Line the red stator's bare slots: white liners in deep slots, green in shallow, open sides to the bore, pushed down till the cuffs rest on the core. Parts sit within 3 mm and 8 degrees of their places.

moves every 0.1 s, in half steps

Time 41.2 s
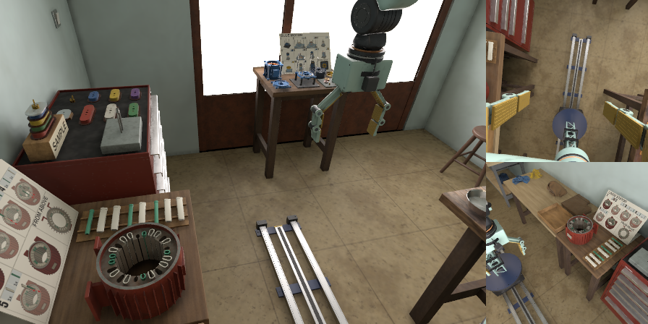C536 R579618447500600500597500525176e615447374

hold
R500496500
R500484500e500484500
R500468500e500466502
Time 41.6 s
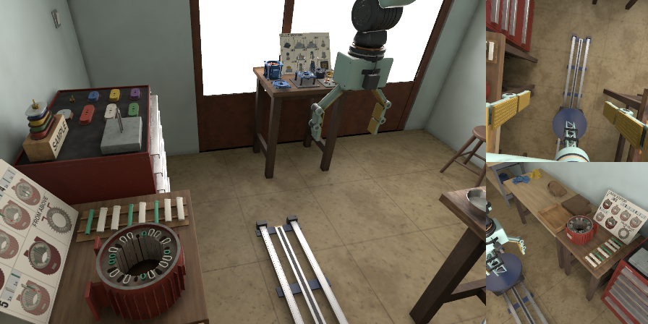C536 R579615447500600500597500525176e615446374

R500454500e500454500
R500446500e502452496
R500446500e503452494
R500452500e502456498
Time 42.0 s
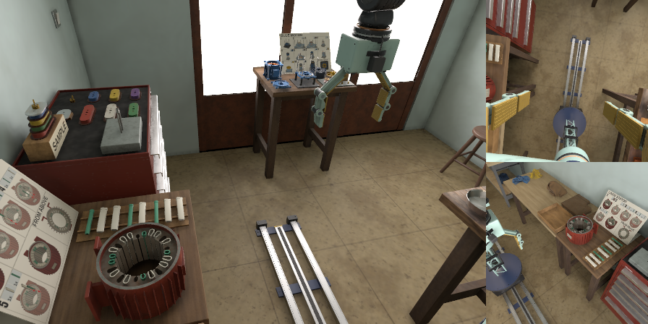C536 R579604447500600500597500525176e616436373

R500458500e500460500
R500462500e498460502
R500460500e498460502
R500460502e498460502
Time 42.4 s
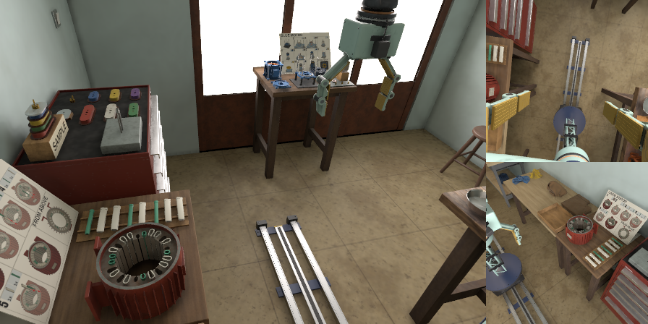C536 R579595447500600500597500525176e616427373

R500464500e498460504
R500476500e495466509
R500490500
hold
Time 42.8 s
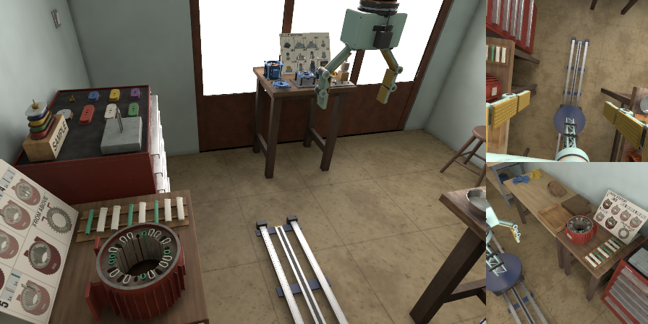C536 R579591447500600500597500525176e615420375

hold
hold
hold
B500500501
B503500506
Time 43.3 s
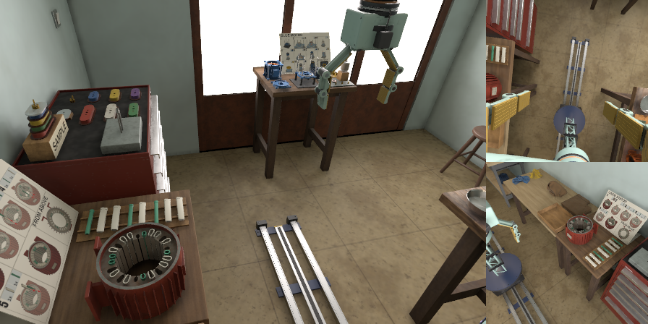C536 R579591447500600500597500525176e615421374

B508500515
B514500525
B520499535
B525499545
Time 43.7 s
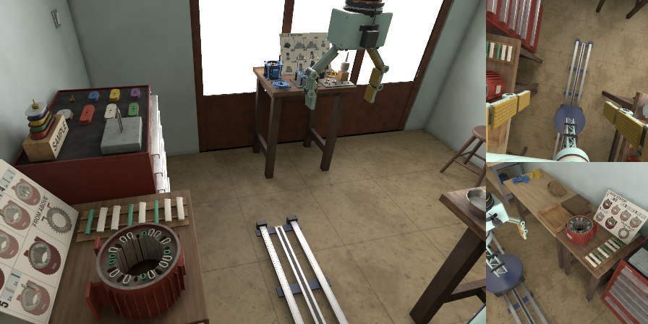C536 R568591447500600500595500532176e609421377

B530498554
B534496561
B538494567
B541492572
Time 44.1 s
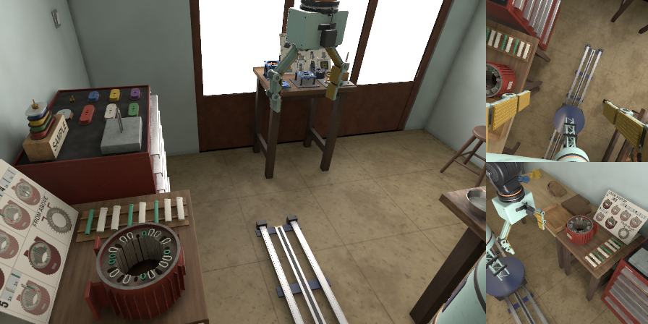C536 R541591444500600500588499548176e593421382

R498500500 B543489576
B545485580
B545482582
B544480581
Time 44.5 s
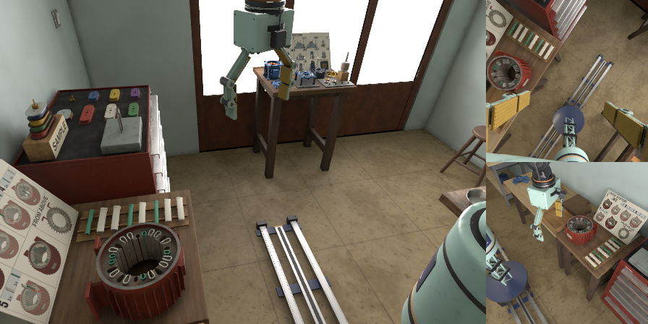C536 R509591436501600501574499567176e574421388

B542478580
B540476578
B536475575
B531475569
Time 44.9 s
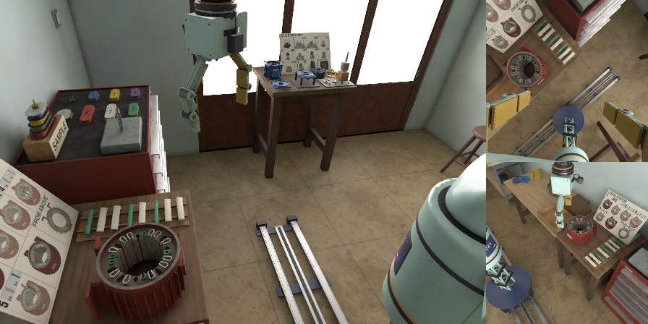C536 R485591422501600501556499583176e560421390

B527477563
B523478556
B518480547
B514484538
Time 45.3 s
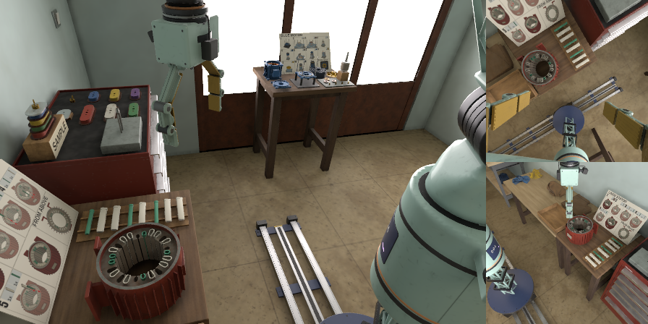C536 R473591409501600501542499591176e552421390

B510488529
B506492519
B502497509
hold
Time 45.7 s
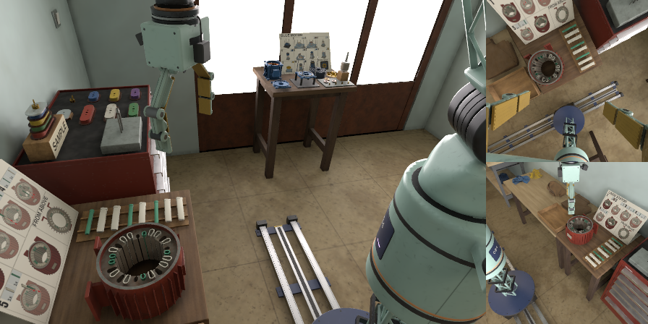C536 R470591403500600501536499593176e550421390

hold
hold
hold
hold
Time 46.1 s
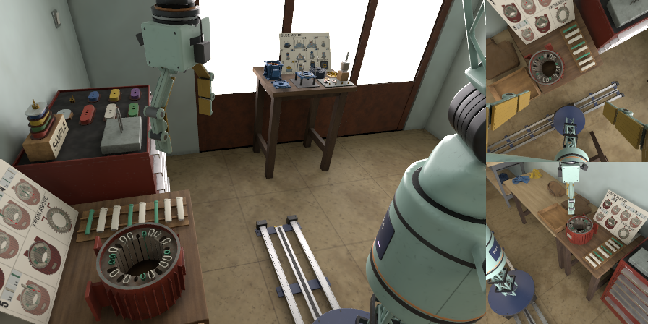C536 R470591403500600500536500593176e550421390

R498502502
R496506504500502500492
R491514511498504500500
R484524520496508500478
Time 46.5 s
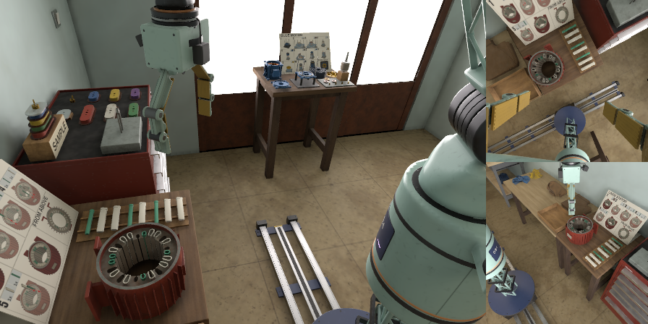C536 R469592404500600500537500593176e548421391

R475540533496514498500
R466554542494522497470
R457568553492530497500
R450576561492534497473
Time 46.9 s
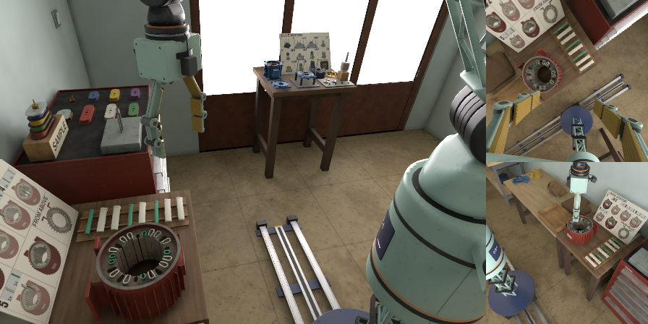C536 R462603413502600494551504586136e536430399

R444584566492534499500
R442586566492534501472
R445586568492534505500
R445584568492532505472
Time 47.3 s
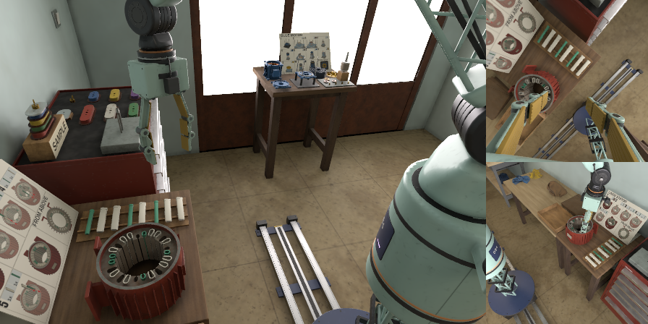C536 R450621427503599486572507569099e519446414

R445584568495532507500
R443586570495532507473
R445586568495532507500
R445584568495532507473
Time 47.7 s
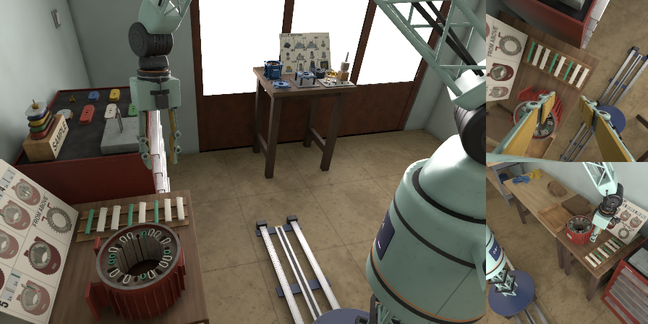C536 R439639442499598480586511550063e507464429

R444586564495530507500
R448588562496528504477
R455594553496526502500
R464598542496520502488
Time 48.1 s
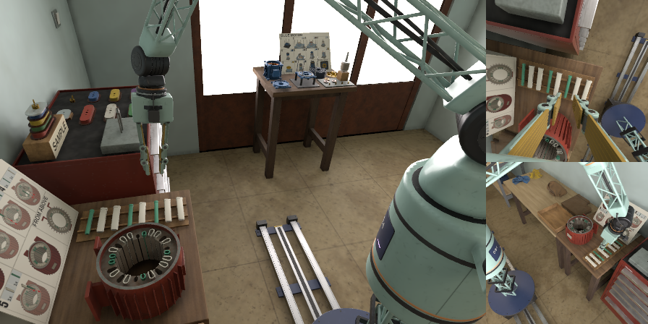C536 R428659455496597476594512531031e498484442

R475596529498514502500
R484592520500508504500
R491584509
R496576504503502506500
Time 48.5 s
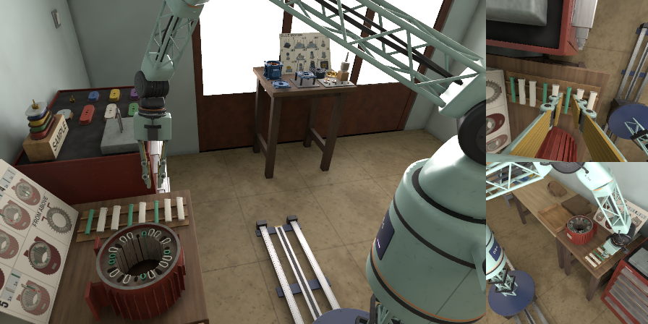C536 R424679460495596474596512525024e491502449

R498560500
R500546498
R500526498
R500514498
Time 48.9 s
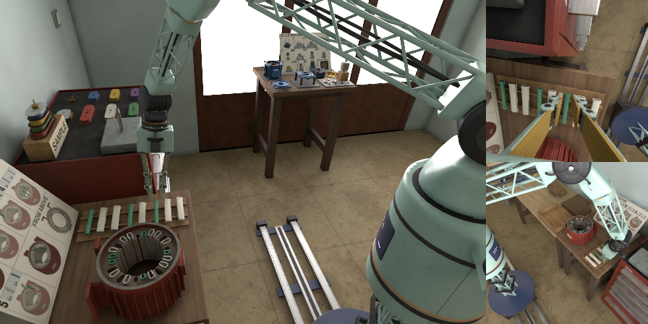C536 R424689460493596474596513524024e489510450

hold
hold
hold
hold
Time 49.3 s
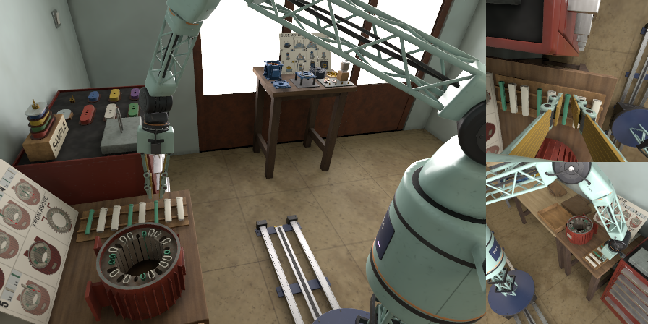C536 R424689460493597475596514524024e489510450

hold
R496504504
R495510507
R495522507
R496528502
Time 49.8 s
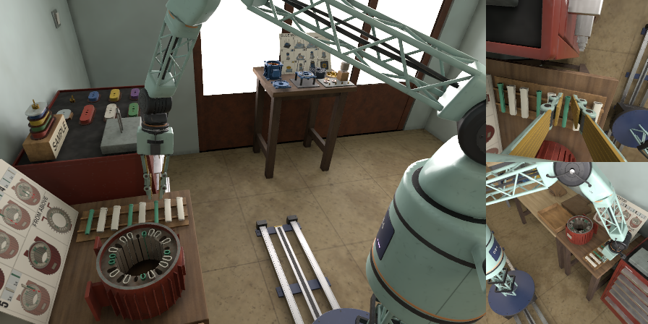C536 R423692461493597475596513524024e488512450

R498528500500500500500
R500524500
R500516500
R500508500
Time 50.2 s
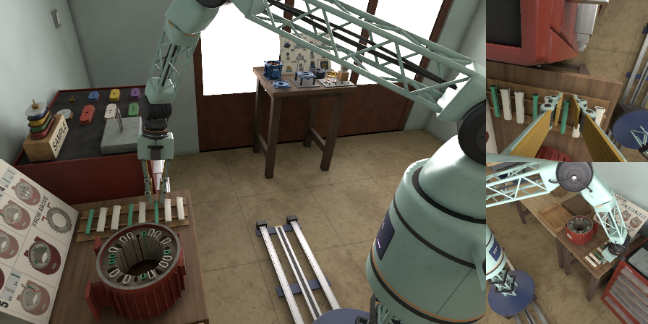C536 R423697461493597475596513524024e487517451

R500504500
hold
hold
R500500500500500500487
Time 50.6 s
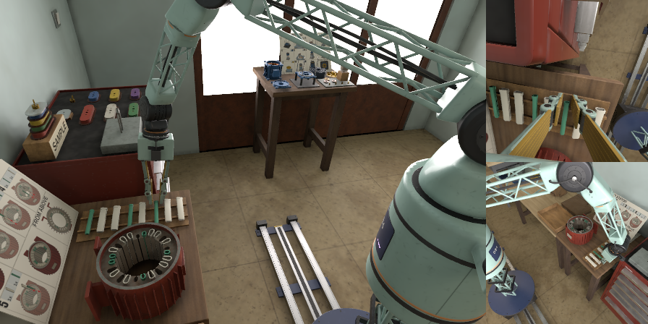C536 R423697461493597475596513524024e487517451

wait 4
R500500500500500500495
R500500500500500500504
hold
hold
R500492500
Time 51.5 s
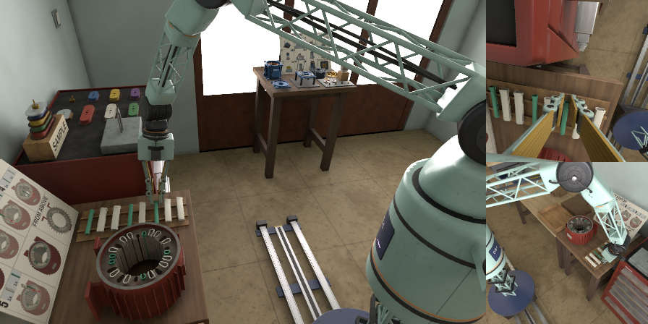C536 R423697461493597475596513524015e487517451

R500482500
R500462500
R500444500
R502428496498494500500
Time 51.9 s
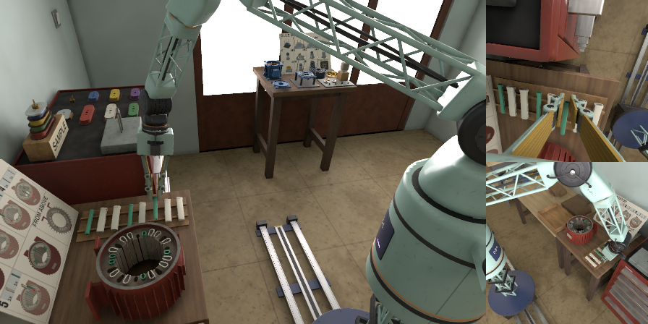C536 R423690461492597475596514524015e489511450

R503426492498490500500
R507434485494480501500
R510442477492470503500
R513444467491458507500
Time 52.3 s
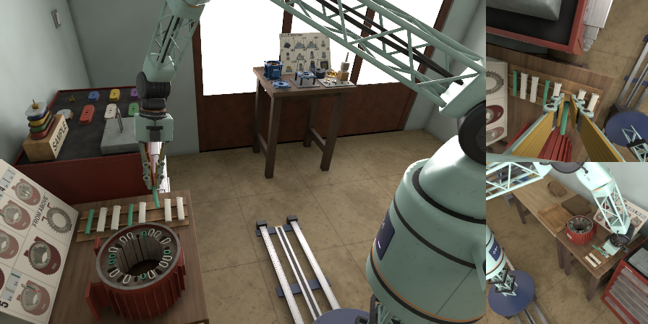C536 R424675458493596472591517537015e492500448

R516440458489450511500
R517436454486444516500
R519434452484440518500
R521432450482436518500
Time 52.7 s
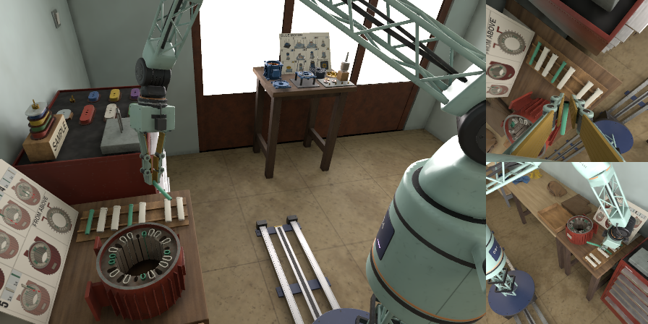C536 R428662448495593464567530568015e496490445

R521434448480436518500
R519440448478438520500
R519444448476440523500
R521448448474440523500
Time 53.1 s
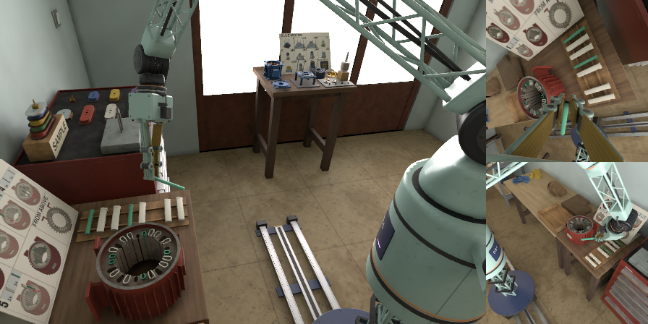C536 R432648437500588452525547585015e499483443

R521452450474440525500
R521458450473442527500
R521462448471444527500
R519468448471446529500
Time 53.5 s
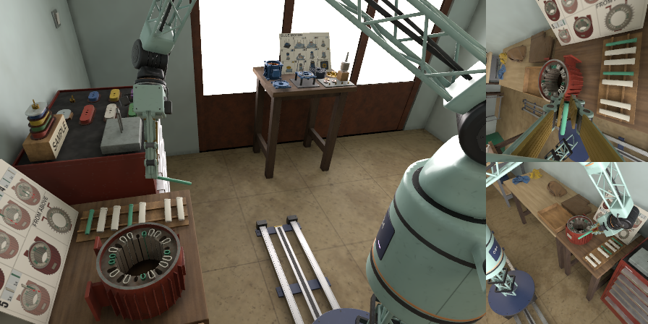C536 R437639426506579439478560577015e500482442

R519472448469446529500
R521476448467448532500
R519484448465450534500
R521490448463452534500
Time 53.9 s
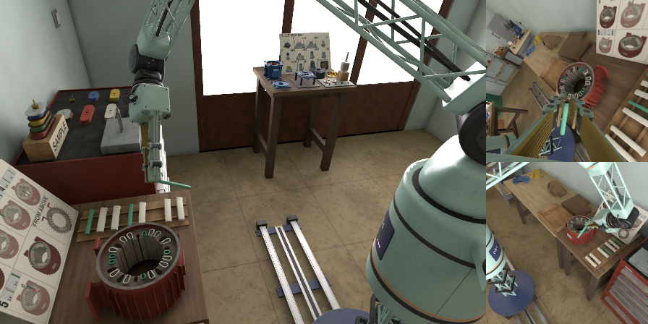C536 R441633415514568428438562547015e497485441

R521492448461454534500
R521496448459456536500
R521502450459460536500
R521506450455462535500
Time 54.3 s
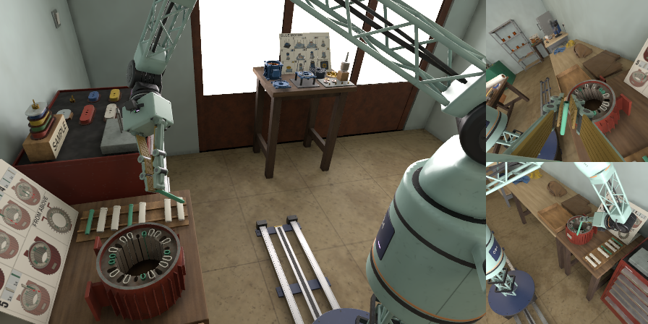C536 R445632403523553418413548507015e492494441

R521508450455464533500
R519510450453466533500
R519510452455472533500
R516512460461480530500
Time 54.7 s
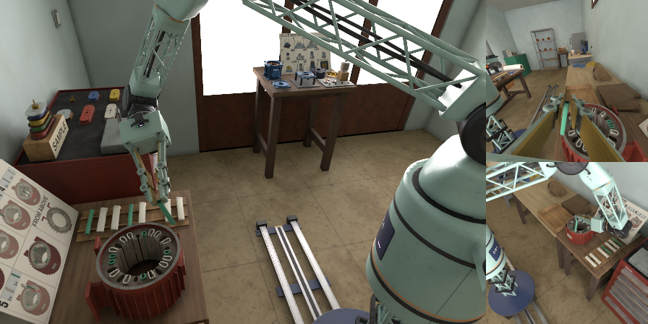C536 R449634393533534412406521473015e484509440

R515510468468486525500
R510510477478492518500
R506514483485494512500
R503518494
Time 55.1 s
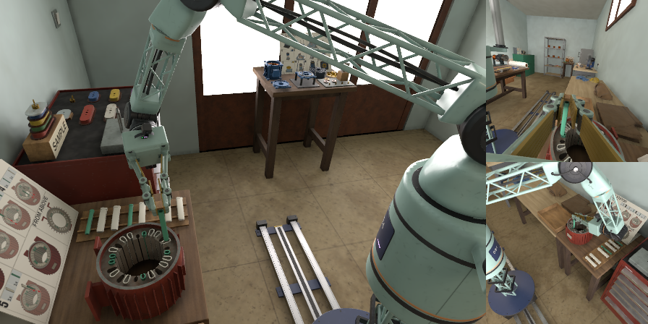C536 R451636388536523410407501463015e481517439

R502522498
R502522500
R500520500500502502500
R498514500
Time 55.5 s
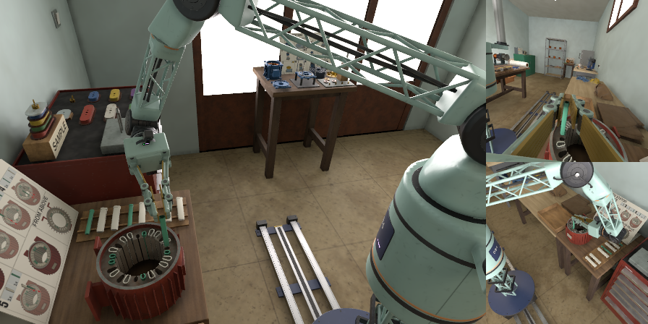C536 R452640387536522409407500463015e480522439

R500508500
hold
hold
hold
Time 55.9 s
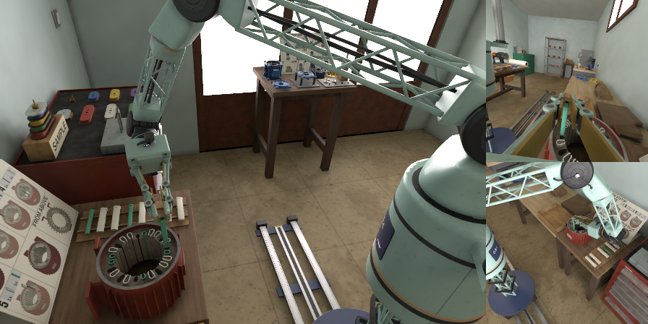C536 R452641387535523409407500464015e479522439

hold
hold
R498502502500498500500
R496506502502496498500
R496510502
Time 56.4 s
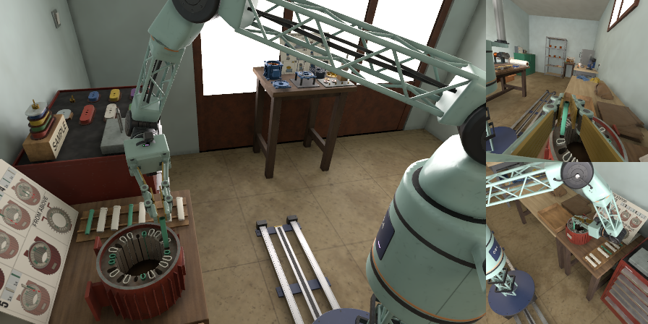C536 R451642388537523410407501462015e479523439

R498512500
R500514500
R500516500
R500522500
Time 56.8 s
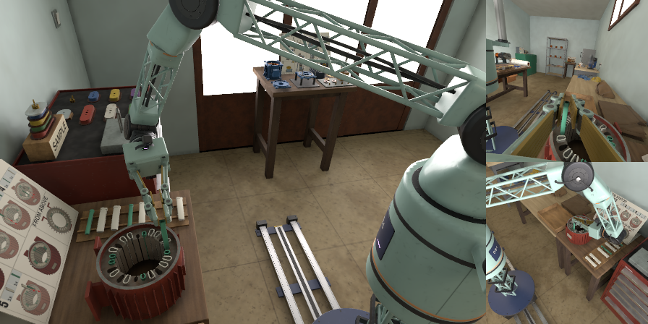C536 R451645388538523410408501462015e478526439

R500530500504500504500
R502540498515500507500
R502544496527502511500
R502548496538502516500
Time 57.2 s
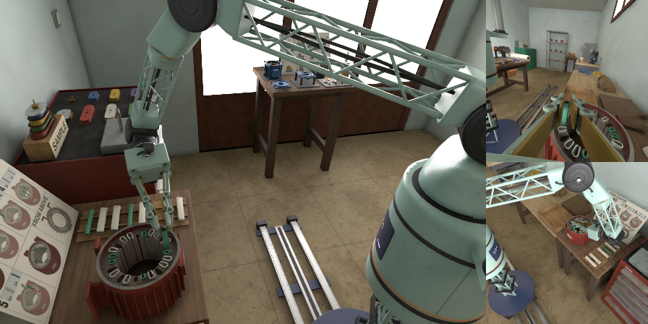C536 R451653387536531412407501462015e478526438

R502550498544500518500
R504550496546498519500
R501542494546498517500
R502532496542498516500
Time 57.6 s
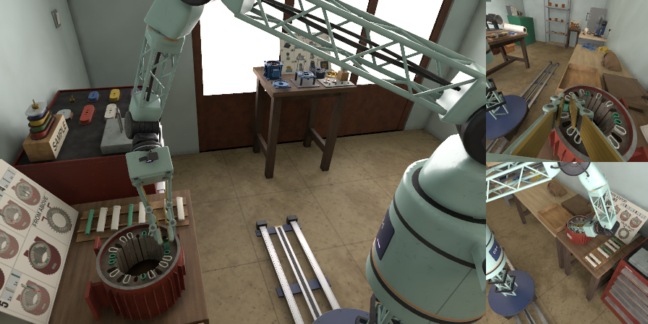C536 R452663386530558425407501463016e480511430

R500524496533498513500
R500516498521498508500
R500508500508498503510
R500504500502498500505
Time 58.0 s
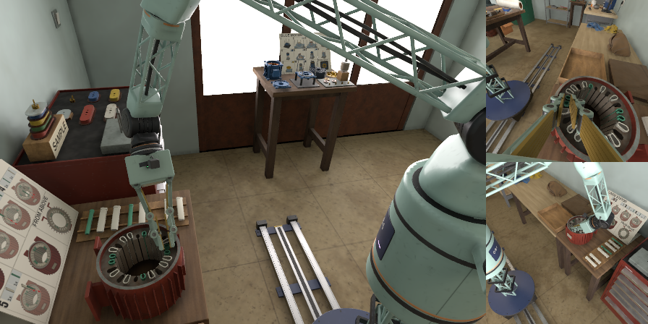C536 R452667386527571435407501463015e481503424

hold
R500502500500500500500
hold
R502496498
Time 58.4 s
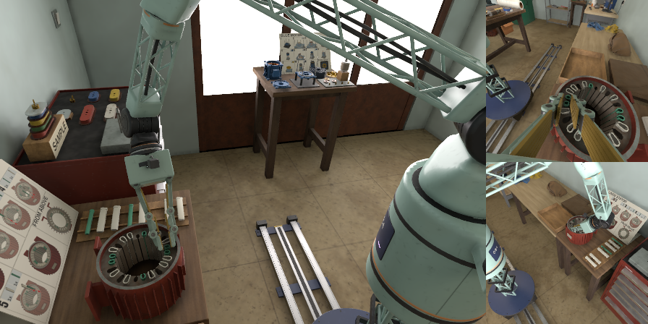C536 R452667386527571435407501462020e481502424

R502490498
R502484498
R500484498500500500492
R498490498
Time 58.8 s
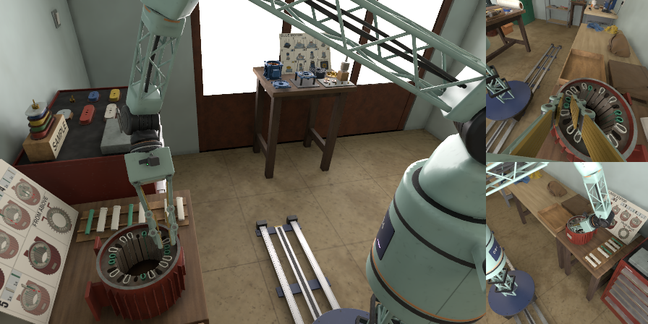C536 R452665386527571435407501463021e482500424

hold
R500500500
hold
R500504500
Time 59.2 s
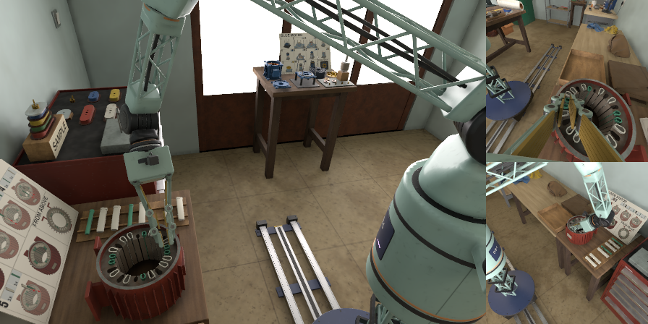C536 R452664385527571435407501462013e482500423

R500508500
R500510500
R500506500
R500504500
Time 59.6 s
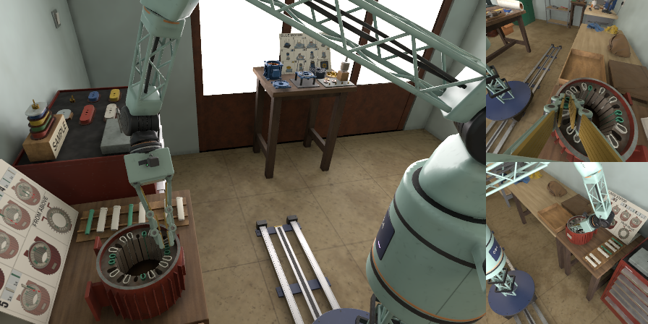C536 R452665385527571435407501462012e481501424

R500506500
hold
hold
R500500500
R500490500500500500503
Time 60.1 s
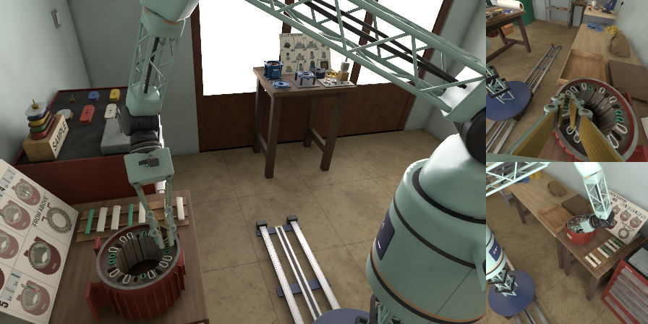C536 R452665386527571435407501463013e482501424

R500472500
R500458502502500500509
R500456504502504498500
R499462508504506496507
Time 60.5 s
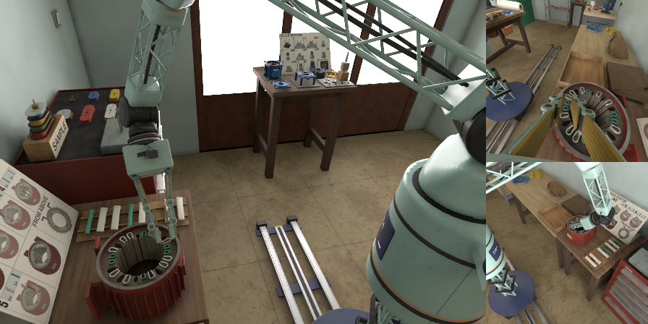C536 R452658386526571435407502464022e484495423

R498478516507512491500
R496490524513520485504
R496498537516532480500
R495500547520542478500
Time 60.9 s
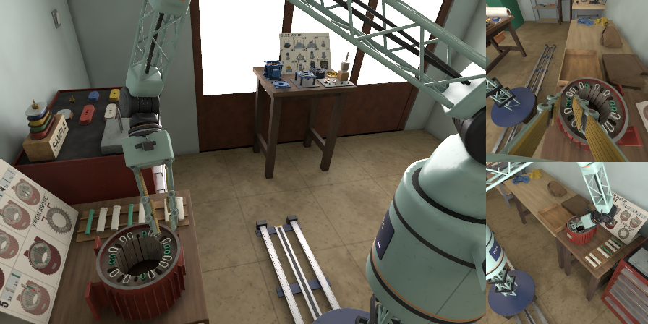C536 R451655391524574437403514479032e487490425

R495502553522548476500
R493504553521552474500
R494504555523554471500
R494504557523554471500
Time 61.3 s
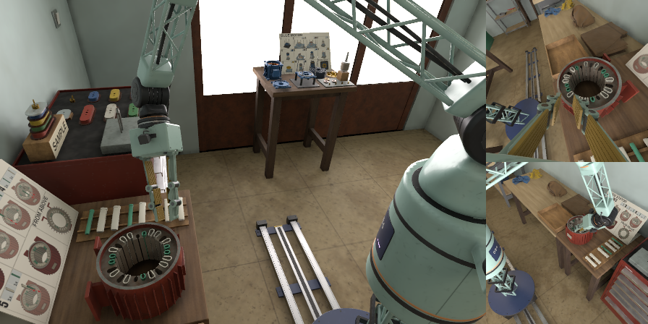C536 R450656403516579441408533520032e492486430

R494506555521556472500
R494508555519556472500
R494510557519556474500
R494512555517556474500
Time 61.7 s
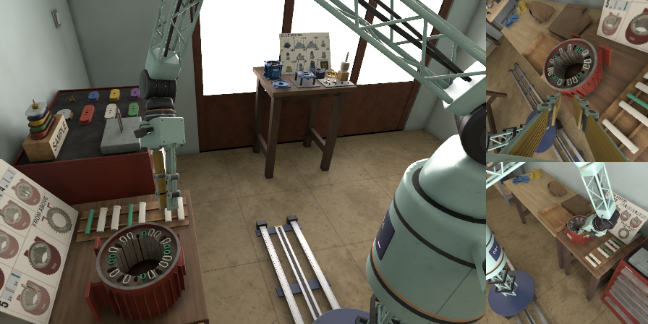C536 R449657415510584447434545560032e495484435

R496514555517558474500
R494516557518558476500
R494518555516556476500
R494522555516558476500
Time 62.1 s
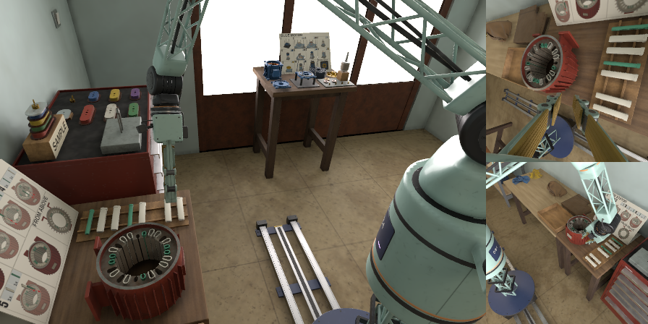C536 R448660427505588453475547585032e497484440

R494524557516560478500
R494524555514560478500
R494528557512560481500
R494532557512560481500
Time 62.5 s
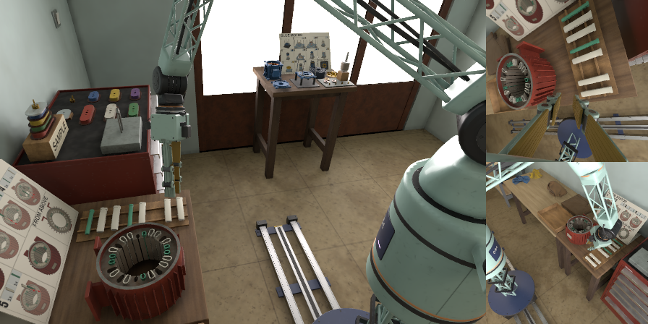C536 R447666439500591459523540589032e498487445

R494530555512560481500
R494530555512562483500
R494536555510562483500
R496536557510562483500
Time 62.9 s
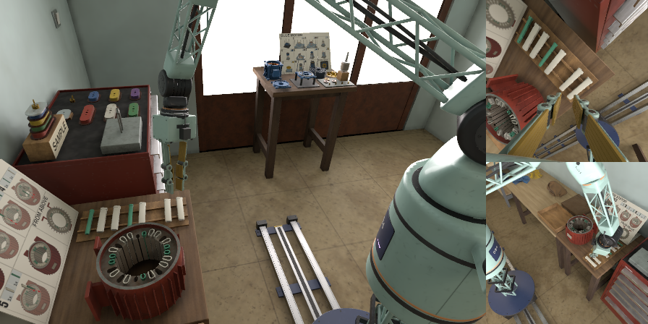C536 R445673451497594466566528570032e499491451

R493536553509560485500
R493532549509556487500
R496530543507548489500
R496526537507538491500
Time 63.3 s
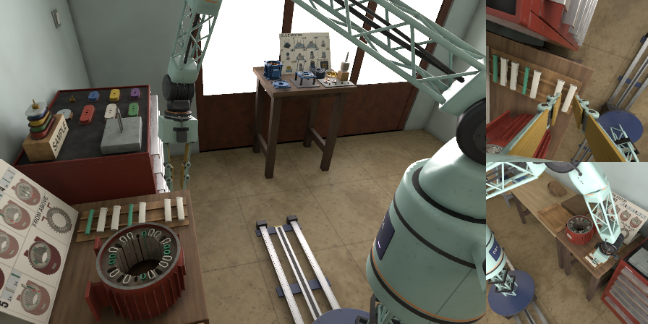C536 R444680462495596471591517538032e498497455

R497520526506526495500
R498518516506518497500
R499522506
R500522500502502500500
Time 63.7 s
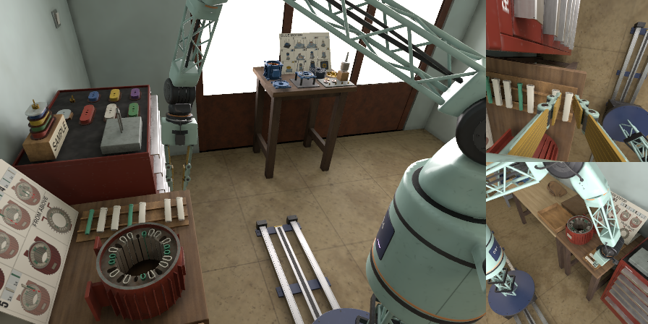C536 R444685466494596474596513524032e498500457

R500522500
R500520500
R500514500
R500508500
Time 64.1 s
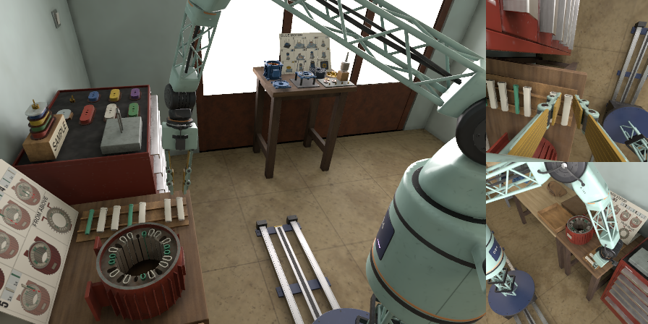C536 R444689466494597475596513524032e496503458

hold
hold
hold
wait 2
R500504500
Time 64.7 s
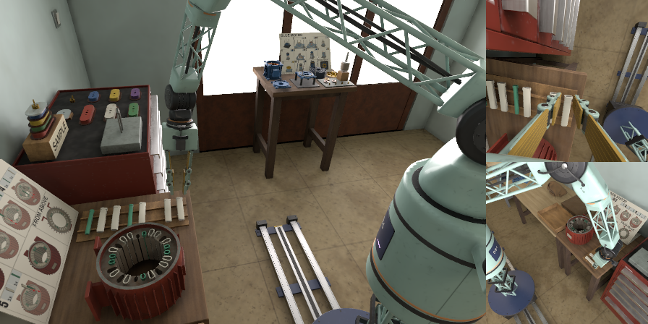C536 R444689466494597475596513524032e496503458

R500510500
R500520500
R500528500
R500528500
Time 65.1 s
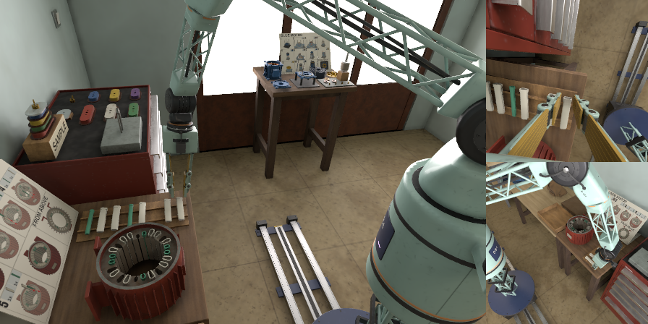C536 R444693466494597475596513525032e495507458

R498522500
R500514502
R500508500
R500504500
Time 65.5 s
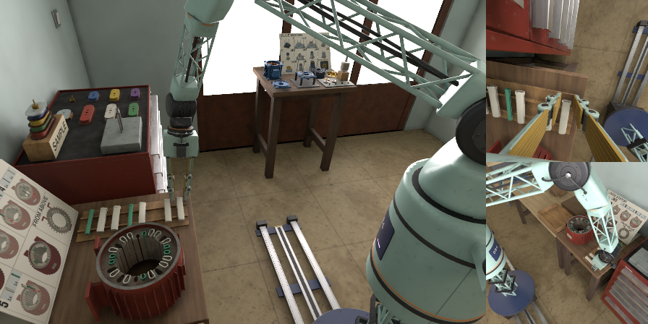C536 R444697466494597475596513525032e494510459

hold
hold
R500500500500502500488
hold
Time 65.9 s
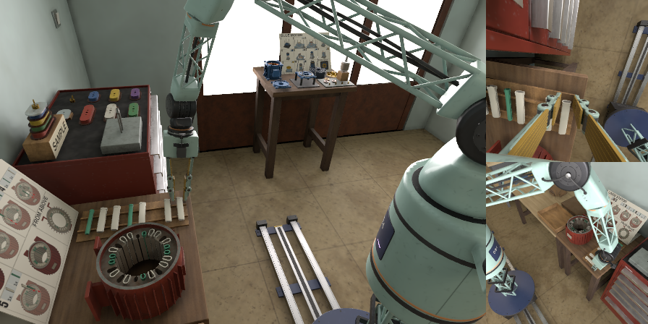C536 R444697466494597475596513524032e494510459

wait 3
R500500500500500500494
hold
hold
R500492500
R500482500
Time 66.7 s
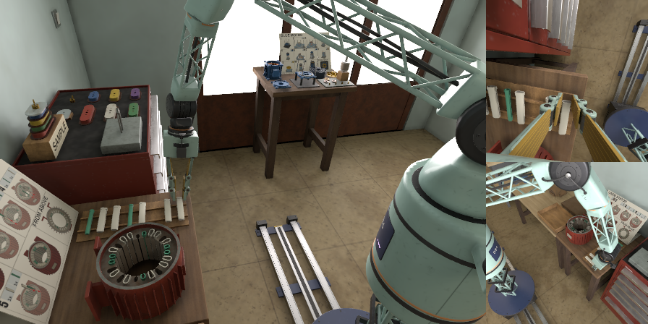C536 R444696466493597475596513524024e494509459

R500458500
R500432500502498500500
R502406496504496502500
R503392488508492501500
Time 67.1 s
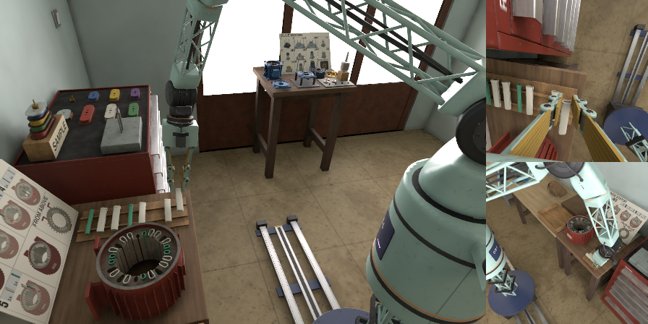C536 R444683466492597477596514525024e498497456

R504390476519480504500
R504392463529468507500
R505404447535454512500
R506420439540444516500
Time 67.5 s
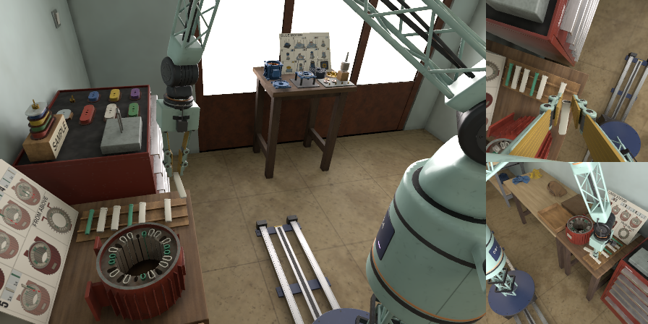C536 R445660458487599493587515548024e505472439

R504440441536446514500
R505454447527454513500
R503462451521458512500
R504456445523454512500
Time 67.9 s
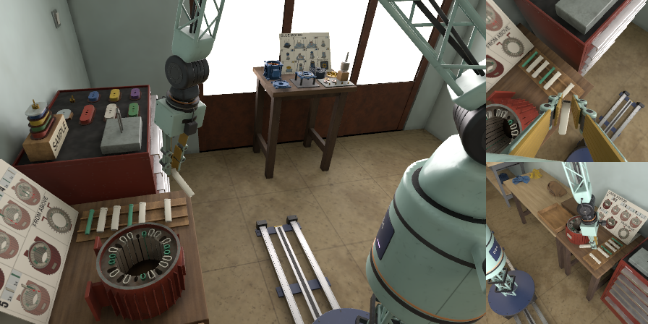C536 R446649447475596509562509578024e509458423

R507446431529444513500
R512446424534436515500
R510450423534434515500
R508456421528436515500
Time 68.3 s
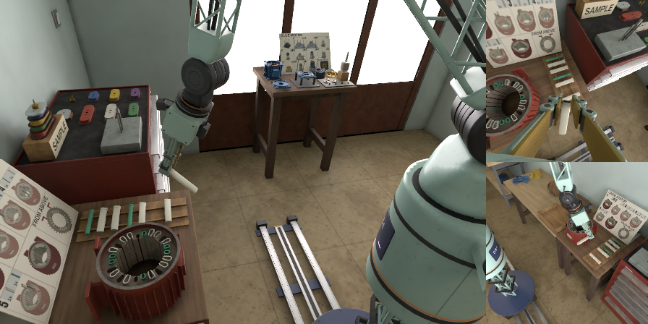C536 R447637431459590517521491597024e515448408

R506464421520440518500
R506470421510442521500
R508478419500444524500
R508488419492448525500
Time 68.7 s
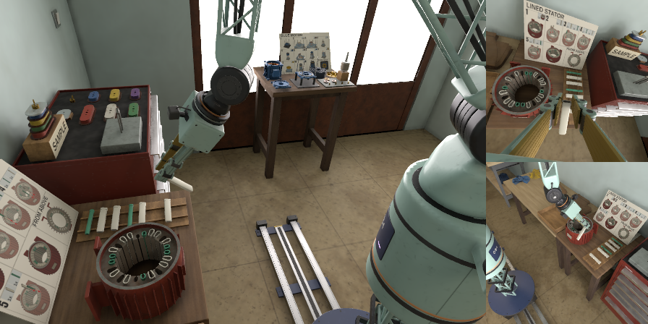C536 R449630414442581507482479596024e517445404

R508494421485450528500
R508500421479452526500
R508504421473452527500
R508512421465454528500
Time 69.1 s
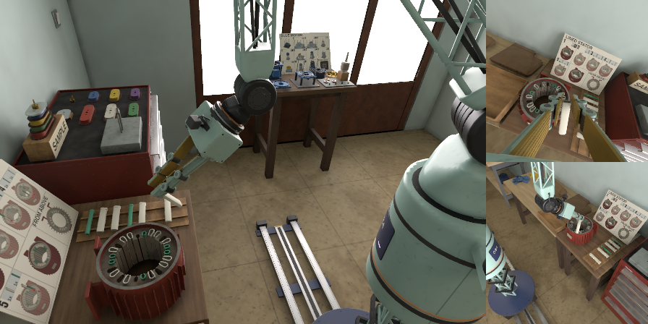C536 R450629396430569479455481587024e511453413

R508516423458456526500
R509520427456460525500
R509522431456462525500
R508522439458466522500
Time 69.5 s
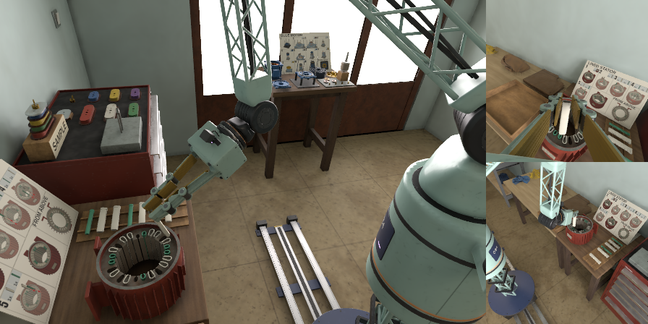C536 R452632379431547445435493576024e499475430

R507520451462470520500
R506520463470474517500
R504522478479482512500
R501522488487490507500
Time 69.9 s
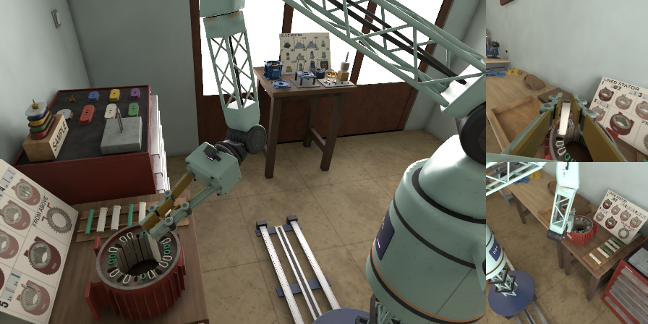C536 R453635370439526425422500563024e490497440

R500524496
R500526500498500500500
R500524502
R500518502
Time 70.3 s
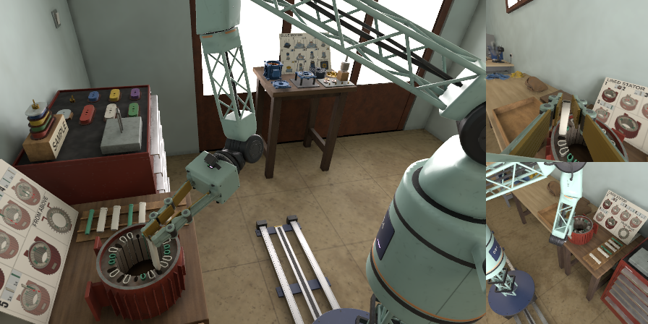C536 R453640369440522423421501561024e487505442

R500512500
hold
hold
hold
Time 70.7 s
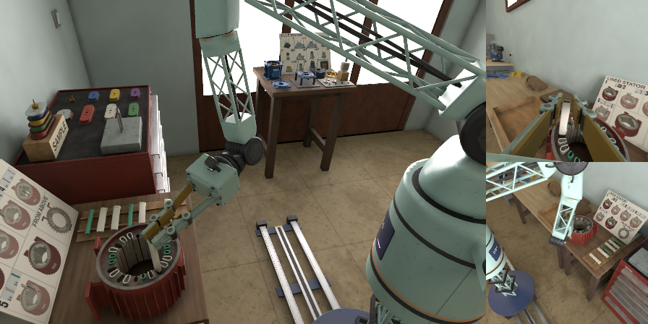C536 R453642369440523423421501562024e486506442

hold
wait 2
R498502500
R498504500
R500508500
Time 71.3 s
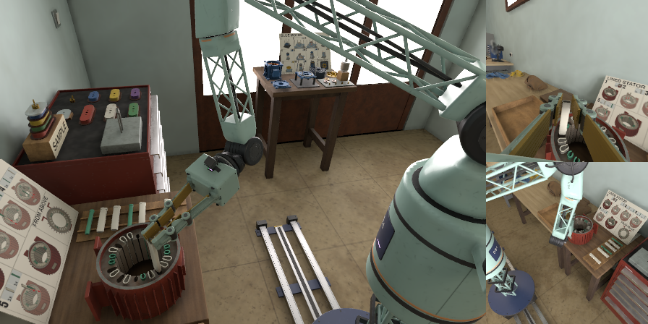C536 R453642369440523423421501562024e486506442

R500512500
R500516500
R500518500
R500524500502500498500
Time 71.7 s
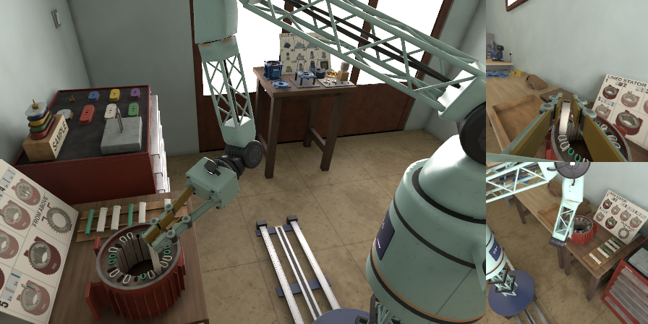C536 R453645369440523423421501562024e485510443

R500528500506500495500
R498532498515500490500
R498534496524502483500
R498536496532502475500
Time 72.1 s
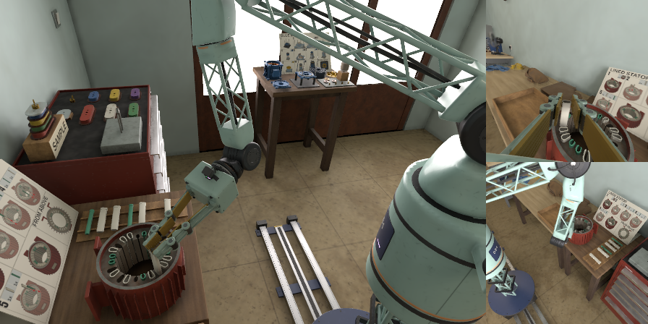C536 R453652369442532425421500562025e484509440

R498536496537500470500
R498536496541498470500
R497532494541500470500
R498526496536502474500
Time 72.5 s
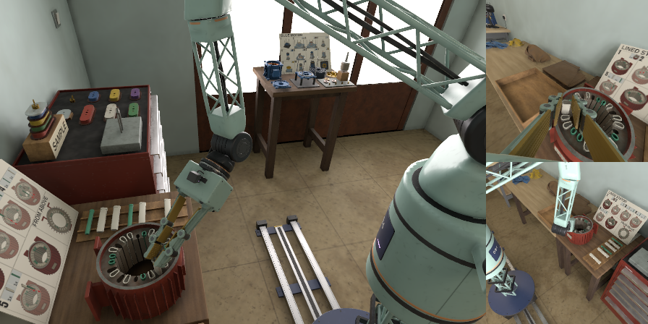C536 R452660368451559436421501561025e486492425

R498522496528502481500
R498516498517500488500
R498508498510500495510
R500502500504500498505
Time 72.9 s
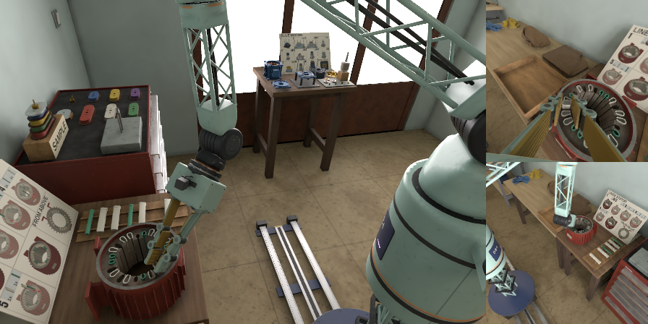C536 R452663367457571444421500562026e487485415

R500502500
R500502500500500500500
hold
hold
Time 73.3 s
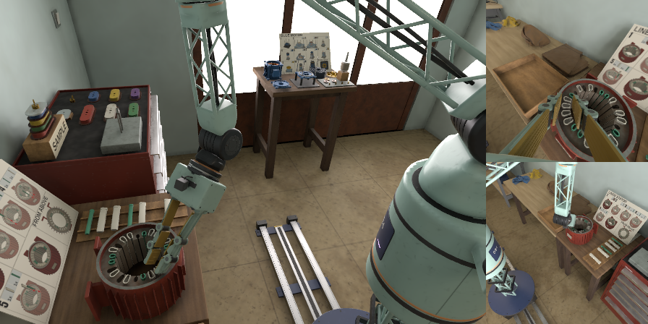C536 R452664367457571444421500562030e487485415

R500498500
R500494500
R500488498
R498484498
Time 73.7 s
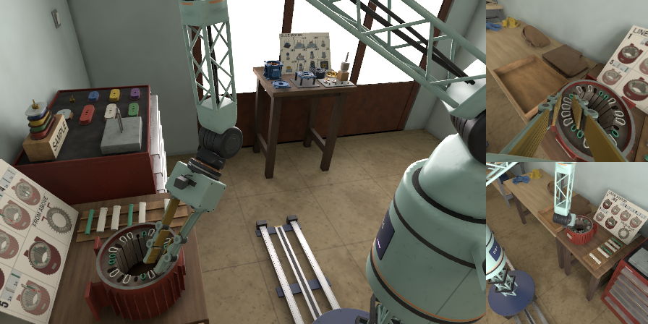C536 R452662367457571445421501562030e488484414

R498484498500500500483
R500490498
R500496500
hold
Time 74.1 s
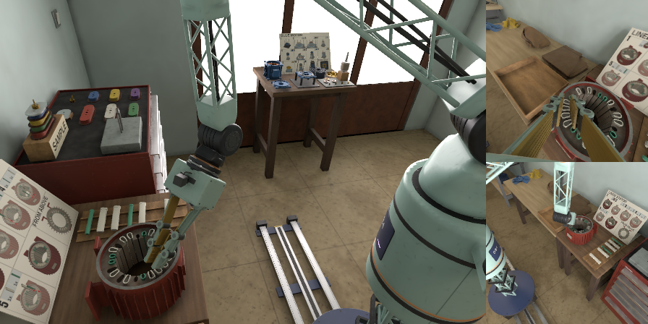C536 R452660367457571445421500562013e489482413

R500500500
hold
R500502500
R500508500
R500514500
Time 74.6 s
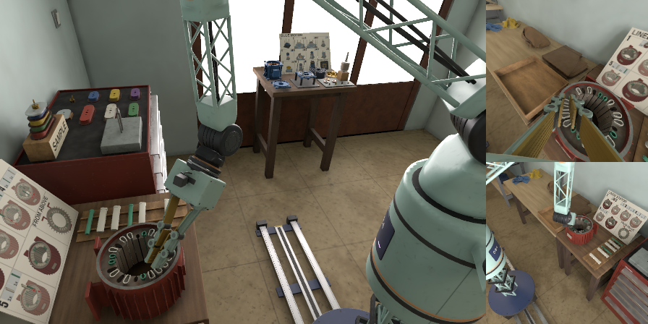C536 R452661367457571445421501562013e488483414

R500520500
R500522500
R500518500
R500514500
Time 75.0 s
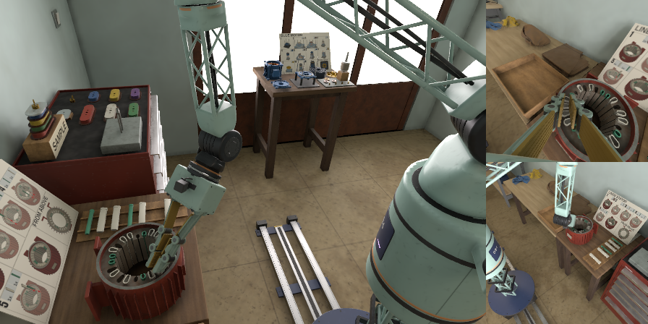C536 R452665367457571444421501562013e486487414

hold
R498506500
hold
hold
R498500500
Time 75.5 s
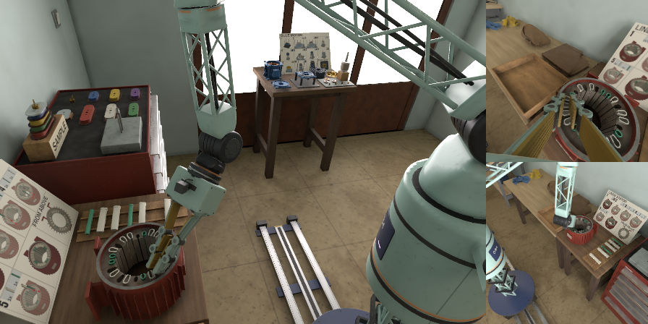C536 R452665367457571444421501562013e486488415

R498490500
R500472500
R500456502502502500506
R499454506504504498500
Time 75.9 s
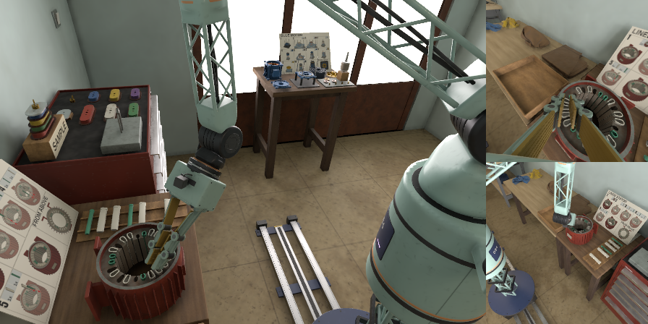C536 R452660367456571445422500562014e489482414

R493462511506506497508
R484476524510512495500
R478488536516518494500
R469494549521526492500
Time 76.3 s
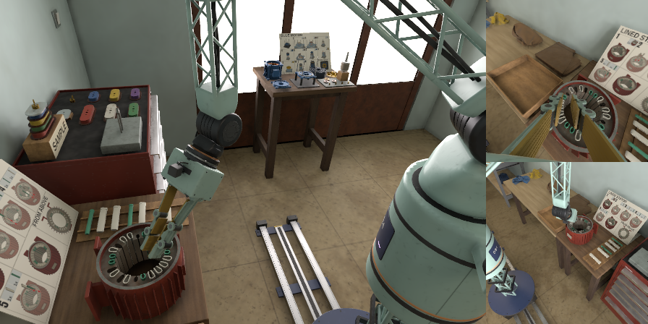C536 R449654372454576454427498569022e494472410

R462496562525534491500
R457496575525540489500
R454498579525546485500
R454500581520552482500
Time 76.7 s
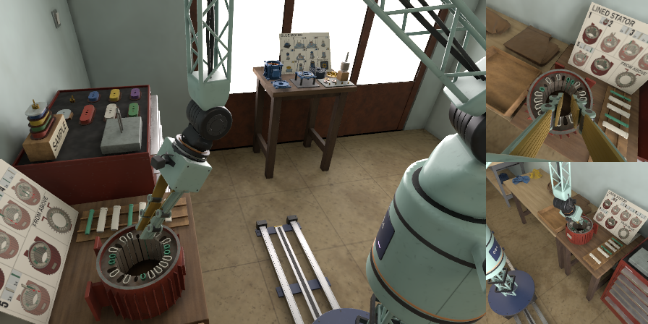C536 R440654387452585478447493585022e498465403

R452500579516556480500
R454502579508558479500
R454506577502560480500
R457510571498556482500
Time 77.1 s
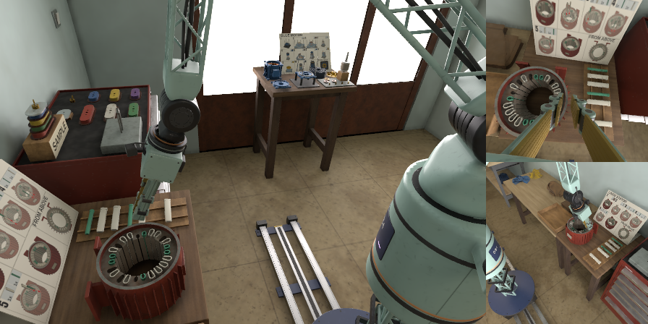C536 R431655404461592498484496599022e498464400

R460510562497550486500
R460510560497548486500
R455514573495556486500
R448518586492562485500
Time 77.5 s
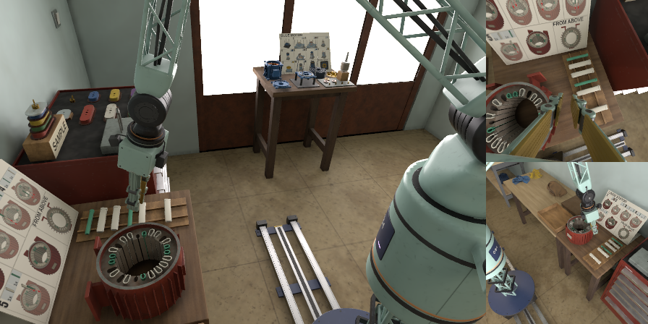C536 R424658416473596506522500598022e494470402

R445524596492566485500
R451530587491568487500
R454534581485568487500
R456538581477568490500
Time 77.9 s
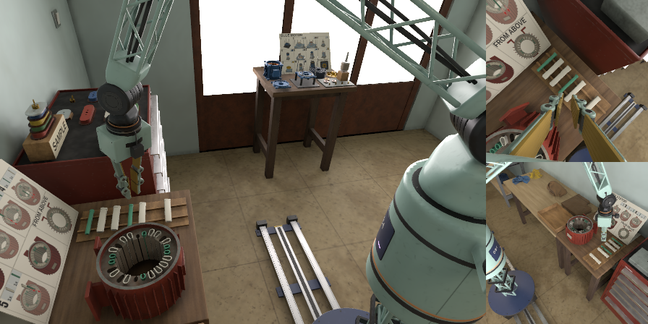C536 R413664435489599505566503575022e488483413

R456540577471566495500
R459538569468560497500
R464536558468550499500
R471540547470538499500
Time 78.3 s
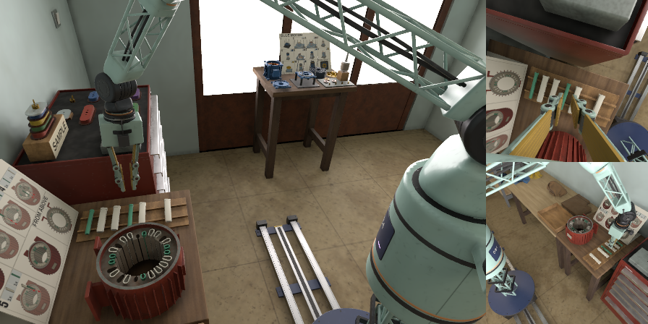C536 R405672450494599487592510537022e484501432

R481544532476524500500
R488548519484512502500
R495552509492504503500
R498552504
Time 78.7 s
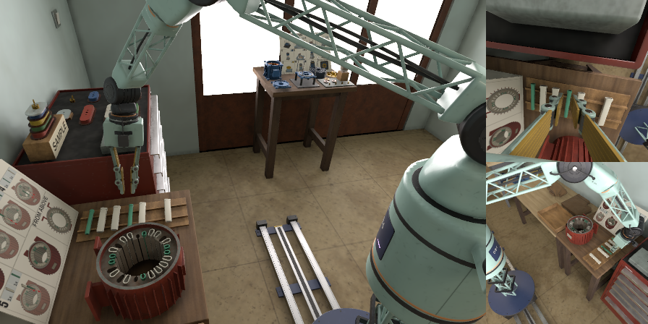C536 R402681455494597475596512524022e483516442

R502546500
R500536500
R500522500500502502500
R500510500
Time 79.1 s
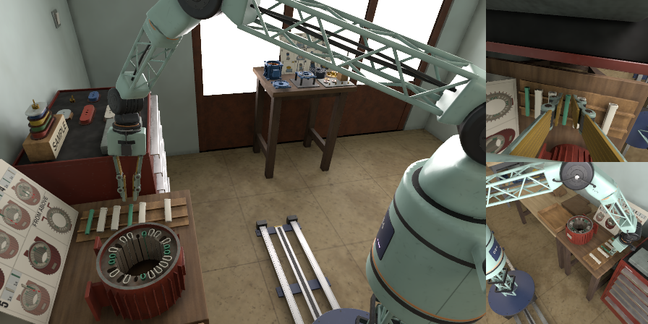C536 R402689455493596475596513524022e481521443

hold
hold
hold
hold
hold
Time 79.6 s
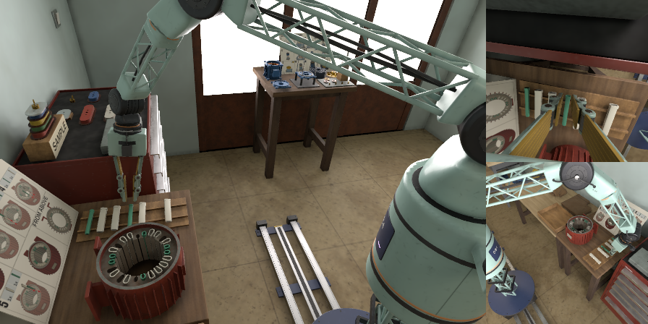C536 R402689455493596475596514524022e481521443

R498504500
R498510500502498500500
R498522500
R500528500
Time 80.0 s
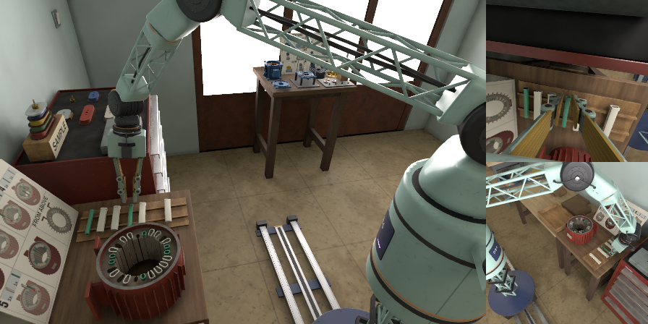C536 R401692455493597475596513525022e481523443

R500528502
R500522502500500502500
R500514500
R500510500
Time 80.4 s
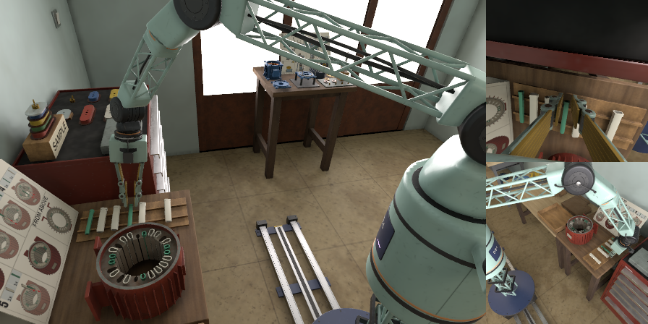C536 R401696455493597475596514525022e480527443

hold
hold
R502500500500500500489
hold
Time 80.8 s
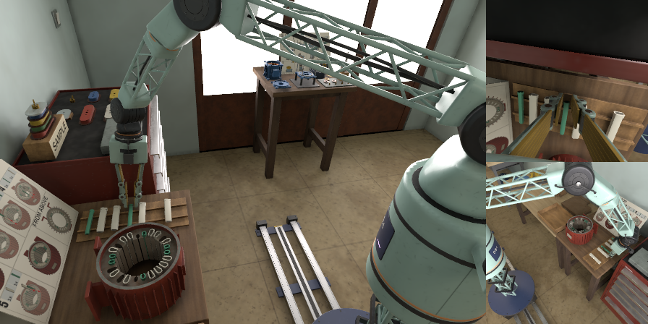C536 R401697455492597475596514525022e480528443

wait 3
R500500500500500500495
R500500500500500500504
hold
hold
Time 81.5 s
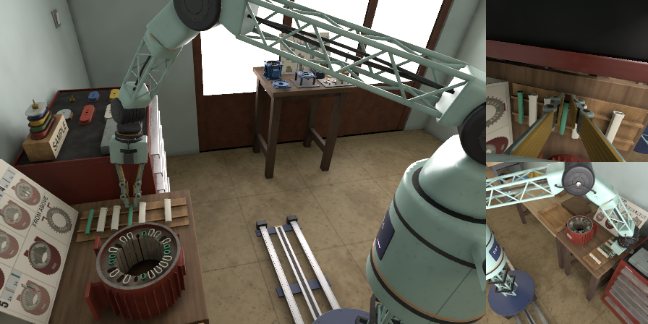C536 R402697455492597475596514525015e480528443

R500494500
R500484500
R500458500
R500430498
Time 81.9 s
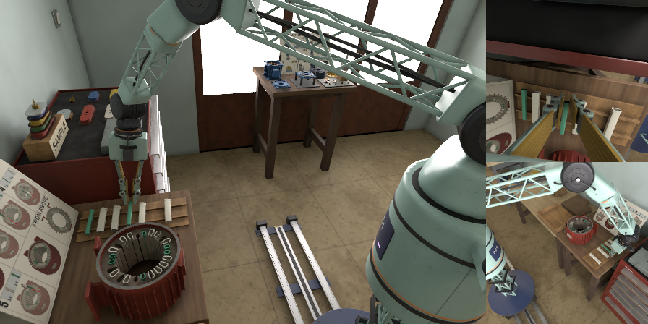C536 R401691455492597476596515525015e481524443

R501402492504498502500
R504388483509496505500
R509388473515492511500
R514396462519488512500
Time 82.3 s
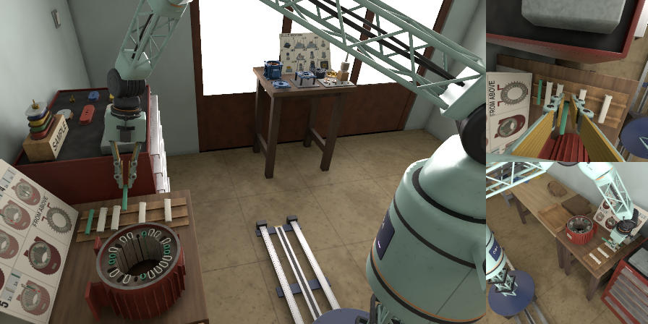C536 R403668451485597483593520530015e487501437

R519406448524482514500
R522412435528476517500
R526418423532470521500
R531420410537466524500
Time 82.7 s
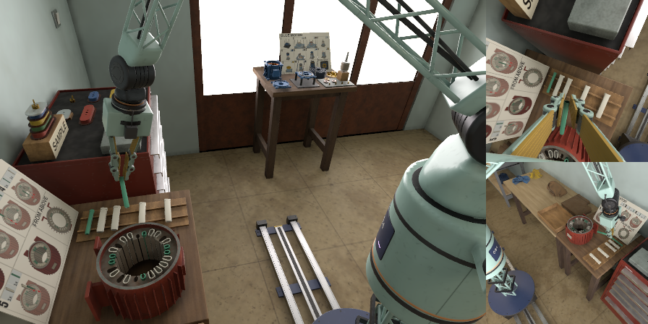C536 R408650437470595500582525551015e495475420

R534420400539462528500
R536426396539460528500
R538438396537460526500
R544456399533460525500
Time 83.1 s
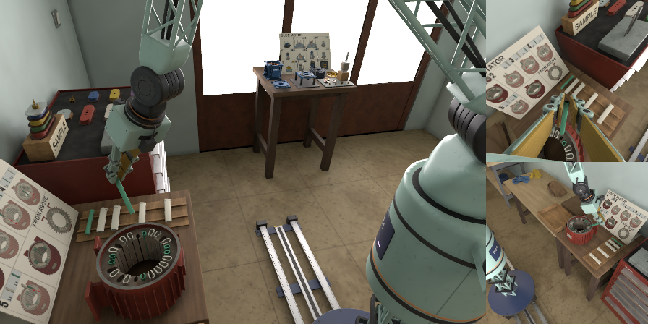C536 R415634415448584515558522579015e505456398

R537460394533458525500
R535474390529458525500
R535486390527458527500
R537500390523458530500
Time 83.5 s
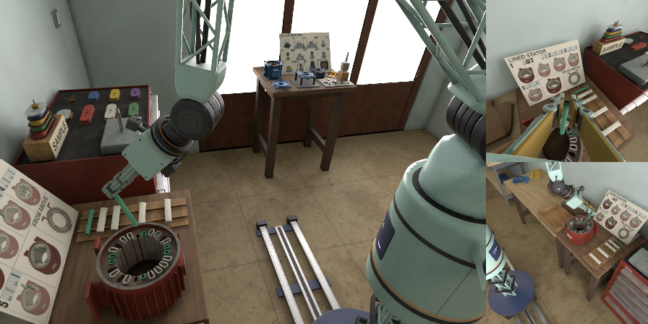C536 R424628392429570513528510596015e506453382

R537510390519458530500
R533518394513458527500
R532524398510460521500
R529528411506466519500
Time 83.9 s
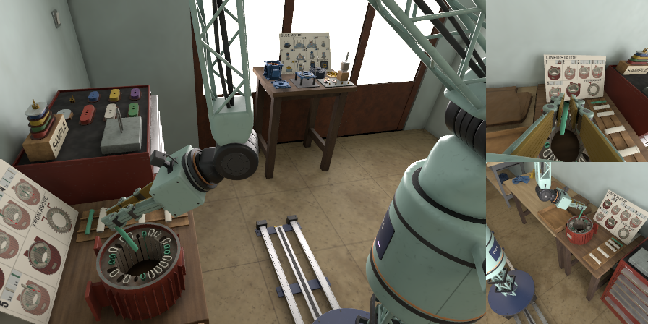C536 R431631370417556500500501600015e496464371

R525528425502474520500
R517524448498480518500
R511524467498486516500
R504526483
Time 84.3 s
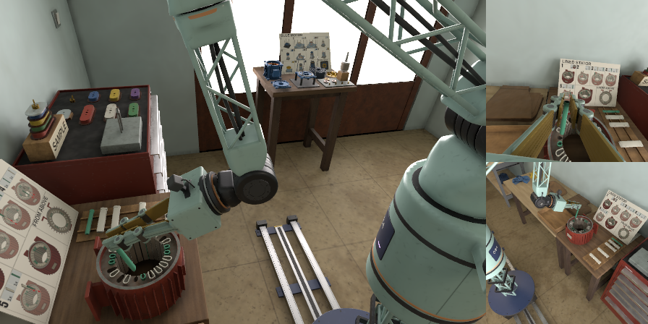C536 R435636360412547490489499599015e487479366

R499528492499496506500
R500528500
R498524502
R498518500
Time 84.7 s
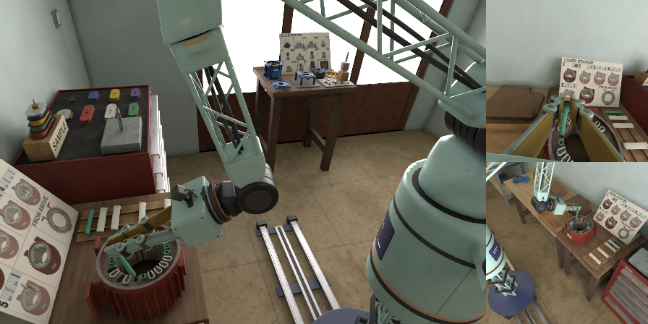C536 R434641359411545489488500599015e481488366

hold
R500504500
hold
hold
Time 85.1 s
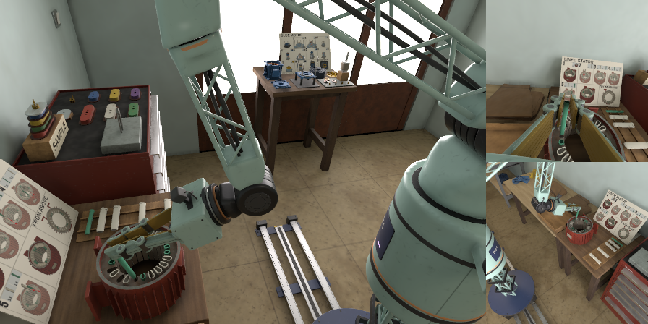C536 R434642359411545489488500599015e481489366

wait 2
R500502500
R500504500
R500510500500502498500
R502514500
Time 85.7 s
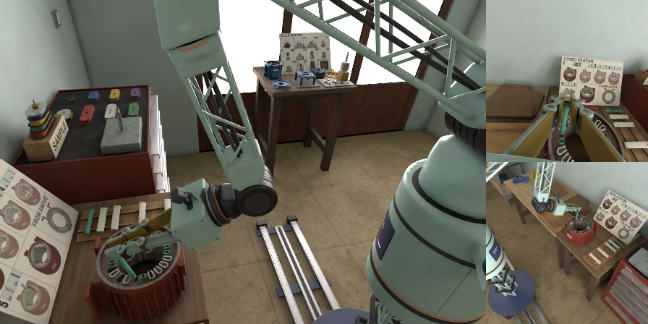C536 R434643359412546489488500599015e480490366

R504514500
R508512501
R516506502
R526500503
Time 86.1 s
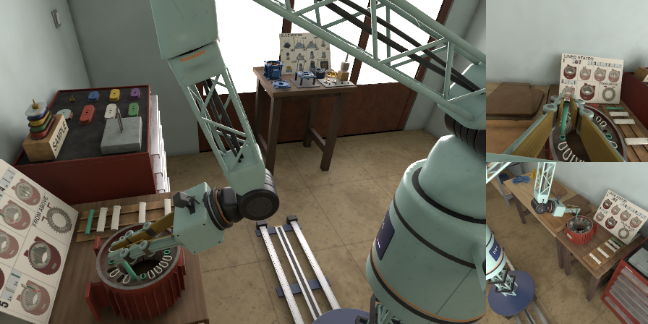C536 R436645360412546490488500599015e479492365

R528498503
R524502502
R512514501
R504524502500500498500
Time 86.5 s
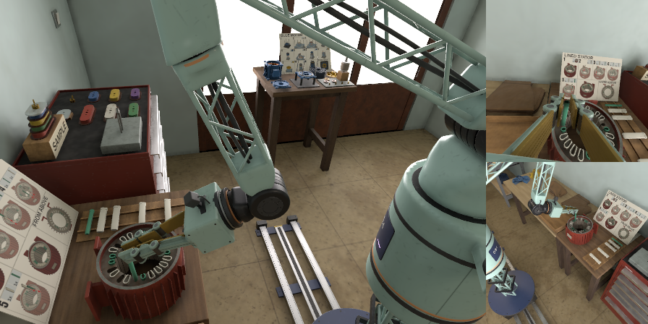C536 R441646360412546490488500599015e478495365

R498536500501500492500
R498542500503500486500
R498550500504500478500
R498556500503500474500
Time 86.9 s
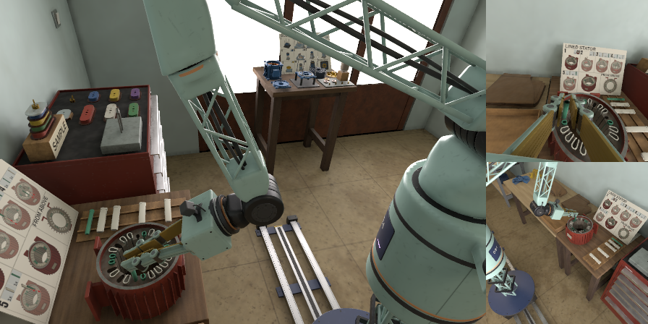C536 R441655360416553490488500599015e477497365

R498554498503500472500
R496548498503500472500
R498534500503500474500
R498526500504500478500
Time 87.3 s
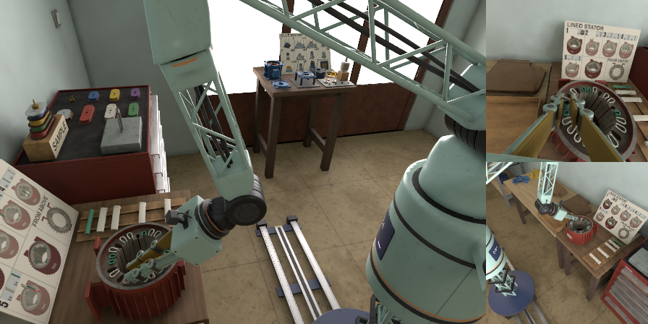C536 R440665360426566491488500599015e478493365

R498516500
R500506500501500494510
R500502500500500498505
hold
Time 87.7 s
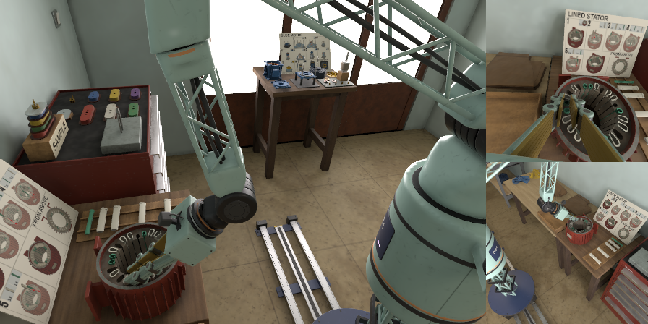C536 R440667360430571492488500599016e480491365

hold
hold
R500496498
R500490498
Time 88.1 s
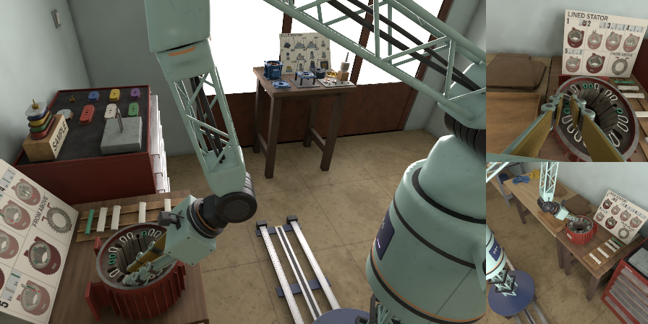C536 R440667360430571492488500599021e480491365

R498486500
R498486500
R498490500
hold
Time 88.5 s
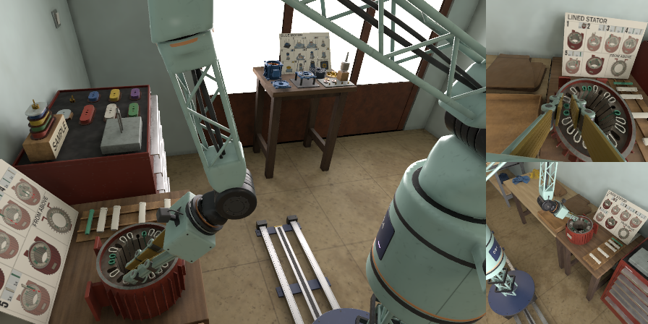C536 R440664360430571492488500599021e482488365

hold
R500500500500500500492
R500500500
hold
hold
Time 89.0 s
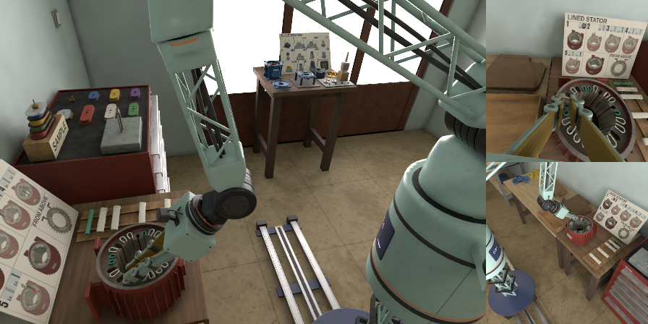C536 R440664360430571492488500599013e482487365

hold
R500504500
R500508500
R500508500
R500506500
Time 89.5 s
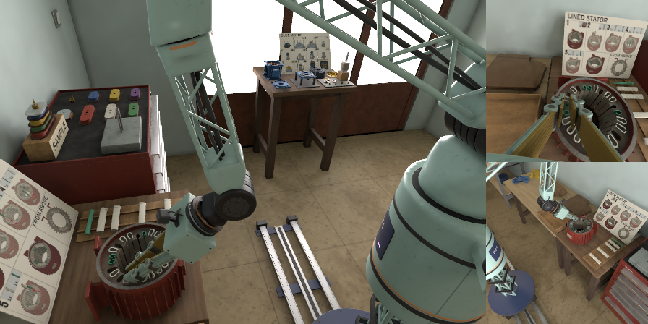C536 R439665360430571492488500599013e481489365

R500506500
hold
hold
R500500500
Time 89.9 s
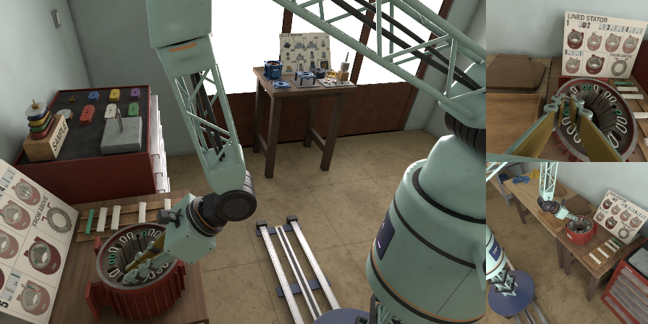C536 R439665360430571492488500599013e481489365

R500492500500500498503
R500472500
R500456502500500500509
R501454508502502498500
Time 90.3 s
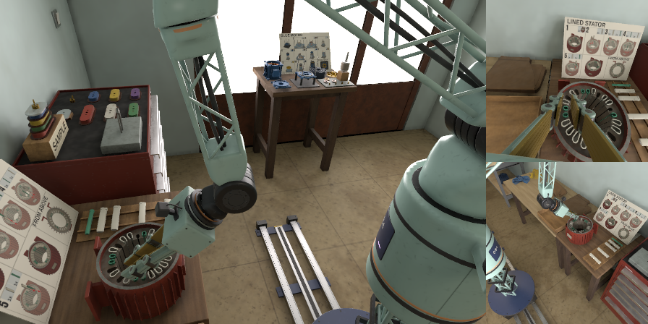C536 R440659360430571492488500599022e484483365

R500462518501504494507
R497474534501508490500
R496486555501516488504
R494494575501526486500
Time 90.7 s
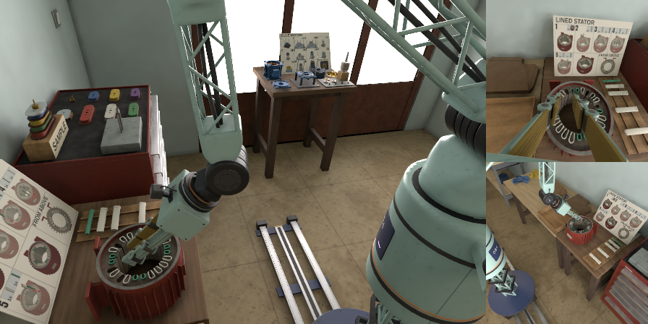C536 R439654369435576498497500600032e490473370

R491494591499532486500
R493496607496538482500
R492498615494542477500
R492502617489546473500
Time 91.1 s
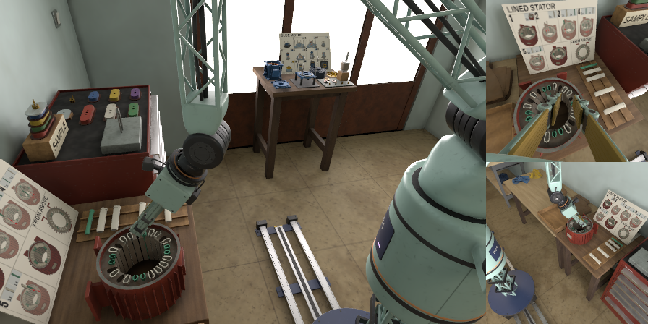C536 R437654392447584510525504597032e495466381

R492506617485548473500
R492514615481546476500
R492518615478546478500
R492524619476548480500
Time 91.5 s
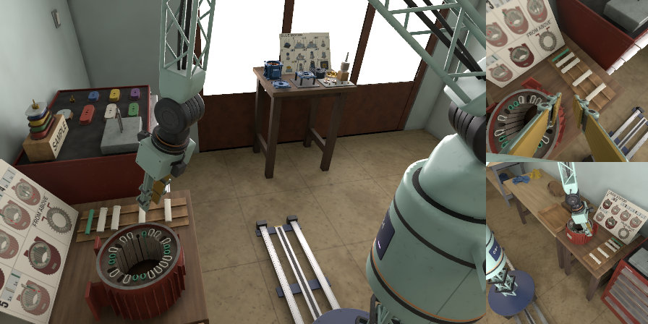C536 R436657417466593511557511581032e498465399

R492530617474548481500
R492536615472546479500
R494540615470546479500
R493544613468544481500
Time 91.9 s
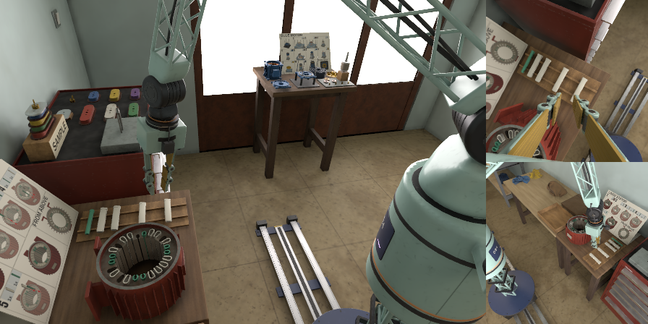C536 R434665442484599498583515553032e497474422

R493544605468542483500
R493542589471536487500
R493540573475530491500
R497544551481518494500
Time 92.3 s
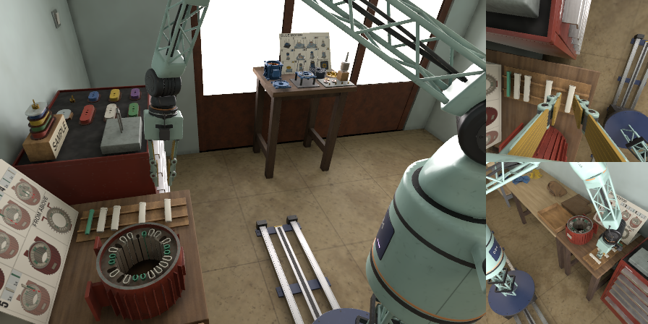C536 R433674460492598480595513527032e496490445

R499548532485510495500
R497552514
R499550506
R500546500502500502500
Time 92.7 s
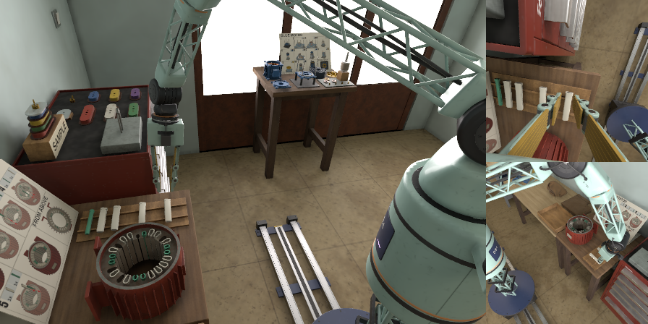C536 R433685463494597474596512524032e494503453

R500536500
R500524500
R500510500
R500504500
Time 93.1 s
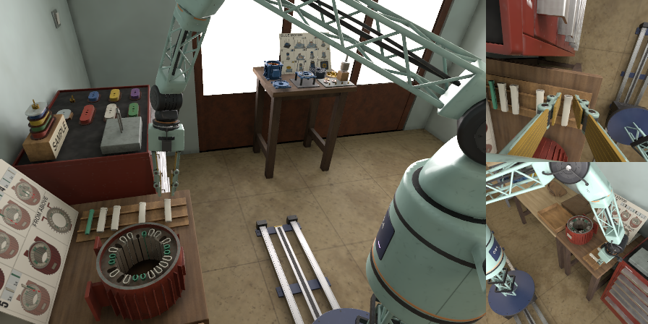C536 R433689463494597475596513524032e492507453

hold
hold
hold
hold
R500504500
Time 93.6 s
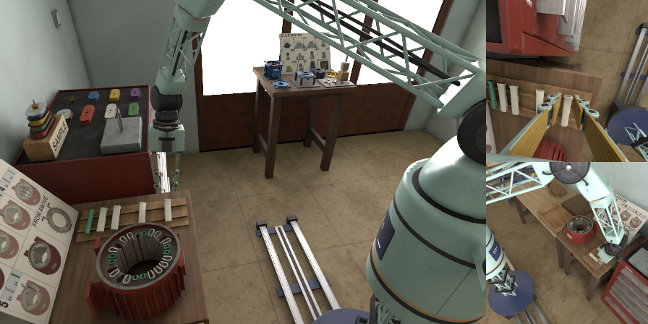C536 R433689463494597475596513524032e492507453

R500510500
R500520500
R500528500
R502528500
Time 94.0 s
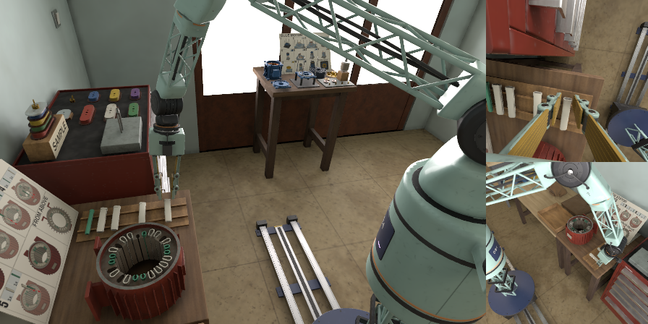C536 R433694463494597475596512524032e491510454

R500522500
R500512500
R500508500
hold
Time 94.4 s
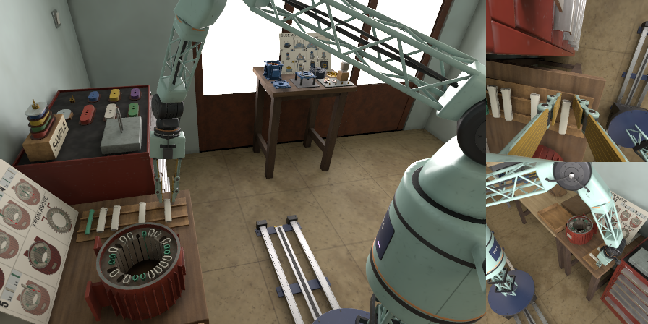C536 R433697463494597475596513524032e490513454

R500502500
R500502500500500500488
hold
hold
hold
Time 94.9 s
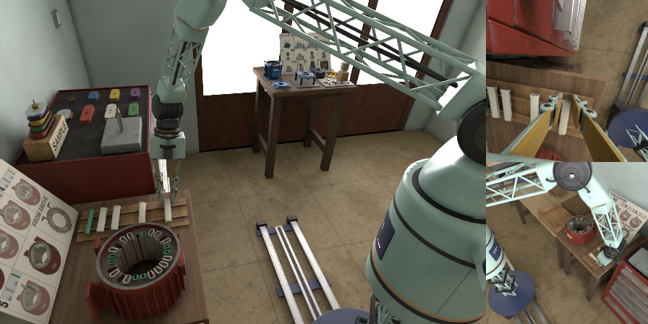C536 R433697463494597475596513524025e490513455

hold
R500500500500500500494
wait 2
R500492500
R500482500
R500456500
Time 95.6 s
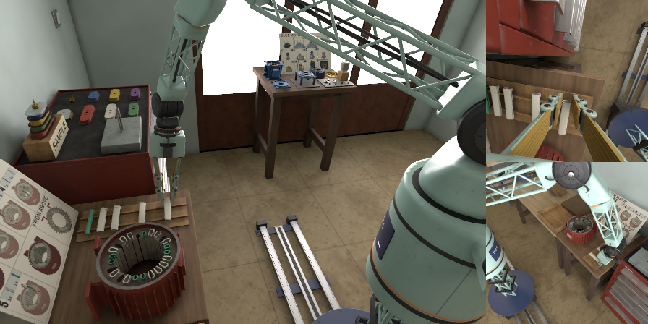C536 R433694463493597475596513524024e491512454

R500432498500500500500
R501404492502500502500
R500390484507500505500
R501384468513500511500
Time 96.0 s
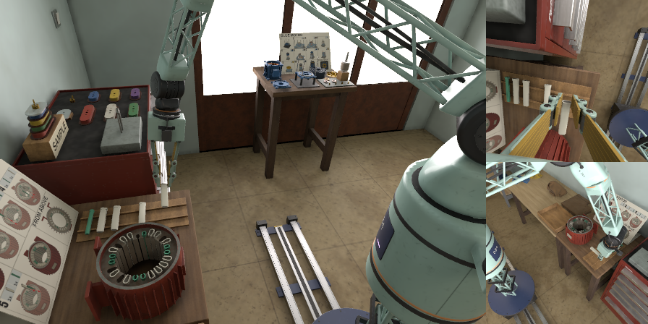C536 R433673461488597480596517524024e496494449

R499390454518498514500
R499398432524496516500
R499402414528492515500
R499408396532488517500
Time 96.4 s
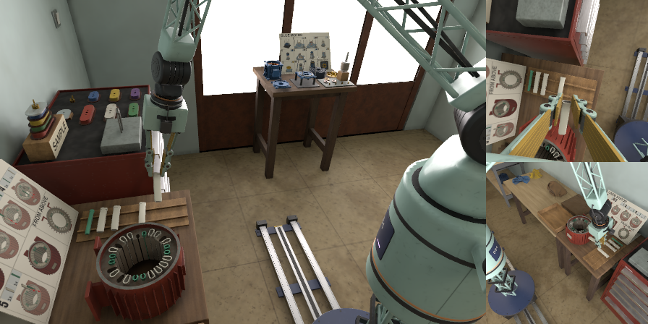C536 R433651446475597497592524532024e504468430

R500414385534488519500
R503428387536488520500
R503444395537486524500
R506458405537486526500
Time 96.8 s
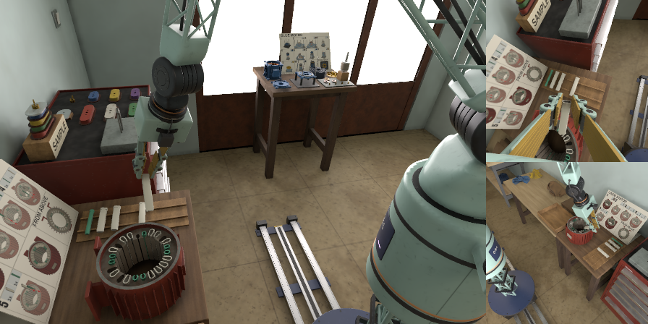C536 R433636422458589519583529548024e510452402

R501464407537486524500
R501470407539484524500
R501478407539482524500
R498486406541482524500
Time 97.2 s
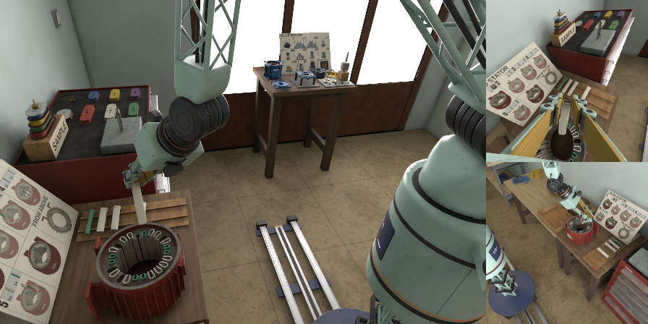C536 R433629403440573534571528565024e508451378

R498494404541482524500
R498504400541480524500
R500512398541480526500
R499520394543476526500
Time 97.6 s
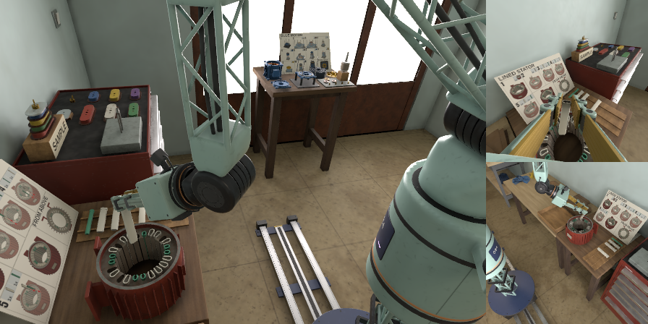C536 R433630382425552541556517581024e499465351

R499526392543472524500
R500526403539476524500
R500526418530482523500
R500528440522488520500
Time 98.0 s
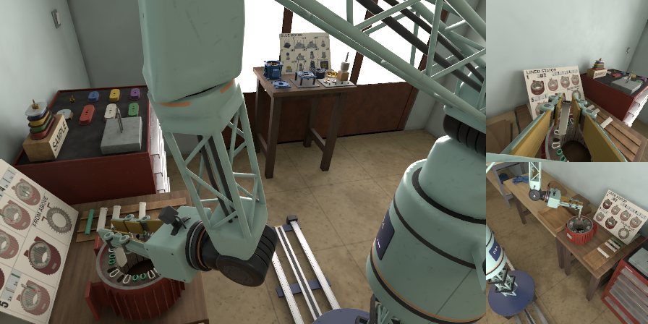C536 R433634362413530539541502591024e490489325

R500524462514494517500
R498526482507496511500
R497528492
R500528498
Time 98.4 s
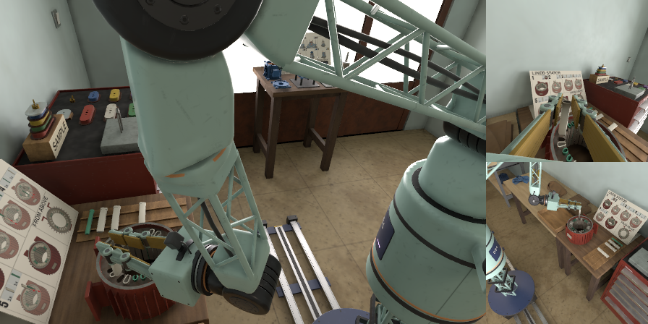C536 R432639358410522538539500592024e487504316

R502524500500500500500
R500516500
R498508500
R500504500
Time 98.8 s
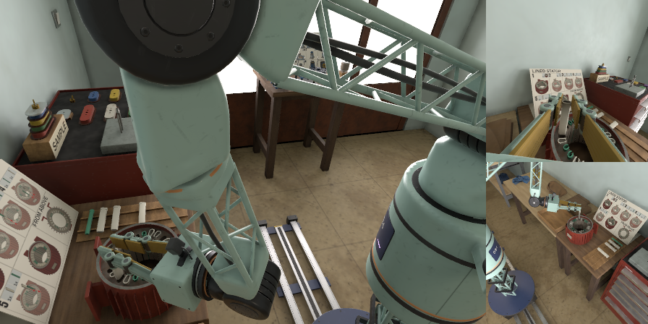C536 R433642358410522538539500592024e485508315

hold
hold
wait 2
R498502502
R498504502
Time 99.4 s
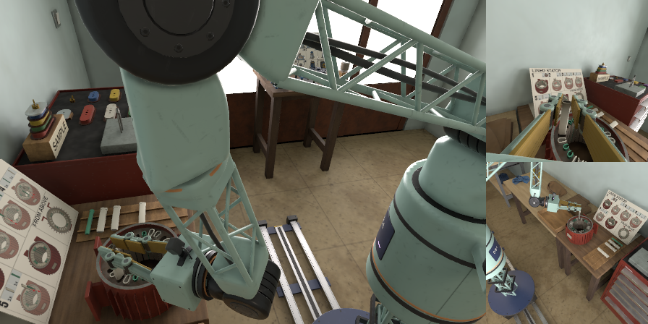C536 R432642359410522538539500592024e485508316

R498508500
R500510500
R500514500
R500518500
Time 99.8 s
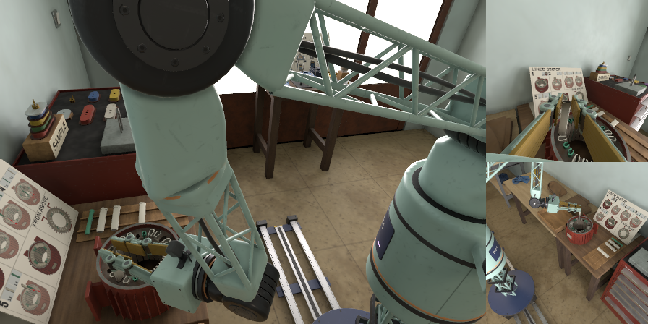C536 R432645359410522538539500592024e484510315

R500524500500500498500
R500528500497500494500
R498532500494500484500
R496536500489498473500
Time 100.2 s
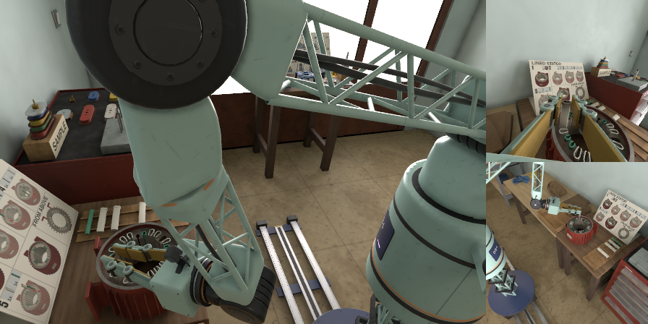C536 R432651359412528538540500592024e483513316

R496536502484498461500
R496536502481500456500
R494534505479500452500
R494532503479498452500
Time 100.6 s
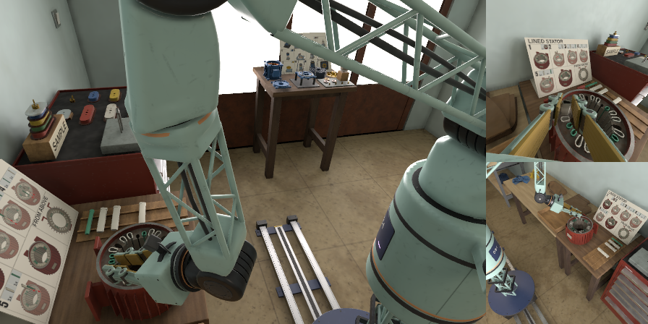C536 R431659359424555534540499592025e486498325

R496526502482498458500
R498520500485498469500
R498514500490498481500
R498506500493498491510
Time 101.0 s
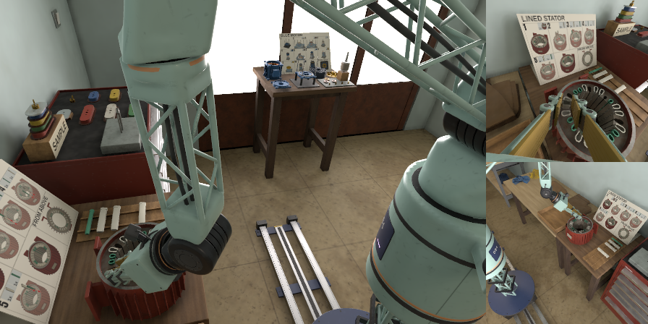C536 R430663359435570529539499592025e488486336

R500502500496498496505
hold
R500500500500500500500
R500500500
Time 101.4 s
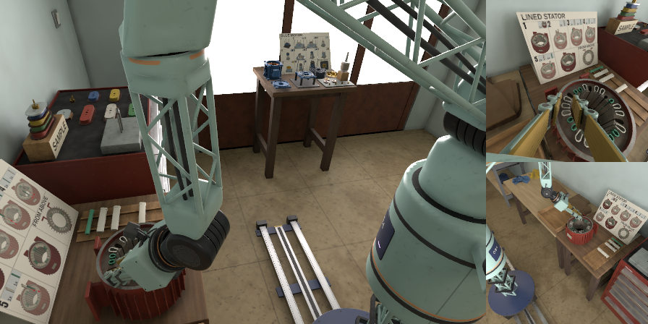C536 R430663359436571528539500592030e488485337

R500494500
R498488502
R496484502
R496484500500500500483
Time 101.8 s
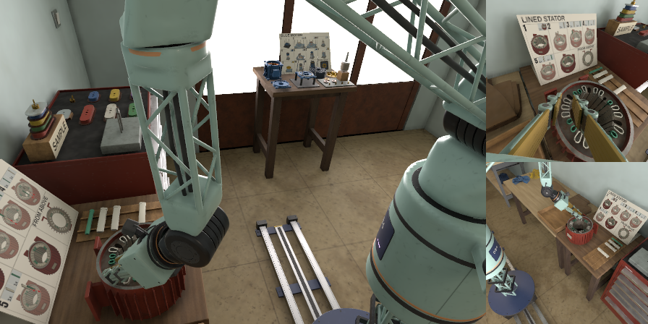C536 R430661360436571528539500592030e489483338

hold
hold
hold
hold
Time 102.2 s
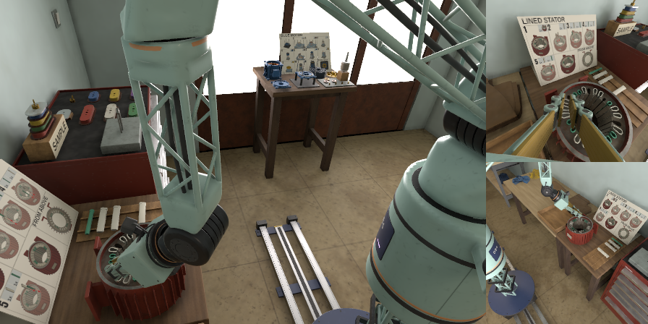C536 R430660360436571528539500592013e490482338

R500506500
R500514500
R500520500
R500522500
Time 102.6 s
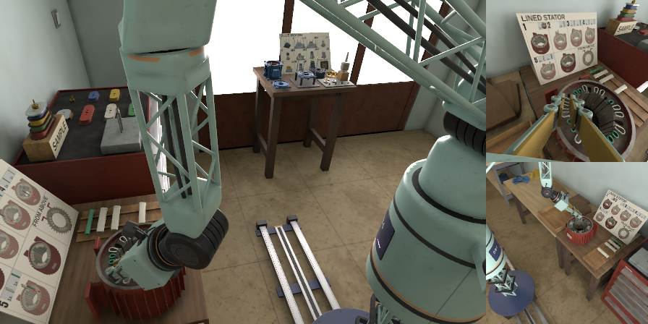C536 R430663360436571528539500592013e489484337

R500520500
R500516500
R502508500
hold
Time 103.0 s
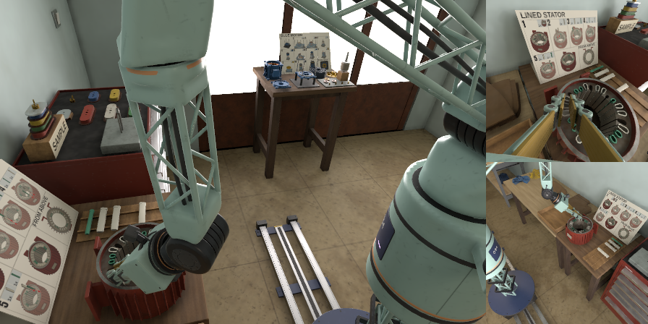C536 R430665359435571528539500592013e487488337

hold
R502500502
R500490502500500500503
R500472500
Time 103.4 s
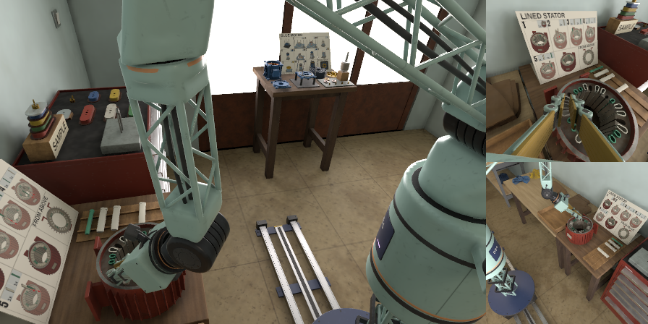C536 R430664360435571528539500592013e487487337

R500458502500500498509
R499456508498500496500
R496464519493502495507
R492480539489508493500
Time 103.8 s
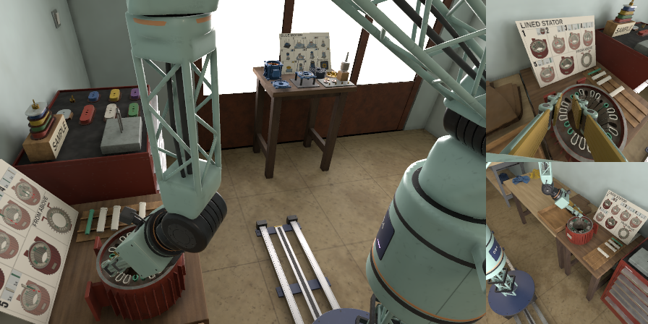C536 R429656362437573526540502592029e492477341

R488492560483514492503
R482504582477522490500
R480506599471530491500
R479508611467532487500
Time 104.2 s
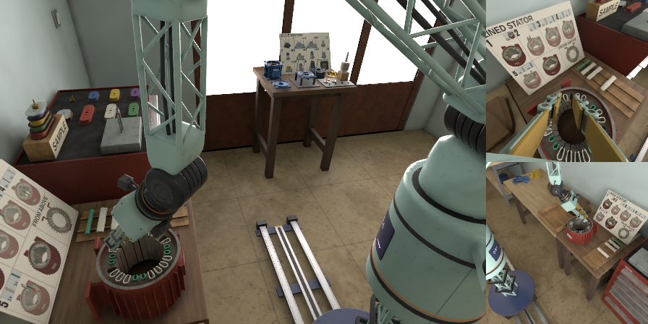C536 R426657380446581524557514581031e492472360

R478508619466530483500
R477508625468530483500
R475506627468530483500
R475506625468528483500
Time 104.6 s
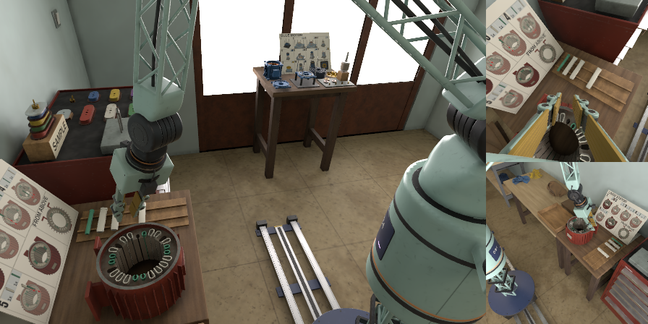C536 R421659407461591514576523561031e492470388

R475506627468528483500
R475508627466526481500
R473506625464524480500
R468508620464522480500
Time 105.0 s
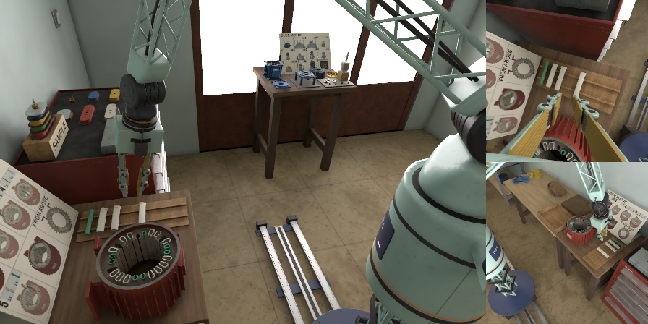C536 R416660434477597496589523539031e494475416

R473516611466520481500
R478534597472516483500
R482548580478512484500
R488564556485506487500
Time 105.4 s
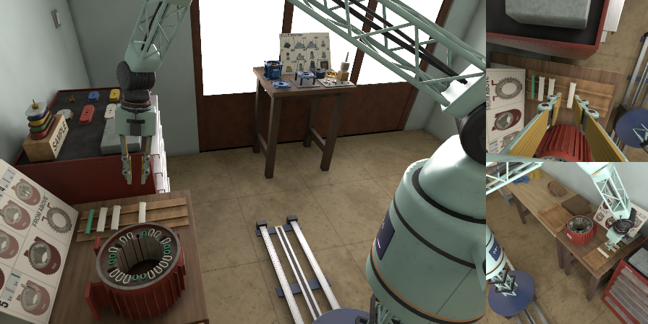C536 R412667454490597478596515525031e491493438

R492576535489502491500
R496580517
R497576506500502500500
R500560500
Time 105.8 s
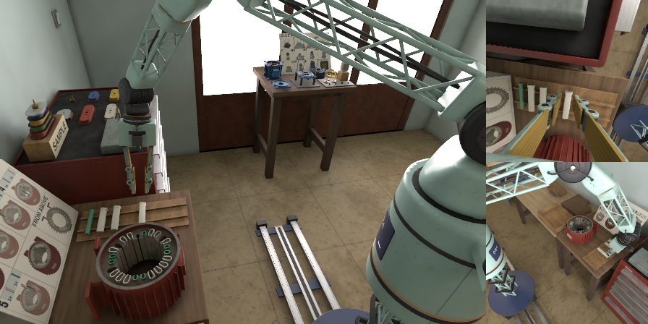C536 R412683458495596474596511524031e486512446

R498548498502500504500
R500530498
R500516498
hold
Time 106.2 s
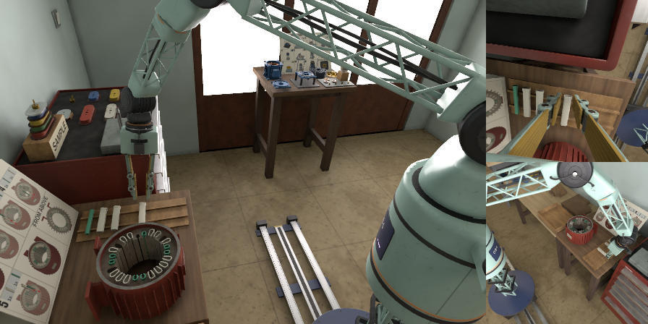C536 R412689458494597475596513524031e484516446

hold
hold
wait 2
R500504500
R498510500
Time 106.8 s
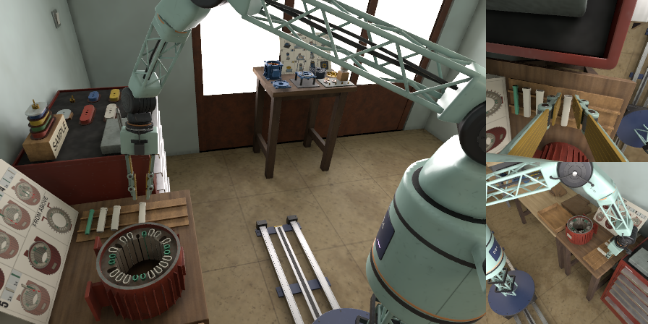C536 R411689458493597475596513524031e484516446

R498522500
R500528500
R500528500
R498522500
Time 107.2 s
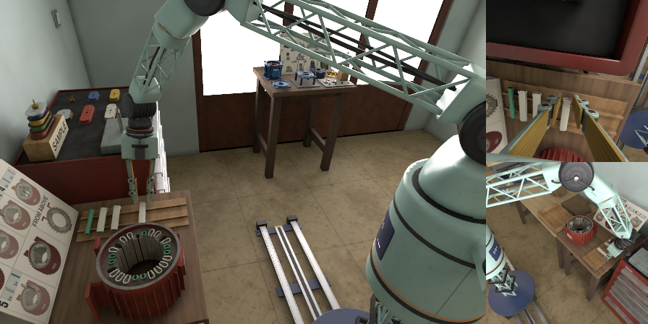C536 R411695457494597475596513524031e483521446

R500514500
R500510500
hold
hold
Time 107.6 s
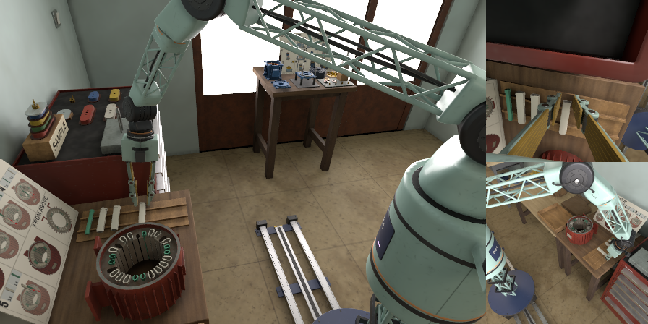C536 R411697458493597475596513524031e483523447

R502500500500500500489
hold
hold
hold
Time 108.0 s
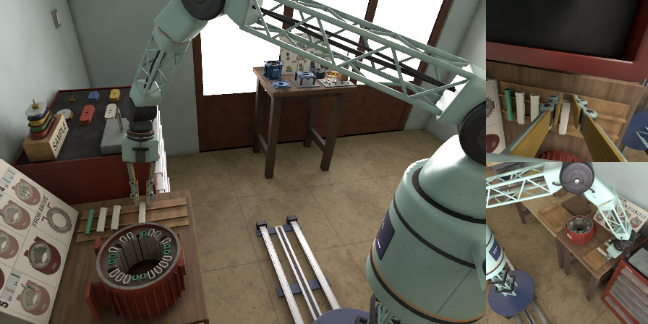C536 R411697457493597475596513524025e483523447

hold
hold
R500500500500500500494
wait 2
R500494500
R500482500
R500456500
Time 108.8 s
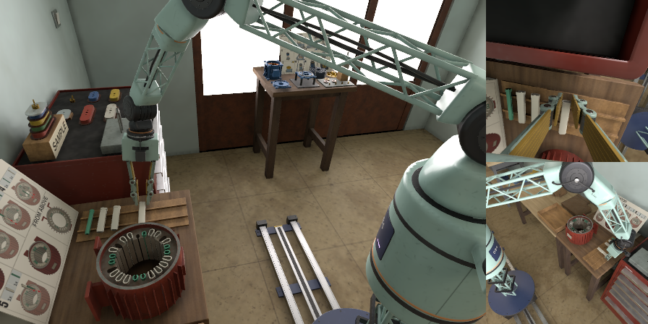C536 R411695457493597475596513524024e483521447

R500430500502500502500
R499404494502500504500
R502390484505502508500
R503388470507504511500
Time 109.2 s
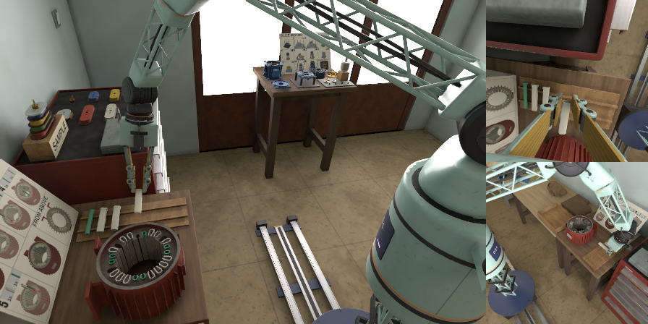C536 R411677456488597478596517523024e488503443

R504392459510504517500
R506400443514504519500
R508406425520504520500
R511410410528504521500
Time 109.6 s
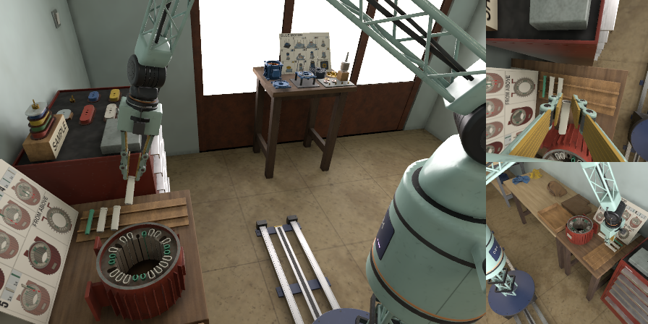C536 R413655445472595489593529522024e497476429

R514416402536504520500
R518424400540504520500
R516438400538500520500
R522456405538498520500
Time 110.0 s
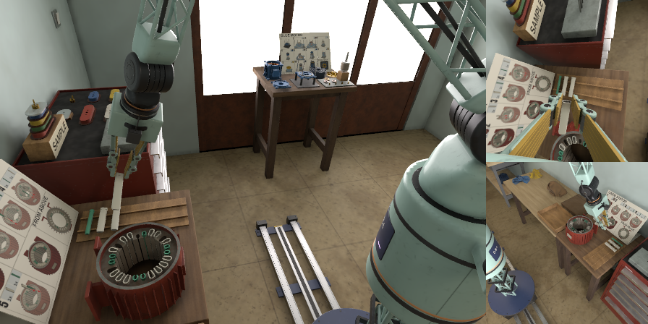C536 R416638424458589515588537530024e504457401

R509460411538498520500
R515472414540498514500
R512480418541498512500
R510488419543498510500
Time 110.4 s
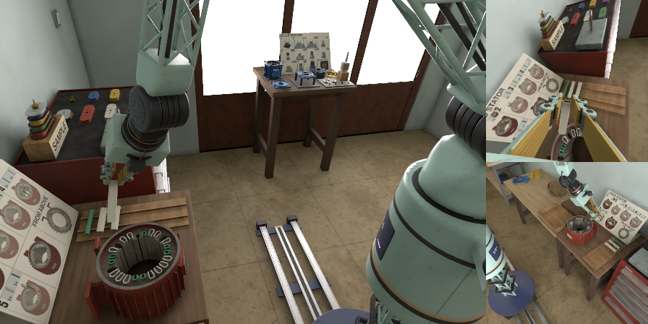C536 R418630406446576536582538543024e504455376

R508492417545498507500
R510500417547498507500
R510508417547498507500
R509516413549498507500
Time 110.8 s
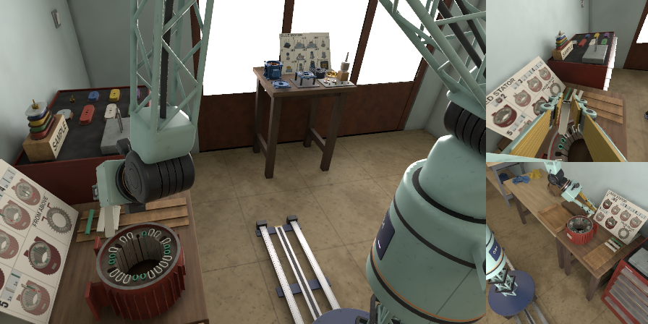C536 R421629389442559555579526555024e499465349

R511522406553498507500
R510524404555498506500
R509526413549500507500
R507526431539504508500
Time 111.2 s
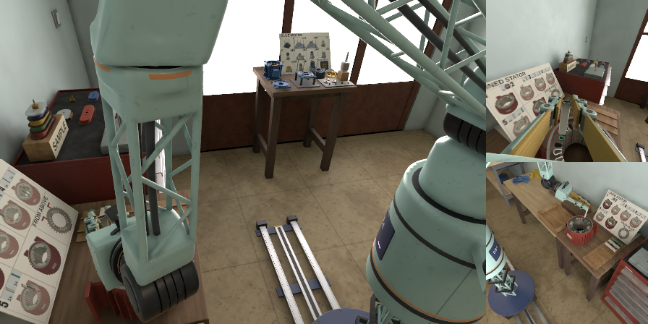C536 R423633370440535572578507562024e494487319

R505526453527504505500
R503526470517504504500
R500526484508502503500
R499526492
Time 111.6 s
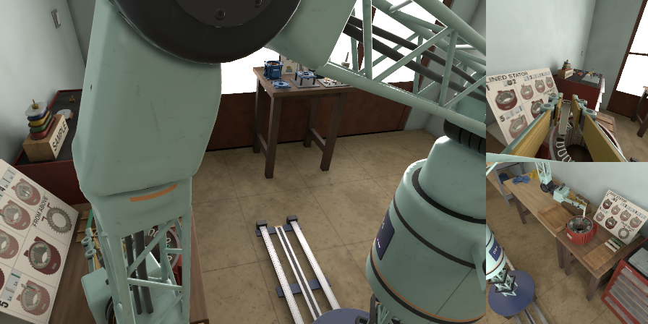C536 R424637363442523578580500560024e492502307

R498524498
R500520502
R500514500
hold
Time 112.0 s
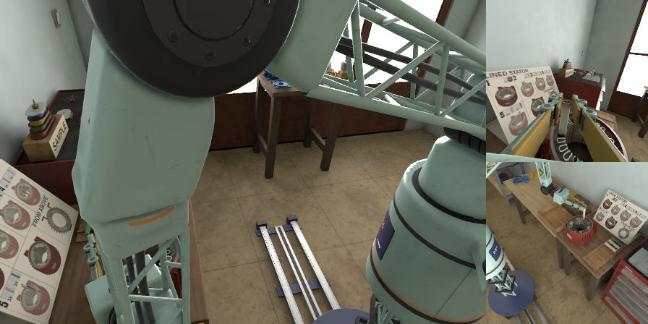C536 R424642363441522578580500560024e491506306

hold
hold
hold
hold
hold
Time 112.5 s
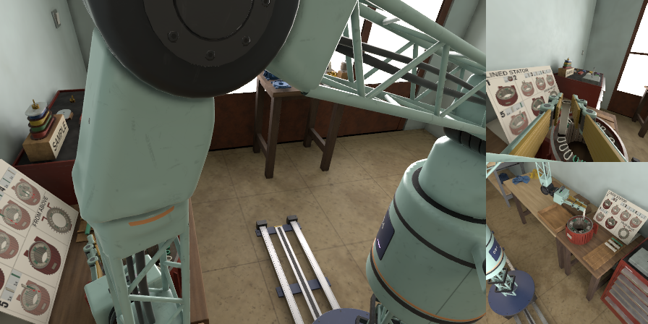C536 R424642363441523578580500560024e491506306

R496502500
R494504501500502500500
R496508500
R500512500
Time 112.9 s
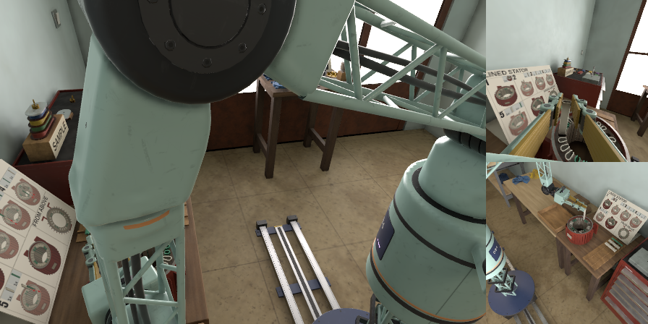C536 R423643363442523578580500559024e490507306

R500516502
R500518502
R500524500498498498500
R500530500496498496500
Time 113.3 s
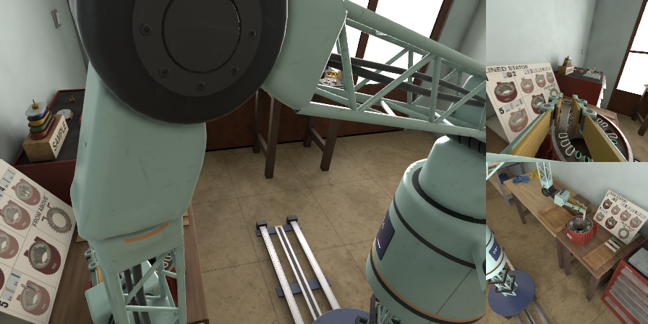C536 R423647363442523578580500560024e489511306

R498534502487500489500
R496534502476500482500
R498534502467500475500
R498536504461500472500
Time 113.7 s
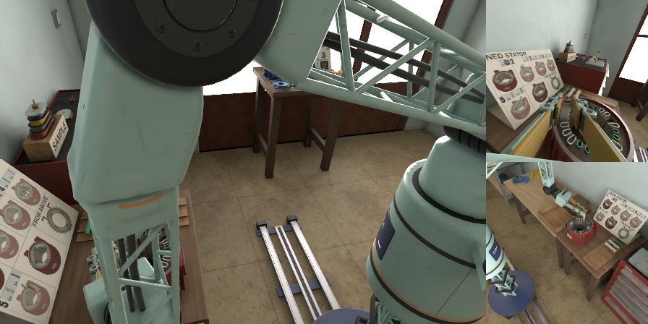C536 R423655363446541573580500560025e489506310

R497538506461500468500
R495532507461500470500
R494526505465498475500
R496522502472498481500
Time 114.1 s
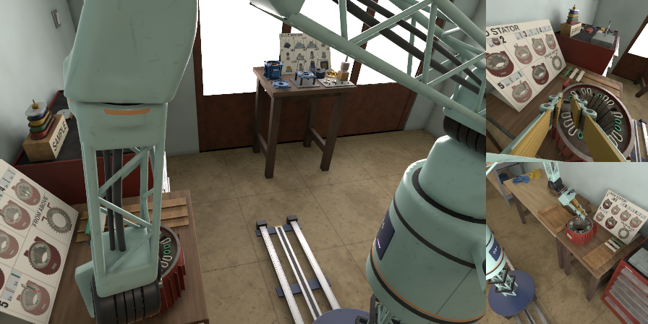C536 R422662364455566561580499560025e489493323

R498516502483498488500
R498510502491500495510
R500504500496500498505
hold
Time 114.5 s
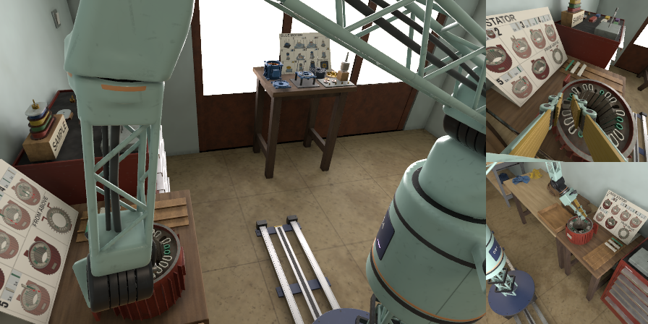C536 R422664365458571557580500560028e488490328

hold
R500498500
R500494500
R500488502
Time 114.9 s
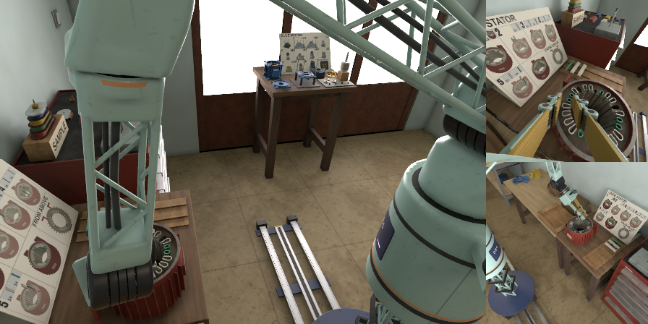C536 R422663365458571556580500560030e489490328

R498484502
R496484504500500500483
R498490502
hold
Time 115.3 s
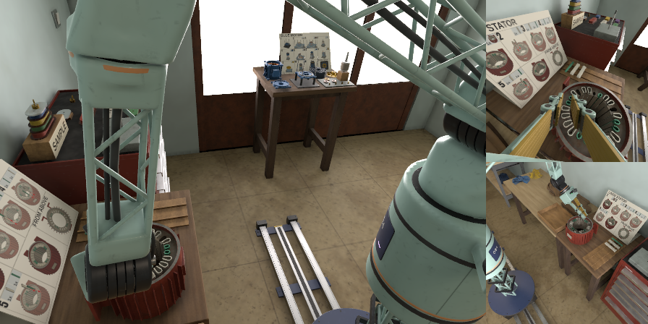C536 R421660365458571556580500560016e490487329

hold
hold
R500506500
R500514500
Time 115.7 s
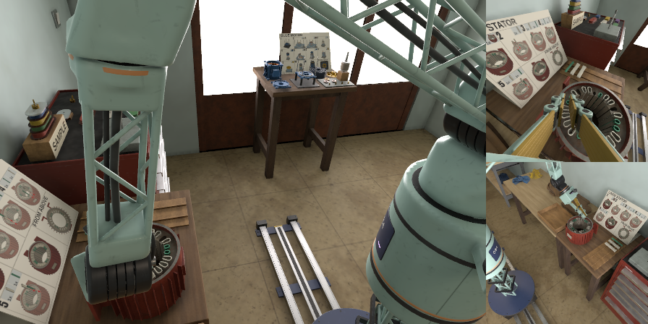C536 R421661365458571556580500560013e490488329

R500522500
R500522500
R500520500
R500514500
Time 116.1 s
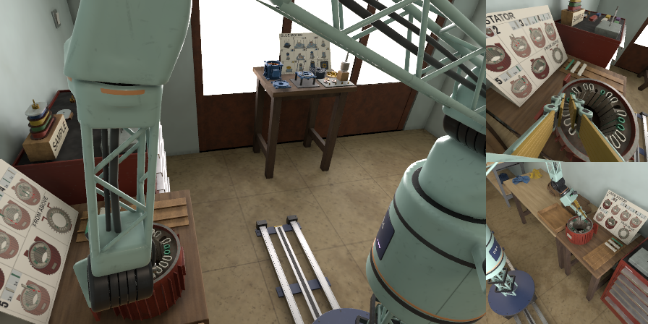C536 R421665365458571557580500560013e488491328

R500508500
hold
hold
R500500500
R500492500500500498503
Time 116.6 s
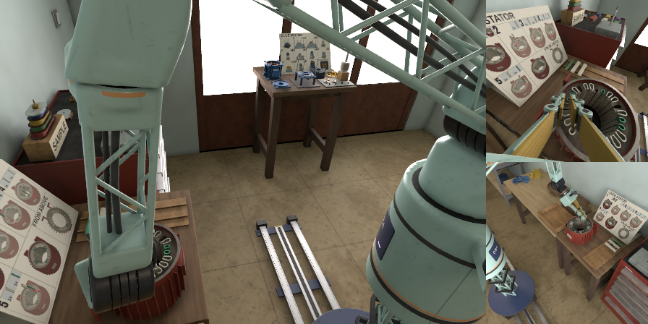C536 R421665365458571556580500560013e487492328

R500472500
R500456502498500500509
R499454508496498500500
R494462517492498501507
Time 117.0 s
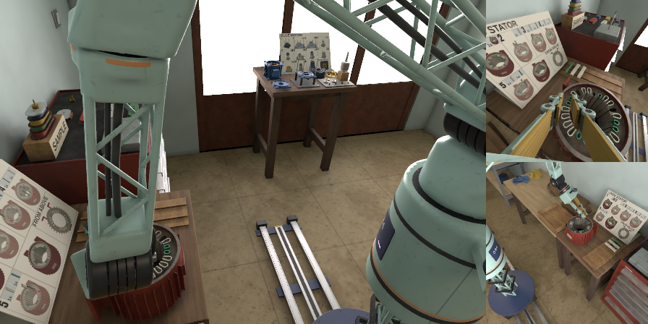C536 R421658366457572555580501561022e491485331

R487478533484500504500
R481492552477504506503
R473502571466508505500
R466504584460512504500
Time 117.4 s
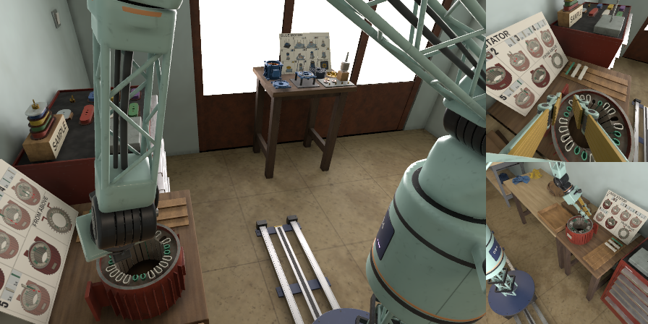C536 R417655376456578545581513557032e491478346

R467504590456514502500
R467510588454512499500
R467512586453510497500
R467514588455508495500
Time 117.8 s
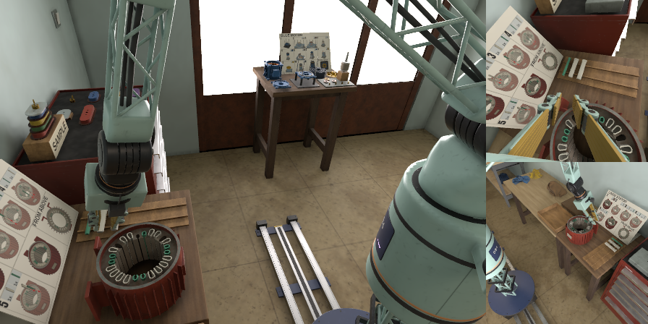C536 R410657394459588524586529542032e489474375

R467518588455506491500
R465524594455504491500
R458526601455504493500
R446530604457502492500
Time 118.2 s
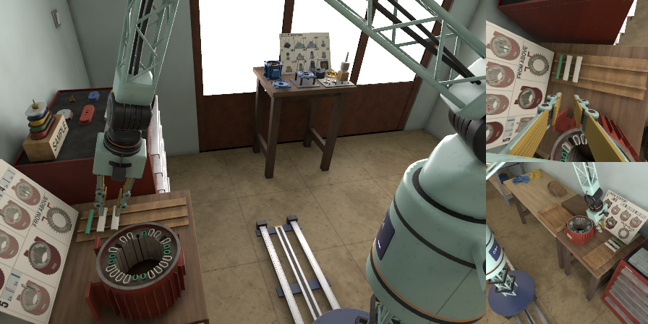C536 R405663414466594498590533527032e488480405

R447542608461500490500
R453552611468496485500
R457558607476494484500
R464556596488496485500
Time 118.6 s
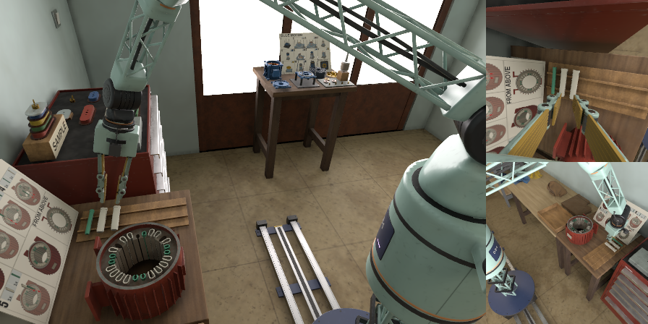C536 R395673437479595476594526522032e483502430

R470552579497496486500
R476542561503498486500
R482536542505500487500
R490530523503500494500
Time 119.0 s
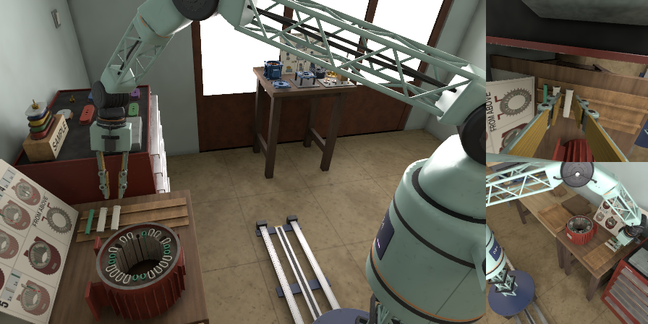C536 R390682451492596474596514524032e479523439

R495528511504500498500
R498526502
R498522498
R500518500
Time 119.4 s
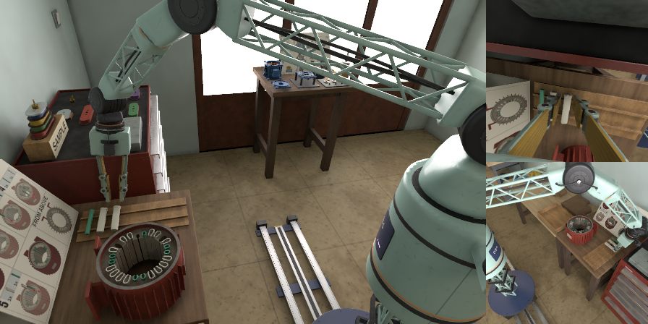C536 R390687452494597475596512524032e478529439

R500512500
R500506500
hold
hold
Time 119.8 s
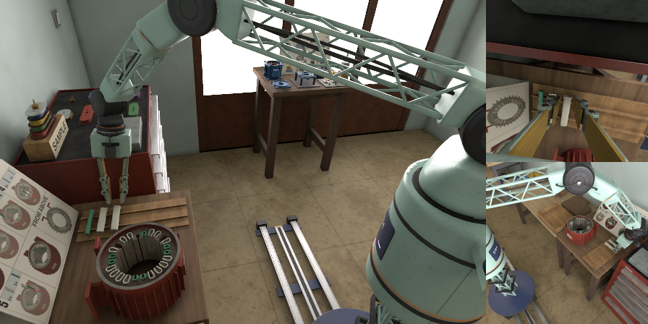C536 R390689452493597475596513524032e477530439

hold
hold
hold
R500504500
R498508500
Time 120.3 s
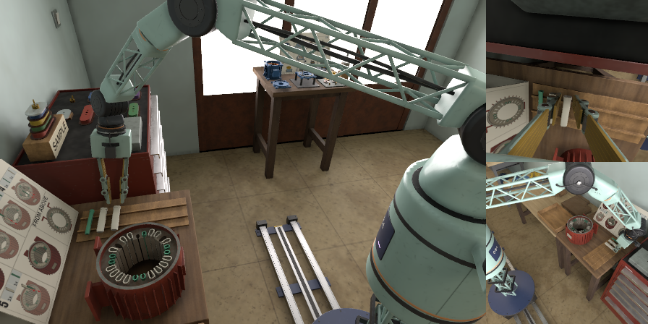C536 R390690452493597475596513524032e477530439

R498520498
R498528498
R500528500
R500522502
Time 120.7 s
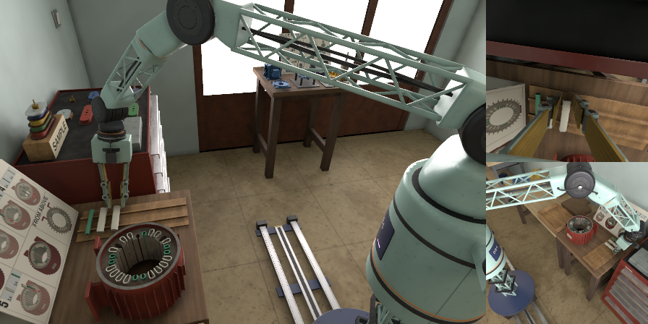C536 R390695452494597475596512524032e476534439

R500514500
R500508500
R500504500
hold
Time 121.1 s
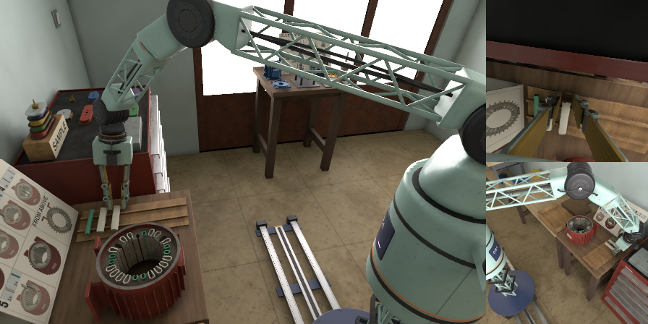C536 R389697452493597475596513524032e476536439

R500500500498500500489
hold
R500500500500500500500
hold
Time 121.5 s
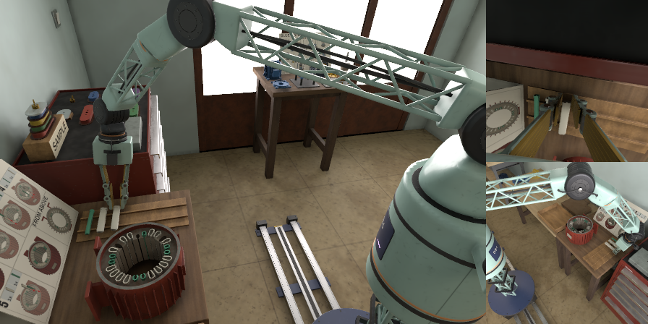C536 R389697452493597475596513524025e476536440

hold
R500500500500500500494
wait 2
R500494500
R500484500
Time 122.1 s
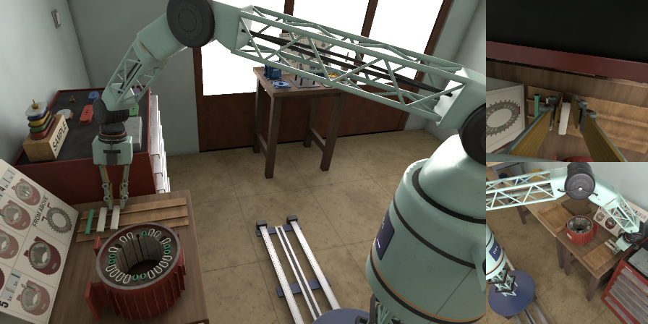C536 R389696452493597475596513524024e476536439

R500462500
R500442500500500498500
R504426496499500494500
R505422489501502490500
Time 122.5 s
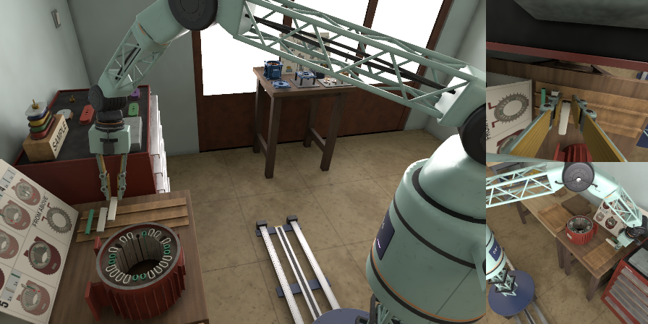C536 R390683451494597475596512523024e478526438

R508424479504506483500
R513426467508508477500
R517426452515508472500
R522418441523506470500
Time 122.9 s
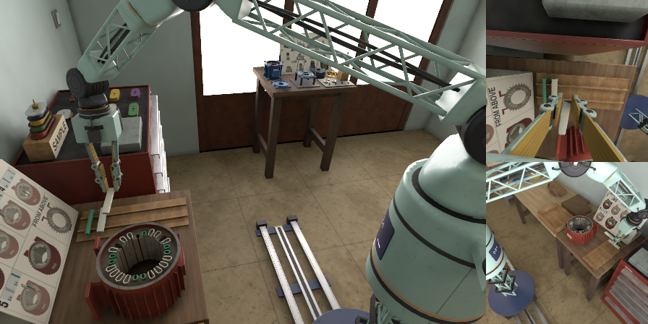C536 R393667444506598482598497517024e478515430

R525412433531508467500
R527410429539512464500
R527416427545514465500
R529422427549514469500
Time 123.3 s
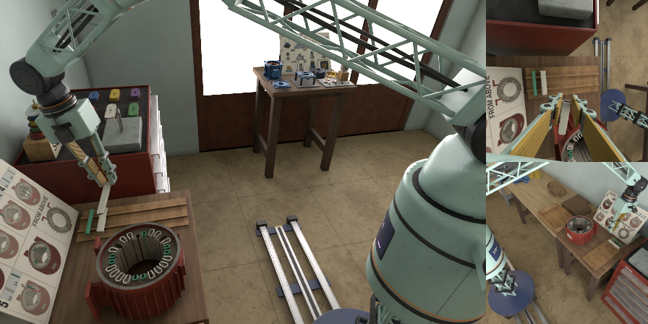C536 R399648429526596507596474504024e476505408

R529432427551514473500
R529440427554514476500
R527454427558514480500
R529462427561512484500
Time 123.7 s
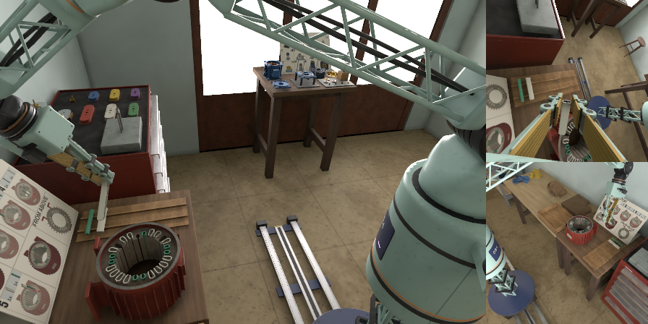C536 R405636413540584537592465481024e473504384

R529476427561510488500
R529484427563508492500
R527492425564504495500
R527500425564500497500
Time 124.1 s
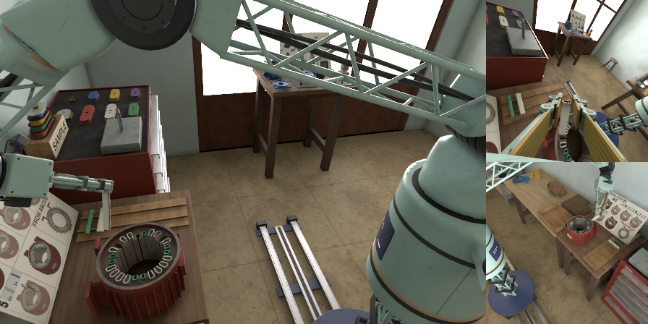C536 R410632398545561566589474463024e471514359

R527506427564494499500
R525512433560490500500
R522514441553492503500
R517514452543494506500
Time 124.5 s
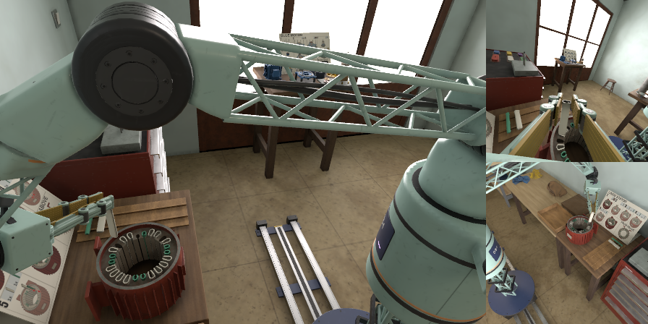C536 R415634385539532586592492461024e470531338

R513514467529498507500
R510516479519500506500
R505520489
R502524496504500502500
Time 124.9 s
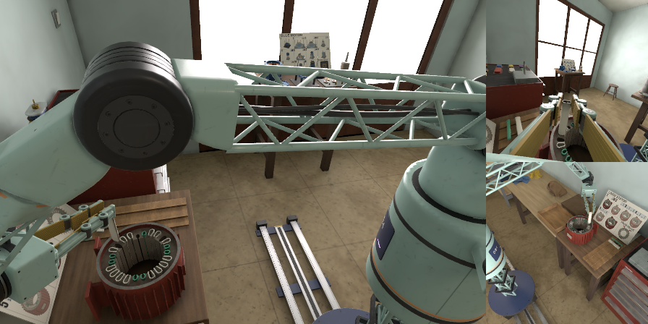C536 R417638381538523590592500461024e470540331

R500524498
R500520500
R500514500
R500508500
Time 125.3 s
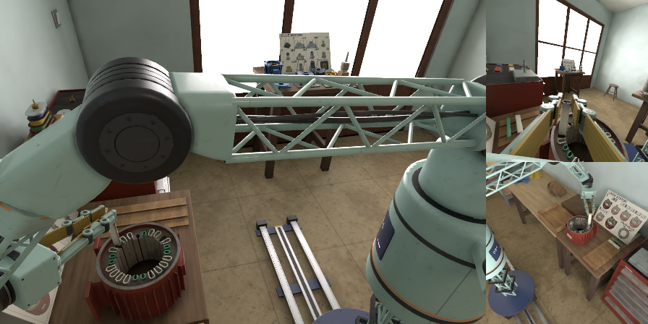C536 R417642381538522590592500461024e470545331

hold
hold
hold
hold
hold
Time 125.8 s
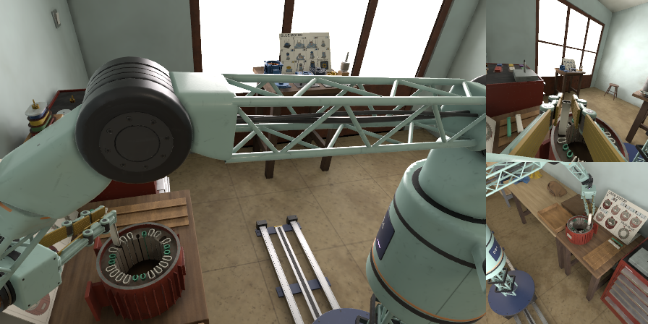C536 R417642381538523590592500461024e470545331

R500502502
R500504502
R500508502
R500510500
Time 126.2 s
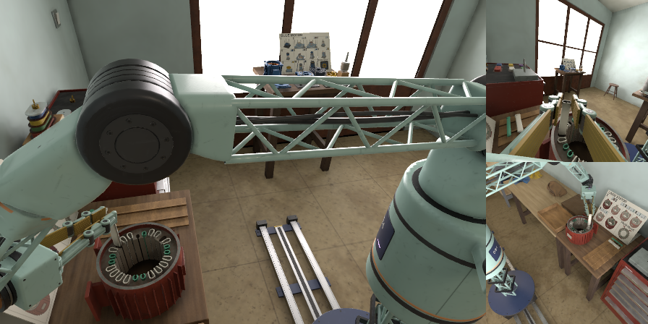C536 R417643381538523590592500461024e470545331

R498514500500500498500
R498518500
R500524500498500500500
R502530502496500502500
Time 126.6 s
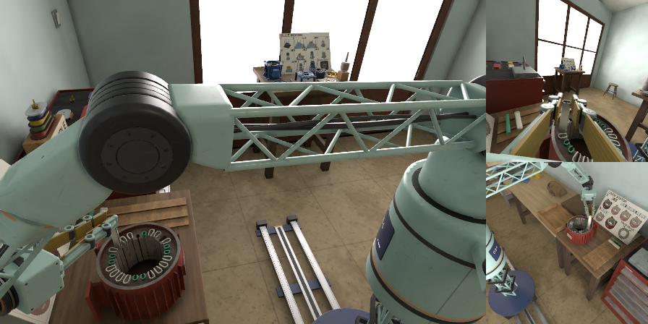C536 R417647381538523589592499461024e469549331

R502534502485500508500
R500536504473500511500
R500534504461500516500
R502536504454500519500
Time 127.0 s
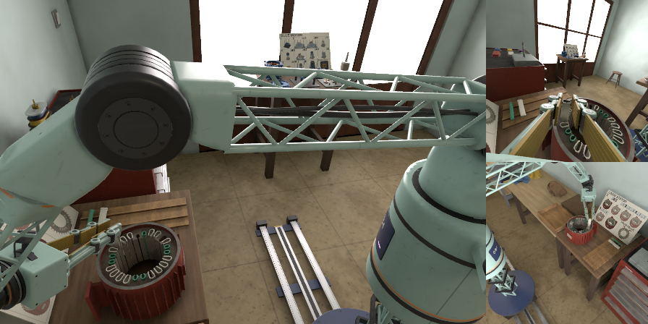C536 R417655382535541584592500462025e469542333

R503536506452500519500
R503534508452502519500
R501528506457502514500
R500520504467502511500
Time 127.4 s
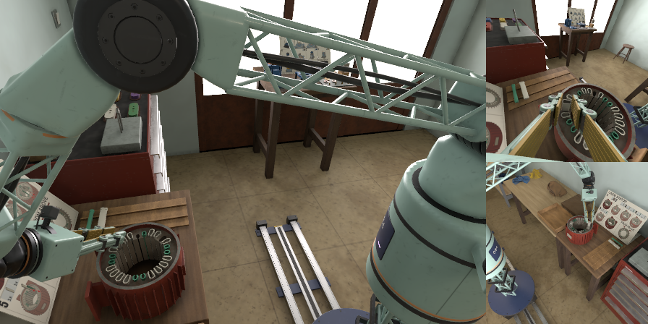C536 R418662383528566570593500462025e472521341

R500514502479502508500
R500510500490502503510
R500504500496502500505
hold
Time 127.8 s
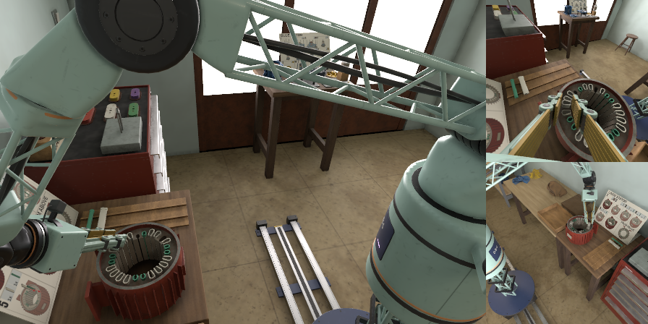C536 R418664383528571565592500461029e472516345

hold
hold
R500496502
R500488504
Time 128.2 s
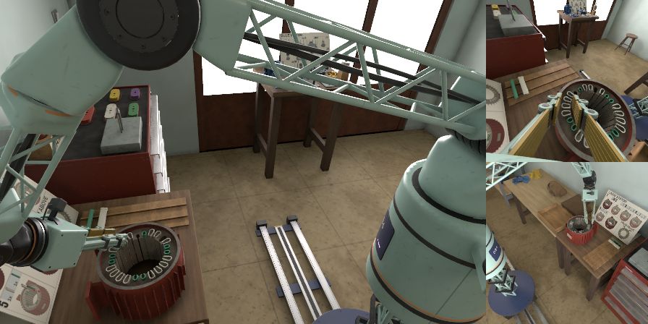C536 R418663383528571564592500461030e472516346

R500484504
R500484502500500500483
hold
hold
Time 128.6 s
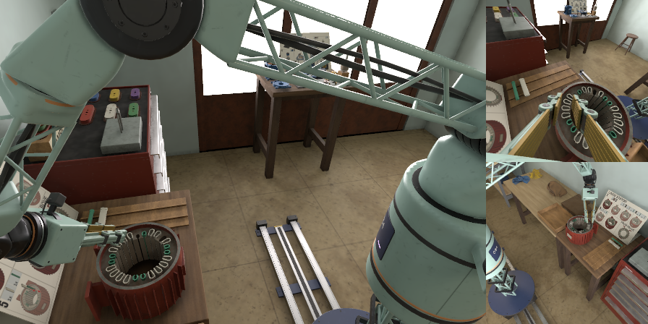C536 R418660384527572564592500461023e473513346

hold
hold
hold
hold
R500506500
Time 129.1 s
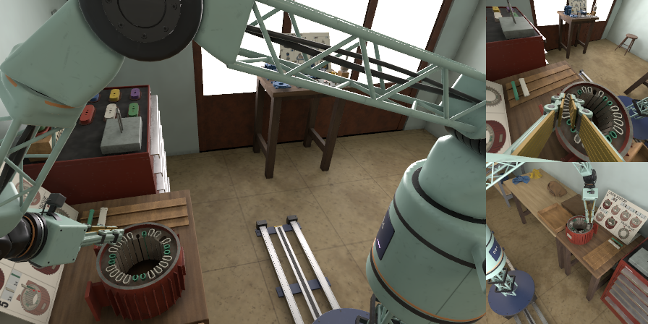C536 R418660384528571564592500461013e473513346

R500514500
R500520500
R500522500
R500518500
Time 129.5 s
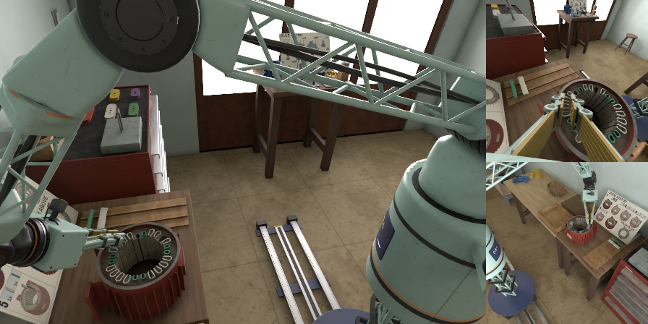C536 R418665384528571564592500461013e472517346

R500512500
R502508500
hold
hold
R500500500
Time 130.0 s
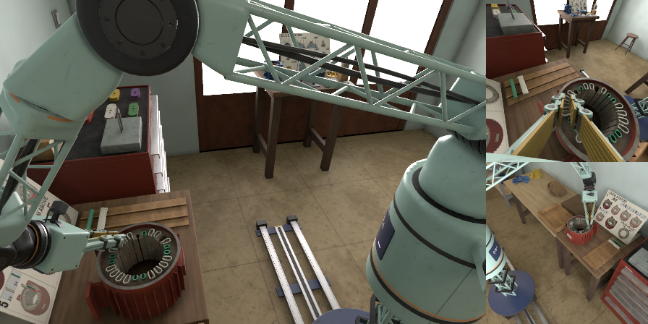C536 R418665384527571565592500461013e472517346

R500490500
R500472502
R500456502500500498506
R495454507496498496500
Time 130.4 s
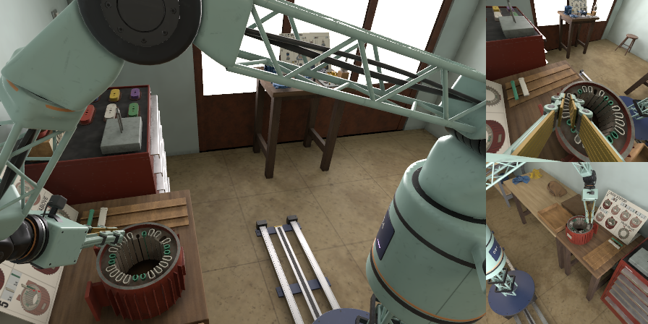C536 R418660384527571565592500461013e473513346

R489462513491498495509
R479478528483498494500
R466492542475498492500
R454504561463498494500
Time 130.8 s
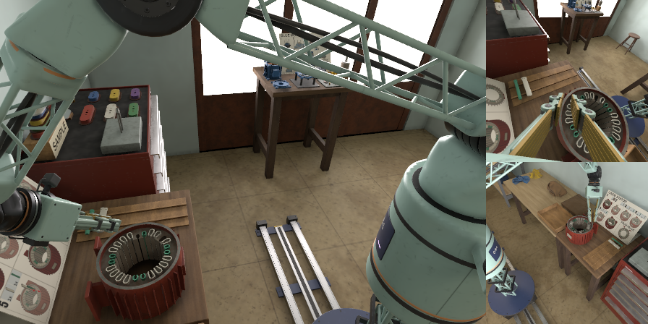C536 R413655389529577557593491464022e473508355

R443508576451498497500
R435514587446492500500
R429522592442486504500
R427532594443480508500
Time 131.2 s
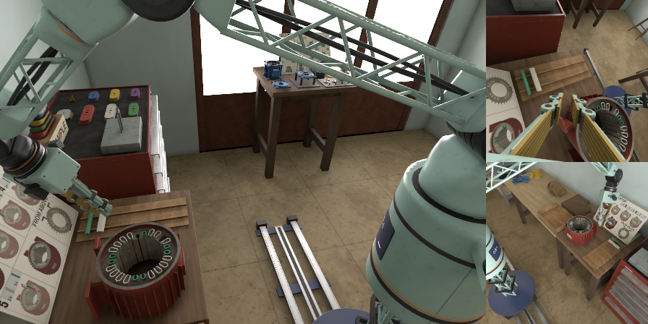C536 R400658406529592528594477475022e471510381

R425538596445476516500
R425548596450474521500
R425558594454472527500
R427566592459474532500
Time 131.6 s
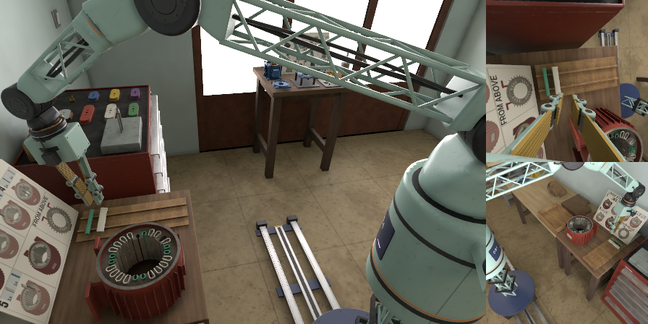C536 R385667426518598498598483501022e470523409

R431568588465476536500
R439562577473478535500
R450554561479482532500
R464544544487486526500
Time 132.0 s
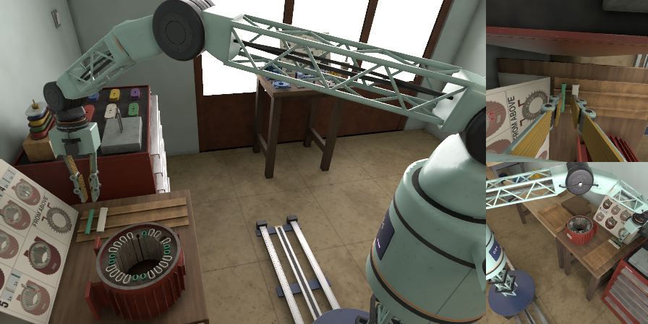C536 R372679443500598479598504519022e471541428

R477534527492490519500
R487528513497496512500
R494528505499498508500
R498524500
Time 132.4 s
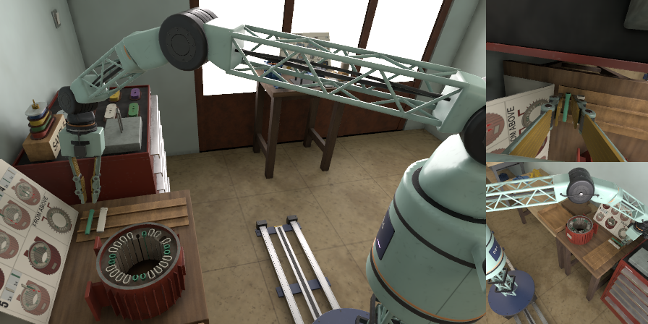C536 R369686447494597475596512524022e472547433

R498522500
R498514500
R500510500
hold
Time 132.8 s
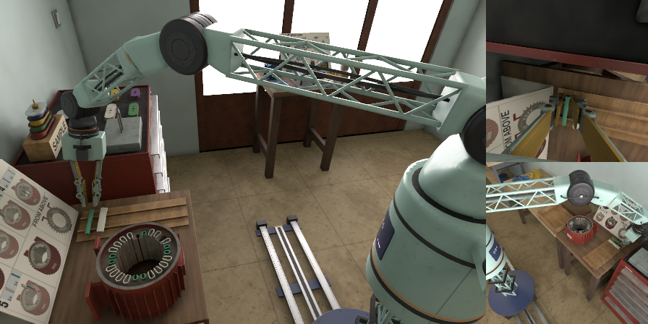C536 R369689447493597475596513524022e472549433

hold
hold
hold
hold
R498504500
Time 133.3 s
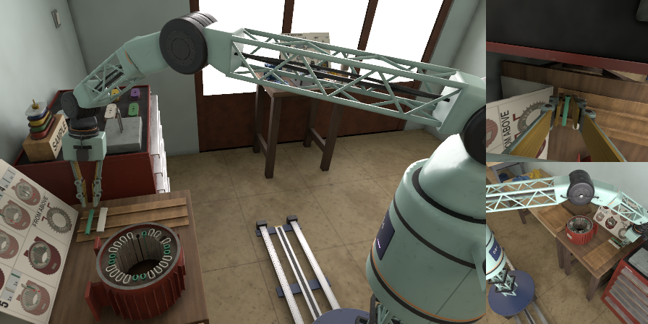C536 R369689447493597475596514524022e472549433

R498510500
R498522500
R498528500
R498528500
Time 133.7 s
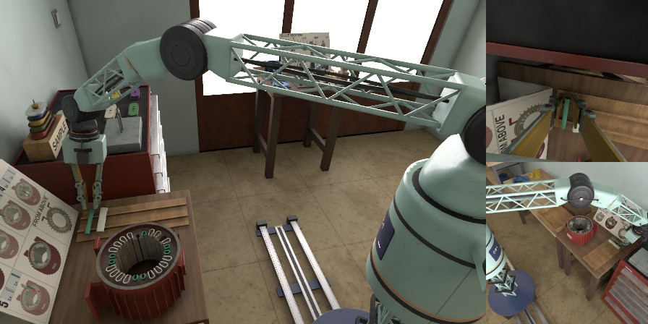C536 R369693447493597475596513524022e471553433

R500524498
R500516500
R500508500
hold
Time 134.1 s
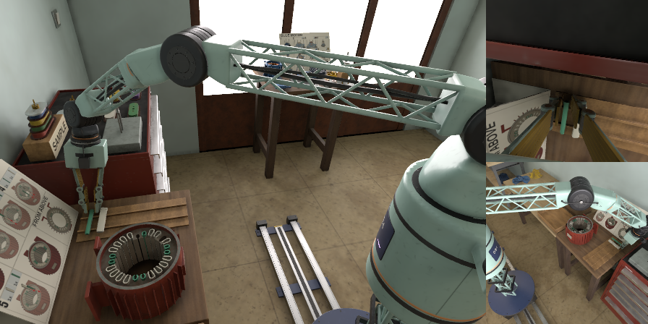C536 R369697447493597475596513524022e471557433

hold
hold
hold
R498500500500500502489
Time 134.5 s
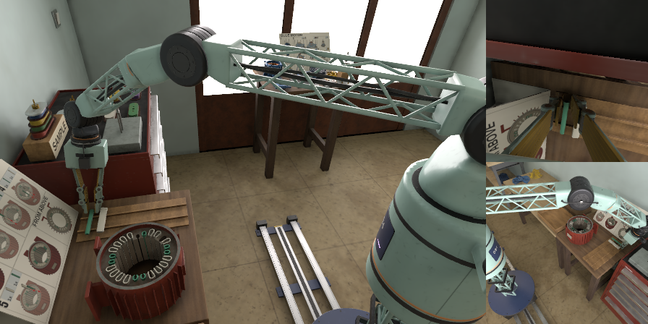C536 R369697447493597475596514524022e471556433

hold
R500500500500500500500
hold
hold
R500500500500500500495
R500500500500500500504
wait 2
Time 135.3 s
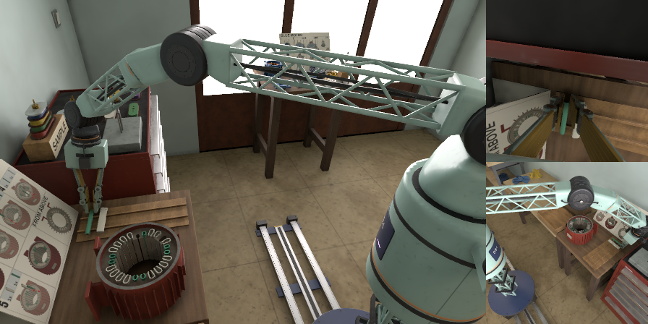C536 R369697447492596475596514524015e471556433

R500494500
R500484500
R500462500
R502442500
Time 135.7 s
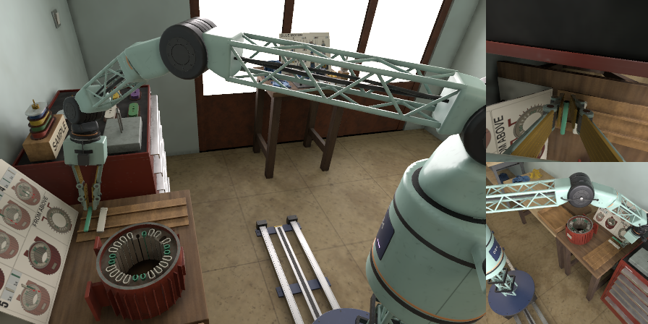C536 R369692447491596475596515524015e471552433

R506426497500504496500
R513418493499508490500
R524420481500514484500
R535422472502520478500
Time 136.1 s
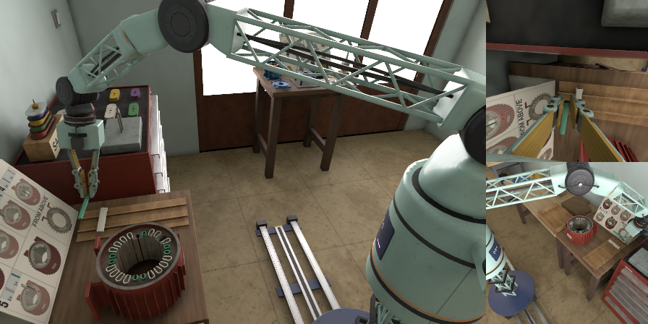C536 R372675444495597476598509515015e473536431

R550416463505528469500
R562408455508534463500
R571402449512538459500
R576402442515540454500
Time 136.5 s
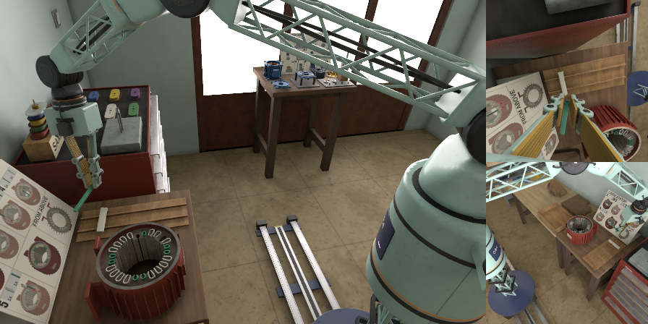C536 R386655434510598481598487488015e475517423

R578410442521542454500
R576420442527542453500
R579432444532542455500
R577446444536540456500
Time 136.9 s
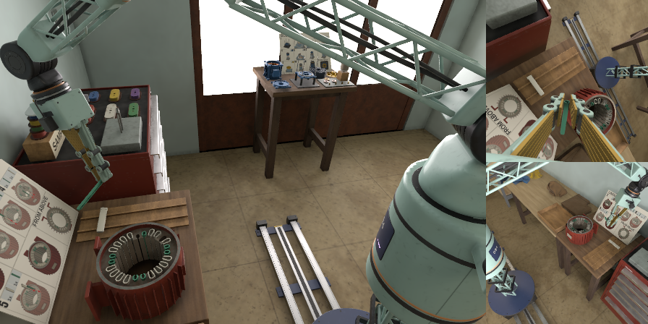C536 R402639422533594493582468453015e476504409

R578458442538538458500
R578472442542536460500
R577486444548534461500
R577494444552530460500
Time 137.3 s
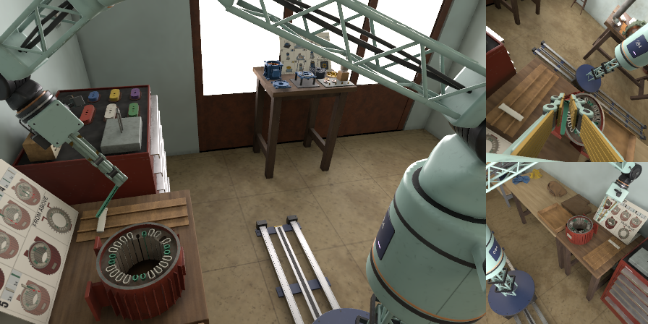C536 R418633410555583509557470424015e474503395

R575504444552524462500
R571512449553518464500
R562514455549514471500
R548514463542512478500
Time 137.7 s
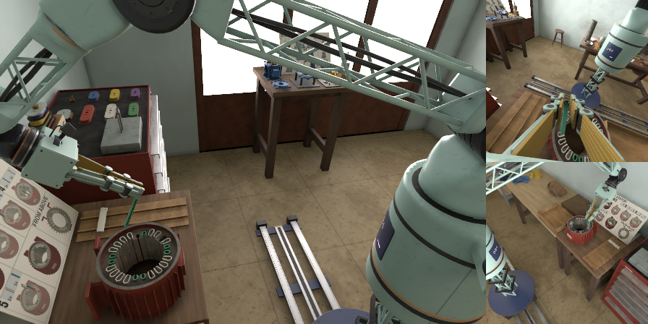C536 R432635400572564527542490410015e470514379

R536514474531510485500
R522516484519508492500
R511522493510506497500
R506524497
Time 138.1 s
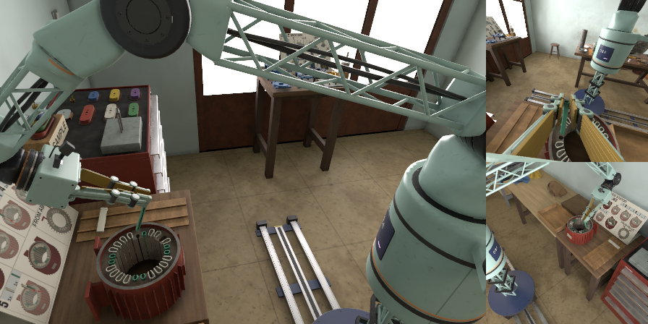C536 R436639397577556531538500407015e467521373

R502522500
R500520500500500500500
R500514500
R500508500
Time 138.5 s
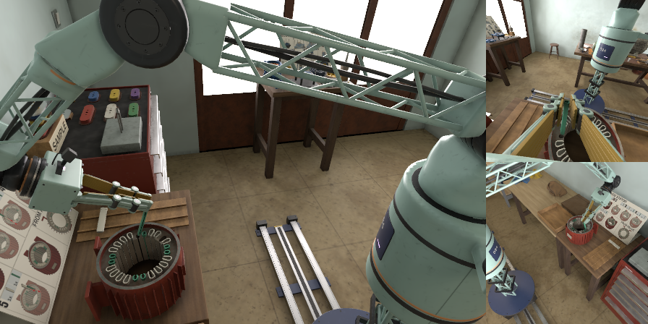C536 R437642397577556531537500407015e466525373

hold
hold
hold
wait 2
R498502500
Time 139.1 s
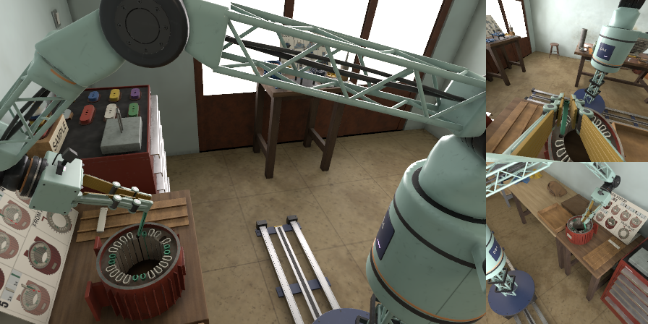C536 R437642397577556531537500407015e466525373

R496504500500500502500
R496510500
R496514498
R494514499
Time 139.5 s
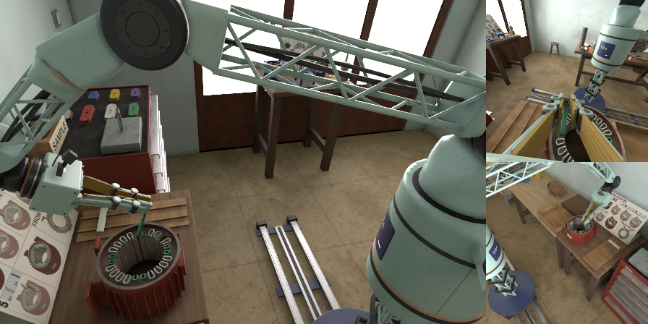C536 R436644397576557531537500407015e466526373

R494512497
R487504495
R479498492
R471494487
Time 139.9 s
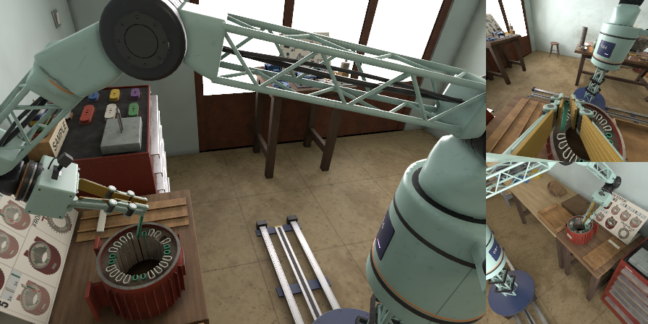C536 R433645396576557531537500407015e465530373

R469494487
R473498489
R481504492502500500500
R489514495
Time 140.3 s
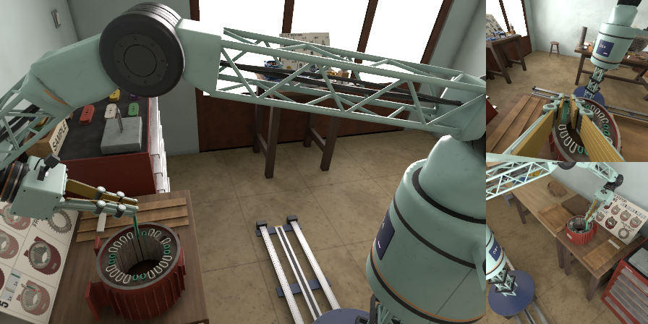C536 R427645393576557531537501407015e464537371

R496524498500500502500
R500534500496500504500
R502544500495500509500
R502552500495500513500
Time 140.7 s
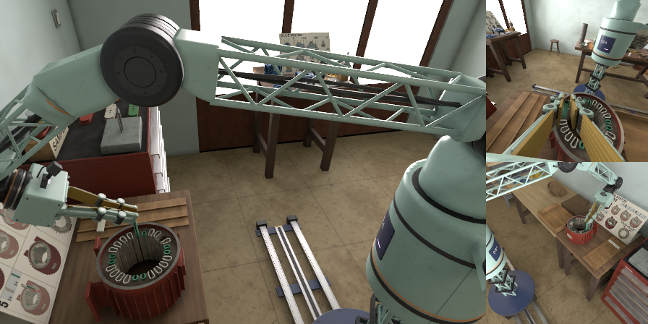C536 R427652393575558530537501407015e463540372

R502556500494500517500
R500554502494500519500
R500546502492500519500
R500536500493500515500
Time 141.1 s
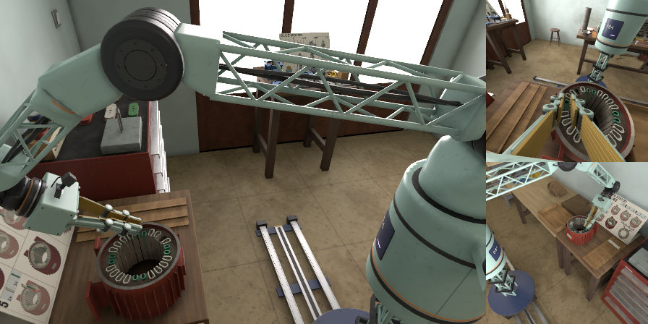C536 R427663393569567528537501407015e464537373

R500526500495500513500
R500516500
R500508500498500504510
R500504500498500502505
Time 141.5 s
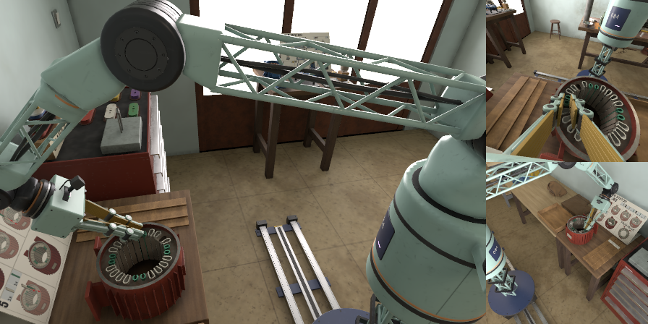C536 R427667393566570527537501407015e464534373

hold
hold
hold
R500496502
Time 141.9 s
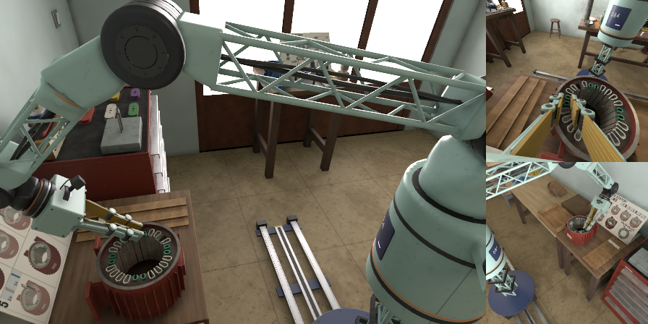C536 R427667393565571527537501407020e464533373

R502488502
R502482500
R502484500
R500492500
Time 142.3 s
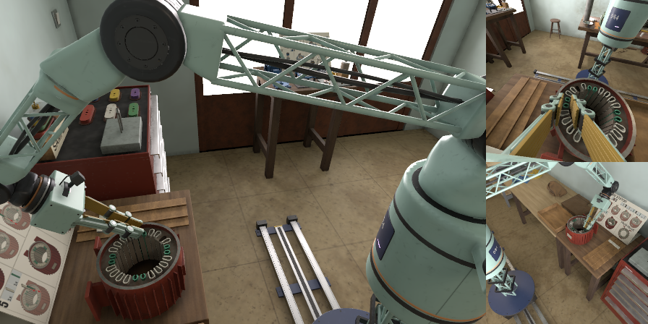C536 R428664393565571527537501407021e465530374

hold
R500498500500500500492
hold
hold
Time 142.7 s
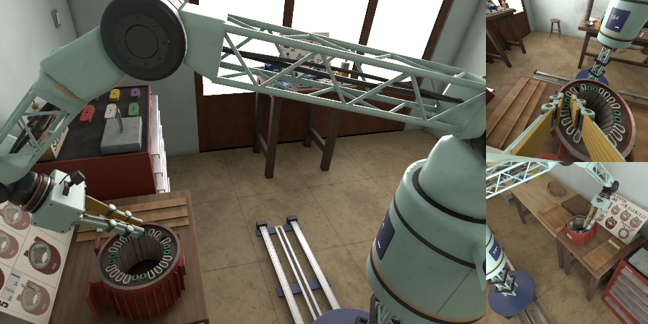C536 R428664394565571527537501407015e465530374

hold
R500502500
R500504500
R500508500
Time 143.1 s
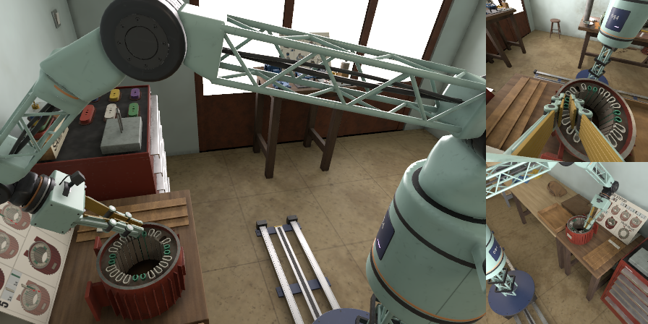C536 R428664394565571527537501407013e465530374

R500510500
R500508500
R500506500
hold
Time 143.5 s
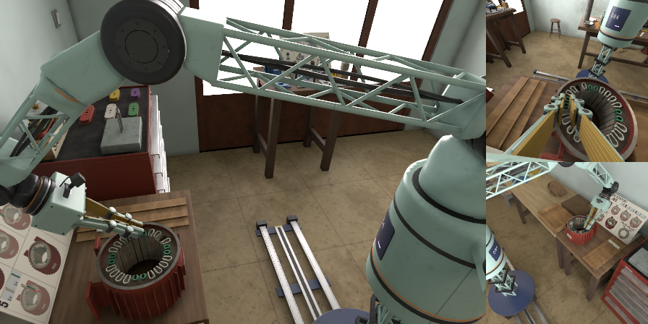C536 R428665394565571527537501407013e465532374

hold
R500500500
R500490500500500500503
R500472500
R500456500498500500509
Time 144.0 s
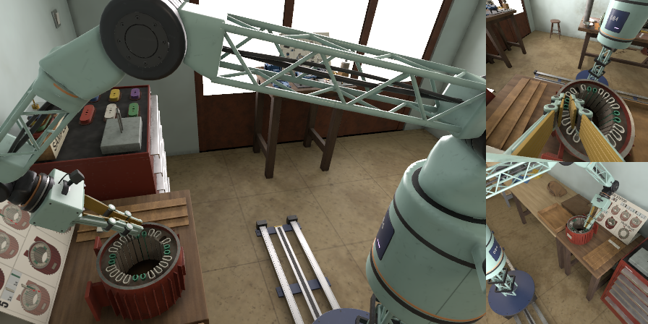C536 R428662394565571527537501407018e465530374

R496454504496498500500
R491462511492494501507
R484478520484490502500
R477492529474488505504
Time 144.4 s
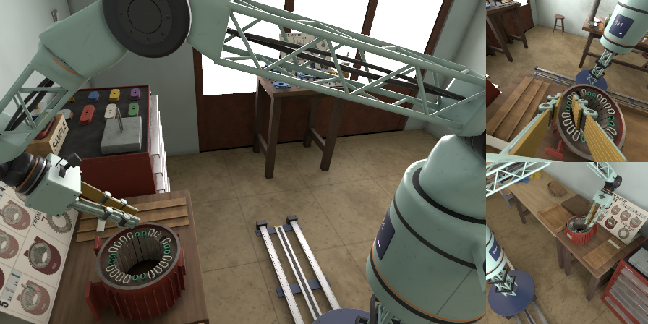C536 R425655396562575524542493410031e467522376

R466502540465486510500
R455502549457484514500
R450504557454478519500
R444510562452472523500
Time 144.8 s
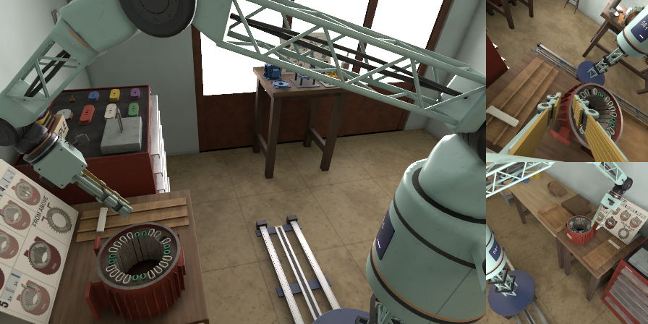C536 R416656407552585508557472423032e469518390

R444514564454468527500
R444518564457464529500
R444524564459462530500
R442530564463460534500
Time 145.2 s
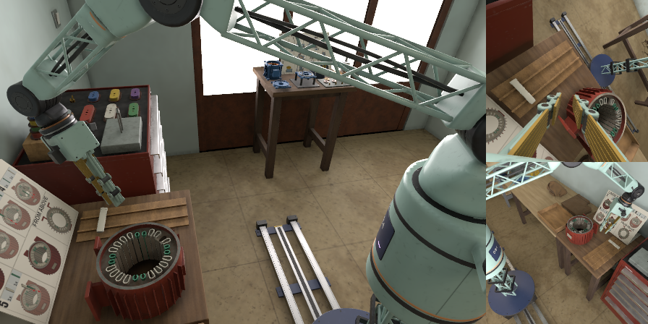C536 R404660421536593491580465452032e471517406

R442536564467460535500
R442540562472458539500
R442548564476458541500
R444550564480458540500
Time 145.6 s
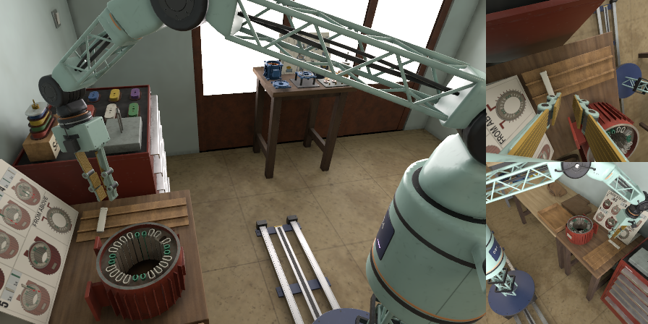C536 R392669434517597480597480487032e473522421

R446552562484460540500
R448554558490462539500
R455548549494468535500
R462542542497474530500
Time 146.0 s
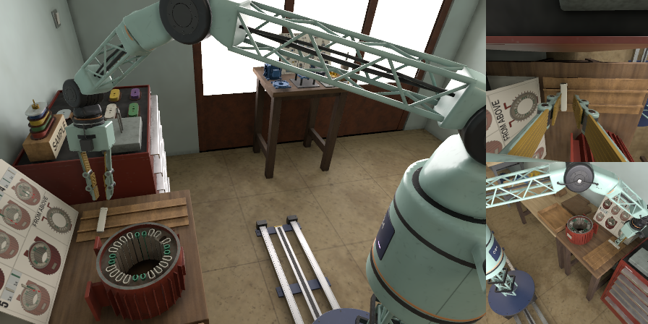C536 R382679446501597475599503515032e474532432

R473534529500480522500
R484526518502486516500
R491524509501494512500
R496524502
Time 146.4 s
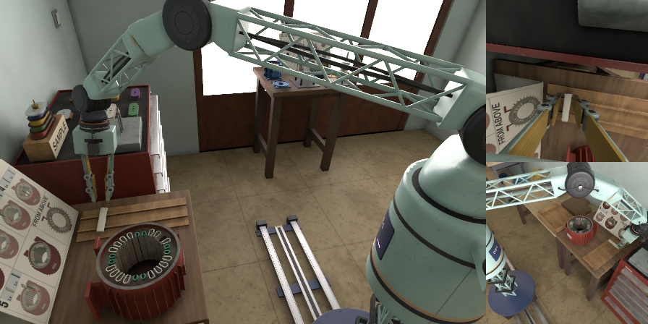C536 R379685449494596474596512523032e475536436

R500522500
R500522498
R500516500
R500508500
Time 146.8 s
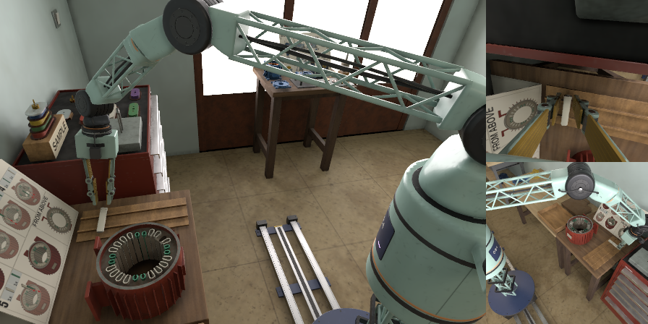C536 R379689449493597475596513523032e474539436

hold
R500500500
hold
hold
hold
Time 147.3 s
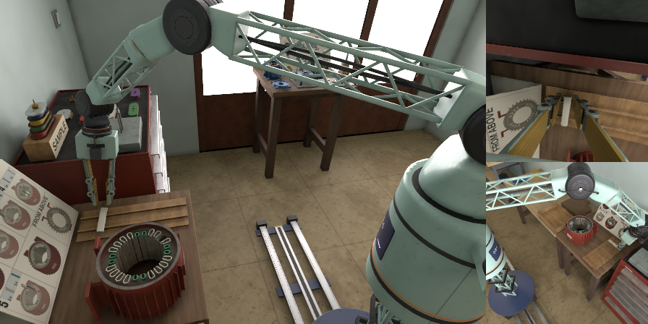C536 R379689449493597475596513523032e474539436

R498504500500498500500
R498510500502496500500
R498522500
R498528498
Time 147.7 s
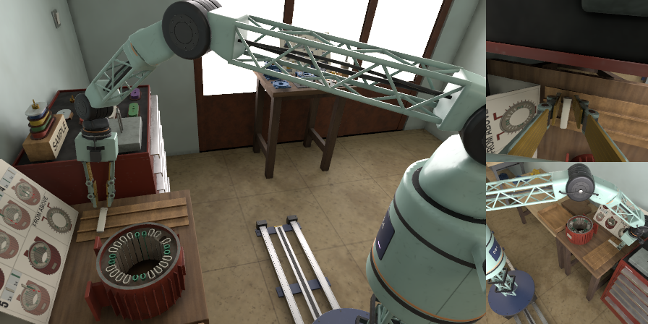C536 R379692449494597475596512525032e474541436

R498528500500500500500
R500522500
R500516500
R500508500
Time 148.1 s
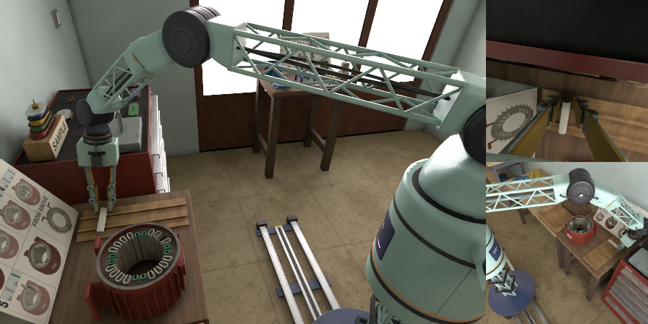C536 R378697449494597475596512525032e473546436

hold
R500500502
hold
R500502500500500500488
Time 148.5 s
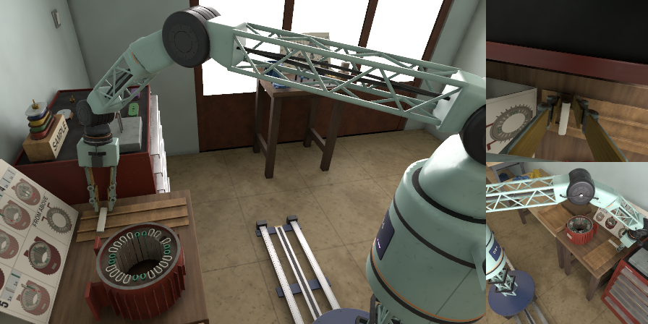C536 R378697449494597475596513525032e473546436

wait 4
R500500500500500500494
hold
hold
R500492500
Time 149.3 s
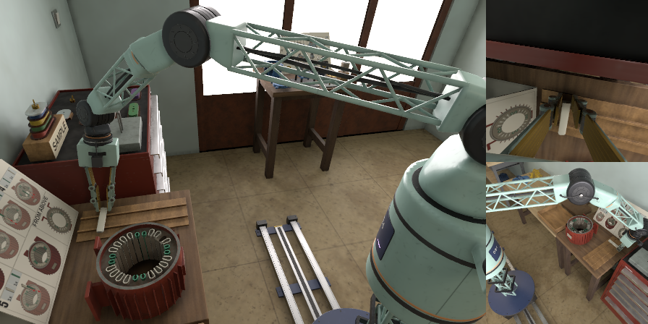C536 R378697449494597475596513525024e473546436

R500482500
R500456500
R502432500
R504408498500496498500
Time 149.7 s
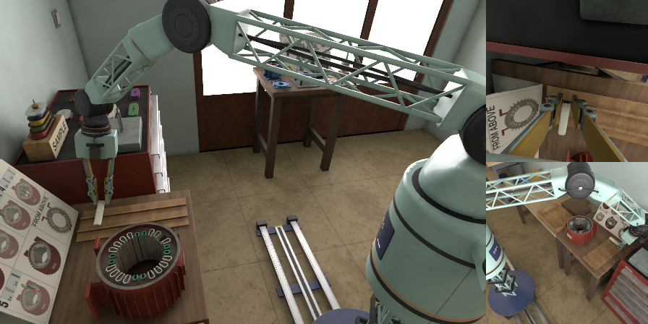C536 R379686449492597476596514525024e474538435

R506396495498490498500
R511392489498480498500
R520398484496468500500
R528416477494458501500
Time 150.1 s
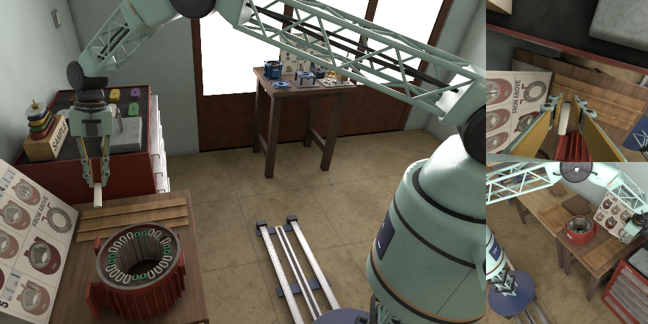C536 R382664447494596474590516541024e478519434

R533434472492448503500
R539446468492440505500
R541446466491438507500
R543448465489436507500
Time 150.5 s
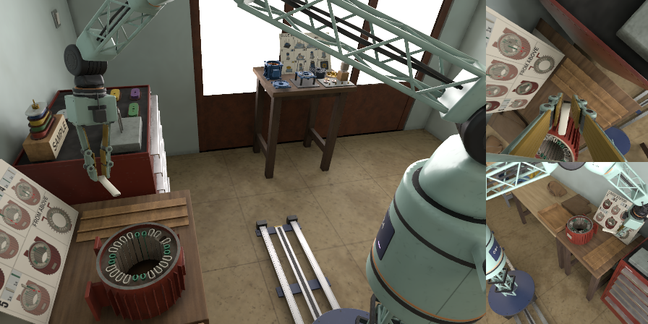C536 R390652440500595469563524574024e481507431

R543450465486434505500
R543452465484434506500
R543456465483436506500
R543460465481436506500
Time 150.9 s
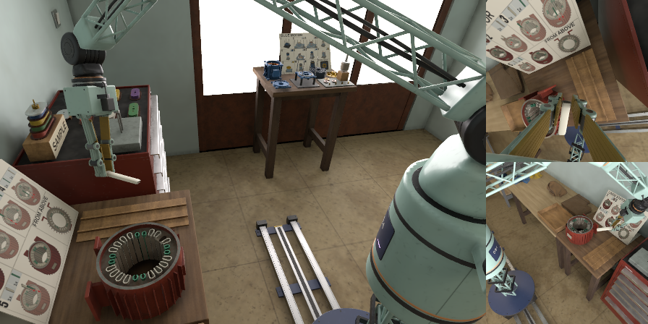C536 R399642432510592463520535592024e484500430

R543460463479436508500
R543466463479438508500
R543470465477438508500
R543474465475438509500
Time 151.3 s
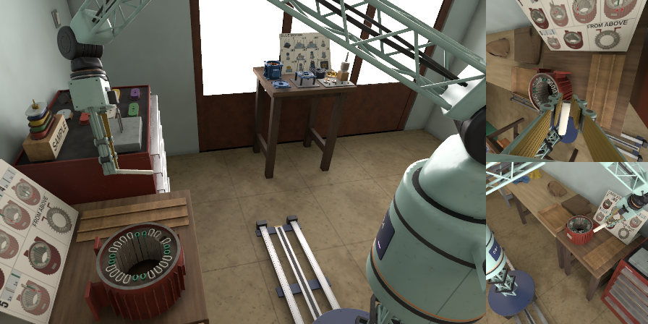C536 R408634425520588457475547585024e485497428

R543476465471438511500
R543478463469438511500
R543482463469440511500
R544488463467442509500
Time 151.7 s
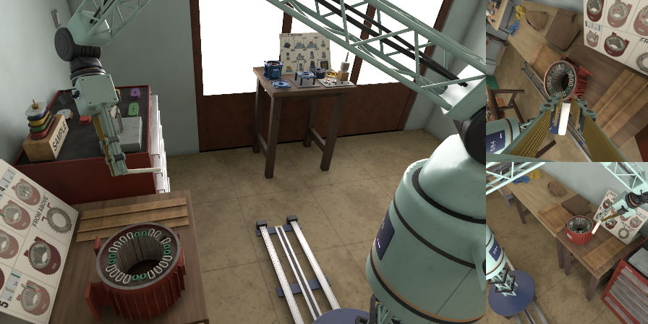C536 R417630417532581451438557554024e484497426

R544492463465442510500
R543496465463444512500
R543500465461446512500
R543504465459448510500
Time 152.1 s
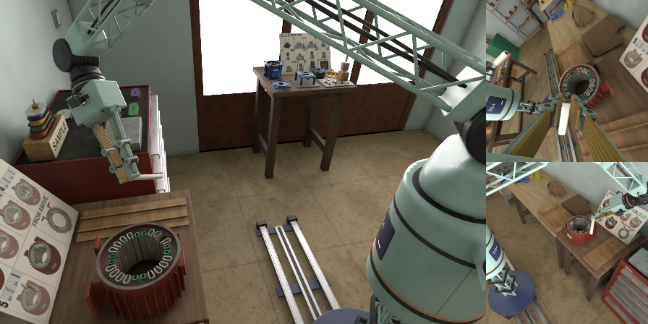C536 R426629410544572447418557509024e482500424

R543506465455448511500
R543508465453450511500
R545512465453454511500
R543516463451456509500
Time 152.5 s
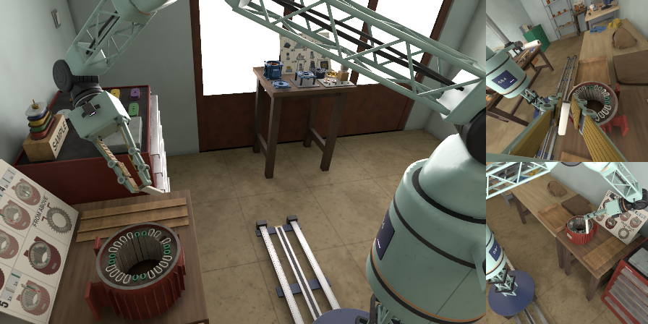C536 R436630402557559443418543462024e478508423

R543516465448456507500
R541518468446460507500
R539516468448464507500
R533514472454472507500
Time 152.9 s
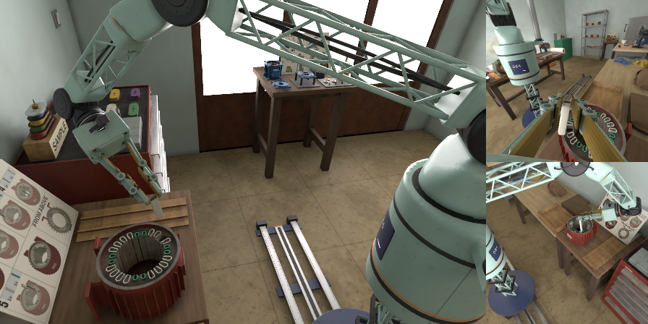C536 R444633395570543443431516429024e473520420

R528514477464480506500
R519514486474486505500
R513516491482492504500
R506518495
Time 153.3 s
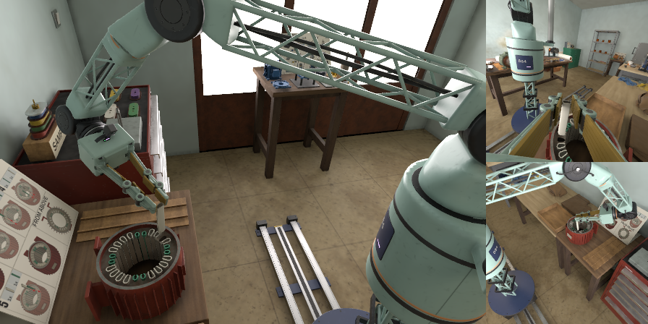C536 R448636392574535442438500421024e471527418

R504522498496500500500
R500524500500500502500
R500522500
R500512500
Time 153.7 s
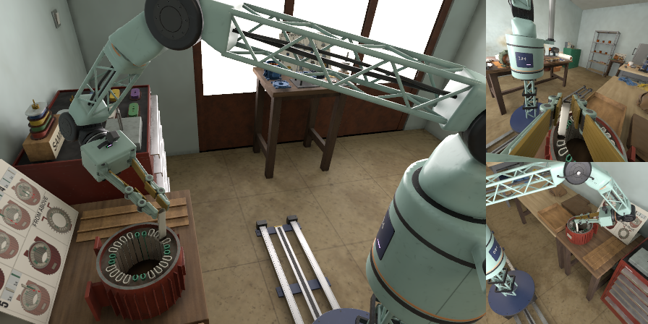C536 R448641392574535442438500421024e470531418

R500506500
hold
hold
hold
hold
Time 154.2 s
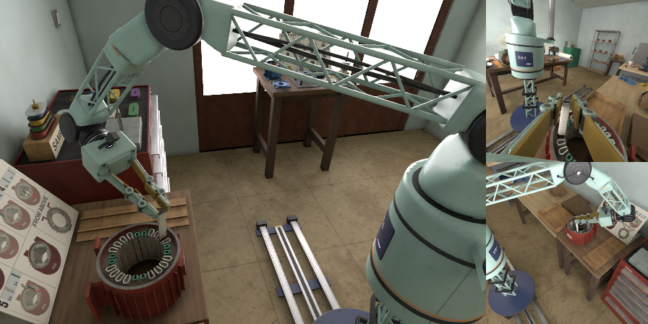C536 R448641392573536442438500421024e470531418

hold
R498502502498500500500
R498504504
R498510504498500498500
R498514502
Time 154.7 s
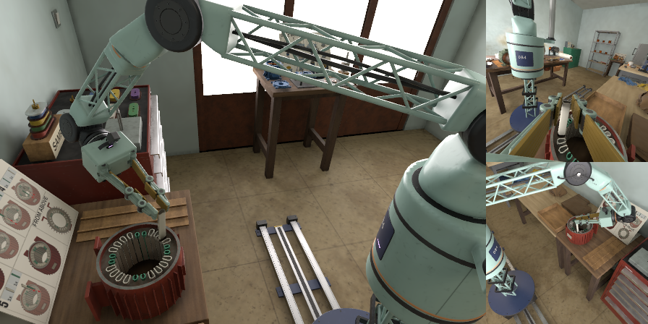C536 R448642393573535442438499421024e470533419

R498516500
R498512500
R494506505
R489502509
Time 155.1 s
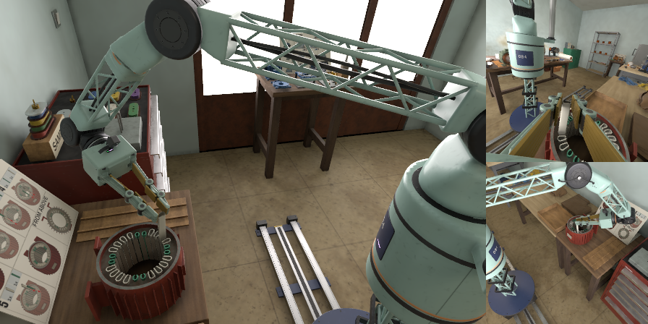C536 R447645393574535442438499421025e469536419

R487502511
R489506509
R494514505500500502500
R498522500502500504500
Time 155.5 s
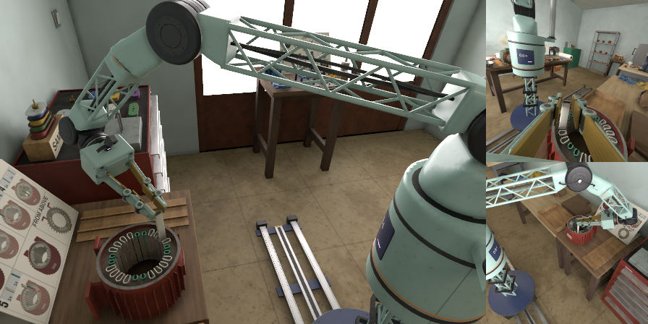C536 R445646395574535442438499421024e469539420

R502528500509500509500
R502534500514500517500
R504538498519500524500
R502540498523500530500
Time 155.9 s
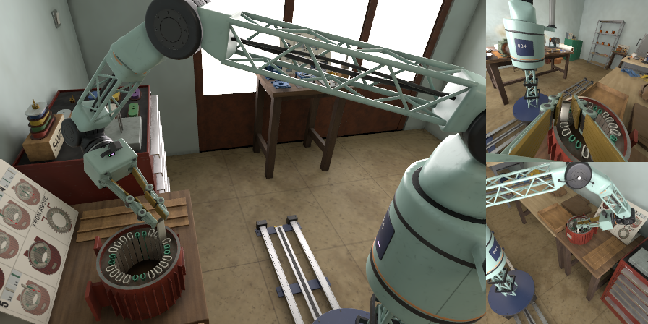C536 R445654394570545445438499421025e470535419

R502536498525498532500
R502532498525498532500
R502528498521498526500
R502522498516498520500
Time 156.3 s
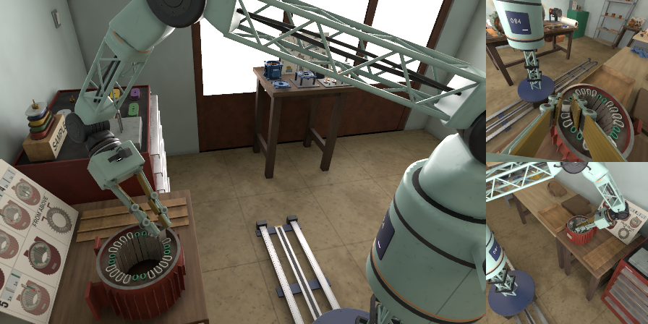C536 R446661394559565453439499421025e473518415

R500514500509500513500
R498508500505500506510
R498504500502500502505
R498502500
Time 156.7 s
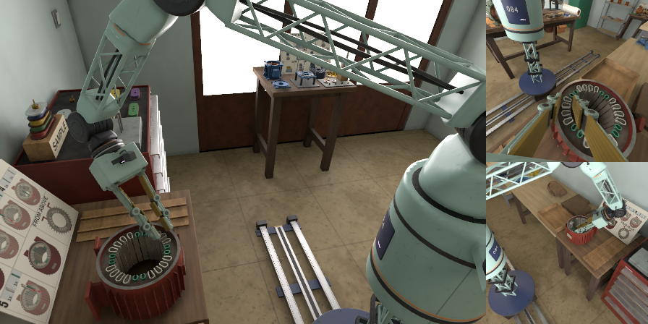C536 R446664394556570456439499421034e473514413

hold
hold
hold
hold
R502494500
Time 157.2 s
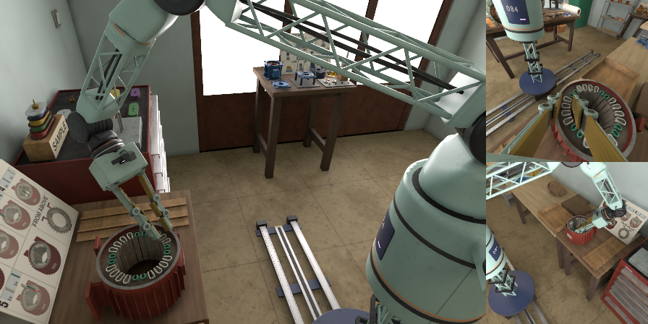C536 R446663394556571456439499421030e474514413

R502488500
R502484500
R502486498
R502490498
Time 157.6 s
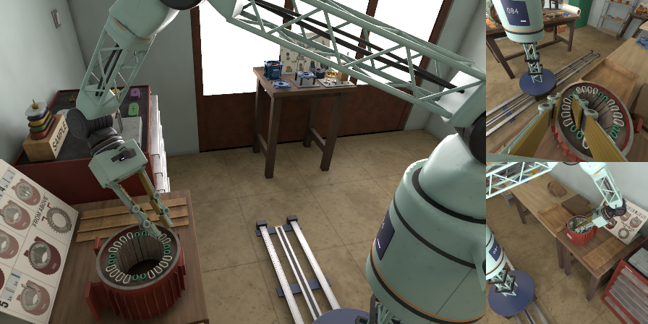C536 R446661394556571456439499421030e474511413

hold
hold
R498500500500500500483
hold
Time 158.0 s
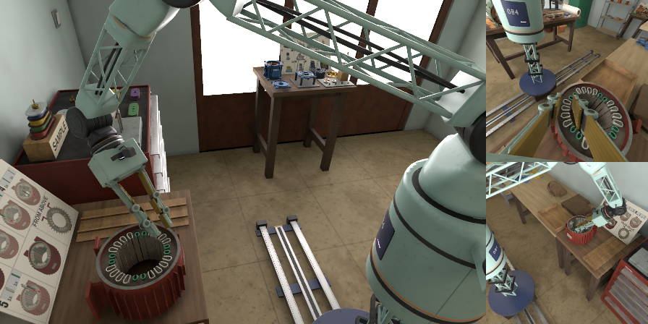C536 R446660393556571456439499421030e475511413

R500500500
hold
hold
hold
R500502500
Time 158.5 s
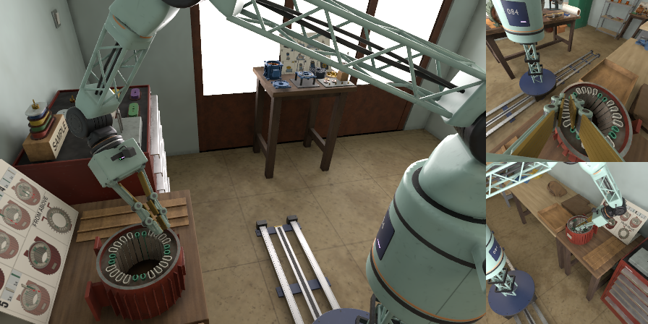C536 R447660393556571456439499421013e475511413

R500508500
R500514500
R500520500
R500522500
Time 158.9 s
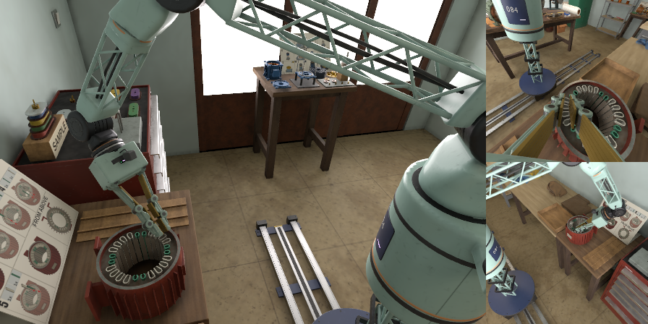C536 R446663393556571456439499421013e474513413

R500520500
R500514500
R500506500
R500504500
hold
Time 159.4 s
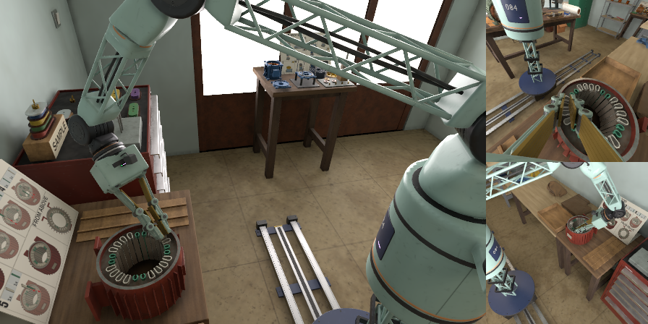C536 R446665393556571456439499421013e473515413

hold
R500498500
R500488500500500500540
R500466500500500500540
R500442500500500502540
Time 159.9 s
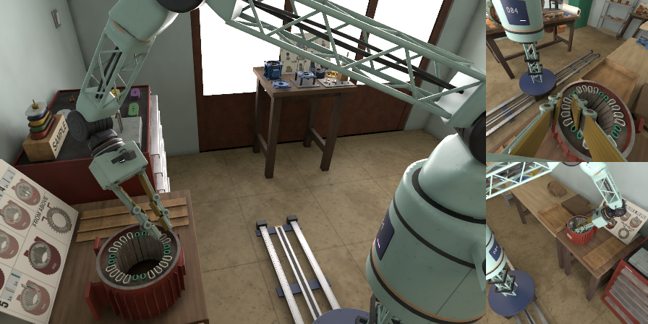C536 R446661393556571456439499421033e474513413

R500418500503504510540
R498400500506506516540
R500392500506508519540
R500398500508510519540
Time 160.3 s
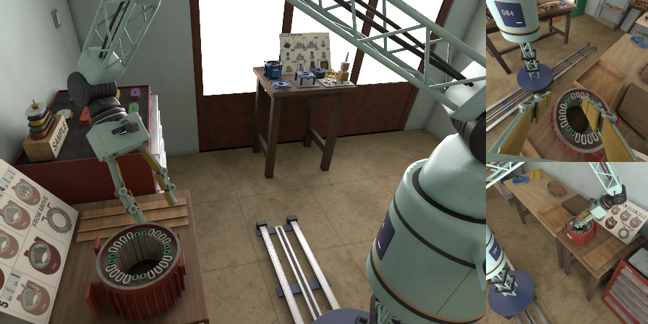C536 R446640393544579457435495424090e484489412

R500408500508510517540
R498434498505506512540
R498464498501502506540
R498490500500500500540
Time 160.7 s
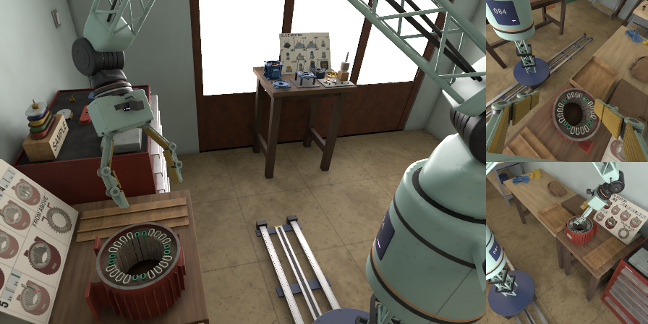C536 R446628393535584458432492427148e495471409

R500498502500500498535
hold
hold
hold
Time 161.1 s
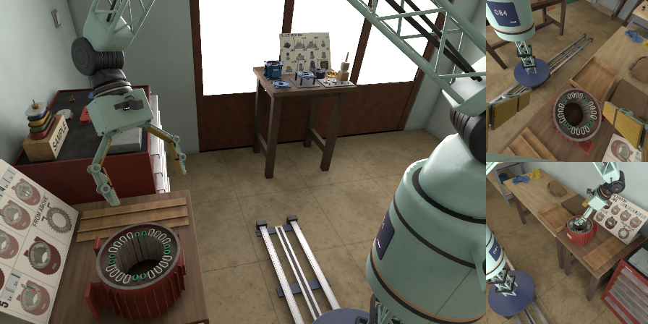C536 R446628393535584458432492427176e495471410

hold
hold
hold
hold
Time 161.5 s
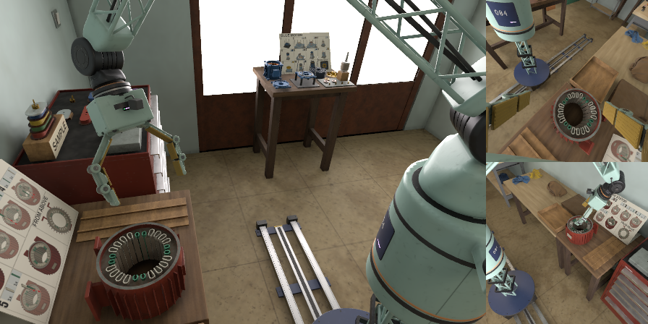C536 R446628393536583458432492427176e495471410

hold
hold
hold
hold
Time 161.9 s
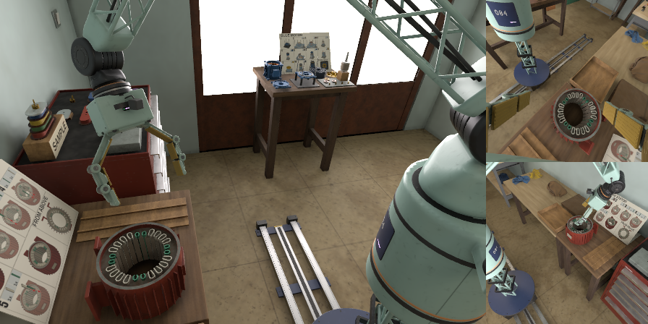C536 R446628393536583458432492427176e495471410

done
